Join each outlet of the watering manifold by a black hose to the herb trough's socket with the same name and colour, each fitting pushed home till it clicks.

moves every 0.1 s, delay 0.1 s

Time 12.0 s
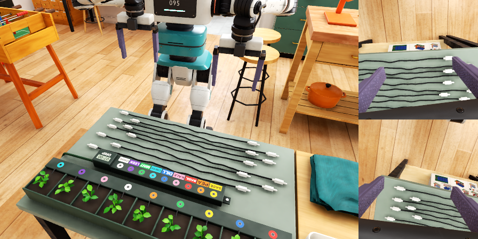C540 R457606475500600500597500474128e397558517 L545610427500600500597500474128e595555483

hold
B501500503
B502500510
B505500520
L501500500 B507500530
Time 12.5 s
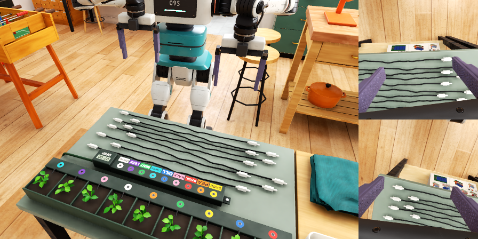C540 R459606474500600500597500476128e398558515 L548610428500600500597500476128e596555483

R501500499 B510500539
B512501548
L501500500 B514501555
B515501562
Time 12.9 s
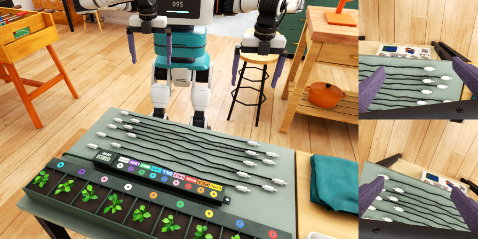C540 R472606464500600500599500489128e405557499 L566610430500600500599500489128e605555491

B516501568
R501500500 B517501572
B518501575
L500501501 B519501577
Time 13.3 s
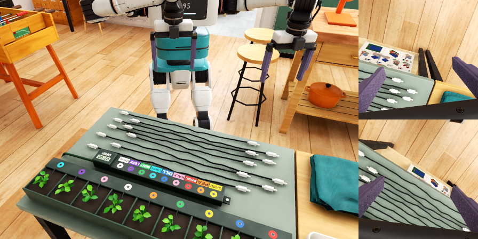C540 R496606453500600500599500511128e422557473 L595610440500600500599500511128e619555507

B519501578
L501500500 B519502578
B518502576
B518501572
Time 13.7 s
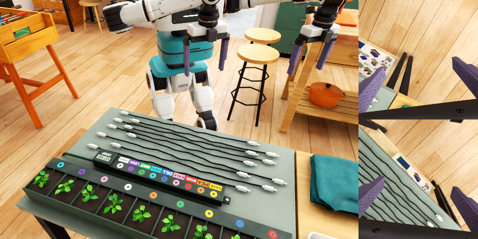C540 R524606447500600500594500534128e448557449 L624610458500600500594500534128e631555529

B517501568
B515501563
B513501556
L499500500 B512500548
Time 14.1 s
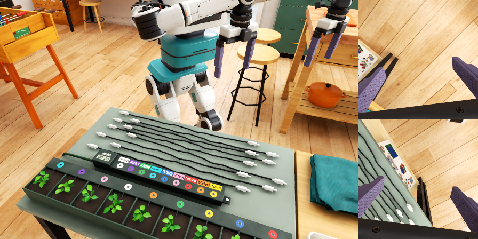C540 R549606447500600500585500553128e475557433 L644610479500600500585500553128e637555550

R499500500 B510500540
L499500499 B507500531
R499500500 B505500522
B503500512
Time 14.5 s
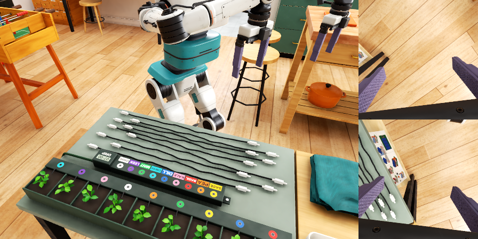C540 R563606450500600500578500562128e493557426 L654611492500600500578500562128e638555563

R499500499 L499500498 B502500501
B502500491
B505500481
B509500472
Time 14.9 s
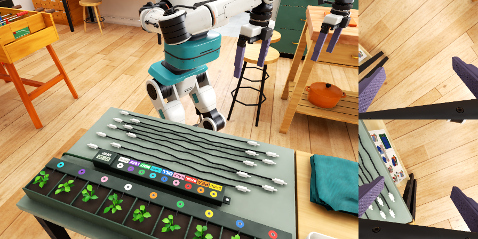C540 R562606448500600500579500562128e494557425 L654610489500600500579500562128e639555563

R500501499 B512500463
L500500499 B514499454
R499500499 B516499445
L499500499 B518499438
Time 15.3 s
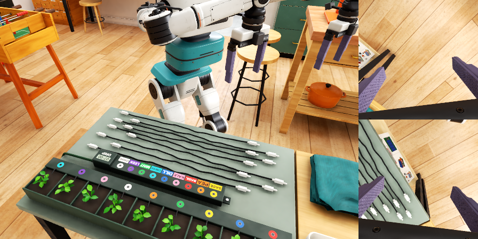C540 R553606438500600500586500551128e484558423 L649610467500600500586500552128e643555545

B520499433
L500500499 B521499429
B522499425
R499500500 B523498423
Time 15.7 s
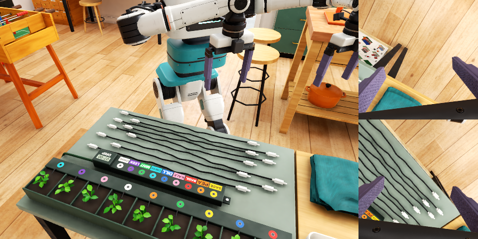C540 R534606423500600500595500532128e464558424 L634610431500600500595500532128e645555510

B523498422
B523498423
B522498425
B521499428
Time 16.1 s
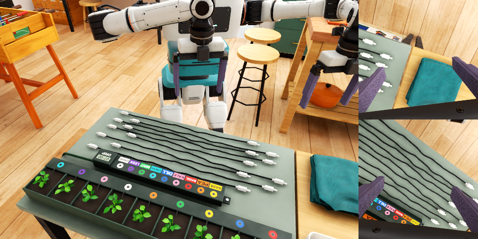C540 R509606412500600500600500508128e442558429 L608610396500600500600500509128e638555469

B520499432
B518499438
B516499445
R501500501 B514499453
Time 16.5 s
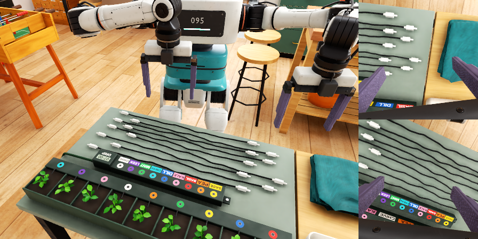C540 R487607407500600500599500488128e424558439 L581610371500600500599500488128e624555436

B512500461
R501500500 L501500501 B509500470
B506500480
B503500491
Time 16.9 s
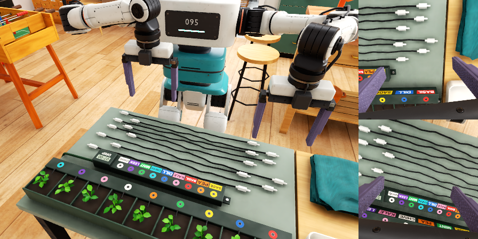C540 R475607406500600500597500477128e414558446 L564611361500600500597500477128e613555418

R501500500 L501500500
hold
hold
hold
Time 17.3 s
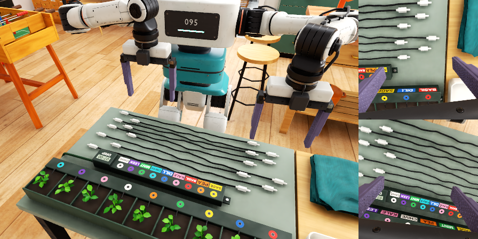C540 R474607406500600500597500476128e413558446 L563610360500600500597500476128e611555416

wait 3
L499500499
L498502498499500501500
L497504496498500501500
L496505494497500502500
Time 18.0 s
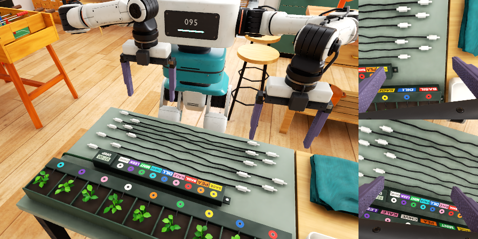C540 R474607406500600500597500476128e413558446 L563611359500600499597500476128e611555416

L494506492496501503500
L493507490494501503500e503499502
L491508488493500504500
L489509487493500505500
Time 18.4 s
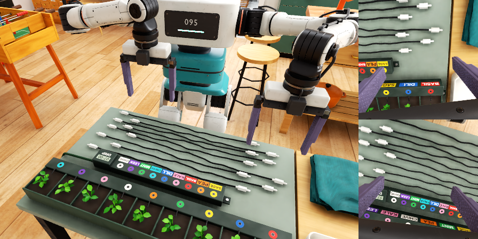C540 R474607406500600500597500476128e413558446 L560614356496600493597502475128e612556416

L487510486493501505500
L485510485491502506500e504501502
L484510485490502507500e506501503
L482509485490502508500e506504503
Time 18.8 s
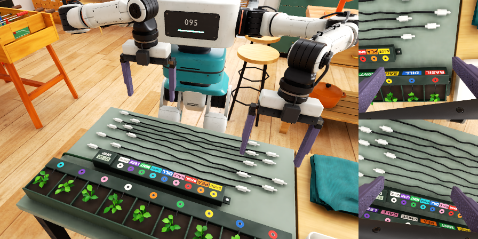C540 R474607406500600500597500476128e413558446 L554618350488598482596507473128e614557417

L480509485490503509500e506505503
L478508485489503510500e508507504
L476506487488504511500e508507504
L474504490488505512500e507505504
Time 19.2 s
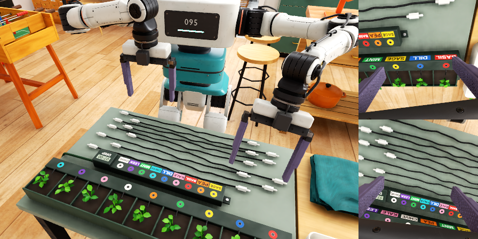C540 R474606406500600500597500476128e413557446 L546622343475591467594515468128e616559418

L472502493488505513500e508505505
L470498496488505514500e509508505
L469496500488506515500e509509505
L469491502487507516500e509506506
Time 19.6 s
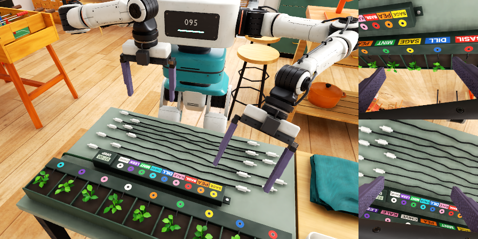C540 R474606406500600500597500476128e413558446 L533623339456577454587525457128e619562420

L470485503485509515500e507505505
L471476501480512513500e507505505
L472466499472515509500e503504502
L474459499466517504500e500501500
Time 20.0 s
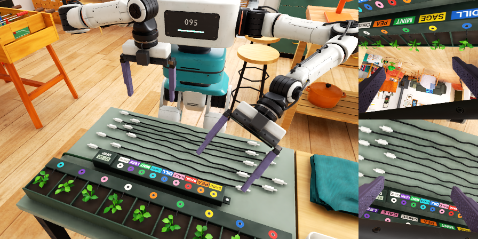C540 R474607406500600500597500476128e413558446 L521618340437556447576531442128e622565422

L476458502463518499500
L476461508463519496500
L477467515464520495500e496497497
L477472524464522494500e496498497
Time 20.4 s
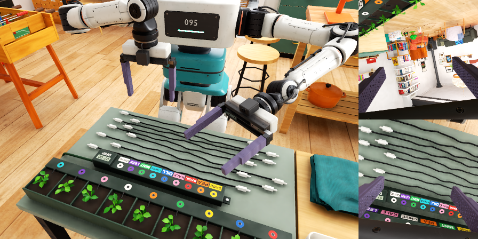C540 R474607406500600500597500476128e413558446 L509599341418523447552488415128e622565421

L478481533465523493500e498503498
L480491539467523492500e498503498
L484501543468524490500e496500497
L489510545469526489500e496499497
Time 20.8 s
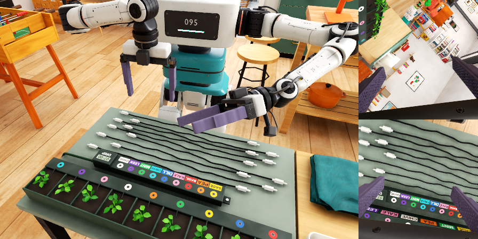C540 R474607406500600500597500476128e413558446 L499590355405511470518439423128e620565420

L495520545470526488500e496500497
L501529544472526486500e496500497
L508536541474526484500e496500497
L515540536475527484500e494499496
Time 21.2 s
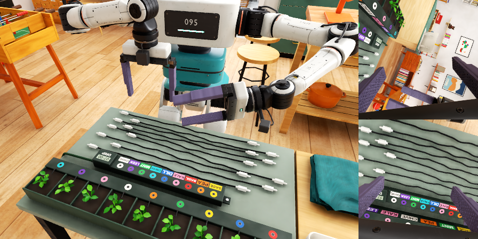C540 R474607406500600500597500476128e413558446 L496598375403523501478411460128e619565419

L521543532476527483500e494498496
L524543527475528482500e494498496
L526540523473532483500e489497493
L527536518473535484500e485495491
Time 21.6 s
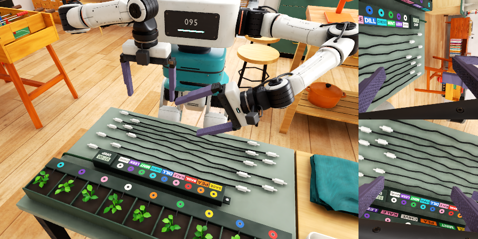C540 R474606406500600500597500476128e413557446 L504617390419553525448415510128e617564418

L527530511473537484500e482493490
L527524504473538484500e479493489
L527518496474539485500e479493490
L527512489477538485500e479493491
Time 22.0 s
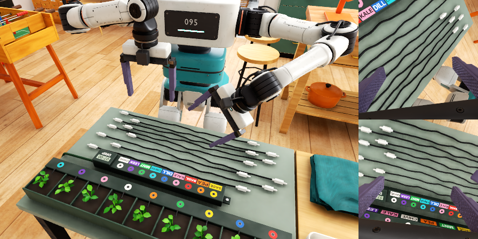C540 R474606406500600500597500476128e413558446 L515629395448579534451441564128e610562414

L526506483480535484500e479492492
L525500479482532483500e479492493
L524496477484528483500e481493494
L522493477486524483500e483495495
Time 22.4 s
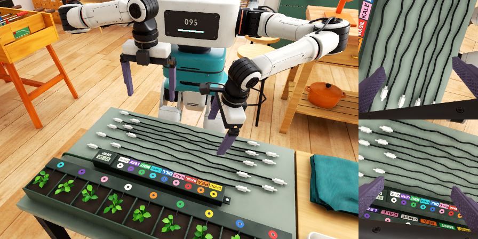C540 R474607406500600500597500476128e413558446 L528633388491598519494480598128e600559410

L522490478488520484500e485495496
L521487480490516484500e487496497
L521486482492513484500e490497498
L520487484493509486500e492499498
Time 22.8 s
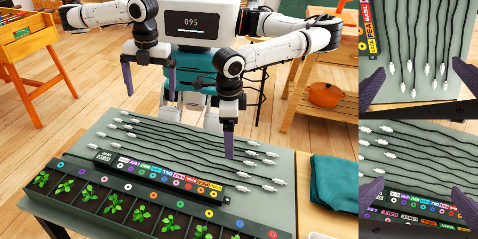C540 R474607406500600500597500476128e413558446 L538629379519598500523496597128e594557408

L518487487494506488500e495499499
L516489491495504489500e495499499
L513490493496502491500e496500499
L510492494497501493500e496500499
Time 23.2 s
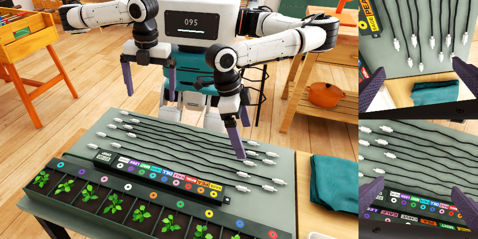C540 R474607406500600500597500476128e413558446 L546623373537592488533499595128e591556408

L507495496498501495500e499500500
L503497498
hold
hold
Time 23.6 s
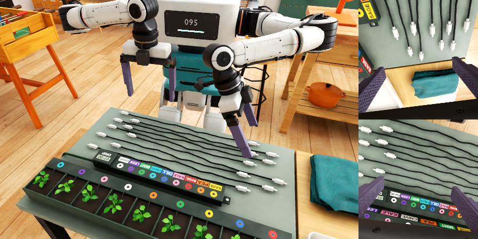C540 R474607406500600500597500476128e413558446 L550620371544589484534500594128e591556407

hold
R495503499499503502460e498494503 L500502499499500499460
R489506499498507504460e495488506 L500503498499500498460e496496500
R483509498497512505460e494491507 L499505496499500498460e493495499
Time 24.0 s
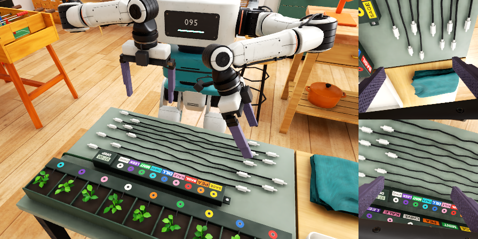C540 R473608406498600499596502473128e413557447 L550621371545588484534500594128e590556407

R479511498496515507460 L498505494499500498460e490495499
R476512498496516508460 L498507494499500497460e489496499
R476512498496516508460 L499506495499500497460e490496499
R476512498496516508460 L499506495499500498460e491497499
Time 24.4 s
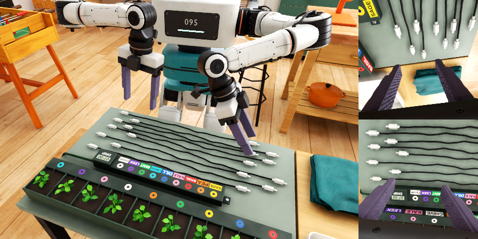C540 R463612405487599495587509452088e410554449 L549624368548586483534500594054e586554407

R476512498496516508460 L499507494499500498476e491499499
R477512498496516508464e499493503 L499507494499500497500e490500499
R477512498496516508500e501489503 L499506494498500497500
R477512499496516508500 L499506494498500497500
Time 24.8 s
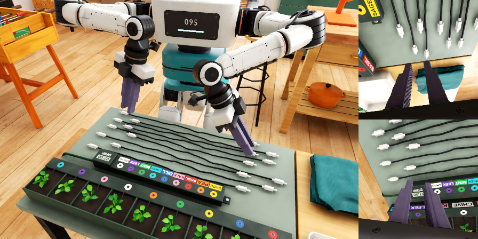C540 R453618404473596494571515431022e409553451 L549626366552583482534500594022e582553406

R477512499496516508500 L498507494499500497500
R476512499496516508500 L498506494499500497500
R477511499495516508500 L499506495499500497500
R477511499496516508500e504496498 L499507495499500497500
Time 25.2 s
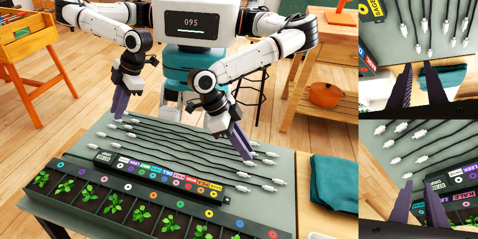C540 R442623403460592496549518415022e409553451 L548629363556581480534500594022e577555405

R477512499496516508500e507492497 L498507494499500498500
R477511499496516508500e504500497 L499506494499500498500
R477511500496516508500e503506496 L499506495499501497500
R477512500496515508500 L498506494498501497500
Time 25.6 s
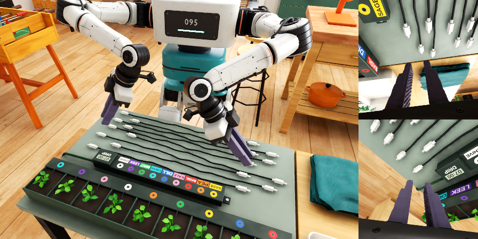C540 R432628403449586502524516404022e411552450 L548632361559578479533500594022e573558405

R478511500495515508500 L498506494498500497500
R478511500495516508500 L499506494499500497500
R478512500496516509500 L499507495499500497500
R480516501496516508500 L499512495499500497500
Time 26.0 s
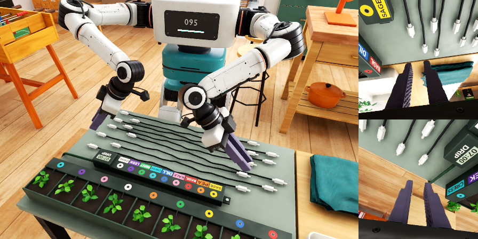C540 R422634403440579510498511401022e412556448 L547635358563575477534500594022e569560405

R483521501496515508500 L499517495499500497500
R489527501496514507500 L499526497499500498500
R496532501497512506500 L500531498499500498500
R499528501497509505500 L501528499
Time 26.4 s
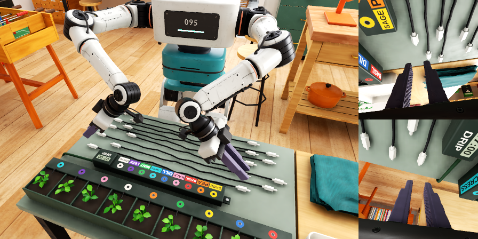C540 R415644403435573520474504404022e416563444 L547644356566572477533500594022e564566404

R500520501498506503500 L500520500499500499500
R500510500499503501500 L500510501
L500503500
hold
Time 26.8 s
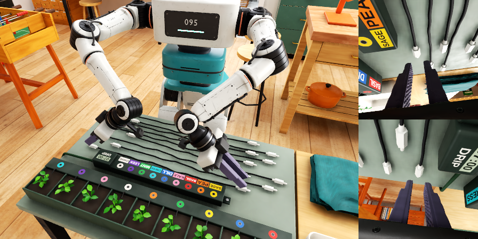C540 R415652404434571524466500406022e420570441 L547651356567570476533500594022e561572404

L500500500
R500500500
R500503501 L500503500
R500507501 L500507500
R501511501 L499511500
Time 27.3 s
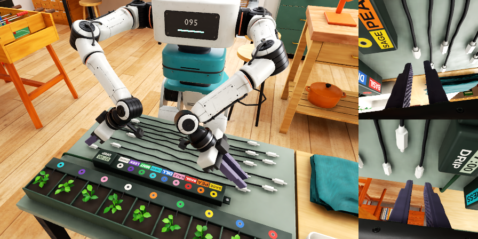C540 R415652404434571524466500406022e420570441 L547652356567570476533500594022e561572404

R501512501 L499512500
R500511501 L500511500
R500510500 L500510500
R500508499 L500508500
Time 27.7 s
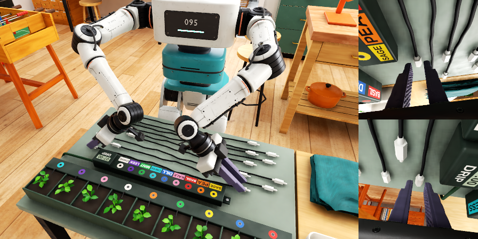C540 R415657404434571524466500406022e420573441 L547657356567570476533500594022e560575405

R500506500 L500506500
R500505500 L500505500
R500505500 L500505500
hold
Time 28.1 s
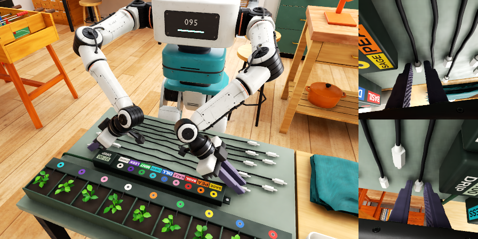C540 R415660404434571524466500406022e421575440 L547660356567570476533500594022e559577405

L500503500
R500502500500500500478 L500503500500501501478
hold
hold
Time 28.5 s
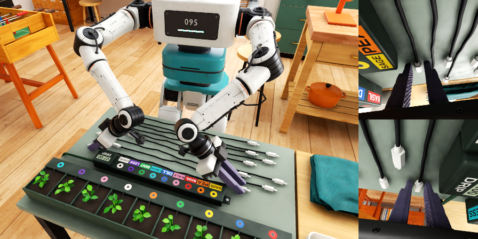C540 R415660404433570524466500406022e421575440 L547660357567570475534501594021e559577405

L499503498500500500500
hold
hold
R500494500497502498500 L499495500500499504500
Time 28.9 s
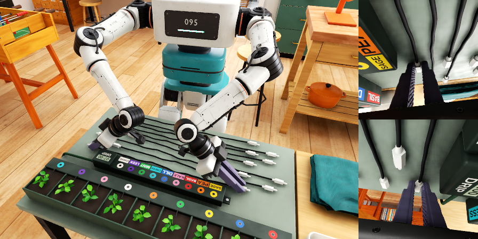C540 R416660404433570524466500406014e421575440 L547660357567570476534500594014e559578405

R501485500494504495500 L499485500499497508500
R502473499491506493500 L500473500498494512500
R503467498489508491500 L501468501498492514500
R505470494488509490500 L503471499498492515500
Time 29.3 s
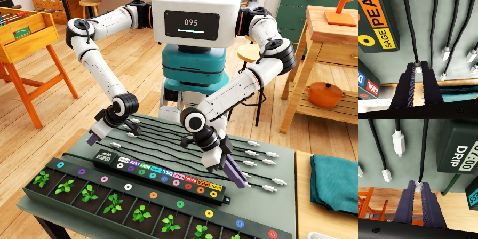C540 R416652404441578520460493409014e415570443 L546652357558578478527507596014e566571404

R507475489488509491500 L504478497497492515500
R509479485488509491500 L505483495497492515500
R509481483488508491500 L505486495498492515500
R510483482488508491500 L505487494497492515500
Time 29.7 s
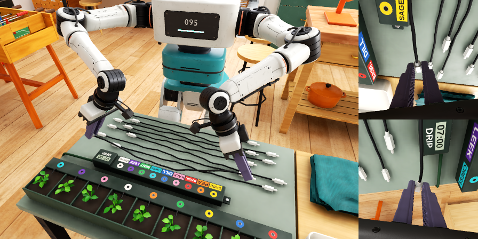C540 R420641399456589511446484418014e408562450 L548642355541589480513516598014e582563405

R510484481487508491500 L506488494497492515500
R511486481487508491500 L505490494498492515500
R512487481488508490500 L504491493498492515500
R513489480488508490500 L503493493497492515500
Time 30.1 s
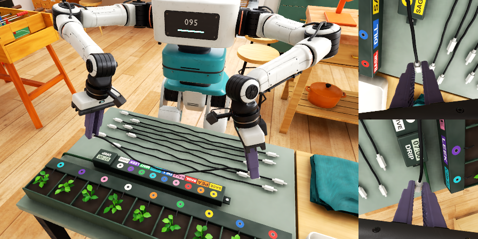C540 R424634390470595498433478429014e404560453 L550637353522596480496521598014e595561408

R513490479487508491500 L503494494497492515500
R514490479487508491500 L502495494497492515500
R515490479488509490500 L501495494497493516500
R521491476488509490500e501499499 L495496497497492516500
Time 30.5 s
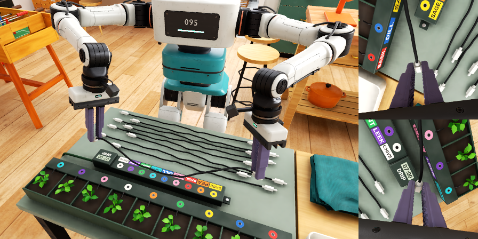C540 R431629381483597483421476443014e402559455 L551634350502597477479523595014e607563412

R528492472487508491500e506498494 L488497500497492515500
R535493469488507492500 L480499504498493513500
R539494469490507493500 L473501508498494513500
R542495469490506493500 L470502510498494512500
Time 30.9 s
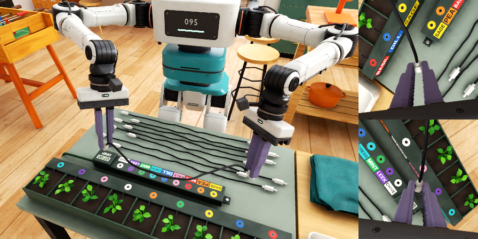C540 R444626369493594468412479457014e404559453 L545633350483595472463521591014e614565416

R543495469490506493500 L469501510498494512500
R542495468490506493500 L469500510498495512500e500501500
R541496468490506493500 L470502510498495511500e500501500
R540499470489506492500 L469503508497494512500e501508500
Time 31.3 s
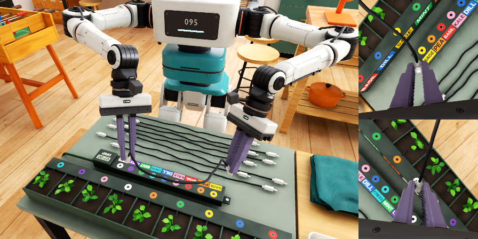C540 R463623355499589455406484469014e415561444 L531634355470589467452516586014e615567416

R536503473488507492500 L469505505497493514500e500513499
R525512481487508492500 L474510499497493515500e500513499
R514522489488508491500e498509500 L479514494497493514500e500516500
R506526495489506492500e491519503 L483515492498494513500e499519500
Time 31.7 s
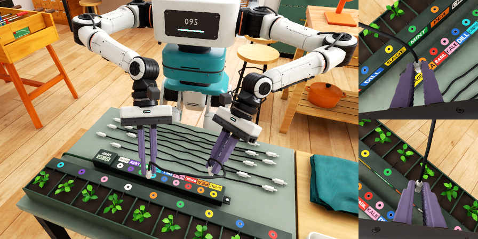C540 R477627345504580440402491483014e423565440 L519638356456580459440508580014e615571416

R502522498491505493500 L487513492498494511500e499515500
R501518499493505495500 L491510493498496508500e499511500
R501511500496503497500 L494506496499498506500
R500505501498501498500 L498503498
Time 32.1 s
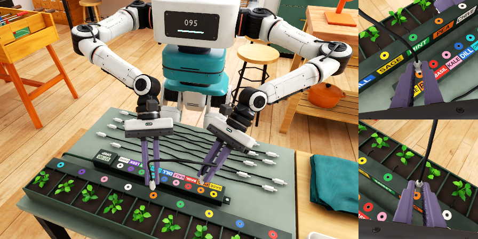C540 R478635344506572431400499490014e420573441 L514642353449572454434502575014e614578416

R499502500
hold
hold
hold
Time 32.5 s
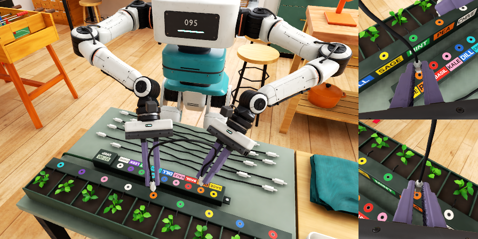C540 R478637344506571429400500491014e419575441 L513643352447571453434500575014e615579416

hold
L500500500500499500500
hold
hold
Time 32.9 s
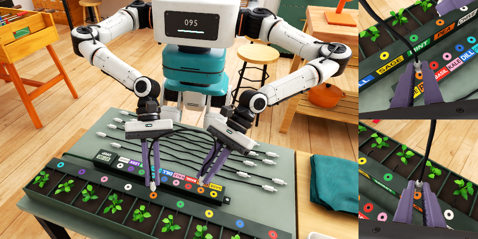C540 R478637344506571430400500491014e420575441 L513643352447571453433500574014e615579416

hold
R499505500 L500505500
R499510501 L500509499500500501500
R499512500 L500511499
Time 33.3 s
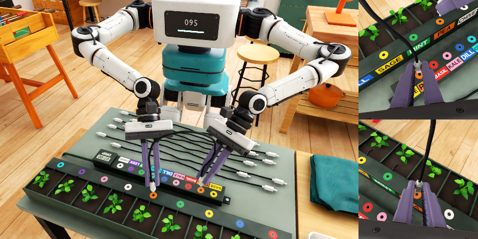C540 R478638344506571430400500491014e420575441 L513645352447571453433500574014e614580416

R499510500 L501509499
R500508500 L501508499
R500507500 L500507500
R500508501501500500500 L500507500500500499500
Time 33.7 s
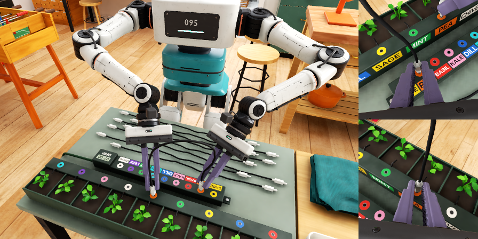C540 R478642344506571430400500491014e420578441 L513649352447570453433499574014e614582416

R500509501 L500508500501500499500
R500509501502500500500
L500507500501500499500
hold
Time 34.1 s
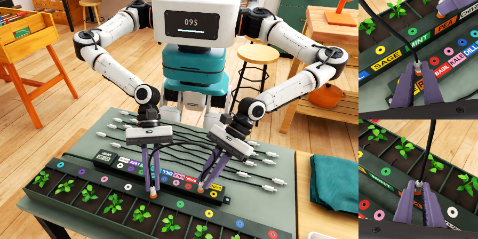C540 R478643344506570429400500491014e420579441 L513649352447570453433500574014e614583416

hold
R500512501503500500500 L501511500
R500516501 L501515500502500498500
R500519502504500500500 L501518500503500498500
R500520502505500500500 L501519500504500498500
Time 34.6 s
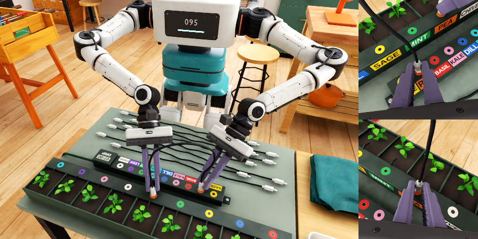C540 R478644344506571429400500491014e420579441 L513650352447570453433500575014e614583416

R500523502505500501500 L502522501
R500525503e505504498 L502524501502500497500
R500527503505500499500 L502526501503500495500
R499529503507500498500 L502527501505499494500
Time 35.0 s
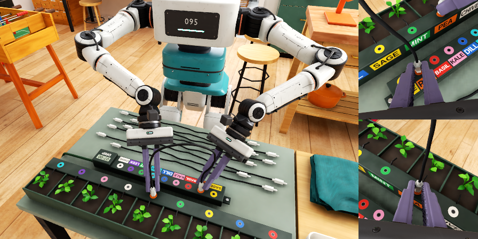C540 R478644344506570429400499491014e421579441 L513650352446569452434500575014e614584416

R499530503508500499500 L502528501
R500530503508500501500 L502528501505500496500
R500530503
hold
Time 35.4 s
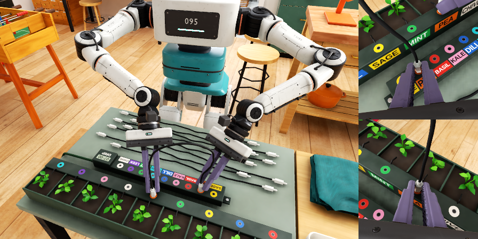C540 R478645344506571430400500491014e421579441 L513651352448571452433501574014e613584416

hold
R500521503506500500500 L502521501504500497500
R500516502504500500500 L502516501503500498500
R500511501503500500500 L501510500502500499500
R500506501502500500500 L501506500502499500500
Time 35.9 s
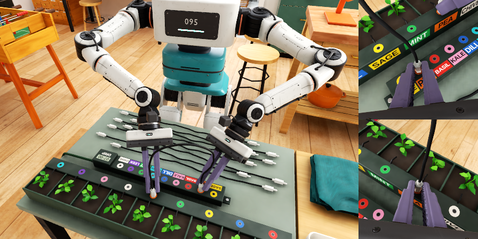C540 R478645344506570429400500491014e421579441 L513651352447570453434501575014e613584416

R500503500501500500500 L500502499501499500500
R500500500 L500500499500500500500
R500499500 L500499499
R500498500500500500500 L500498499
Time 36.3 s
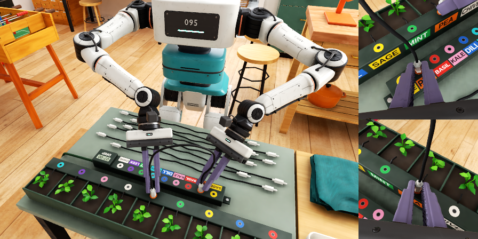C540 R478645344506571429400500491014e420579441 L513651352447570453433500574014e614584416

hold
hold
hold
hold
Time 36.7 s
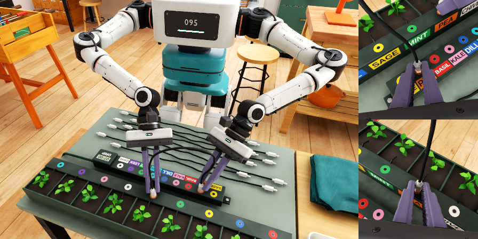C540 R478645344506571430400500491014e420579441 L513651352447571453433499575014e614584416

hold
hold
hold
R500499500500500500510 L500498500499500501510
R500500500500500500508 L500499500499500501508
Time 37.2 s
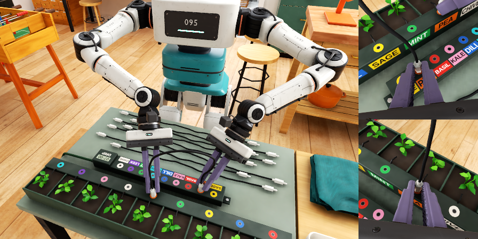C540 R478645344506571430400500491014e420579441 L513651352447571453433499575014e614584416

hold
hold
L501501500
R500501502 L502502501
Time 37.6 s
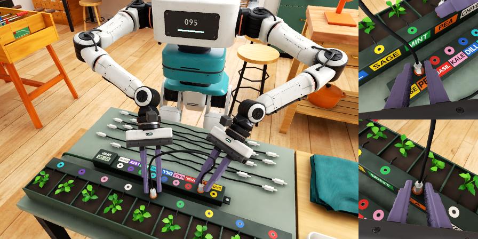C540 R478644344507571430400500491022e420579441 L513651352446570453433500575024e614584416

R499494509 L507494506e506494503
R498484517 L513484512500500499500e515488508
R497474527501500501500 L521474517e522485514
R494470534503499502500 L526469519501501497500
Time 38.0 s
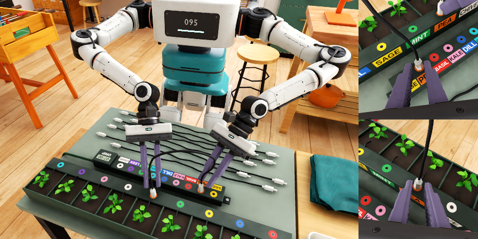C540 R477641347507571430400500491022e417577443 L516647354447570452433500574022e617581418

R488475534507496505500 L528473515502504492500
R483484530511493508500e487473511 L526480508503507487500
R481491524513491509500 L522486502504509484500
R480495521514491510500 L521490499504509483500
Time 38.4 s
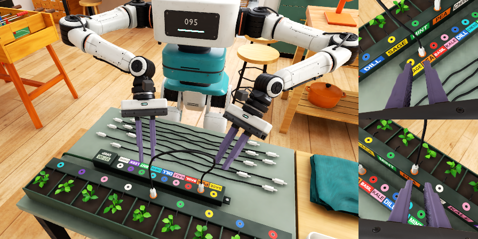C540 R473630362505577436401494485022e409566448 L528636360453577457438506578022e626573424

R480496520514491510500 L520491498503509484500
R480495520514491510500 L520491497503509484500
R480495520514492510500 L520490497503508484500e487484491
R480495519513492510500 L519490497503508484500
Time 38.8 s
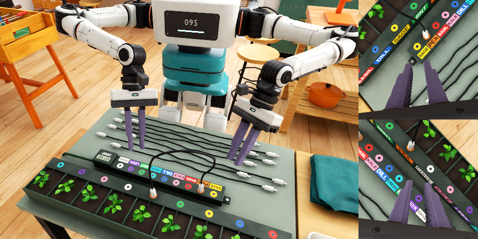C540 R464628371500589454406484469022e407560451 L537631360468589467452515586022e622568422

R480495519513491510500 L520491497503508483500
R480495520514491510500 L521491497503508483500
R480495519513492510500 L521490496502508484500
R480496519513492510500 L520491497502508484500
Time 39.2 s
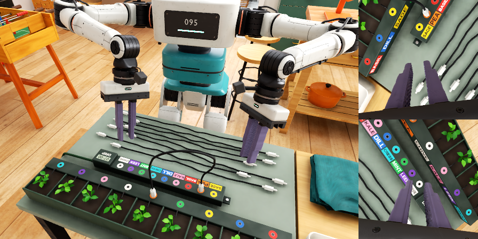C540 R455625379491596472414478453022e408555451 L546627358488596474468521592022e617562418

R482499519513491510500 L518496498503508484500
R485502517513491510500 L516501498503508484500
R489507516513492510500 L514506498503508484500
R492511516513492510500 L512510499503508484500
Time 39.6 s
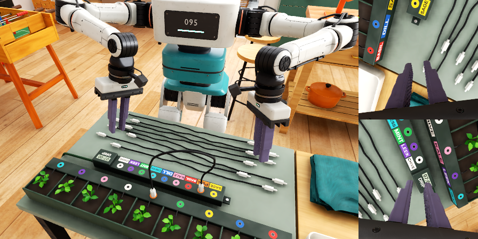C540 R447625388479597489425476438022e410553450 L554625358508597479485522596022e611558415

R492512516513491510500 L511512500503508484500
R492512515513492510500 L511512500502508484500
R493511515513492510500 L511512500502508484500
R492511515513491510500 L512512500503508484500
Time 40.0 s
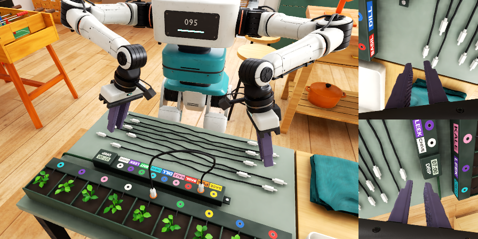C540 R443630395464593504438480424022e416554446 L560629357529594481503519598022e603558411

R492511515513491509500 L511511499503508484500
R492512514513492509500 L510511499502509484500
R493515514513492510500e519504490 L510515499502509484500
R494520512512491510500e523503489 L509520499503508484500
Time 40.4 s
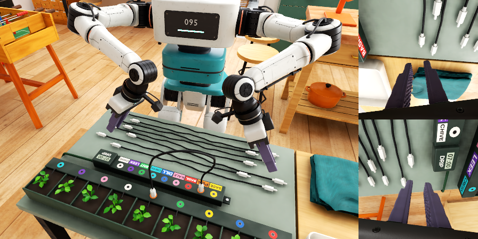C540 R439635401450585516451488414022e422558441 L565635357549585479520512597022e594559408

R495527507511492508500e523512488 L507527499503507486500e478512494
R497532504509494507500 L503532500502506489500
R499528501506496505500 L501527499501504492500
R500520501504497503500 L501519499500503495500
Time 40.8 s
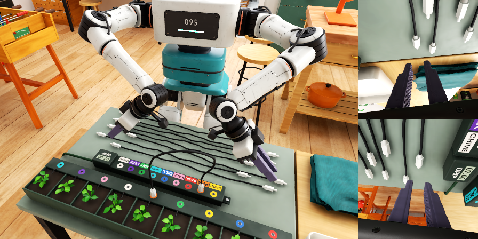C540 R437646405436574523463497407022e432563436 L568646357564574477532502595022e585565405

R499510500 L501510500
hold
R500500500500500500500 L499500500500500500500
hold
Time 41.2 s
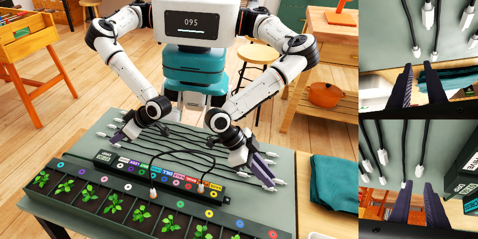C540 R437651405434571524465500406022e435567435 L568651357566570475535501594022e582568404

hold
R500503500 L500503500
R500507501 L500507500
R500511501 L500511500
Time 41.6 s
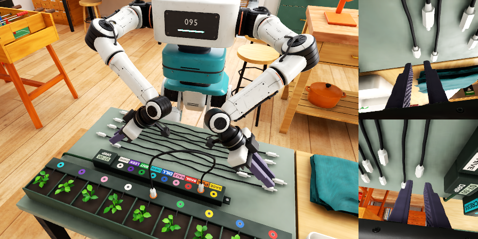C540 R437652405434571524465500406022e435568435 L568652357567570475535501594022e582569404

R500512501 L500513501
R500512500 L500512501
R500510500 L500510500
R501508500 L501508499
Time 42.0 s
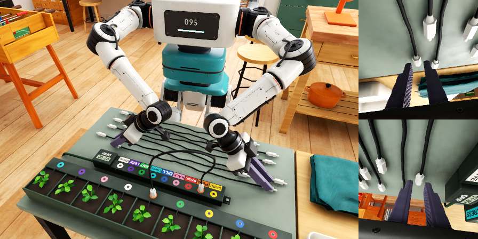C540 R437657405434571525465500406022e436571435 L568657357567570475535500594022e580572404

R501506500 L500506500
R500505500 L500505500
R500504500 L500504500
hold
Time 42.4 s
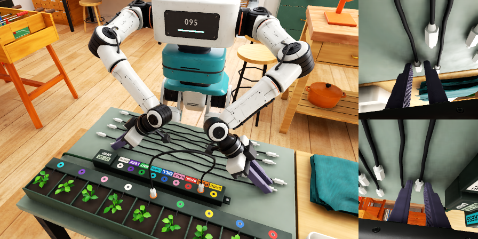C540 R437660405434571524465500406022e437573435 L568660357567570475535501594022e580574404

hold
R500502500500500499478 L500502500501500500478
hold
hold
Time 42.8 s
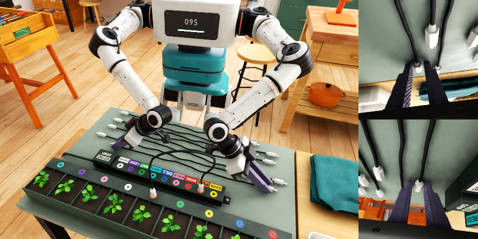C540 R437660405434571524465500406022e437573435 L568660357567570475534500594022e579574404

hold
hold
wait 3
R500493500497502498500 L500493500499498504500
R501484500494504495500 L499484501498496508500
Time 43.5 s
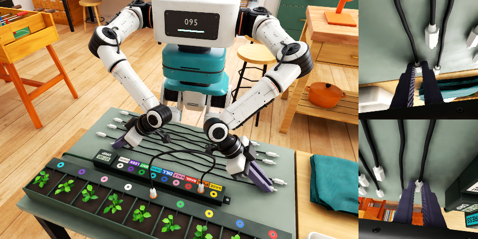C540 R437660405434571525465500406014e437573435 L568660357567570475535500594014e579574404

R501473500491506493500 L498472501498494511500
R501468500489507491500 L497467500498492514500
R499471498488508490500 L494470496497491516500
R498478496488509490500 L491476493497491516500
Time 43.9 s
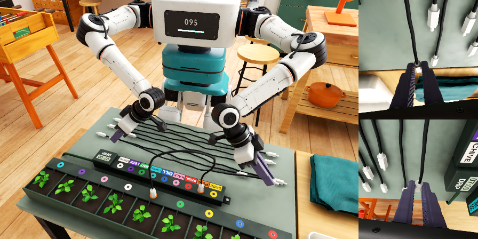C540 R437650405443580519458492410014e426563439 L567649357556580478525509596014e589566406

R497483494488509490500 L488480490497492515500
R496485493488508490500 L486481488497492515500
R496487493488508490500 L485483488497491516500
R497488492488508490500 L484484488496491516500
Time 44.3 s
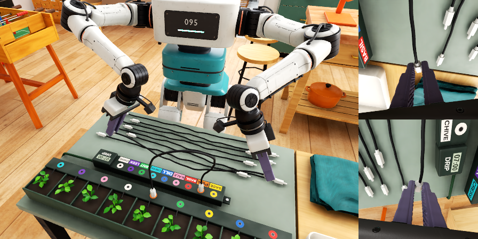C540 R436641403459591509444483419014e413556447 L562640353538590480509518598014e596562408

R497489491488508491500 L484486488496492515500
R498491491488509491500 L483487488497492516500
R498493491488509490500 L482489488497491516500
R498494490487508490500 L481491488496492516500
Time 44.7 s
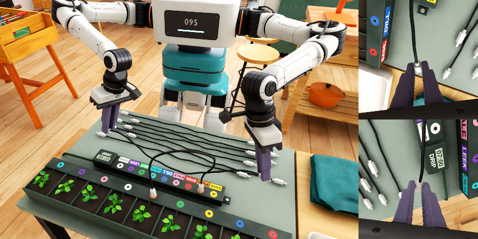C540 R435637400472596498433479429014e403554455 L555634348521595479494523597014e600561409

R499495490487508490500 L480491488496492515500
R502495489487508490500 L478490488497491516500
R510496487488508490500e490501513 L470491490497491516500
R518498485488508490500 L462492492496492515500e495500498
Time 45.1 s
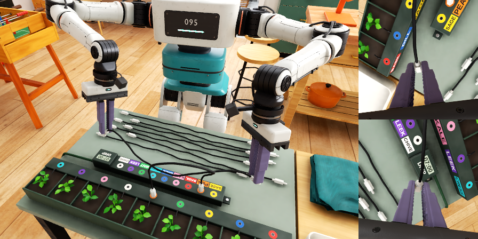C540 R435634395486597482421477443014e395555464 L547629342501597475475524594014e602562410

R527500484488507491500 L453493494496492515500
R533502483488507491500 L447492496497492515500
R536502482488507491500 L445493497497493514500
R536502482489507491500 L446494496496493514500
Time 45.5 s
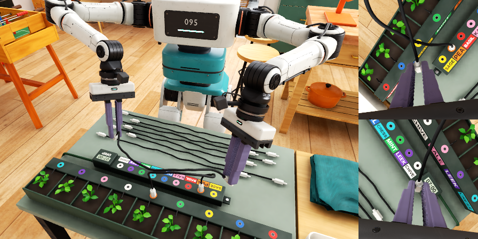C540 R446633387498593463411481459014e395557464 L526625339480593469456520587014e597563408

R534503482488507491500 L449497497496492515500
R530506480487508490500 L455502497497492516500
R523510479487508490500e505515491 L468511498497492516500
R515513480488508490500 L481521498496492515500
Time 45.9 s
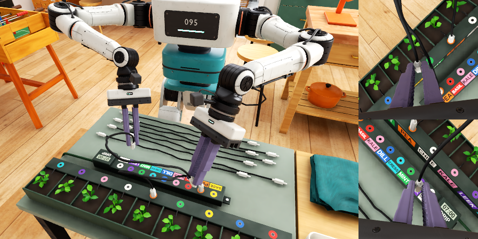C540 R461635379505584447405488472014e398562458 L503624337464585461442513580014e590566406

R508514482490507491500 L491524499496493514500
R504514485491506493500 L496523501498494512500
R503510489493504495500 L499518501499496508500
R502506493495502497500 L500513500499497505500e505508502
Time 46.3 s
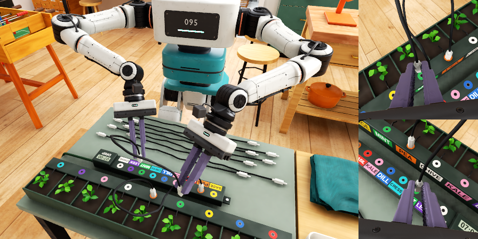C540 R466641371509574434401498484014e399571456 L497633337452574452431503573014e594575407

R501503497497501498500 L500506500e502503501
R500502499 Le500501500
L500500500500500500500
hold
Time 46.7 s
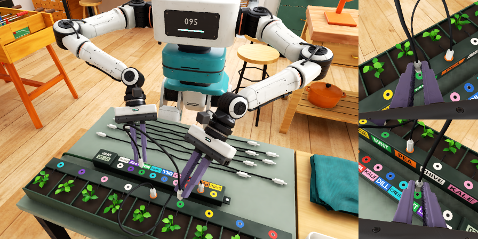C540 R466643369510570430401501486014e399574456 L497637337450571450429500571014e595578407

hold
hold
hold
hold
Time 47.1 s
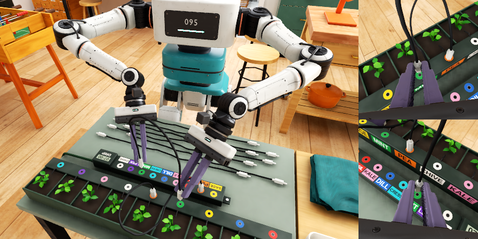C540 R466643369510570430401500486014e399574456 L497637337450571450429500571014e596578407

R499505500 L500505500500500501500
R498510499 L500510499
R499511499 L501512499
R500509500 L500510500
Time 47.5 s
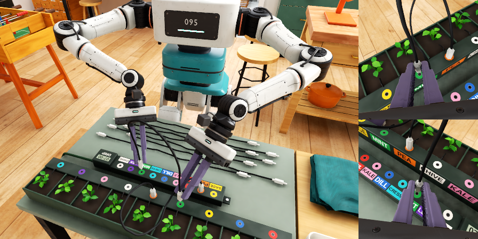C540 R466645369510570430401500486014e399576456 L497639337450570450429500571014e596579407

R500508501 L500508500
R500508501 L500507500
R500508500501500500500 L500508501501500500500
R500509500 L501510501501500499500
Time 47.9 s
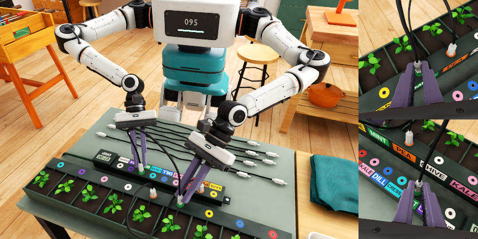C540 R466649369510570430401500486014e400578456 L497643337450570450429500571014e595581407

R500513501503501500500e504501496 L501513501502500498500
R499516501e504501496 L501517501
R499518502503500501500 L501519501
R499519502 L501520501
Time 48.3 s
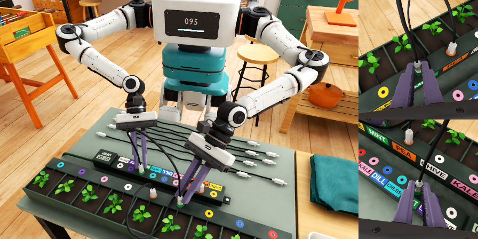C540 R466650369509570430401500487014e400578456 L497644337450570450429500571014e595582407

R499522502505500499500 L501523502504500496500
R499524502507500498500 L501525502505500494500
R499526502508500500500 L502527502506500495500
R499528502508500501500 L502529502507500498500e493503498
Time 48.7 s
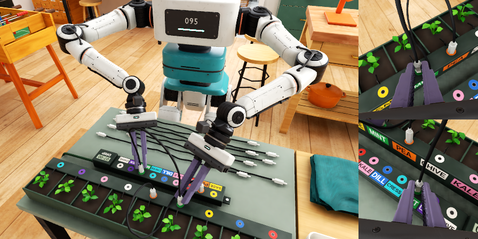C540 R466650369510570429401501486014e400579456 L497644337451571449429501571014e594582407

R499529503 L503530502506500497500
R499529503 L502530502
L502528502
R499526503
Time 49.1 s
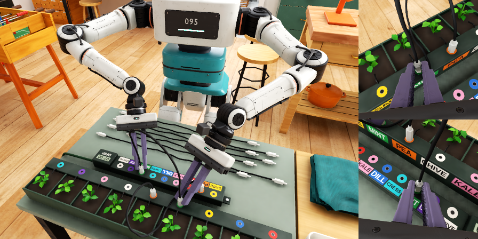C540 R466651369509571430401500486014e401579455 L497645337450571450429500571014e594581407

hold
hold
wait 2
R499521502505500500500 L502521502504500497500
R499515502504500500500 L501516501503500498500
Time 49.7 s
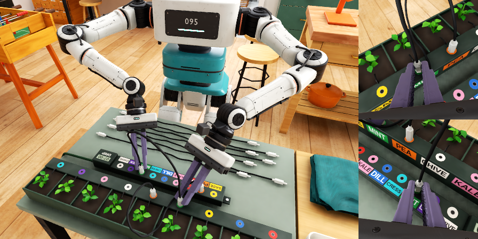C540 R466651369509571430401500486014e401579455 L497645337450571450429500571014e594581407

R499510501503500500500 L501511501502500499500
R499505501501500500500 L500506500501500499500
R499502500 L500503500501500500500
R499499500500500500500 L500500500500500500500
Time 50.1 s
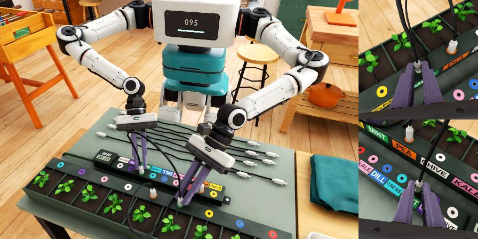C540 R466651369510571430401500486014e400580456 L497645337449570450429499571014e595582407

R499498500 L500499500
R499497500 L500498500
hold
hold
R499498500500500500510 L500499500500500500510
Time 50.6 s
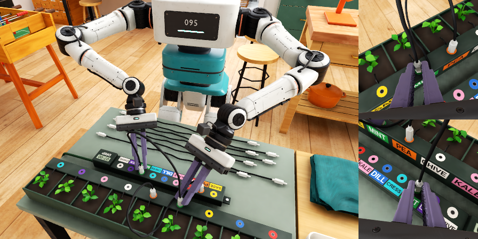C540 R466651369510571430401500486014e400580456 L497645337449571450429499571014e595581407

R499499500500500500508 L500499500500500500508
hold
hold
hold
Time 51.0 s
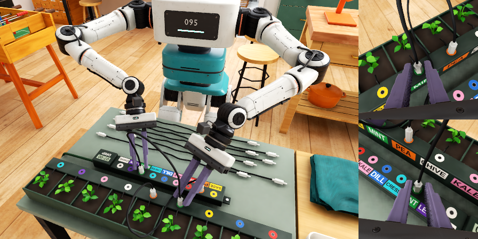C540 R466651369510571430401500486022e400579456 L497644336449570450429499571023e595581407

R500500501 L501501501
R499493508e497494503 L506494506
R498484517e492488508 L512485512
R496474527501500501500e485482515 L520474519500501499500
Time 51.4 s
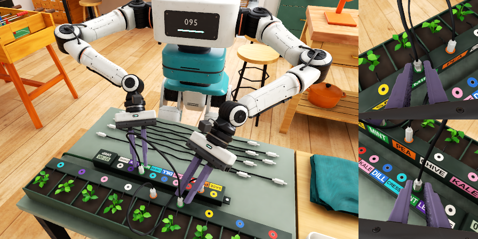C540 R465649372510571430401500486022e399578457 L499642338449570450429500571022e596580408

R492469533503499502500e483478520 L526470523501502497500e517491505
R486472531506496505500e486473520 L526474521502504492500e522479508
R481480526510493508500 L524484516503507487500
R479487521513492510500 L521491511504509485500
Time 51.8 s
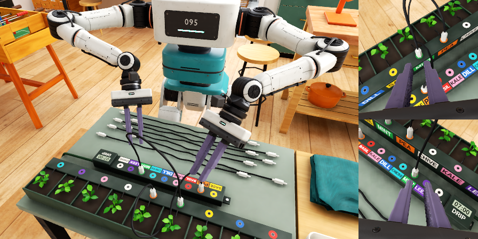C540 R460636385509575435402496482022e392569465 L510631347454575453433505574022e607574412

R479490518514492510500 L519495509504509484500
R479492516514492510500 L518496508503509483500
R478491516513491510500 L517495507503509483500
R479491516513491510500 L518495507504509484500
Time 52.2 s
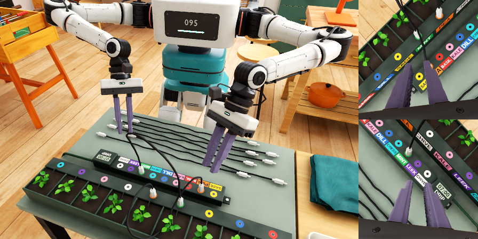C540 R451632393503588452406486468022e390559470 L518628351468587463446516583022e607566412

R479491516513492510500 L519495507504509484500
R479490515513492510500e504486499 L518495507503509484500
R478490515513492510500e505485498 L518495507503508484500
R478491516513492511500 L519495507503508484500
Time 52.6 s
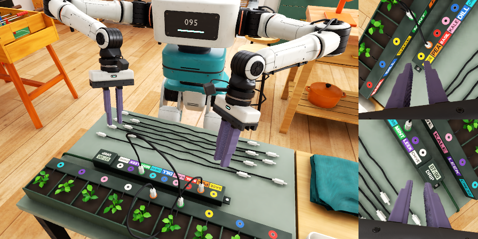C540 R441627400495595470414480453022e391553471 L526626355486595471463522590022e602560410

R478492516513492511500 L519495507503509484500
R481496514513492510500 L517499508503509484500
R484501513513492510500 L515503508503508483500
R487506513513492510500 L514508509503508483500
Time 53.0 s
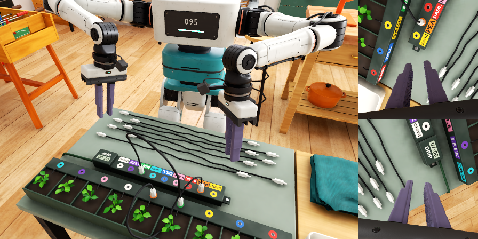C540 R433625406484598485423478440022e393549470 L533624358503597476479524595022e597556409

R489510512513492510500 L514511511503509484500
R490512511512492511500 L513511511504509484500
R491512511512492511500 L513512510504508484500
R491512511513492510500 L512512510503508484500
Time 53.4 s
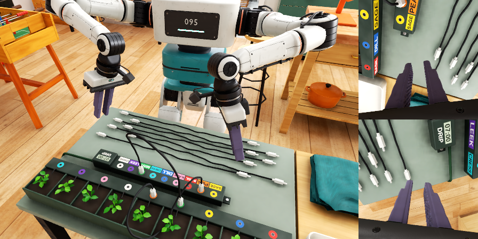C540 R427629412467594503437480425022e398548463 L540629363527594480500521598022e591555407

R491511511513492510500 L512512511503509484500
R491511511512492510500 L513511510503509484500
R491512510512492510500 L513511510503508484500
R491515509513492510500 L511515509503508484500
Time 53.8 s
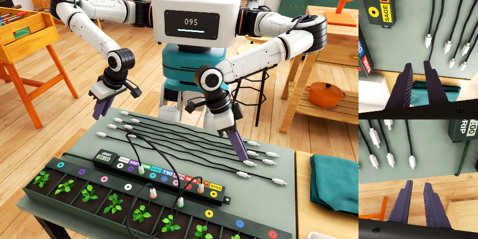C540 R423634417452586515449487415022e404550456 L546634367547586479518514597022e584556406

R491520508513492509500 L510520507503509485500
R494527506511493508500 L507527504503508487500
R497531503509494507500e519519482 L504531502502506489500e476517497
R498528501506495505500 L502528500502504491500
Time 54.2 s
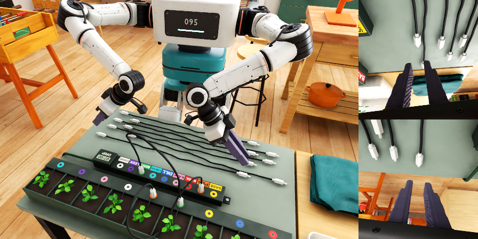C540 R420644420438575524461497408022e411556448 L550644370562575476532504595022e575561404

R499520500503497503500 L501520500501503495500
R500510500501499502500 L500510500500502498500
L500503500
hold
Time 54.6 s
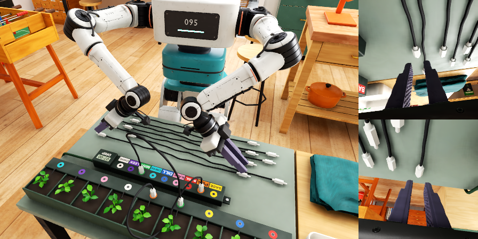C540 R420651420434570525464500407022e417562443 L550651370566570474536500593022e569567404

hold
R500504500 L500503500
R500508501 L500507499
R500511501 L500511499
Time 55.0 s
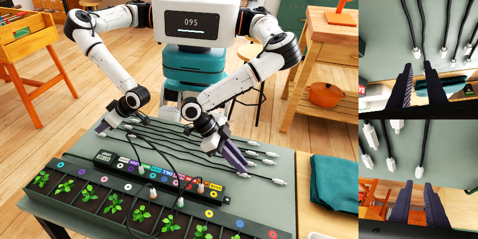C540 R420653420434571525464500407022e417563443 L550652370566570474536501593022e569567404

R499512501 L499513499
R499511500 L499511499
R500509500 L499509499
R501506500 L498506495
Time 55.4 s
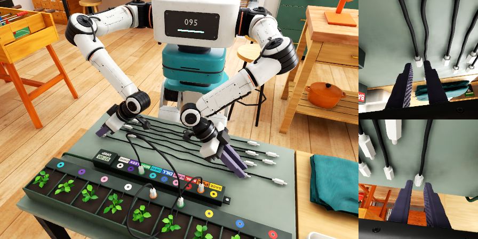C540 R419657420434571525464500407022e417566443 L550657370566570474536500593022e567570404

R500503500 L496503491
R500503500 L497502493
R500504500 L499504497
R500504500 L500505499
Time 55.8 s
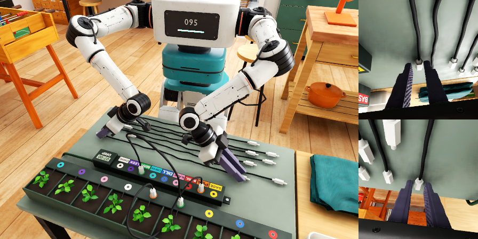C540 R420659420434571525464500407022e418567442 L549659367566570474536501593022e565572404

R500504500 L500504500
hold
L500502500
R500502500500500499478 L500502500501500500478
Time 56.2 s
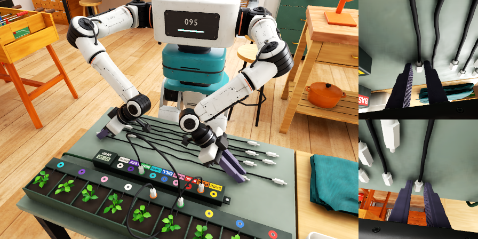C540 R420660420434570525464499407022e418568442 L549660367566570474536501593022e565573404

hold
hold
hold
hold
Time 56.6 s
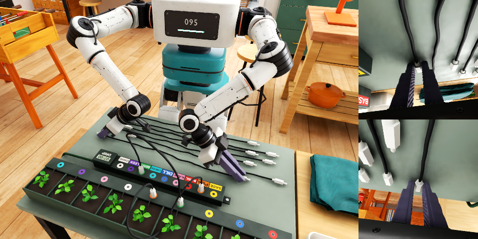C540 R420660420434571525464500407015e418568442 L549660367566570474536500593014e565573404

R500502499500500500500
hold
hold
R500494500497501498500 L500494501499498504500
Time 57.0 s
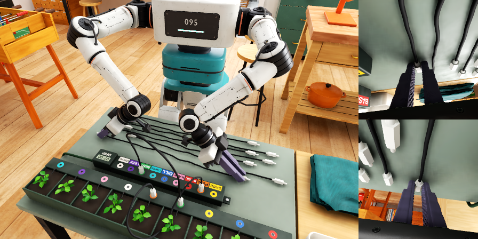C540 R420660420434571526464500407014e418568442 L549660367566570474536500593014e565573404

R501484500494503495500 L500484502499496508500
R501473500491506493500 L498472501499494511500
R500469500489508491500 L496468499498493514500
R497472498488508490500 L492470495498492515500
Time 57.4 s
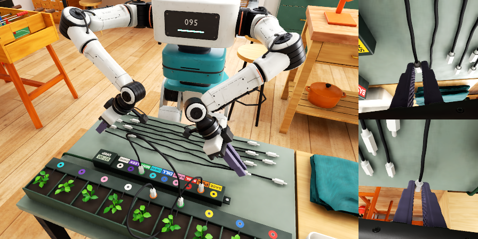C540 R420653420440577522459494409014e412562446 L548653367560577477531505595014e572567404

R496478496488508490500 L487474492498491516500
R494483495488508490500 L483478488497492516500
R493486494488508491500 L481481486497492515500
R492488493488508491500 L480482486498492515500
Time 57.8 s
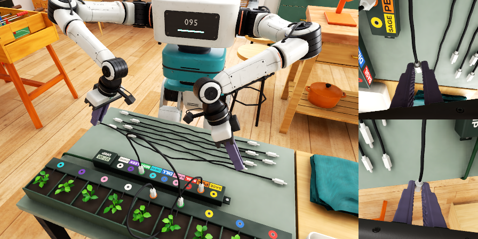C540 R418643419455589513447485417014e399555459 L543641364542588479516515598014e581560405

R492489493488508491500 L479484485497492516500
R493490492488508490500 L479485486497492516500
R494492491488508490500e484500528 L478486486497493515500
R495494491487508490500 L476488486497493516500
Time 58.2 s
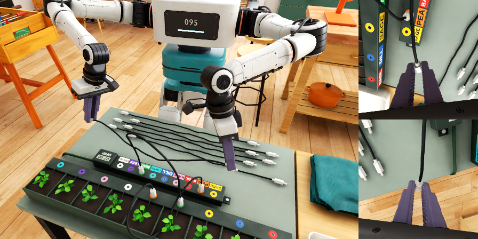C540 R415637415472596499433479429014e390554472 L533633356520596480497521598014e584559406

R495495491487508491500 L475490486497492516500
R495495490488508491500 L474490486498492516500
R497495489488508490500 L472490487498492516500
R506497486488508490500 L465491490497492515500
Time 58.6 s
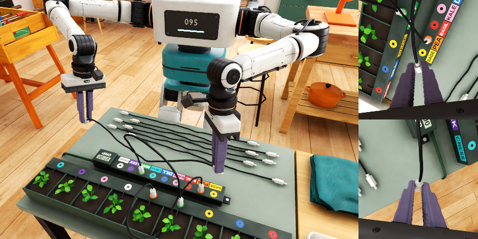C540 R413635410485597483421478442014e384556484 L521628350499597477480522595014e585559406

R515498482488508491500 L456492494497493515500
R523499480489507492500 L450494499497494513500
R529500479490506493500 L448496502498494512500
R532500478491505493500e506498484 L447496504498494512500
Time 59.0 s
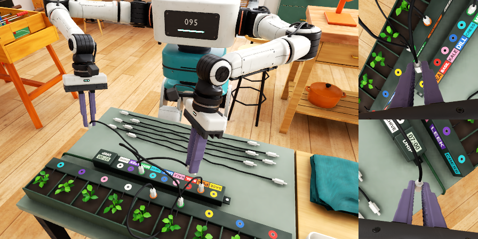C540 R420634403495594467413480456014e382559487 L502625348482594473465520592014e580561405

R532500478491505493500 L447496504498495512500
R532500479491505493500 L447496504498495511500e473501501
R531500479491505493500 L448496504498495511500
R530502477490506492500 L450499504497494512500
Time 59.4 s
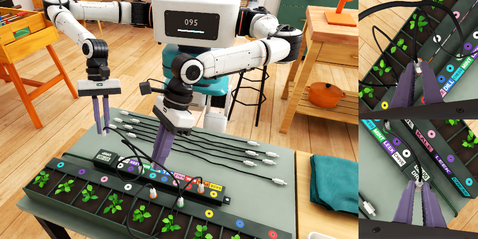C540 R435634393502589455407484465014e385559480 L478623350469589468454515588014e568563404

R528505476489507491500 L454505503497493514500
R521509476488507491500 L467514501497493514500
R513513478488507491500 L482522501497493514500
R507514482489507492500e502517494 L492524501498494514500
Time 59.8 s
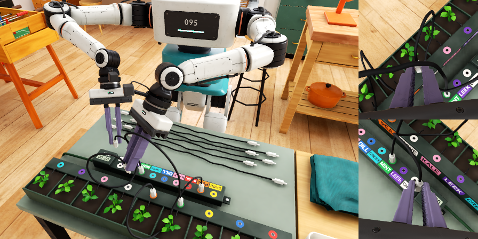C540 R446637383508580441403492477014e388563473 L460627351456580460443509582014e560567405

R504513485491506493500e500516498 L497522501499495512500
R503510489493504495500 L499517500499496508500
R502507493496502497500 L499513500499497505500
R501502497498501498500 L500505500
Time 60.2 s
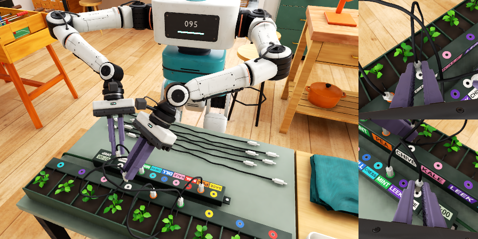C540 R448643377510572431401499485014e388571472 L459636351447572455436501577014e565575404

hold
L500500500
hold
hold
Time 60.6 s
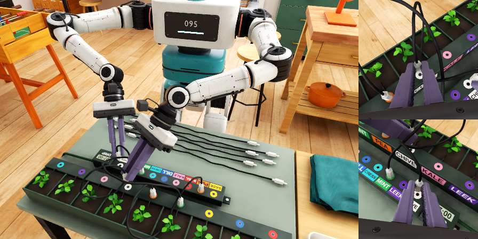C540 R448643376510571430401501486014e388572472 L459637351446571454436501577014e566577404

hold
hold
hold
R498506499 L500505500
R497511499499500500500 L500509500
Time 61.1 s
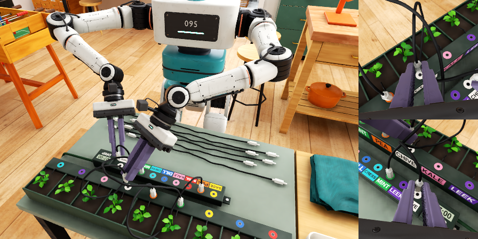C540 R448643376510571430401500486014e388572472 L459637351446571454436501577014e566577404

R498512500 L500511499
R499510500 L501509499
R500508500 L501508500500500499500
R500507500 L500508500
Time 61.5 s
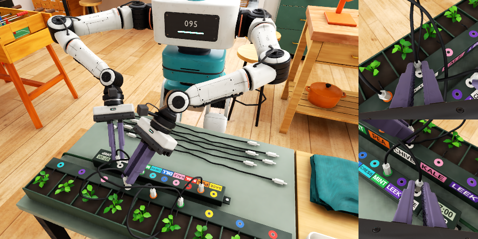C540 R447648376510570430401500486014e388575472 L459641351446571454436501577014e565579404

R500507500501500500500 L500508501
R499509500 L500509501501500499500
R499512501502501501500 L501513501
R499515501 L501515501502500498500
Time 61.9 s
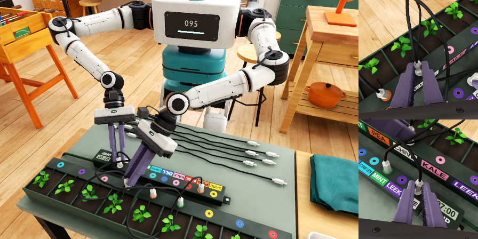C540 R447650376510570430401500486014e388577471 L459643351447571454436502577014e565580404

R499516501503500501500 L501517502
R499518502 L501520502
R498521502504500499500e503500495 L501522502503500496500
R498523502506501498500e502501496 L501524502504501494500
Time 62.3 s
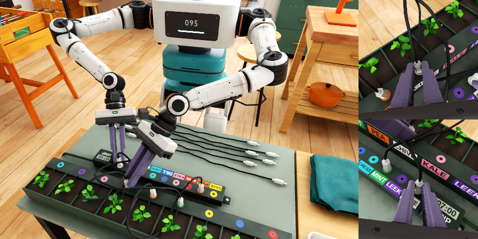C540 R447651376509570429401499486014e389578471 L459644351447570453435502576014e565581404

R498524502507501499500e504501493 L502526502505501495500
R499523502507500501500e505502492 L502526502506500497500
R499524503e505502492 L503525502
R499525503e504504494 L502526502
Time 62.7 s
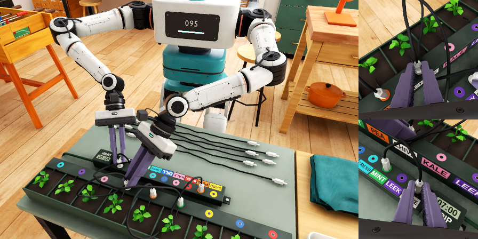C540 R447652376510571430401500486014e389577470 L459645351447572454436502577014e564582404

Re504505494
L502526502504500495500
hold
hold
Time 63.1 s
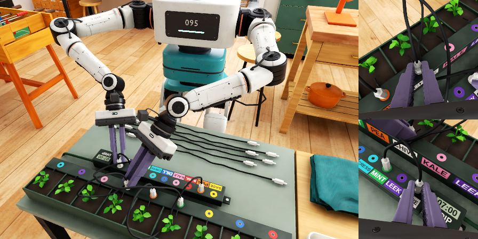C540 R447652376510570430401500486014e389578470 L459645351447571454436502577014e564582404

R499520502505501500500 L502521502504500496500
R499515502504501500500 L501516501503500497500
R499510501503500500500 L501510501502500498500
R499506500502500500500 L500505500501500499500
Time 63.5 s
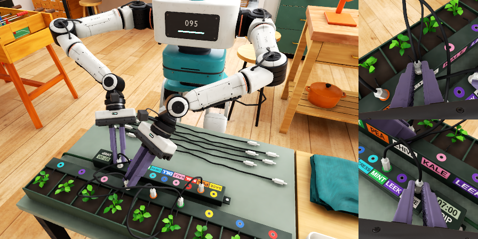C540 R447652376509570429401500486014e389578471 L459645351447571454436502577014e564582404

R499502500501500500500 L500502500501500500500
R499500499500500500500 L500500500500500500500
R499499499 L500498500
R499498499
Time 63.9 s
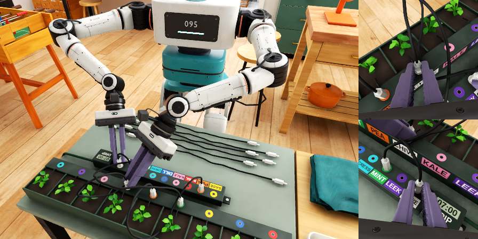C540 R447652376510570430401500486014e388578471 L459645351447571454436502577014e565581404

L500497500
L500497500500500501500
hold
hold
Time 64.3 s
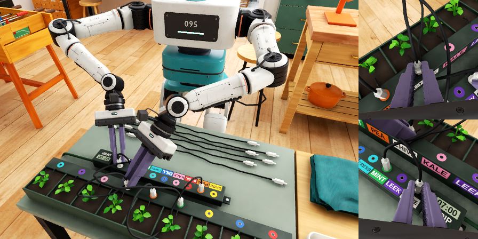C540 R447652376510571430401500486014e388578471 L459645351447571455436501577014e565581404

R499499500499501500510 L500498500500500500510
R499499500499501500508 L500499500499500500508
hold
R500500500
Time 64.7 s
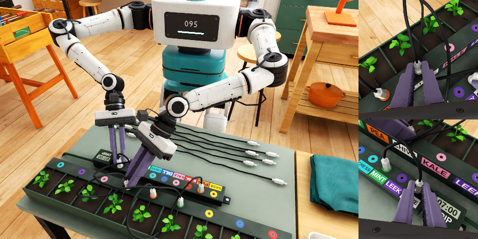C540 R447652376510570430401501487018e388578471 L459645351447572455436501577014e565581404

hold
R500501501 L501502501
R499493508 L506495506
R498484517e492488513 L513485511e518488498
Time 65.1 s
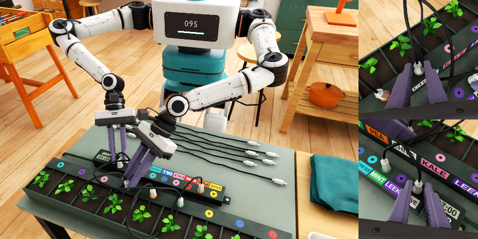C540 R447652376510570429401500487022e388578471 L459644351447571454436502577022e565581404

R498475526501499501500 L523475516500500499500e528481498
R497470531503498502500e493487512 L531470518501501497500e533476499
R499473527506497504500e494482516 L540475513502504493500e534474502
R501480522509494506500e499478507 L548484507502506488500
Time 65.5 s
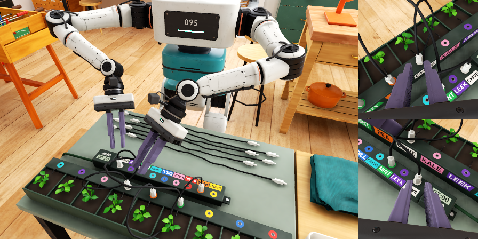C540 R446641386509571431401499486022e384572479 L468634357447572454436503577022e576573404

R503485515512492509500 L551490501502508486500
R504490512514492510500 L552495498503509484500
R504491510514492510500 L552496496503509483500
R503491510514492510500 L553496496503509483500
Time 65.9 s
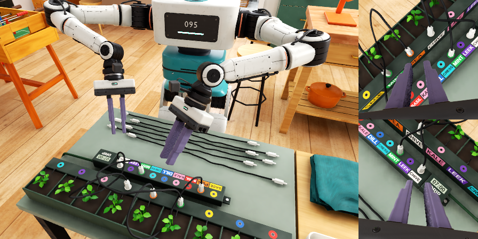C540 R446634394506583444404490475022e386562478 L490629359458582462447512584022e590565406

R503490510513492510500 L553496496503508483500e515486506
R503490510513492509500 L553495496503508483500e513486506
R503490510513492509500 L553495496503508483500e512489506
R503490510513492510500 L553495495503508483500e511491506
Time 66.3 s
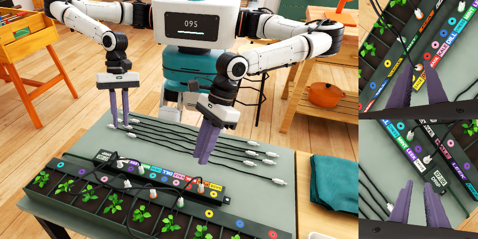C540 R448629399499593462410483460022e391554471 L514626357476592470462520590022e598559409

R503490510513493510500 L552495495502509483500
R502491510514493510500 L551496496502509483500
R501494510514492510500 L547498498502508483500
R502499510513492510500 L541502501503508483500
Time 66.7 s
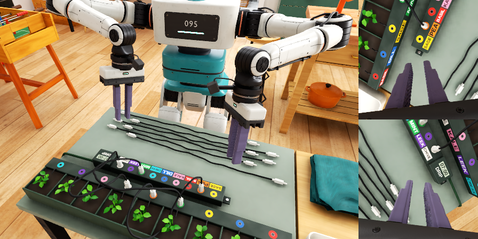C540 R449626403489597478417479448022e400547463 L534625356494596474478524595022e603556412

R502506511512492510500 L535507504503508483500
R501511512513492510500 L530510506502508484500
R501512511513492510500 L527512506502508484500
R501512511513492510500 L527512507502508483500
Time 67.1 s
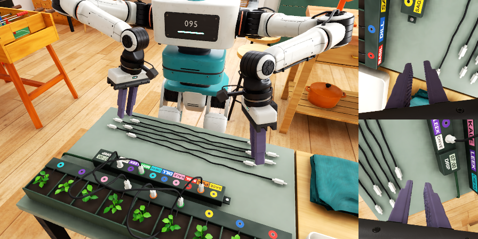C540 R450627408474596498430480432022e409546454 L553627357518596478499523597022e604555413

R501512511513492510500 L527512507502508483500e495496499
R501511511513492509500 L526512507502508484500e495499498
R501511511513492509500 L526511506502508484500e496501498
R501512510513492510500 L526512507503509484500
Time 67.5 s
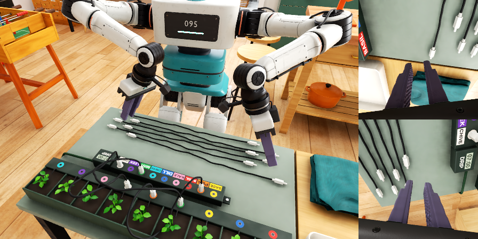C540 R450632413459590513442485420022e419549446 L565632360538589477516517597022e603555412

R501515509513492510500 L524514506503509484500
R500520508512493509500 L521520505502508484500
R500527506511493508500 L514528503502507486500
R499532503509494507500 L507532501502506488500
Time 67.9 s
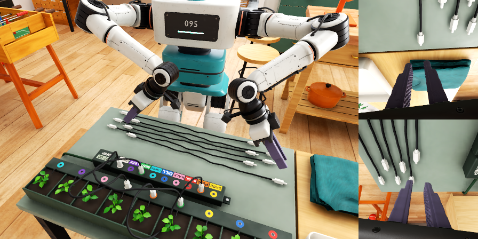C540 R450639417444579524454494412022e431555439 L576639363556579474532508594022e600557410

R499528501506496505500 L503528499501504491500
R499520501504497503500 L501519499500502495500
R500510500 L500509500500501498500
L500503500
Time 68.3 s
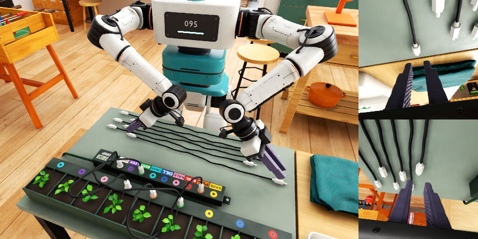C540 R450651418435571528460500408022e439565435 L578651363565571472539500592022e593564407

R500500500
hold
R500501500 L500500500
R500504500 L500503500
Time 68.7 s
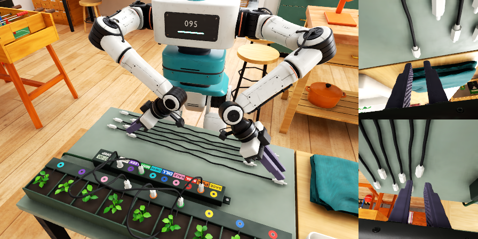C540 R450651418435571528460500408022e439566434 L578651363565570472539500592022e593564407

R499507500 L500507500
R499510500 L500511500
R499512500 L500513500
R500512500 L500512500
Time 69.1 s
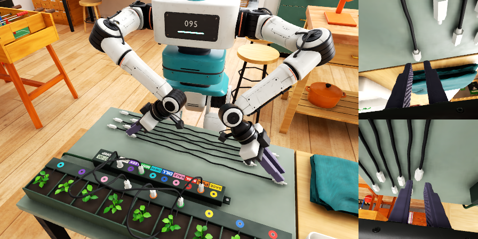C540 R450654418435571528460500408022e439568434 L578654363565570472539500592022e592566406

R500509499 L500509500
R499505497 L500506500
R498503496 L500503500
R498503497 L499502500
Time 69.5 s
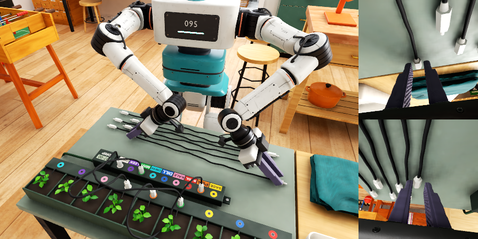C540 R449658418435571528460500408022e440570434 L578658363565570472539500592022e591568406

R499504499 L499503500
R500505500 L500504500
R500504500 L501504500
R500502500 L500503500
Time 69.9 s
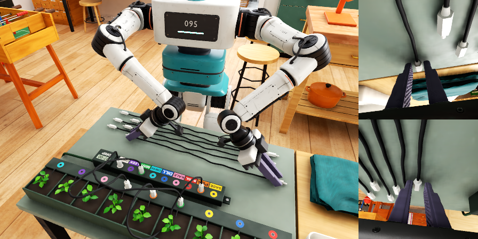C540 R449660417435571528460500408022e440572434 L578660363565570472539500592022e591569406

L500502500
hold
R500502500500501500478 L500502500500501500478
hold
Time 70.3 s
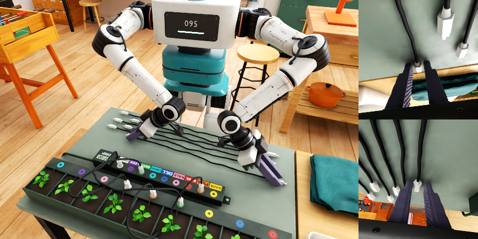C540 R449660417435571528460500408022e440572434 L578660363565570472540500592022e590570406

R500502500500500500500
hold
L500502500500500501500
hold
hold
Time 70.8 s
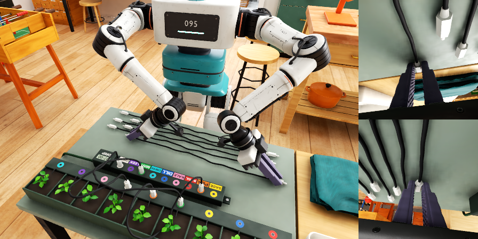C540 R449660417435571528460500408014e441572434 L578660363565570471540500592014e590569406

hold
R500493500497502497500 L500493500501499504500
R501483500494504495500e484479505 L499483500501497508500
R502472500490506493500e477469509 L499472498501496512500
R504468498488507491500 L498467496501495515500
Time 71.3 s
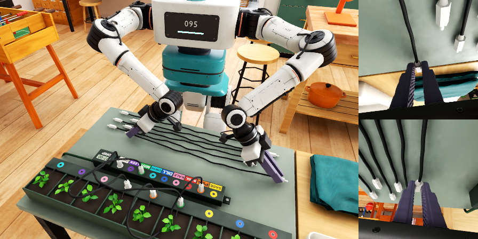C540 R449655417440576526456496410014e437568435 L578655363560575474537503593014e594567407

R506472494487508490500 L497468489502495516500
R508479490487509490500 L497473482502495516500
R509484487488509490500 L496478476501494516500
R509486485487508491500 L496480474501495516500
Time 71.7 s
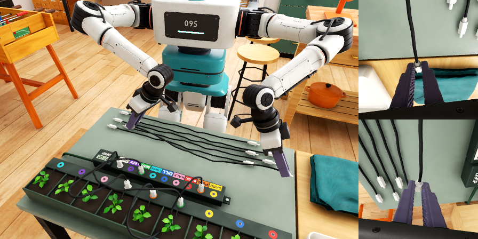C540 R452644414455588516444486418014e425556441 L577642357541589480528509596014e606560412

R510488484487508491500 L495480473501495516500
R511490484487508490500 L494481473501495516500
R512492483487508490500 L493484473501495516500
R513494482486508490500 L491487473501495516500
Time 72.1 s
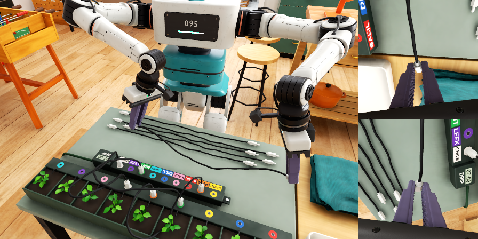C540 R456639408469595504433481428014e418552445 L575634346522596484519512597014e608559414

R515495481486508490500 L490488472501495516500
R515496481487508490500 L490488472501495516500
R518496479487508490500 L487488474500494516500
R523496477487508490500 L482489477500494516500
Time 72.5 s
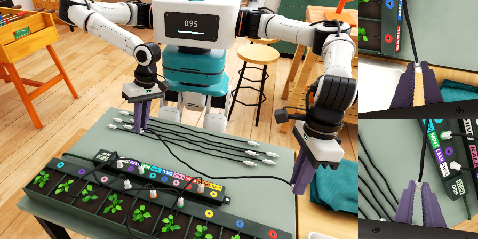C540 R464636398485598485420479443014e414551448 L570627333496599487506513599014e604561411

R532497473488507491500e511500493 L473491485500495515500
R541499469489506492500 L464494493501496513500
R545499468490505493500 L459496498501496511500
R545499469491505493500 L457498502501496510500
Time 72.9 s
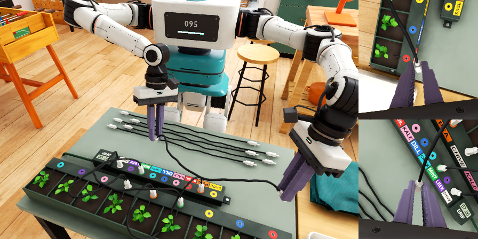C540 R479635386495595469412481456014e419552445 L556624327475596487496512599014e596564408

R545498468491505494500 L457498503500497510500e495499498
R546499468491504494500 L459497503500497510500e495499498
R545499468491504494500 L459497503501497510500e493503498
R544499469491505494500 L457498503501497510500e492507497
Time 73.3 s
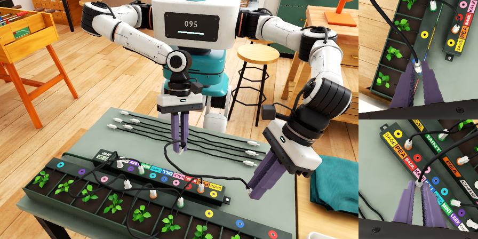C540 R500635372501591458408485465014e434556438 L538623328462591486489511599014e593564407

R544500468490505493500 L458500502501497511500
R541503467489506492500 L463505503501496512500
R530509470489506492500 L473514502501496513500
R518513475488506492500 L485522501501496514500
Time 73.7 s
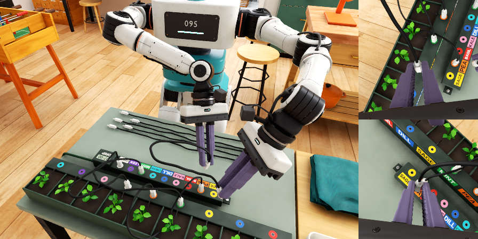C540 R518636358506583445404491475014e450561433 L520624329448584485482507598014e590568406

R509515479489506492500 L493525501501496514500
R504514483491506493500 L497523501500496511500
R502511489493504495500 L499517501500497508500
R501507493495503497500 L500512500500498506500
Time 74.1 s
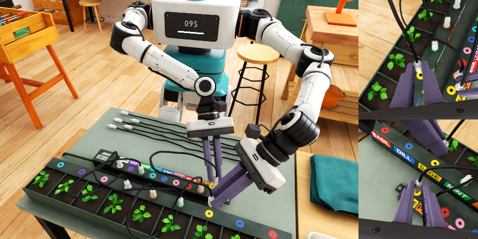C540 R523642350510573433401499485014e455568432 L517635330435573482476502597014e596578407

R500503496
R500502499499500500500 L500502500
hold
hold
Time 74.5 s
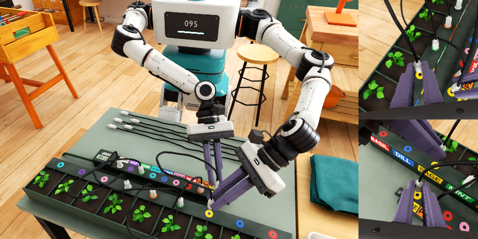C540 R523643349510571430401500486014e455571432 L517637330432571481474501597014e598582408

hold
hold
hold
hold
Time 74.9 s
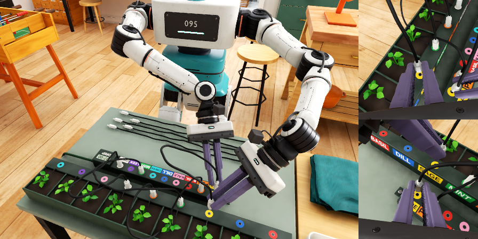C540 R523643349510571430401500486014e455571432 L517637330432571481474501597014e598582408

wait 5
R499505500500500499500 L499506500501500500500
R498510500500500498500e498503500 L499511500
R498512500 L499512499
R500509500 L500509499
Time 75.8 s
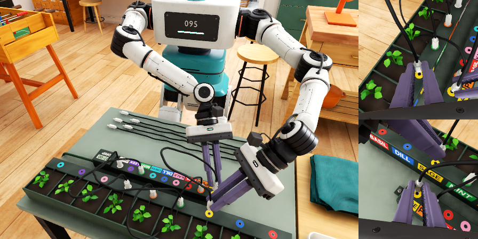C540 R522645349511571430401502486014e455572432 L517639330432571482474500597014e597583408

R500508500 L500508500
R500507500 L501507500
R500508501501500500500 L501508500
R499509501 L501510501501500498500
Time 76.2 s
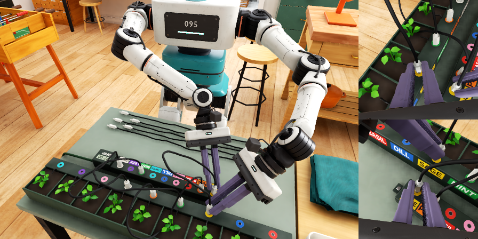C540 R522649348511570430401502486014e455574432 L517643329432571482474500597014e596585408

R499512501502500501500 L501513501
R499515501504500501500 L502516501502500497500
R499517502 L502518501
R499519502 L502520501501500497500
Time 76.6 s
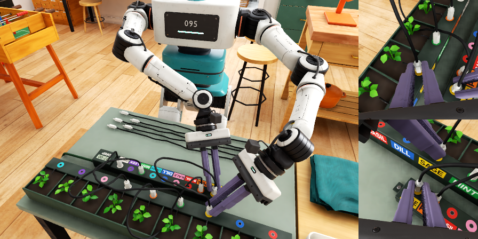C540 R522650349511571430401502486014e456575432 L517644329432571481474500597014e595586408

R499521502 L502522501501500495500
R499523502506500499500 L503524501502501494500
R499525502508500500500 L503526501504501495500
R499527503508500502500 L503528501
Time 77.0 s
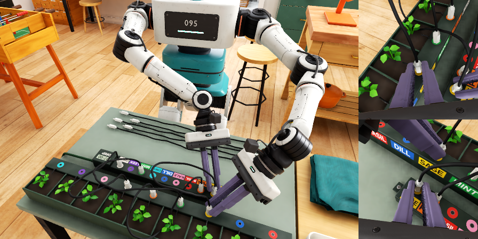C540 R522651349512570429401503486014e455576432 L517644329433571480474502597014e595586408

R499526503 L504529501
R499525503 L503526501
L503526501503500494500
hold
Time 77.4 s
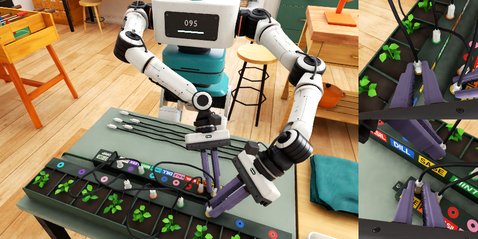C540 R522652349511571430401502486014e456577432 L517645329432571481474501597014e594587408

hold
hold
R499520503505501501500 L503521501502501496500
R499515502504501501500 L502516501502501497500
R499510501503500500500 L501511501502501498500
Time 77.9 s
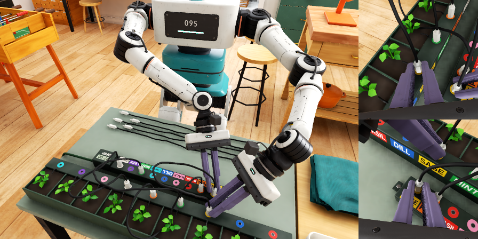C540 R522652349511570430401502486014e456577432 L517645329432571481474500597014e594587408

R499505501502500500500 L501506500501500499500
R499502500501500500500 L500503500
R499500500 L500500500500500500500
R499498500 L500499500
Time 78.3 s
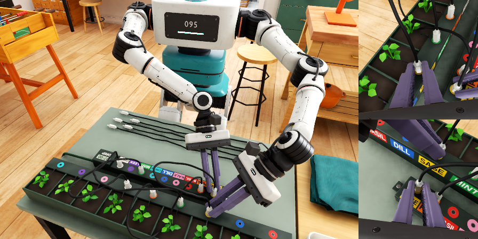C540 R522652349511570430401502486014e455576432 L517645329432571482474500597014e595587408

L500498500
R499497500
hold
L500498500500500500500
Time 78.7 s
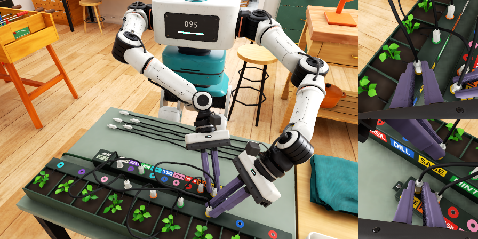C540 R522652349511571430401502486014e455576432 L517645329432571482474500597014e596587408

hold
R499497500499501500510 L500498500500500500510
R499498500499501500505 L500499500500500500504
R499499500499500500508 L500500500500500500508
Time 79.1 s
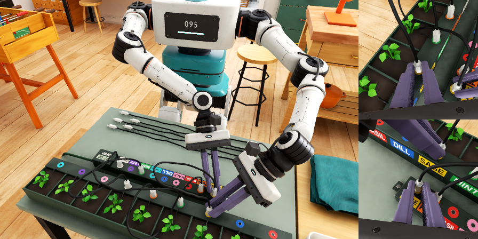C540 R522652349511571430401502486014e455576432 L517645329432571482474499597014e596586408

hold
L500500501
hold
R501500503 L502500501
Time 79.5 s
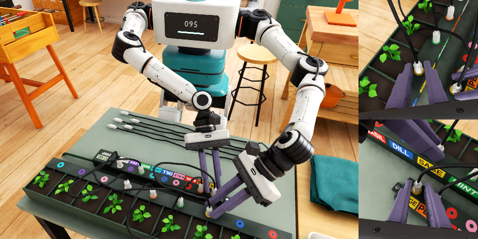C540 R522651348511570430401502486024e455576432 L516645329432571482474499597022e595586408

R500494509e496490499 L508494502
R498485517 L516484504
R494475527501500501500 L525474507500500499500
R488470535503499502500 L530471511500501497500
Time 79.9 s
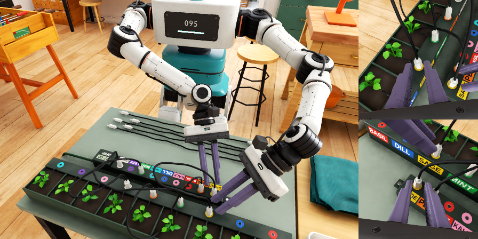C540 R521646354511570430401502486022e452572432 L522640331432571482474500597022e599584409

R477473537506496505500 L527475514500502494500
R467481535509494507500e468468511 L520483516499504490500
R459487533512493509500e482480507 L513491517499505486500e506477502
R455491532513492510500e464476517 L510495517500505484500
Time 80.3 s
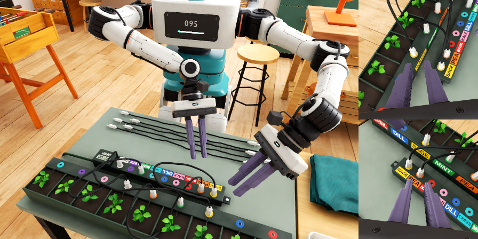C540 R509635369509577437402495480022e439558436 L532630337440578484478504598022e610576413

R453492531514491509500e464476520 L509495517500505484500
R453491531514492510500 L509496518499505485500
R453491531514492511500 L510496518499505485500
R453491531514491511500 L510495517499505484500
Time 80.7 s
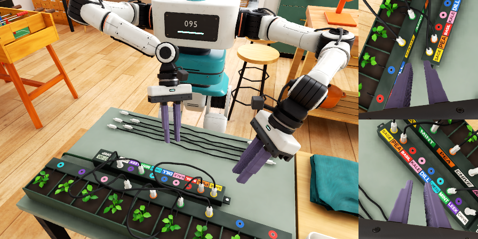C540 R489631383503589454407486466022e424549443 L536628345459590486487509599022e610568413

R453491531514491510500 L509495517499505484500
R453491531514492510500 L510495517500505484500
R453491532514492511500e479490521 L510494517500505484500
R453491531513491511500e483490520 L510495517499505484500
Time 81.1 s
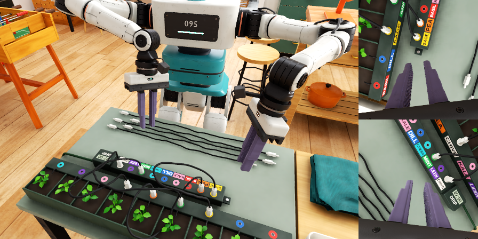C540 R468627396494596472415480451022e412545453 L541626352482598488497512599022e608561413

R457494530514491511500 L510497518499505484500
R462499528515492511500 L511501519500504484500
R470504525514492511500 L511506519500504484500
R477509524514492511500 L512510520499505484500
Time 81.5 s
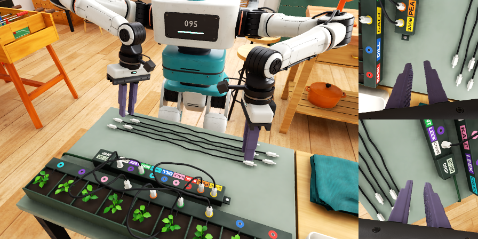C540 R450625408480597490426478436022e405542460 L545625361505599487507513599022e604556412

R480512523514491511500 L512512520499505484500
R481513521514491510500 L512512520499505484500
R481512521513492510500 L512512520500505483500
R481511521513492511500 L511512520500505483500e483496495
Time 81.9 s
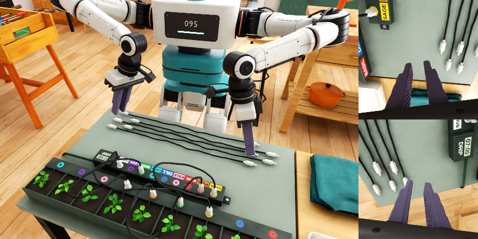C540 R441630418465594506439482423022e407543458 L551630370528595484518511598022e600554411

R481512521513491511500 L511512520499505484500e481497495
R482512520513491511500e509504490 L512512519499505484500
R483515519513492510500e513506487 L511514518499505484500
R485520516513492510500e513513484 L509519516499504485500
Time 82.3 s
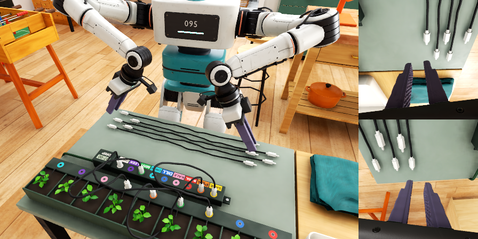C540 R432635427448584517453489413022e410545454 L556636378550584479528507596022e592553409

R489527511511493509500e515520481 L507528510500504486500
R494532506509494507500e518523480 L504532504500503488500
R497528502507495505500 L502528501500502492500
R499520500504497504500 L501520500500502495500
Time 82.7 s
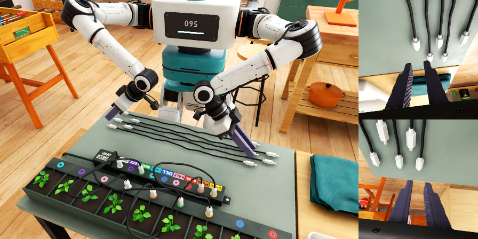C540 R428648432436573525463499407022e417553446 L558648382564573476534501594022e580559405

R500510500 L500510500
L500503500
L500500500
hold
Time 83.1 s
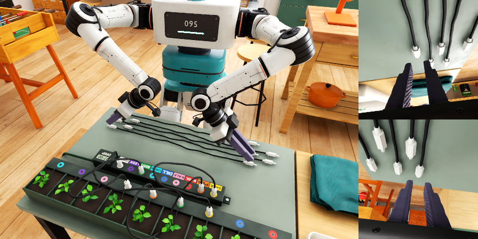C540 R428651432434571525464500407022e420558443 L559652382566570475535500594022e577563404

hold
R500503500 L500503500
R500507500 L499507500
R500511501 L499511500
R500513501 L500513500
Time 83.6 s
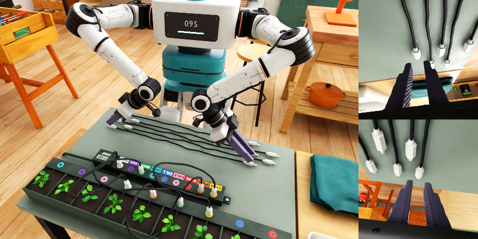C540 R428653432434571525464500407022e420558442 L558653382566571475535500594022e576564404

R500512500 L500512500
R500510500 L500510499
R500507500 L500508500
R500506500 L500506500
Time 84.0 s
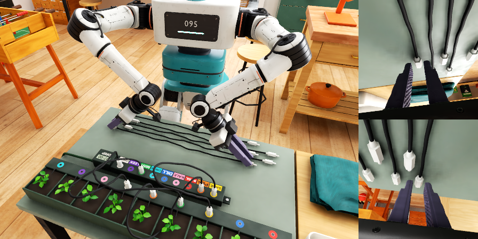C540 R428658432434571525464500407022e421562441 L558658382566571475535500594022e575568404

R500505500 L500504500
R500504500 L500504500
hold
hold
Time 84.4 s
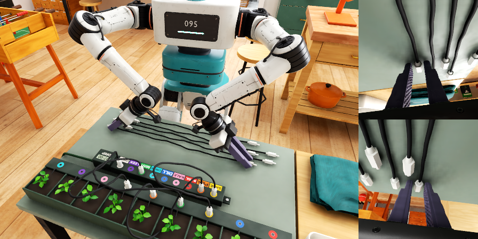C540 R428660432434571525464499407022e422563441 L558660382566571475535500594022e575569404

R500502500501500500478 L500502500500500500478
hold
hold
hold
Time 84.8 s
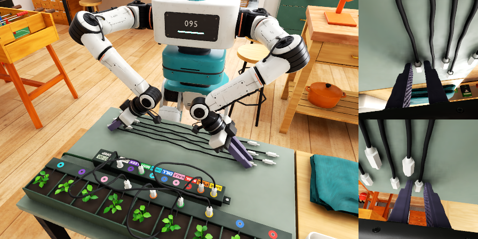C540 R428660432433570526464500407022e422564441 L558660382567570475535500594022e574569404

R500502500
hold
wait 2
R501493500497501497500 L500494500499499504500
R501484500494503495500 L500484501499497508500
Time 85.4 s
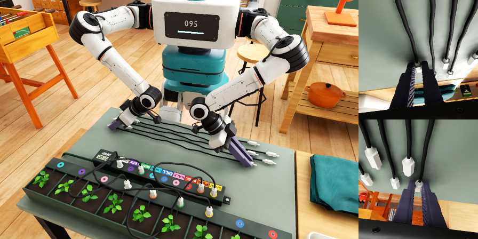C540 R428660432434571525464500407014e422564441 L558660382566571475535500594014e574569404

R501473499491506493500 L499473501498494511500
R500468497489508491500 L497469500498492514500
R498471491488509491500 L494472495498492515500
R496476486487509491500 L492477491497492515500
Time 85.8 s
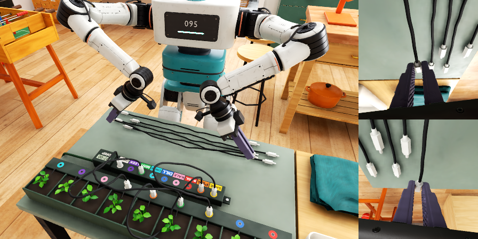C540 R428650431444580520457492410014e412554449 L558650382556580477527508596014e586561406

R493480481488509491500 L491482489497491515500
R492482477488508491500 L489485487498492515500
R493483476487508491500 L488487485498492515500
R493484475487508491500 L487488485497492516500
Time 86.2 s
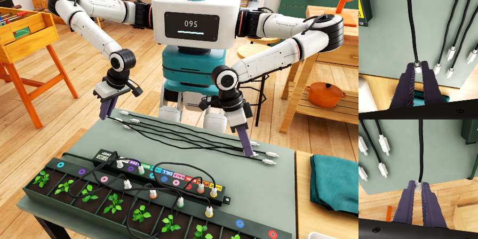C540 R425639422460591509441482421014e402548460 L553640376536591480510518598014e596557409

R493486475487508491500e487497519 L486489486497492516500
R494488474487509491500e489498517 L485491485497492515500
R495490474487509491500 L484493485497492515500
R495491473487508491500 L483494485497492516500
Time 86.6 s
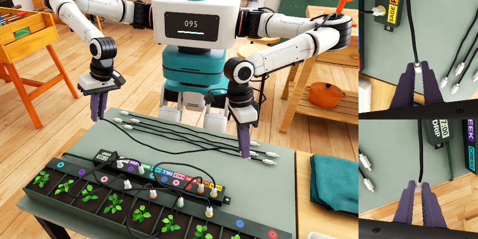C540 R423633410474596495428477434014e395547469 L546636370516596479492522597014e603557412

R495491472487508491500 L483494486497492516500
R496491471487508491500 L482494486497492516500e509502504
R501491468487508491500 L477496489497492515500
R508491464487508490500 L470497493497492515500
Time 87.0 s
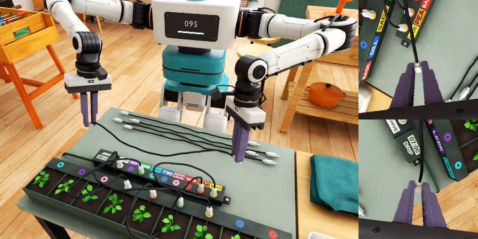C540 R421629397486597478418477448014e391550474 L538633363496597475474523594014e608559414

R515492458487508490500 L463500498497492516500
R520492454487508491500e510500483 L458502502497492516500
R523491452487508491500 L455503504497492516500
R524492453487508491500 L455503505497492516500
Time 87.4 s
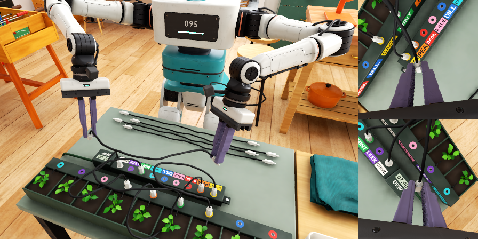C540 R429625379496592462409481463014e393551470 L521633363477592469458519589014e607562412

R522497457487508491500 L457504503497492516500
R519502463486509491500 L460506501497492516500
R513512474486509491500 L468511496497492515500e494515496
R508521485487508491500 L476514493497493515500e498516498
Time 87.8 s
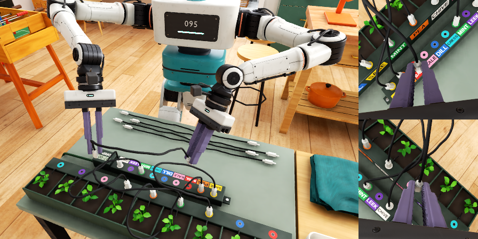C540 R438624361503583444403489479014e398554462 L503636363460583461443511582014e602567410

R505524494489506492500e495512502 L482515491497494513500e500520499
R503522498491505493500e493517504 L487513492498494511500
R502517500493504495500 L491510493499495509500
R501513500495503497500 L495507495499497506500
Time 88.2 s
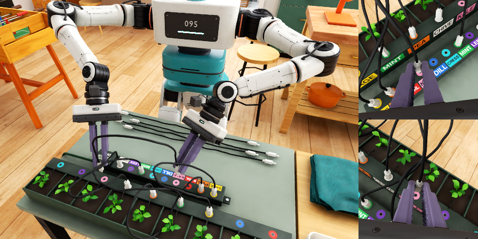C540 R440635358506573432401498489014e395561462 L495642360449573454435502576014e600575409

R501506500 L498503498
hold
hold
hold
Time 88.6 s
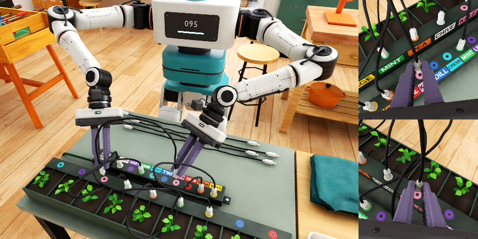C540 R440637358506571429400500491014e394565463 L494643359448571453433500574014e601578409

hold
hold
hold
R499505500500500499500 L500505499
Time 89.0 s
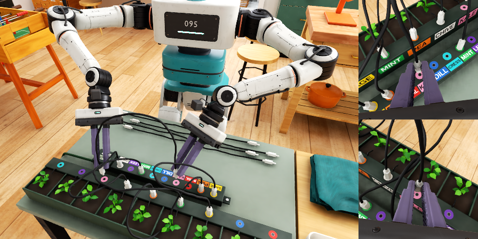C540 R440637358506571430400500491014e394565463 L494643359448571453433500574014e601578409

R498510500 L500510499500500501500
R498511500500500499500 L500511499
R500509500 L500509499
R500508500 L500508500
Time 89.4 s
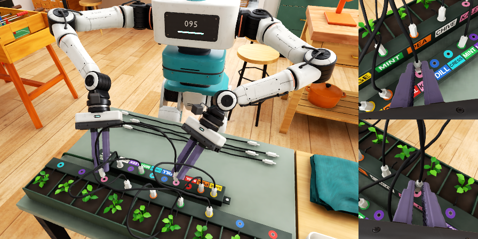C540 R439641358507571430400501491014e394567463 L494647359447570453433500574014e601581409

R500507500 L500507500
R500508500501500500500 L500508500500500499500
R500509500502500500500 L500509500
R500512501 L501512500502500498500
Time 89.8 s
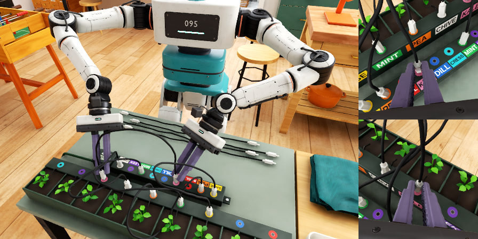C540 R439643358507571430400501491014e394568463 L494649359447570452433500574014e600582409

R500516501503501500500e503502496 L501516500
R500517501e503502496 L501517501
R500519502503500501500e503503496 L502519501
R500522502504499500500 L501522501503500496500
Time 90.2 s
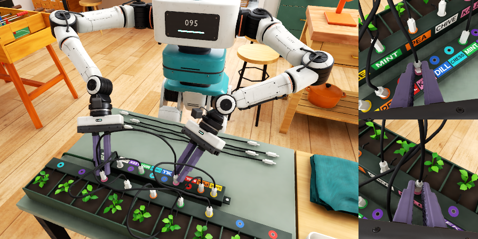C540 R439644358506571429400500492014e395569462 L494650359447570452433501575014e600583409

R499524502506500498500 L501524501504500494500e489499496
R499526502507500499500 L502526501506500495500
R500527502508500501500 L502527500507499498500
R500524503 L503525501505499497500
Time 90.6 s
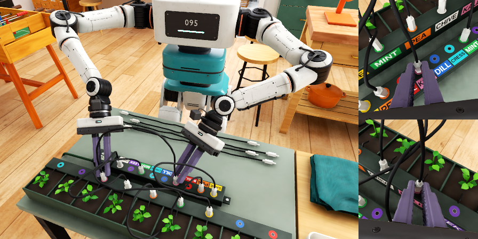C540 R439645358507571430400501491014e395569461 L494651359448571453434501575014e599583409

R500525503506500500500
R500526503 L502526501
hold
R500526503506500500500
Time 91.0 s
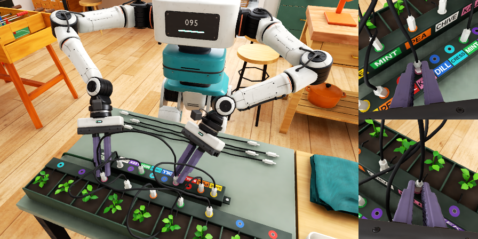C540 R439645358506571430400500492014e395569461 L494651359448571453433500574014e599583409

hold
hold
R500521502505500500500 L502521501503500497500
R500516502504500500500 L502516501
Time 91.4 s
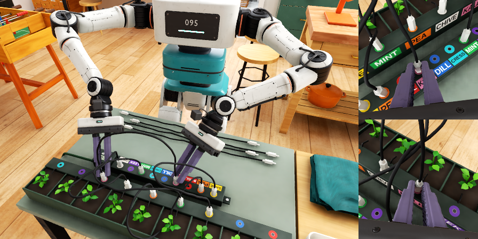C540 R439645358506571430400500492014e395569461 L494651359448571453433500574014e599583409

R500510501502500499500 L501511500502500498500
R499506501501500499500 L500506500501500499500
R500503500501500500500 L500503500501500500500
R500500500500500500500 L500500500
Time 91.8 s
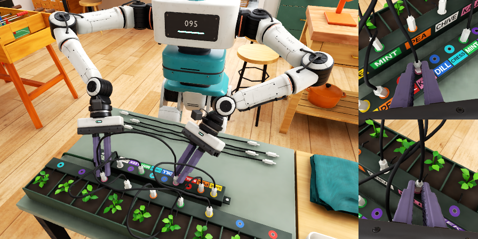C540 R439645358507571430400501492014e394570462 L494651359447570452433500575014e600584409

R500499500 L500499500500500500500
R500498500 L500498500
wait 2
R500499500500500500510 L500499500500500500510
R500500500500500500508 L500500500500500500508
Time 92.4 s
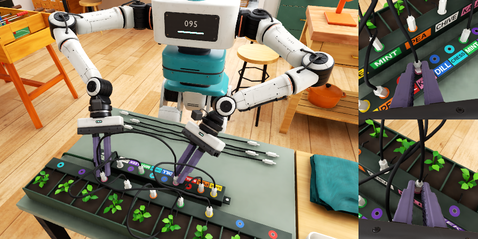C540 R439645358507571430400501492014e394569462 L494651359447571453433500575014e600584409

hold
hold
hold
R500500502 L501500501
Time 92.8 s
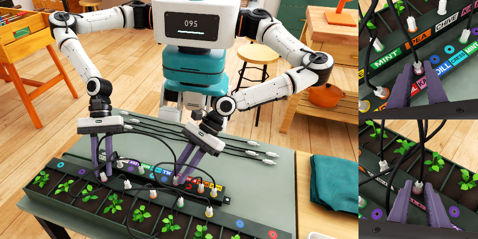C540 R439645358507571430400501492024e394569462 L494651359447570453433500575024e600583409

R499493508 L506494505
R498484516 L513484511
R498474527501499501500e488483521 L522474517500500499500e524482509
R499470534503498502500e487478525 L529470521500501497500e530475511
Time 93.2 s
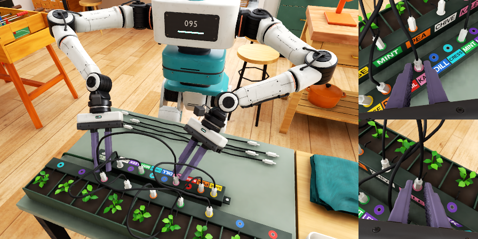C540 R439641361507571430400501492022e392568466 L497648361447570453433500575022e604582410

R500475534506496505500e492478520 L534474518502504492500
R501483530510493508500 L536480512503507487500
R502491526513492509500 L535487507503508484500
R503495523514491510500 L533491504504508483500
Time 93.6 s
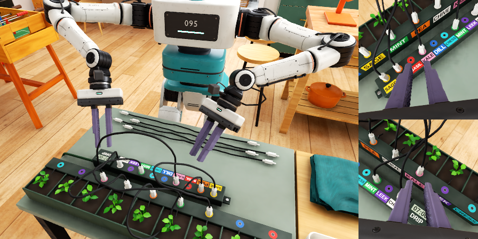C540 R439630376505577436401495485022e388558474 L511636368453577457438506578022e615570416

R503496521514491510500 L533492503504508483500
R502495520514491510500 L533491503504508484500
R502495521513491510500 L533491503503508484500
R502495521513491510500 L532491503503509484500
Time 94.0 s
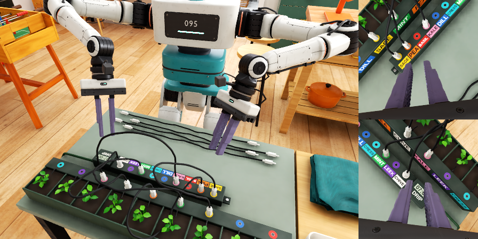C540 R440628386500589454406485470022e391551472 L526631370468589466451515586022e618563419

R502495521513491510500e513484490 L533490503503508483500
R502495520514491510500 L533490502503508483500
R501494521513492510500 L532491502504508484500
R501495521513492510500 L532492502503508484500
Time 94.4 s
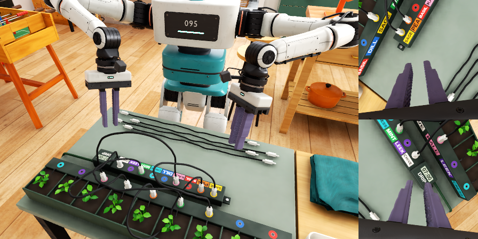C540 R440625395491595472414478453022e397545468 L541627372487595473467522592022e618558420

R502499521513491510500 L529495504503508483500e495488500
R503503521513491510500 L526500506503508483500
R503507522513492510500 L523506507503508484500
R503510523513492510500 L521510509503508484500
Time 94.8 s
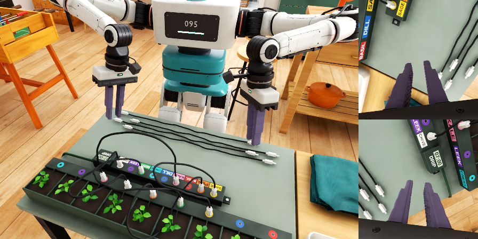C540 R441625405479597488426476438022e403541463 L554625374508597478485523596022e616554420

R503512523513491510500 L519512510503508484500
R504513523514491509500 L518512509503508484500
R504512523513492509500e521500482 L519512509503508484500
R503512522513491510500 L519511508503508484500
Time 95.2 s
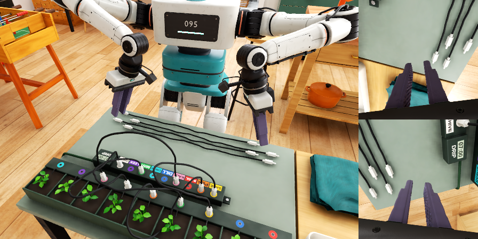C540 R443630415464593504438480424022e411541455 L562630378529594481502519598022e612553417

R504511522513491510500 L518511509503508484500
R503511522513492510500 L518512509503508484500
R503515520513492510500 L517515508503508484500
R503520518513491509500 L515520506503508484500
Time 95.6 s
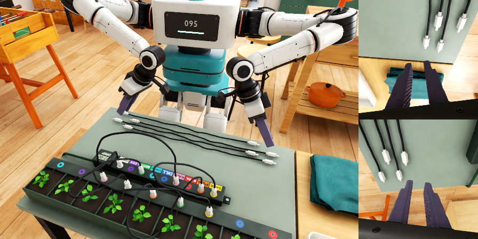C540 R444635425449585516452487413022e421543447 L571635382549585480519512597022e607554414

R501527512511492508500 L510527504502507486500
R499532505509494507500 L505532501502505489500
R499528501507496505500 L502528500502504492500
R499520500504497503500 L501520500501503495500
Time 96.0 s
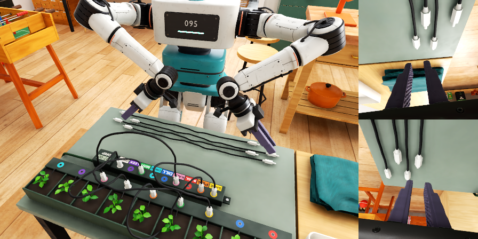C540 R445644430437575522463496407022e431553439 L575644384563575477530504595022e597560409

R500510501 L500510501e490504497
hold
L500500500500500500500
hold
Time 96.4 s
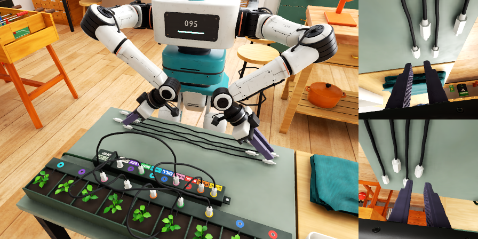C540 R444652431433571524466500406022e434558437 L576652384567570476533500594022e593563407

hold
hold
R500503500 L500503500
R499507500 L500507499
R499511501 L499510499500501500500
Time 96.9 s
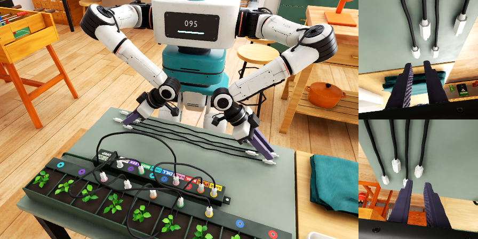C540 R444652430433571523466500406022e434558437 L576652384567570476533500594022e593563407

R500513501 L499512499
R500512501 L499511499
R500510500 L500510500
R500508500 L500508500
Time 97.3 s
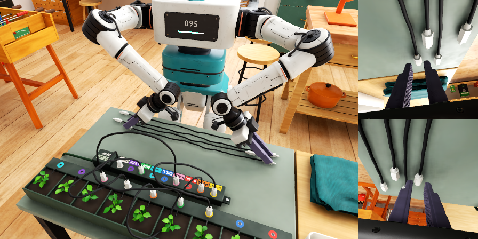C540 R444657431433571524466500406022e435562436 L576657383567570476534500594022e591566406

R500506500 L500506500
R500505500 L500505500
R500504500 L500504500
hold
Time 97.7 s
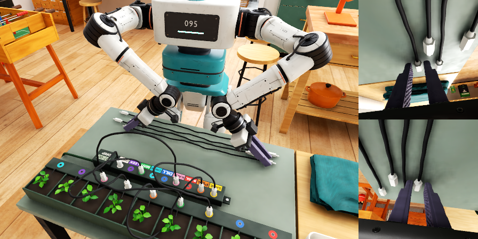C540 R444660431433571524466500406022e435564436 L576660383567570476534500594022e591568406

hold
R500502500500500500478 L500501500500500500478
hold
hold
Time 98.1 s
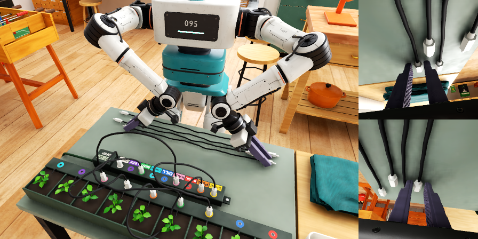C540 R444660431433570524466500406022e436564435 L576660383567570476534500594022e590568406

hold
hold
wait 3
R500493499497502497500 L500493500499498504500
R501484499494504495500 L500484500499496508500
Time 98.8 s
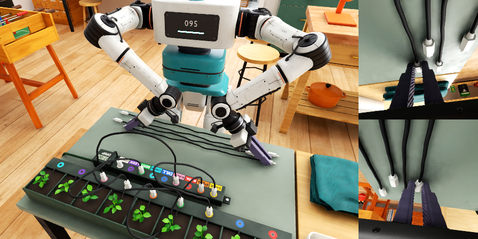C540 R444660431433570524466500406014e436564435 L576660384567570476534500594014e590568406

R502474499491506493500e479470513 L499474500498494512500
R502469497489508491500 L498469497497492514500
R503471491489508490500 L497470490497492515500
R503477485489508491500 L497475484497492515500
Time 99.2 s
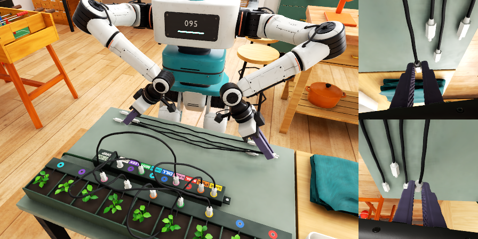C540 R445652430441579520460493409014e426552441 L575652383558578478527507596014e602561410

R504482481488509491500 L497480478497491515500
R505485478488508490500 L496483474497491515500
R505487476488508490500 L495484473496492515500
R505488475487508491500 L494484473496492515500
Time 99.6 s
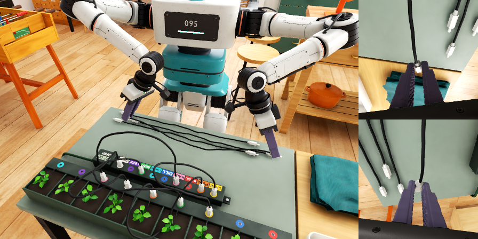C540 R447641422458590510445484418014e417546449 L574640374539590481509517598014e613558417

R506488474487508491500 L494485472496492515500
R506490473488508490500 L493488472496492515500
R507493473488508490500 L492490472496492516500
R508494473487508490500 L492491472496492516500
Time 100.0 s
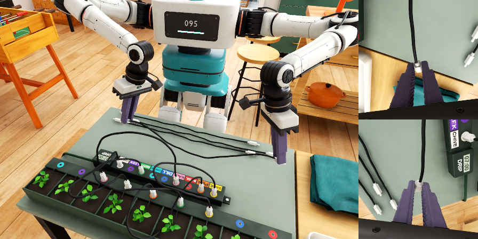C540 R450636411473596497432479430014e410544454 L571634361519596479491523597014e618558420

R509494472487508490500e493500507 L492491472497492515500e502501502
R509494472488508491500 L490491472497492515500
R514496471488508491500 L484491472496492515500
R521498471487508490500 L479491472496491516500
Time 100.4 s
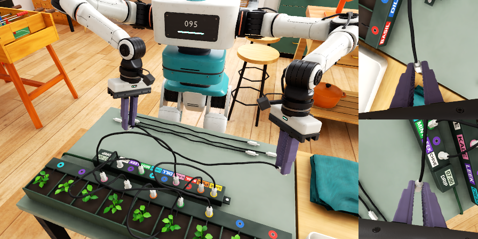C540 R453633398486597481421478443014e407545456 L567629349499597476474523594014e619559420

R528500471487508490500 L471491471496491516500
R533501471487508490500 L465492471496492515500
R536502471487508490500 L463492472496492515500
R537503471487507490500e517507484 L463492472496492516500
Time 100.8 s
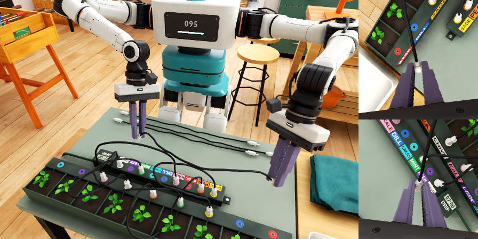C540 R465633385497593464411481458014e410547453 L555626336480593469456520588014e614562417

R534504472487507490500e517508485 L465496475496492516500
R529507473487508490500 L470502479496492515500
R521511475488508490500 L479512486496491515500
R513514478488508491500 L487520492496492515500
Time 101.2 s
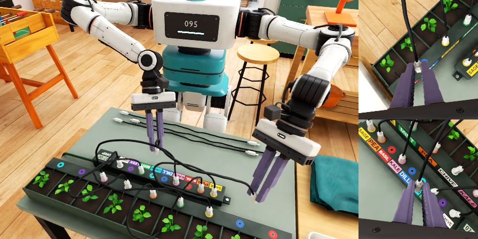C540 R480635373505584447405488472014e417552446 L540624325464584461442512580014e608565413

R507515481489507492500 L494523497497493514500
R504514485491505493500 L497522500498494511500e512514506
R502510489493504495500 L499518501498496508500e509508505
R501506493495503496500 L500512501499497505500e506506503
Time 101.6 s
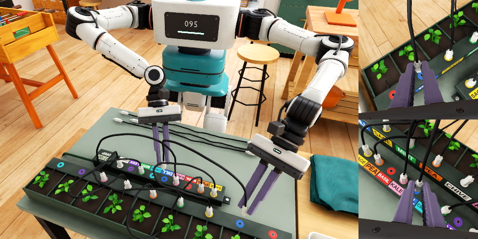C540 R485641364509574434401497483014e418562443 L536633323453574452431503573014e612573415

R501503496 L500506501499499503500
L500501500500500501500
hold
hold
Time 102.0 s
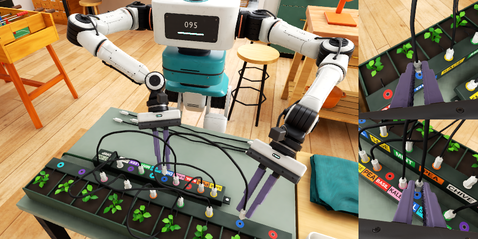C540 R485643362510571430401500486014e418566443 L536637323450570450429500571014e614575416

hold
hold
hold
hold
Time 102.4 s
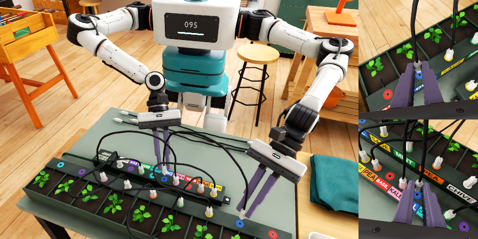C540 R485643362510571430401500486014e418566443 L536637323450571450430500571014e614575415

hold
hold
hold
hold
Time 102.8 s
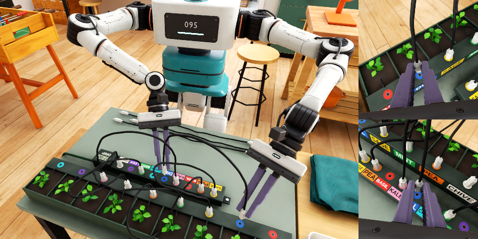C540 R485643362510571430401500486014e418565443 L536637323450571450430500571014e614575415

R499505500 L500506499
R498511500 L500512498
R499512500e502505498 L500512499
R500510500 L500509500
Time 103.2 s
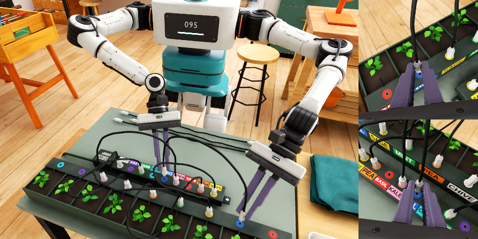C540 R485645362510571430401500486014e418567442 L536639322450571450429500571014e613576415

R500507500 L500508500
R500508501 L500508500
R500508501501500500500 L500507500501500500500
R500509501 L500509500501500499500
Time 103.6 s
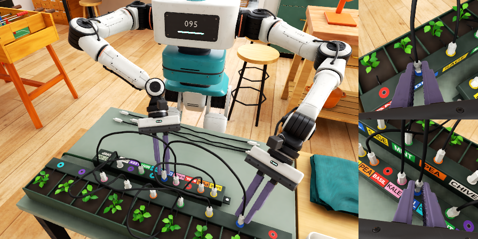C540 R485649362510571430401500486014e418569442 L536643322450571450430500571014e613577415

R500512501502500500500 L501513500
R500514501503500501500 L501515500502500498500
R500516502 L501517500
R500519502 L501520501
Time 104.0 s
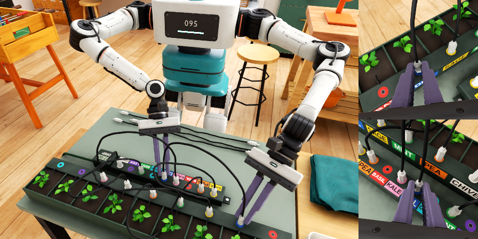C540 R485650362510571430401500486014e419570442 L536644322450571450430500571014e612578415

R499521502505500499500 L501521501503500497500
R499519502 L501523501504500495500
R499521503507500500500 L502522501505500496500
R500523503508500501500e509500495 L502524501
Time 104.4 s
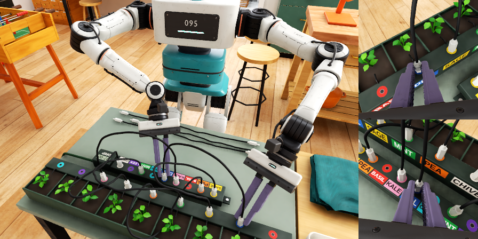C540 R485652362510570430401500486014e419572442 L536645322451571450429501571014e611579414

R500525503 L502525501505500497500
L502526502
R499526503 L502527502504500496500
hold
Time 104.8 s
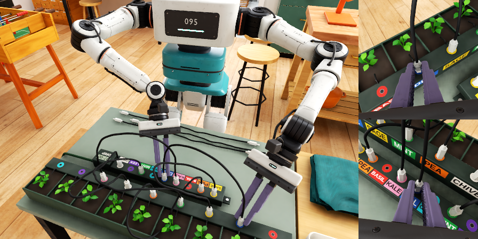C540 R485652362510571430401500486014e419571441 L536645322450571450429500571014e611579414

hold
R499521503506500500500 L502522501504500497500
R500516502504500500500 L501516501503500498500
R500511501503500500500 L501511500502500498500
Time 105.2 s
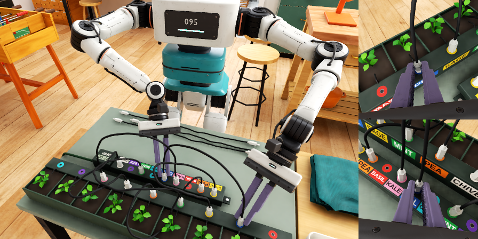C540 R485652362510571430401500486014e419571441 L536645322450571450429500571014e611578414

R500506501502500500500 L501506500501500499500
R500503500 L500503499
R500500500501500500500 L500501499500500500500
R500499500 L500499499
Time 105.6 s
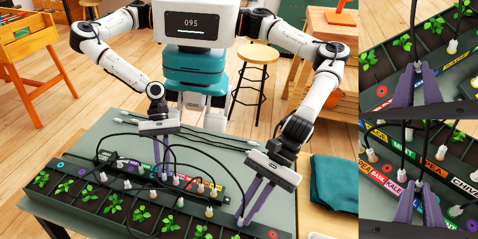C540 R485652362510571430401500486014e418571442 L536645322450571450429500571014e612578415

R500498500
hold
hold
R500499500500500500510 L500499499500500500510
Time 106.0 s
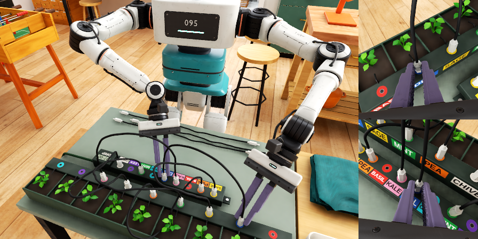C540 R485652362510571430401500486014e418571442 L536645322450571450429500571014e613578415

R500500500500500500508 L500500499500500500508
hold
hold
hold
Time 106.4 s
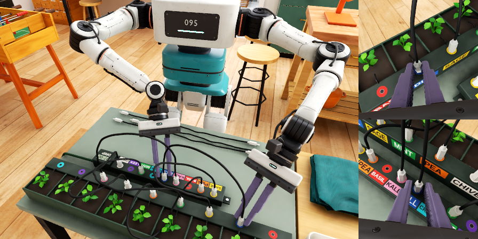C540 R485651362510571430401500486022e418571442 L536645322450571450429500571024e612578415

R499500502 L501500502
R499493509e496491503 L506494507
R498483516 L512485512
R495474527501500501500 L519474519500501499500
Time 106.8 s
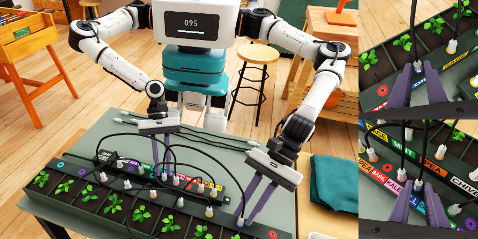C540 R484650364510571430401500486022e418569442 L537644323450571450429500571022e614578416

R491469534502499502500 L522468525500502497500
R485473536506496505500e481469519 L518474528502504493500
R479480535510494508500e484463521 L512484528503507488500
R475487531512493509500 L506491526504509485500
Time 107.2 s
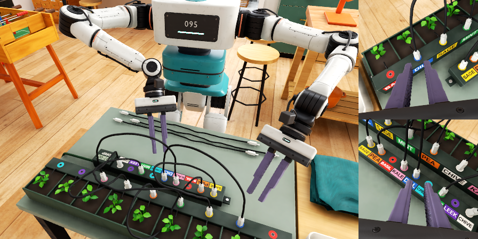C540 R480638377509574433401497483022e410559449 L545632334453574452431503573022e624572423

R474491528514492510500 L504495524504509484500
R473492527514491511500 L503496523504509483500
R473492527514491511500 L503496523504509483500
R473491528514492510500 L503495523504509484500
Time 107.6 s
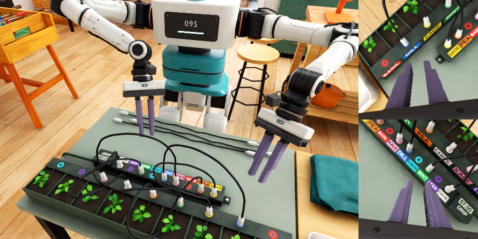C540 R469632390504586449406487470022e404547458 L548629345466586462444514582022e624566423

R473491528513492510500e494486516 L503494523504509484500e490484495
R474491527513492510500e496487514 L504494523503509484500
R473490527514492510500 L504494522503508484500
R473490526514492510500 L504495522504508484500
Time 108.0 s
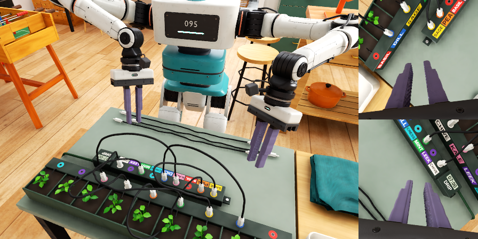C540 R458629401497593464412480457022e401541465 L549626354481593469458521588022e620560421

R474491526513492511500 L504496522504509484500
R478496526513492511500 L505499523504509484500
R481501525513492510500 L507502523504508484500
R485506523513492510500 L508507523504508484500
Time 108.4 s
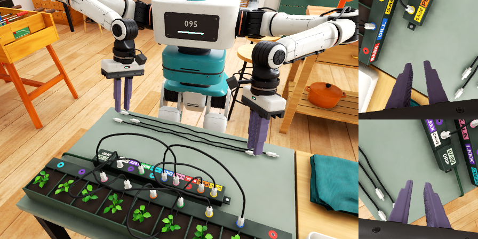C540 R447624413485597482422478442022e400538469 L551624364501597475476524594022e614555418

R489510522513492511500 L509511523504509484500
R491512522513491511500e514497485 L510512524503509484500
R491512522513491510500e514498485 L510512524503509484500
R491511522513492510500 L509512523504508484500
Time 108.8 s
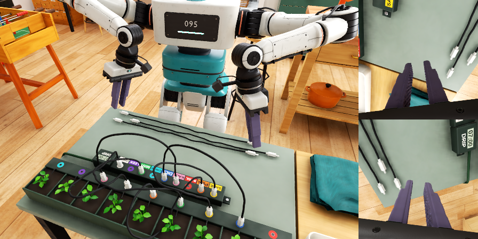C540 R440628424469595501436479426022e404537465 L555628375525595479497522597022e608553415

R492511522513492510500 L509512523504508484500
R491512521513492510500 L510512523504509484500e478498492
R491512521512492510500 L510512523503509484500
R492515520512492510500 L509514521503508484500
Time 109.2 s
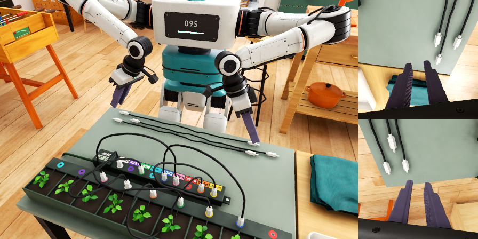C540 R436633434453587514449486415022e410538458 L559634386545587480515515598022e599552412

R493519517512492510500 L507520518504508485500
R494527510511493508500 L505528511504507486500
R496532505509494507500 L503532505503506489500
R498528502507496505500 L502528501502504492500
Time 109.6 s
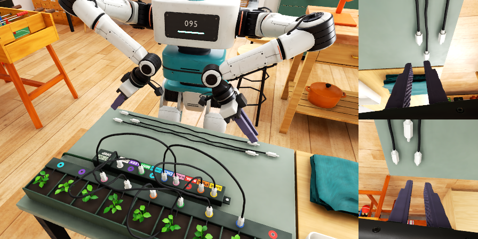C540 R433642441439576522461495408022e418545448 L562642393561576477530505595022e587556407

R500520501504497503500 L501520500501503495500
R500510500 L500510500
R500503500500500500500
hold
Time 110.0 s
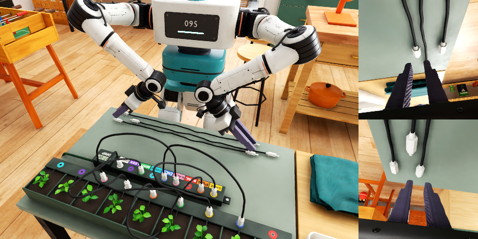C540 R432651442433571524466500406022e424553442 L563652394567570475534500594022e580563405

L500500499500500500500
hold
hold
R500503500 L500503500
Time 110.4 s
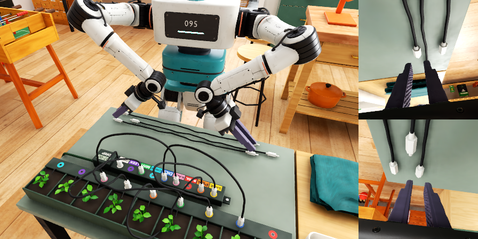C540 R432652442434571524465500406022e423553442 L563652394567570475534500594022e581563405

R500507500 L500507500
R500511500 L500511499
R500512501 L499512499
R500511501e495514499 L499511500
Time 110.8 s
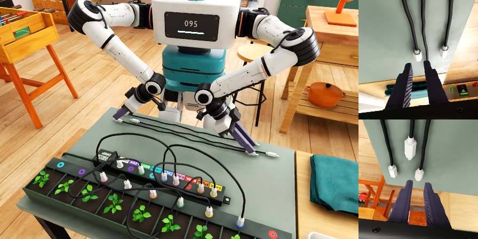C540 R432654442434571524465500406022e424555441 L563654393567570475534500594022e580565404

R500509500e493515500 L499509499
R500506500 L499506497
R500503500 L498503495
R500503500 L498503495
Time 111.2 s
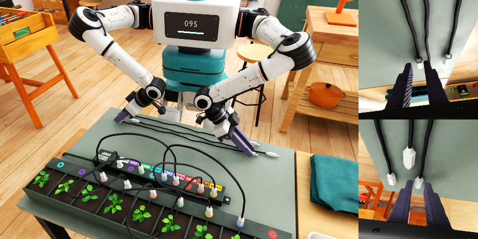C540 R432658442434571525465500406022e422561441 L563658393567570476534500594022e578567404

R500504500 L499504498
R500504500 L500504500
R500504500 L501504500
hold
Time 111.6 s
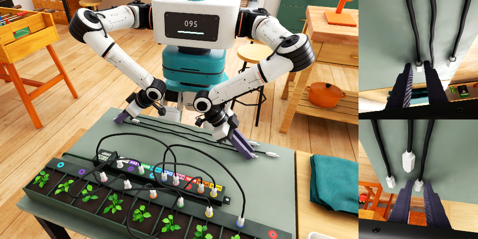C540 R432660442434571524465500406022e423562440 L562660391567570475534500594022e578568404

hold
R500501500500500500478 L500502500500500500478
hold
hold
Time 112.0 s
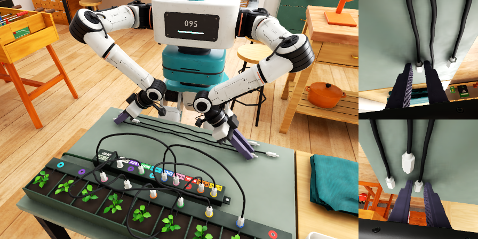C540 R432660442433571524465500406022e423562440 L562660392567570475534500594022e578569404

hold
hold
hold
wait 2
R500493500497502497500 L500493500499498504500
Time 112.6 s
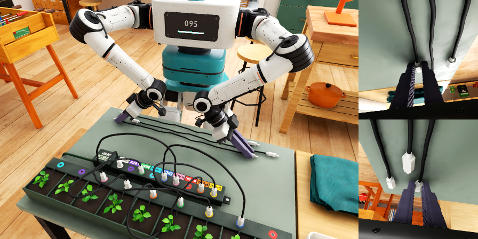C540 R432660442433571524465500406014e423562440 L562660392567570476534500594014e577569404

R500484500494504495500 L500484500499496508500
R500474499491506493500 L498474500498495511500
R498468496489508492500 L495469499497493514500
R492470491488509491500 L489472497498492515500e526479509
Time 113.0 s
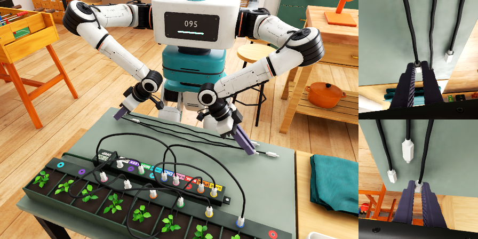C540 R432653442440577521460494408014e416555446 L562654392560577477529506595014e585563405

R486475485488508491500 L483478493498492515500e519484508
R481479479488508491500 L478483490497492515500
R479482476487509491500e466502539 L476486488497491515500
R478483475487509491500e468509538 L474487487497492516500
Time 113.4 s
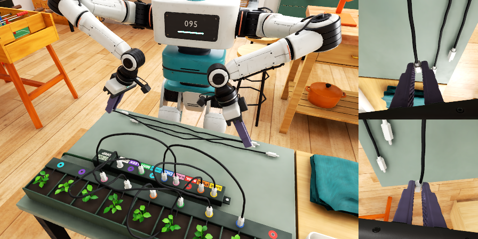C540 R427642436455588513447485417014e401546462 L555643389543588480515515598014e595556409

R477484475488508491500e476505535 L473488487497492516500
R479485473487508491500e482504531 L472490487497492516500
R479487473487508491500 L471492487497492516500
R479489472487508491500 L469493487497492515500
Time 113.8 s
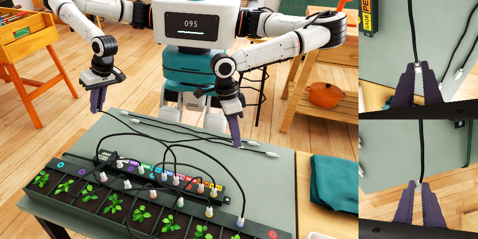C540 R417634424469595500434479428014e389549478 L543638383523595480497521598014e598555410

R480490472487509491500 L468494487497492515500
R480491472487509491500 L468495486497492516500
R482490470487508491500 L467495487497493516500
R489491467487508491500 L460496491497493516500
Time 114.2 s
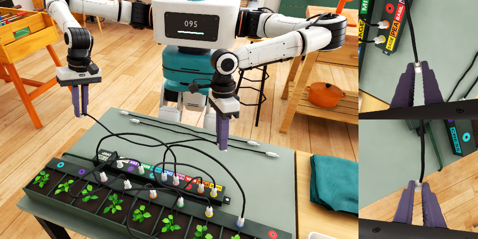C540 R408630412483597485421477443014e384553487 L529635377503597477480523595014e598557410

R497492464488508492500 L453498496497492515500
R506493463489507493500e503498491 L449500500497493513500e478503493
R513494463489506493500e505497486 L447500503497494512500e474502493
R515494463490506493500e506499485 L447501506497494512500e472505493
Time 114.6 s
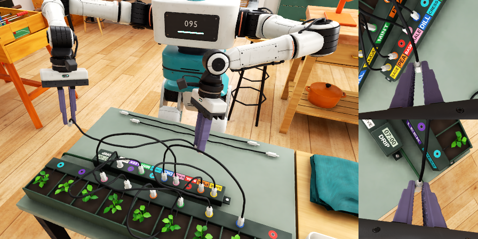C540 R406626396493595469412479456014e384555487 L509634374485595472464521591014e592559407

R516495463490506493500e506500483 L447501506498495512500e471508495
R516495464490506493500 L447501506498495512500e471506496
R515495464490506493500 L447501505498494512500e469507497
R515499466490507493500 L449503504497494512500
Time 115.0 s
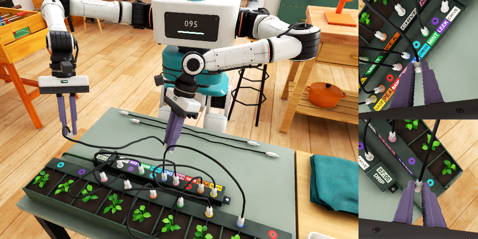C540 R413624380499590456407483468014e387555479 L485634377471590467453516587014e578562405

R514504469489507492500 L452505501497494513500
R510513478488507492500 L461509497497493514500
R506521488488508492500 L472513493497493515500
R504525495489507492500 L481515491497494514500
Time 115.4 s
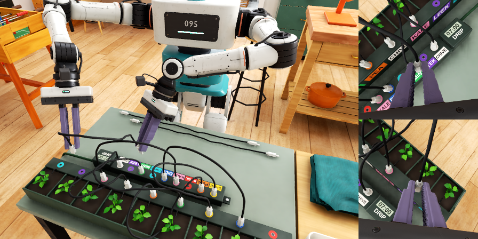C540 R419626366504581442402491481014e388558474 L464637377459582460442510581014e566568404

R502523498491505493500 L487514491498494511500
R501517500493504495500 L492511493498496508500
R501512501496503497500 L494507496498498506500
R501506500498502498500 L498503498
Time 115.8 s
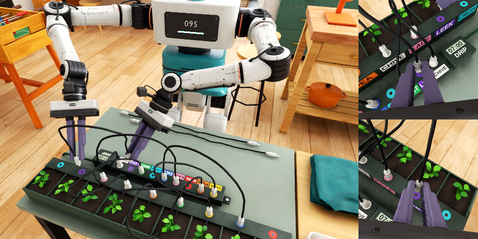C540 R420635365506572431400499490014e386565477 L457642373449572454434502575014e565577404

L500500499500499501500
hold
hold
hold
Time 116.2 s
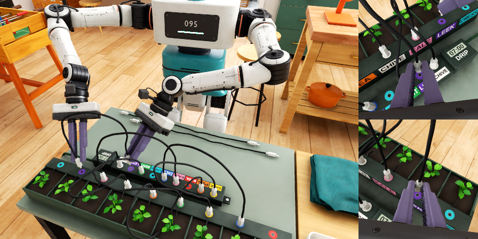C540 R421637365506571429400501492014e385567477 L457643373447570452433500574014e566579404

hold
hold
hold
hold
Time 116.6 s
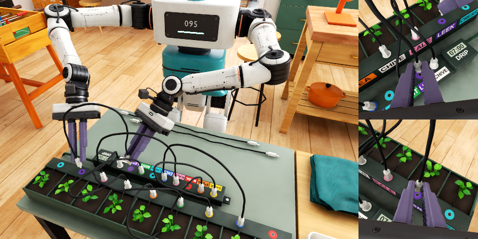C540 R421637365506571429400501492014e385567477 L457643373447570453433500574014e566579404

hold
R499505500 L500505499501500500500
R498510501 L500510499
R498511501501500500500e501499498 L500511499501500501500
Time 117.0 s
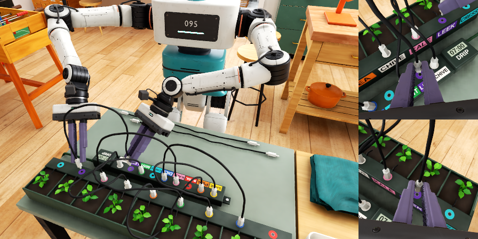C540 R420638365506571430400500492014e385567477 L457645373447571453433499574014e566580404

R499509500e501499498 L500509499
R501507499 L500508500500500500500
R500508500 L500507501
R499508501501500501500 L500508500500500499500
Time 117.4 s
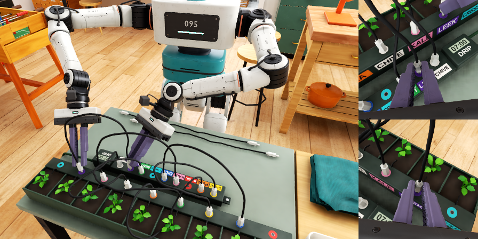C540 R420642365506571430400500492014e386568476 L457649372447571454433499574014e566582404

R500509501 L501509500501500499500
R500513501502500500500 L501512500502500498500
R499516502503500500500 L501516500e496503501
R499517502 L502517501e496504501
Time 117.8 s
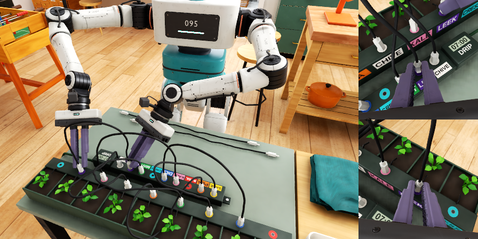C540 R420644365506571430400500492014e386569475 L457650372447571454433499575014e565584405

R500520502 L502520501e497506501
R499522502505500499500 L502522501503500496500
R499524502506500498500 L502524501505500494500
R499526503507500499500 L502526501506500495500
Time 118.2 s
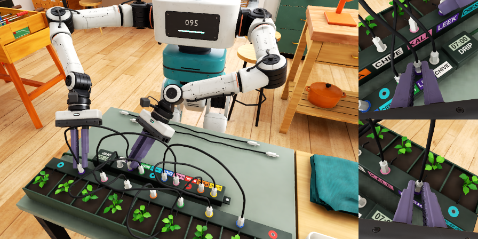C540 R420644365506571430400500491014e386570475 L457650373447570453433500575014e565584405

R499526503507500501500 L502526501506500497500
R500525503 L503525501
R499526503 L503526502504499495500
hold
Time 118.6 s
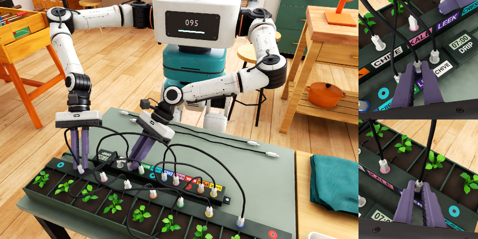C540 R420645365506571430400500492014e386570474 L457651372446571454434498575014e565584405

hold
R499521503505500500500 L502521501504500496500
R499516502504500500500 L501516501503500497500
R499511502503500500500 L501511500502500498500
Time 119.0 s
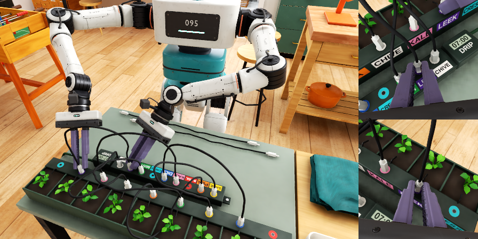C540 R420645365506571430400499491014e386570475 L457651372447570453433499575014e565584405

R499506501502500499500 L501506500502500499500
R499503501501500499500 L500503499501500499500
R500500500500501500500 L500500499
R500499500 L500499499500499500500
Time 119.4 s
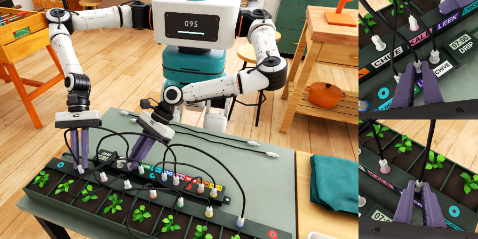C540 R420645365507571430400500491014e386570476 L457651372447571453434499575014e565584405

R500498500 L500498499
L500498499500500500500
hold
hold
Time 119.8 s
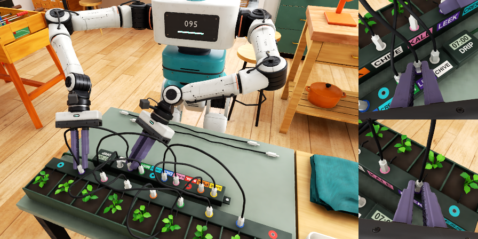C540 R420645365506571430400500492014e386570476 L457651372447571454433499574014e565584405

R499499501500500500510 L500499499499500500510
R499499501500500500508 L500500499499500500508
hold
hold
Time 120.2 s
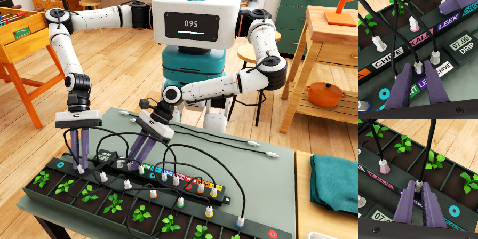C540 R420645365506571430400500492014e386570476 L457651372447571453433499575024e565584405

R500500501
R501501502 L501501502
R500494508e497494507 L506493506
R499484516e493491517 L513484511
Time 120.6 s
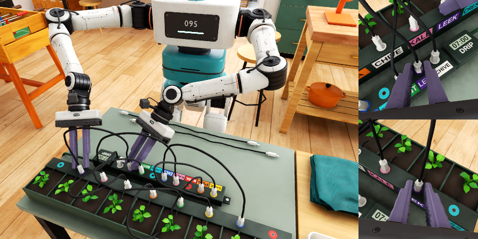C540 R420644366506571430400500492022e386570476 L457651373447571453433499575022e565584405

R499475526501499501500e491490525 L522474517
R500471532502498502500e490488531 L531470519501501497500e529474496
R506475532505496504500e494486523 L540473515502504493500e532466501
R510483529509494506500 L548480509502506489500
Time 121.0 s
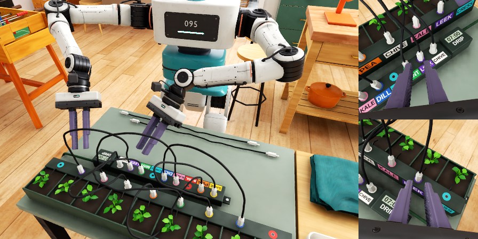C540 R420633378505573431401498490022e382565487 L468639380448572454434501576022e575577404

R513490524512492508500 L553487503503507485500
R515494522514491510500 L554491500504508483500
R516496521514491510500 L554491499504509483500
R516496520514491510500 L555491498503509483500
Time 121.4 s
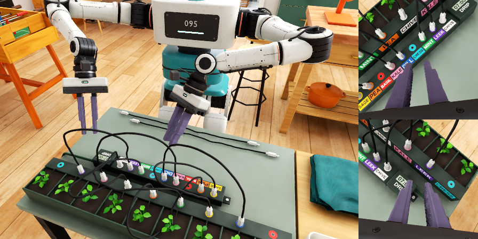C540 R425629388502584446403488477022e383559487 L491633381461584463444511582022e590564406

R515496521514491510500 L556491498503509483500e526482512
R514495521514491510500 L556491499504509483500e524483513
R514494521513491509500e514481481 L556490499504509483500e522487514
R514495520513492509500 L556490498503508483500e520490512
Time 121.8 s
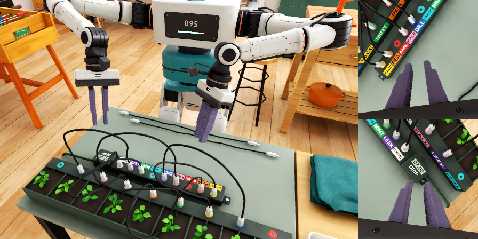C540 R432626398495593464410480460022e387552480 L516629381478593471460518590022e603556412

R514495520514492510500 L556490498503508483500e518491512
R514495521514491510500 L555491498503509482500
R513498522513491510500 L550495500503509482500
R512502523513491510500 L544499503503508483500
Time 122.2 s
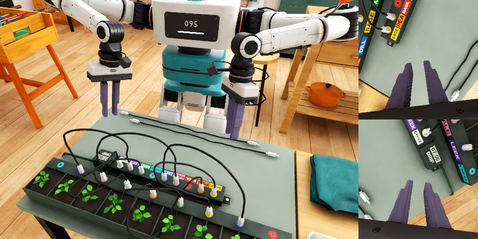C540 R438624407484597482420476445022e395544471 L540625381499597477477523595022e612553417

R511507524514491509500 L538505506503508483500
R510511525514492509500 L533510509503509483500
R510512526513492510500 L530511510503509483500
R510512526513491510500 L529512510503508483500e494497497
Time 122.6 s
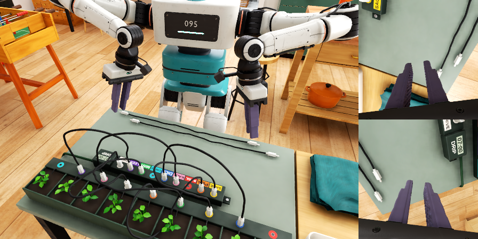C540 R443627418470595499432478430022e403542462 L556628384520596480496521598022e614552419

R510512526513491509500 L528512510503508483500
R509512525513491509500 L528511509503508484500
R509511525513492510500e529503478 L529511510503508484500
R510511525513492510500e531505478 L528512510503508483500
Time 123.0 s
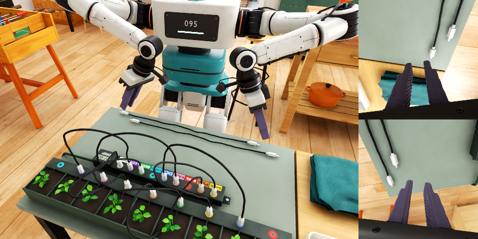C540 R447633430455589512446484417022e413542453 L569633388541589480513516598022e612552418

R509515523514491509500e530512477 L526515509503508483500
R507520520513491509500 L522519507503508484500
R504527513511493508500 L515527504503508486500
R501532506509494507500 L508532502502506489500
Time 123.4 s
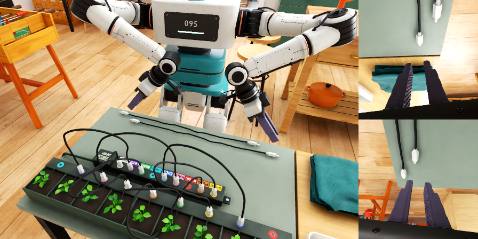C540 R451640439440577521460494409022e427547442 L580640392560577478528506596022e608555414

R499529502507496505500 L503528500501504492500
R500520501504497503500 L501520500501503495500
R500510501502498501500 L500510500
R500503500
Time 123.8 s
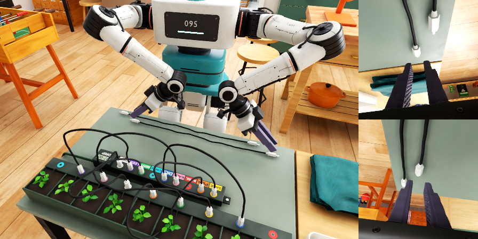C540 R450651441433570524465500406022e436558436 L581651392567571475534500594022e599562409

L500500500500500500500
hold
L500501500
R500503500 L500504500
R500507500 L500507500
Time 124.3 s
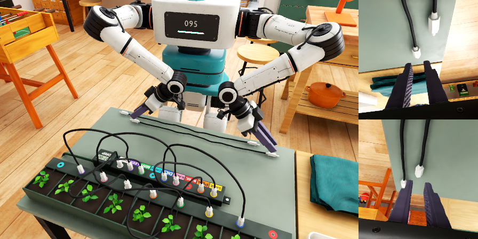C540 R450652440434571524466500406022e436559436 L581652392567570475534500594022e599562409

R500511501500501500500 L500510500
R500512501 L500512500
R500512501 L500512500
R500510500 L500510500
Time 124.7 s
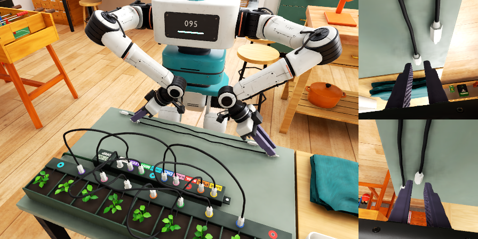C540 R450656441434571525465500406022e437562435 L581657392567570475534500594022e598565408

R500508500 L500507500
R500506500 L500506500
R500505500 L500505500
R500504500 L500504500
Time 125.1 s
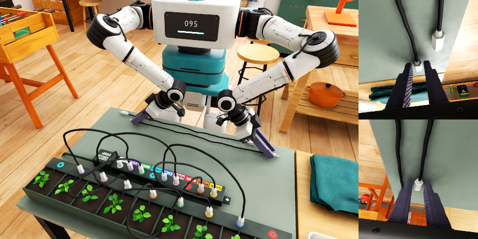C540 R450660441434571525465500406022e438564435 L581660392567570475534500594022e597567408

hold
hold
R500502500500500500478 L500502500500500500478
hold
hold
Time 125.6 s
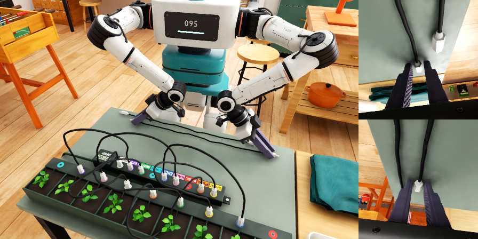C540 R450660441433570525465500406022e438565435 L581660392567570475534500594022e596568407

hold
R500502499
hold
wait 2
R500493499497501497500 L500494499499499504500
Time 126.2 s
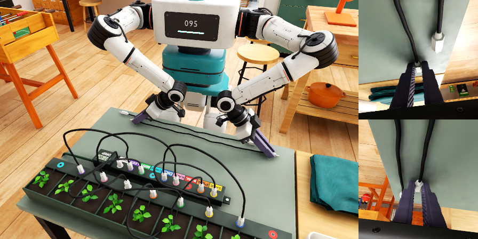C540 R450660441433570525465500406014e438565435 L581660392567570475534500594014e596568407

R501484499494503494500 L499484499499497508500e521483509
R502474499491506493500 L499473499498494512500e531477515
R503468496489508492500 L500468496497492514500e536478520
R506471488488509491500 L501470488497491515500
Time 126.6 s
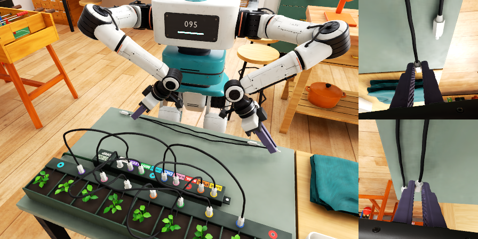C540 R451652440442578521459493409014e432558438 L581651392558578477528507596014e604562411

R508478481488508490500 L501475479497491515500
R508482474488508490500 L501480471497491515500
R509485469488508490500e487487512 L501482467497492515500
R511487468488508491500 L500483465496492515500
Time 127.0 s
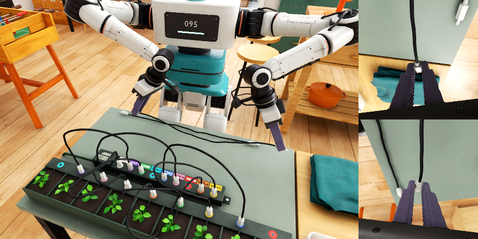C540 R455642431457590512445484418014e421548445 L581641381541589480511516598014e619557421

R511487468487508491500 L500484465496492516500
R512489466487508490500 L500487465496492516500
R512491465487508490500 L499488465496491515500
R513493465487508490500 L498490464496491515500
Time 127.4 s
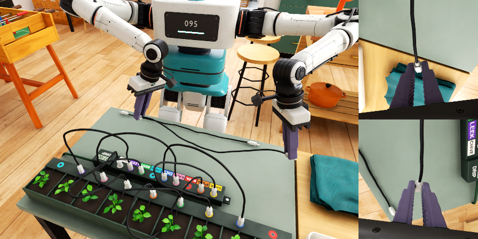C540 R460636416472596499433479429014e417545449 L582634366521596479494523597014e625558426

R514494464487508490500 L497491464496492515500
R515494464487508490500 L497491464496492516500
R516494464487508490500 L496491464496492516500e497500497
R521496463487508490500 L491491464496492515500e494500495
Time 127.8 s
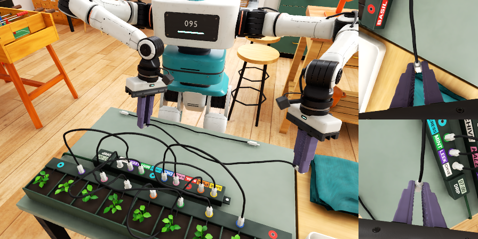C540 R466633400485597482421478443014e415546450 L581630350501597476475524594014e626560426

R527498463487508491500e512502491 L483490464496492515500
R534500463488507491500e518502488 L477492465497491515500
R539501463488507490500e520507486 L472492465496491515500
R541503464487508490500 L470492466496492515500
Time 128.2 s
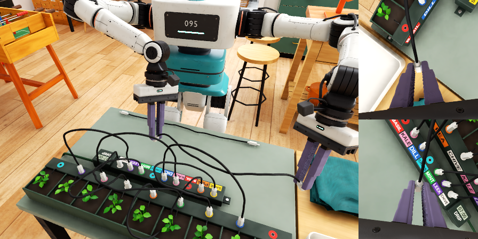C540 R480633384496594466412481457014e420547446 L573626334482594470458520588014e620560422

R540503464487508491500 L470492467496492515500
R538504465487507491500 L472496469496492515500
R533507467487507490500 L475502473496492515500
R524511472487508490500 L482511482496492515500
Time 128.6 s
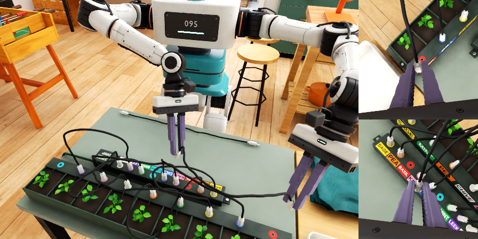C540 R497634368504586449405487471014e431552439 L560624319465586462443513581014e612564415

R515514476488507491500 L490520491496492515500
R508515480489506492500 L495523497497493514500
R504514485491506493500 L497522499498494511500
R502511489493504495500 L499518500498495508500
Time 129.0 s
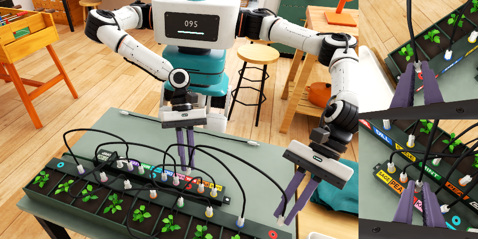C540 R503640359509576436402495481014e436561436 L556631316454576454433505574014e615572416

R502507493495503497500 L499512501498497506500
R501503497 L500506501
R500501499499500499500e501497500
Re501496500
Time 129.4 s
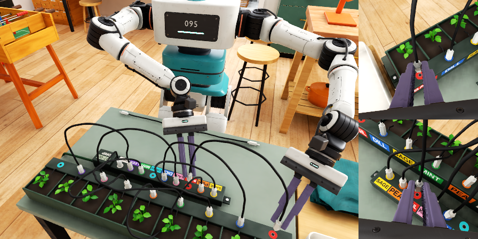C540 R504643355509571430401500486014e437566435 L555637316450570450429501571014e618576418

hold
hold
hold
hold
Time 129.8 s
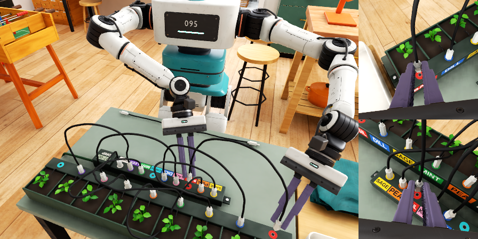C540 R504643355510571430401500486014e437565435 L555637316450570450430501571014e617576418

hold
hold
hold
hold
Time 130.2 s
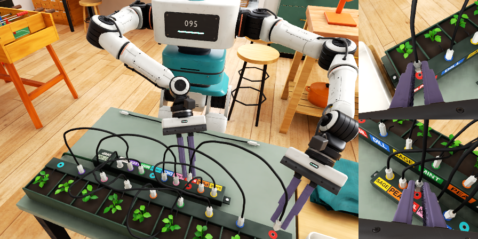C540 R504643355510571430401500486014e437565435 L555637316450571450430501571014e617576418

hold
R499505500501500500500 L500506499501500500500
R498510500 L500511499502500501500
R498512500 L500512499
R499510500 L500509499
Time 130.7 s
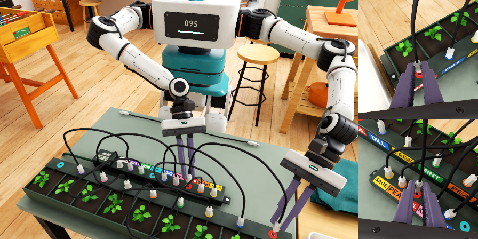C540 R504645355510571430401500486014e437566435 L555639315450571451430499571014e616577417

R500507500 L500507500
R501507500501500500500 L500507500
R500508501 L501508500500500499500
R499509501501500500500 L500509500501500499500
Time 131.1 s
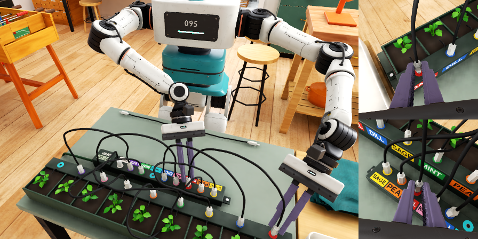C540 R504649355510572431401500486014e437569435 L555643315449571451430499571014e616579417

R499513501502500500500 L501513500502500498500
R499516501503500500500 L501515501
R499518501503500501500 L501518501
R499520502 L501520501
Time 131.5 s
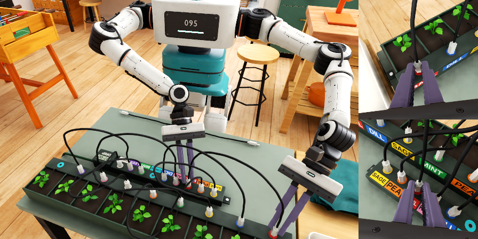C540 R504650355510571430401501486014e437570435 L555644315450571451430500571014e615580416

R499522502505501500500 L501522501503500497500
R499524502507500499500 L501524501505500495500
R499526502508500500500 L502526501
R499528502508500501500 L502528501506501497500
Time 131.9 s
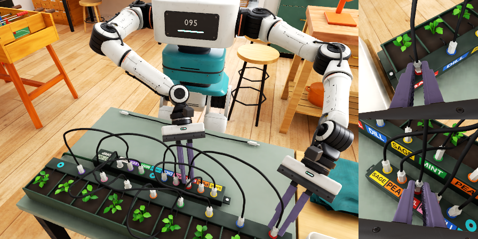C540 R503650355511571430401501486014e437571435 L555644315451571450429500571014e615580416

R499529503507500502500 L502529502
R499527503 L502527502504500496500
R499526503 L502526502
hold
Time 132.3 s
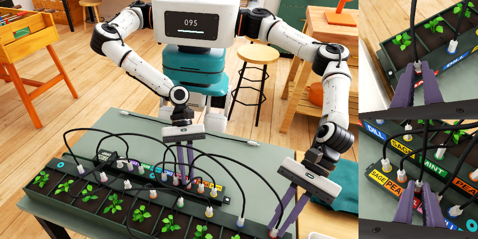C540 R504651355510572431401500486014e438571434 L555645315450572451429499571014e614581416

hold
hold
R499521503505500500500 L502521501504500497500
R499516502504500500500 L502516501503500498500
R500511502503500500500 L501511501502501499500
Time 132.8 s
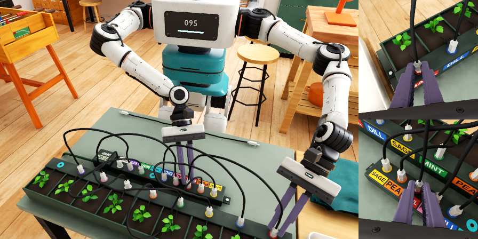C540 R503651355510571431401501486014e438572434 L555645315451571450429500570014e614581416

R500506501502500500500e501496500 L501506500501501500500
R500503501501500500500 L501503500501500500500
R500500500 L500500500500500500500
R500499500500500500500 L500499500
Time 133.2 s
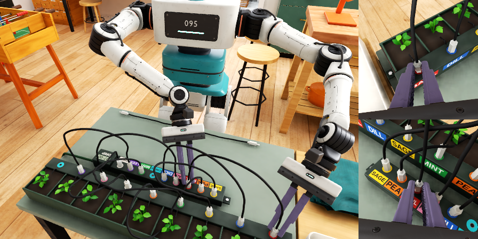C540 R503651355510571431401501486014e437570435 L555645315449571451430499571014e615581417

R500498500 L500498500
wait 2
R500499501500500500510 L500499500500500500510
R500499501500500500508 L500500500500500500508
R500500501
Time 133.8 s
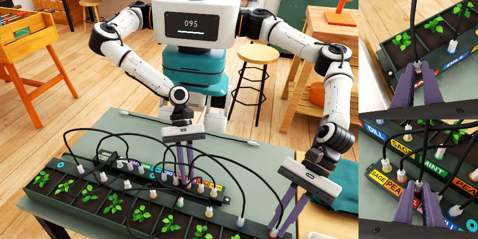C540 R503651355510572431401501486014e437570435 L555645315450571451430499571014e616580417

hold
hold
R499500501 L501501502
R499493508 L506493506
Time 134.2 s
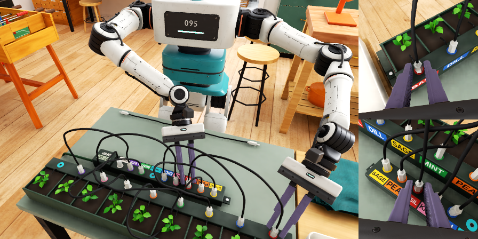C540 R504651356510571431401501486022e437570435 L555645315450571451430499571022e615580417

R498484517 L512484512
R495474527500500501500 L518475520500500499500
R490469534502499502500e480469511 L520470526501501497500
R481473538506496505500e489479508 L514474530502504493500e520480518
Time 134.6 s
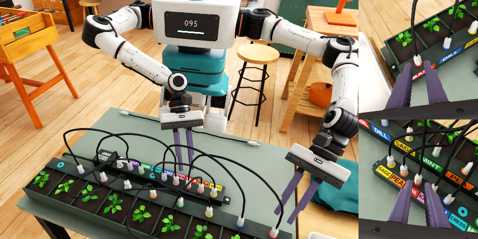C540 R502642365510572431401500486022e432565436 L561637322451572451429500571022e623576422

R473480539510494507500e475468518 L506483533503507489500e512481514
R468486538512492508500e476465522 L499490533503509486500
R466490537513492510500e478472522 L496495532504509484500
R465492536514492511500e479478521 L495496531504509484500
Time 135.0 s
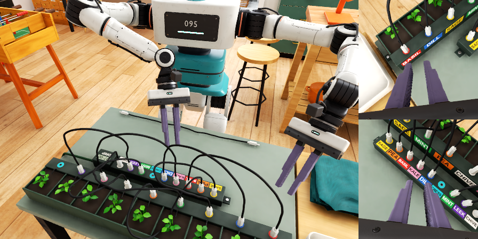C540 R490634381507581442403492476022e421551444 L563629336459581458438509578022e629569428

R465493535514491511500e481481521 L494496531504509484500
R465492536514491510500 L495496532504509483500
R464491536514492510500 L496495531504509483500
R464490536514492511500 L496494531504509484500
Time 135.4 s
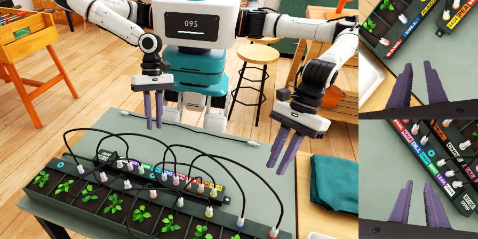C540 R474630397500592460410483461022e412542454 L561627350476592467453519586022e628563428

R465491536514491511500 L496494531504509484500
R465491535514491511500 L496495531504509484500
R465492535514492511500e490491518 L496496530504509484500e486484492
R469495534514492510500e494492513 L498498530504509484500
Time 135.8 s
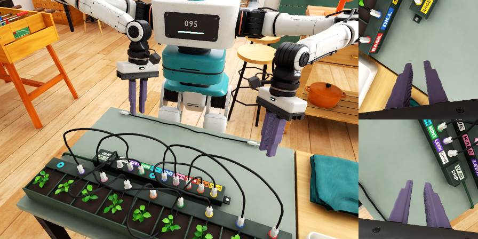C540 R458625412489597478419478446022e404539463 L559625364496597474471523593022e624558425

R475499533514492510500 L501501531504508484500
R481505531513492511500 L504507531504508484500
R486510530513491511500 L507512530504509484500
R489512529514491511500 L508512530504509484500
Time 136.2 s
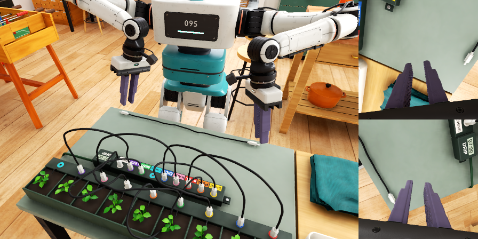C540 R448626427475597494431478431022e403536466 L560626378517596479489523597022e618552422

R489512529513492510500 L508512530504509484500
R489512529513492510500 L507512530504509484500
R489512528513492510500 L507512531503508484500
R489511528513492510500 L508512530503508484500
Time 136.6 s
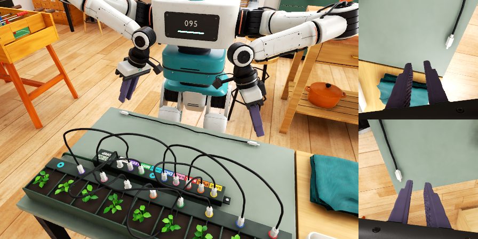C540 R443631440460591509444483419022e407537461 L563631391537591480508518598022e611551417

R489512528513492510500e517504483 L507512529504509484500e471498487
R490515526513492510500 L506515527504509484500
R491519522512492510500 L506520523504508485500
R493527514511492509500 L505528515503507486500
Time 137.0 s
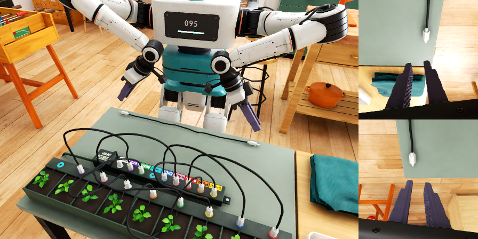C540 R438638451444581520457492410022e414540453 L566638404556580478525509596022e598551411

R496532507509494507500 L503532507503506489500
R498528502507496505500 L501528502502504492500
R500520500504497503500 L501520500501503495500
R500510501 L501510500
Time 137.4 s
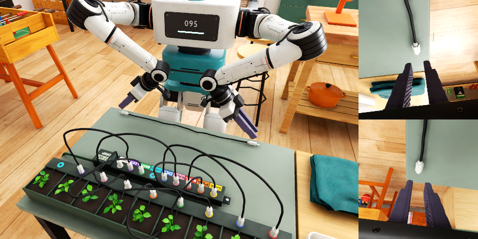C540 R436650454434571524465500406022e424551443 L567650407566571476533501594022e584560405

R500503500
hold
R500500500500500500500
L499501500
R500503500 L499504500
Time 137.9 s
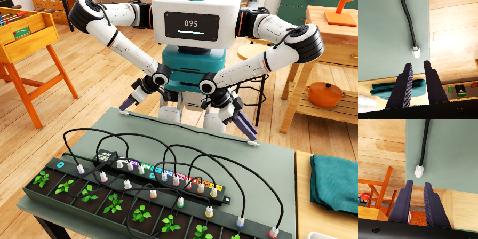C540 R436652454434571524466500406022e425554441 L568652406566571475534501594022e583562405

R501507500 L500507499
R501510501 L500510499
R500512501 L500512499
R500512500 L500511500
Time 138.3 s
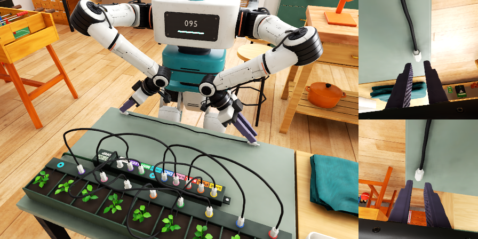C540 R437654455433571524466500406022e426556440 L567654406566571476534501594022e582564405

R500510500 L500510500
R500508500 L500508500
R500506500e496509500 L500506500
R500505500e493511501 L500505500
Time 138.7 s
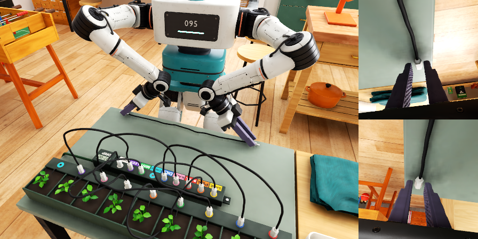C540 R437659455434571524466500406022e427559439 L567659406566571475534501594022e580567404

R500504500e494509501 L500504500
hold
hold
hold
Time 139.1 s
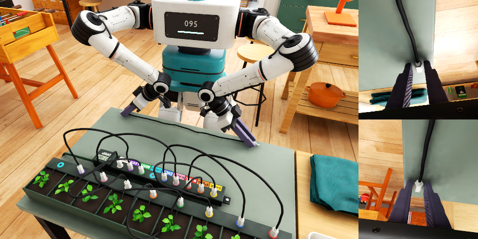C540 R437660455433571524466500406022e425563439 L567660406567570475534501594022e580568404

R500501500500500500478 L500502500500500500478
hold
hold
hold
hold
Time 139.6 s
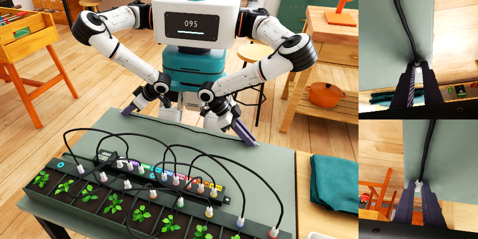C540 R437660455433570524465500406014e425563439 L568660407567570476534500594014e580568404

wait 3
R500493499497502497500 L499494499499499504500
R500484499494504495500 L499484499499497508500
R500474499491506493500 L498474500498494512500
R498469497489508492500 L494469498497492514500e533472511
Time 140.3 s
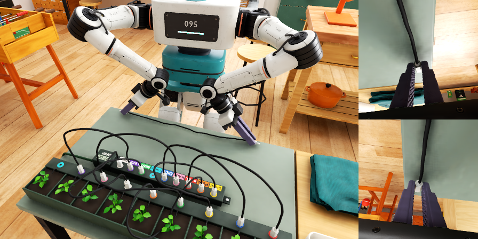C540 R437657454437574523463497407014e421559442 L567657406563574476532503595014e584565405

R492471490488509491500 L488471493497492515500
R485476483488509491500 L481477488498492515500
R480480477488508491500 L476483484498492515500
R478483473487508491500e463499546 L473485480497492515500
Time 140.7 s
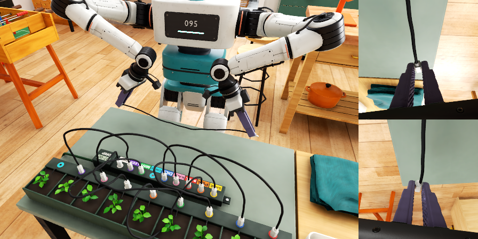C540 R433644450451586516450487414014e405547457 L562645403547586480518513597014e598555410

R476484471487508491500e466510545 L471486479497492515500
R476484470488508492500e472510541 L470487479497492515500
R477486470488508492500 L469489479497492515500
R477488469487509491500 L468491478497492516500
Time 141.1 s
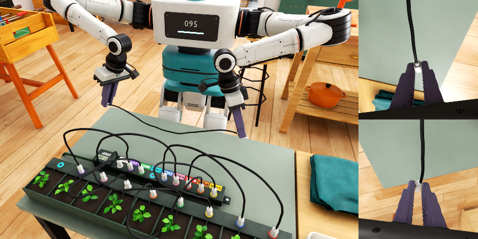C540 R423637437466594504437480425014e389549477 L549638394529594481502520598014e602553412

R477490469487509491500 L466493478497492516500
R478491468487508491500 L465493478496492516500
R478492467487508491500 L465493478496493516500
R479492467487508491500 L465494479497493516500
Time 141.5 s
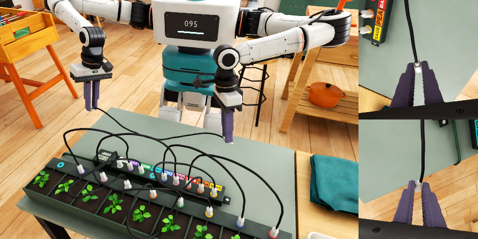C540 R413632423479597489425477438014e383554490 L535634384509597478484523596014e601555412

R482491464487508491500e497505510 L462496482497492516500e493503496
R484491460487509491500e499502503 L459498485497492516500
R488491455486509491500e501501495 L455500489497492515500
R492491451486508491500 L451502493497492516500
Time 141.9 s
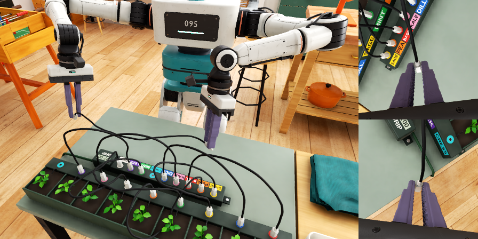C540 R405628407491596473414479453014e381556494 L518632376488596474468521592014e598557410

R493491450487508491500 L450503494496492516500
R494492451487509491500 L450504494496492516500
R495496455487509491500 L453505494497492516500
R497501461486508491500 L458507494497492516500
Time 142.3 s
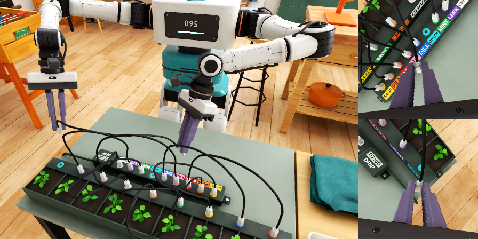C540 R401624385499589455406484469014e383557488 L496634373470589466452516586014e589562406

R499511473486508491500 L466511492497493516500
R501521485487508491500 L474514490497493515500
R502524494489507492500 L482514490497493513500e499521498
R503523498491506493500e497507507 L487513492497494511500e500519500
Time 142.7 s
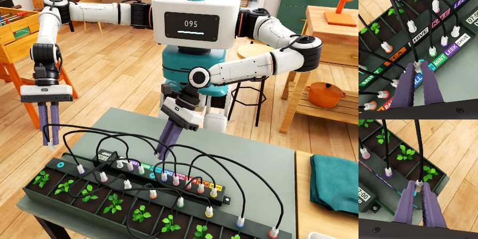C540 R400628373504579438402493484014e382563487 L480638369455579459439507579014e584571404

R503518499493504495500e498506506 L492511494498496508500e502516501
R502511500496503497500e498509504 L495508496499498506500
R501506500498502498500e499505502 L497503497499499503500
hold
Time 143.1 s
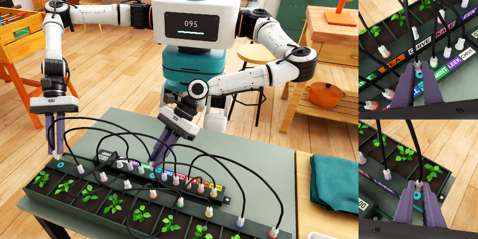C540 R401636372506571430400500491014e381567489 L476643366448571453434501575014e584578404

hold
hold
hold
R499505501 L501505500501500500500
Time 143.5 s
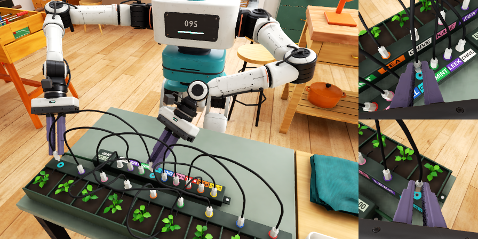C540 R401637372506571429400500492014e381567490 L475643366447571453433501575014e584578404

R498510501501500500500 L501510500
R498511501 L501512500
R500510500 L500510500500500501500
R500508500 L500508500
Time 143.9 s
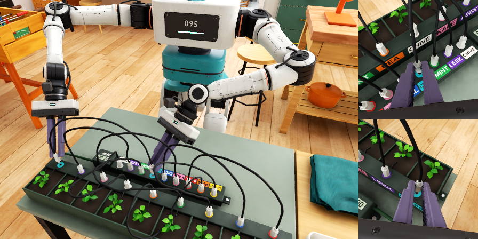C540 R401640372506571430400500492014e381568489 L476647366447571453433500575014e584580405

R500507500 L500507500
R500508501501500500500 L500507500501499499500
R500509501502500500500 L501509500
R500513501 L501513501502500498500
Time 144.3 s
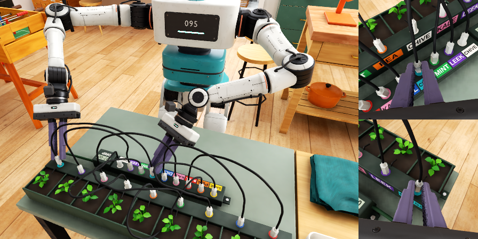C540 R401643372506571430400500492014e381569488 L476649366447571453433499574014e584583405

R500516502503500500500 L501516501
R500519502 L501517501
R500520502 L502519501
R499522503505500499500 L502522501504500496500e493500499
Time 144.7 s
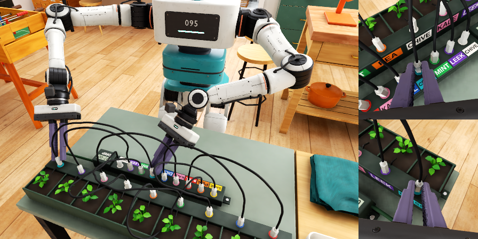C540 R401644372506571429400500492014e381569488 L476650366447570452433500574014e583584405

R499525503506500498500 L501524501505500494500
R499527503507500499500 L502525501
R499528503508500501500 L502524501506500497500
R500529503 L503525502
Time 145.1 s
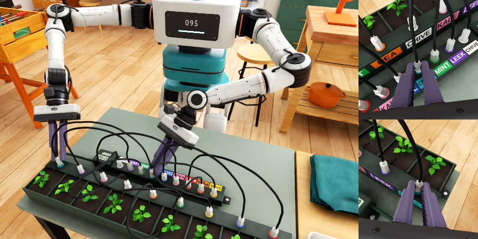C540 R401644372507570429400501491014e381570487 L476651366448571453433500575014e582583405

R499530504 L503526502504499495500
R499530504
hold
hold
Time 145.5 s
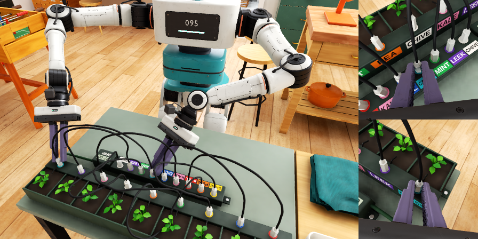C540 R401645372506571430400500491014e382570487 L476651366447571453433500575014e582583405

R500521503505500500500 L502521502504500496500
R500516502504500500500 L502516501503500497500
R500511502503500500500 L501511501502500498500
R500506501502500499500 L501506500502500499500
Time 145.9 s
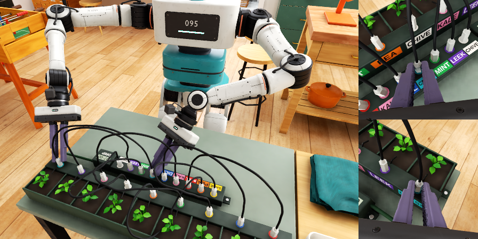C540 R401645372506571430400500491014e381570487 L476651366447571453433500575014e583584405

R500502501501500499500e500497500 L501503500501500500500
R500500500500500500500e500495501 L501501500
R500498500 L501499500
hold
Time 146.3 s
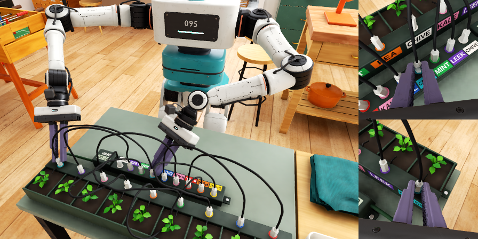C540 R401645372507571430400501491014e381569488 L476651366447571453434500575014e583584405

L501498500
hold
hold
R500498500500500500510 L501499500500500500510
R500499501500500500508 L501500500500500500508
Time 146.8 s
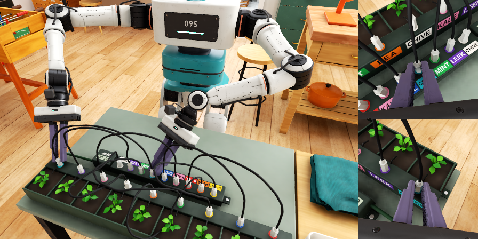C540 R401645372507571430400501491014e381569488 L476651366447571454434499575014e583583405

hold
hold
hold
R500501501 L500500501
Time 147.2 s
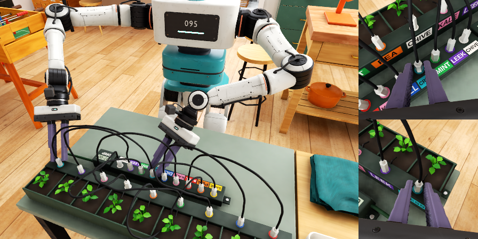C540 R401644372506571430400501491022e381569488 L476651366447571454433499575022e584583405

R500495507 L504494505
R499487514 L510486510
R499478522 L518478514500499500500
R498473527 L523473517500497500500e525485504
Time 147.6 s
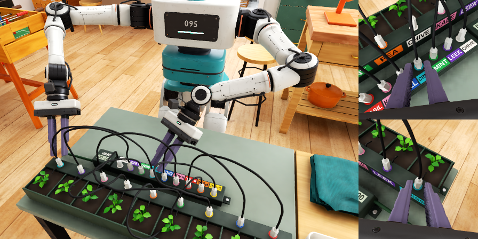C540 R400641377506571430400500491022e380569492 L479647369447571454433499575022e586582405

R498472528 L528472516500494500500e525484505
R499474527 L532473512500491500500e523486506
R498477525 L534477509500488500500e520487505
R498478522 L534478506500485500500
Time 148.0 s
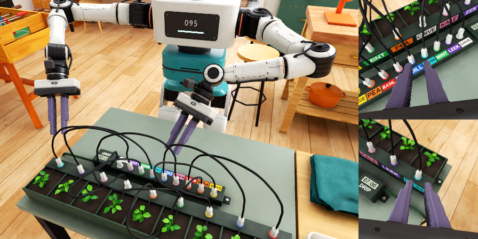C540 R400630388506571430400500492022e378568507 L490636375451571449427499569022e597576408

R499481519 L531481505500486500500
R499483516 L527483504500488500500
R499488512 L521488503500490499500
R499493508 L515492502500493499500
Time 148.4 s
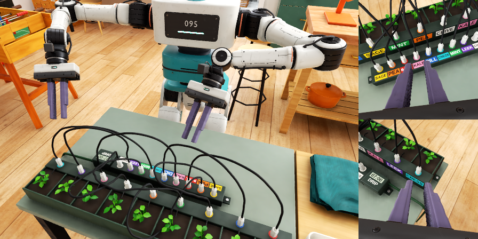C540 R399620397506571430400500491022e378571517 L505626378463570439414499551022e604572410

R500496504 L507496501
L502499500500499500500
L500500500
hold
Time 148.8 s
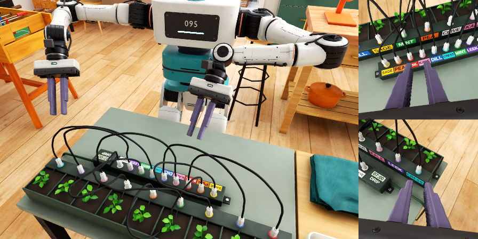C540 R399618399506571430400500491022e378571519 L508625378466570438412499547022e605570411

hold
hold
hold
hold
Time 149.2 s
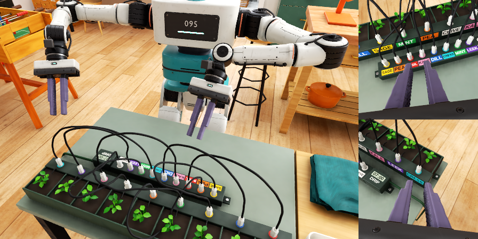C540 R399618399506571430400501491022e378571519 L508625378466570438412499547022e605570411

hold
hold
hold
hold
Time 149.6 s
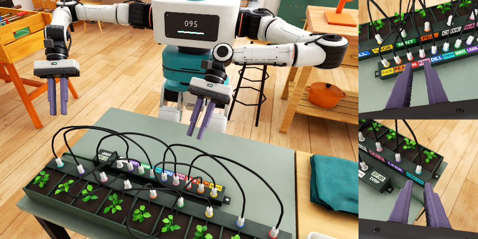C540 R399618399506571430400501491022e378571519 L508625378466570438412499547022e605570411

done
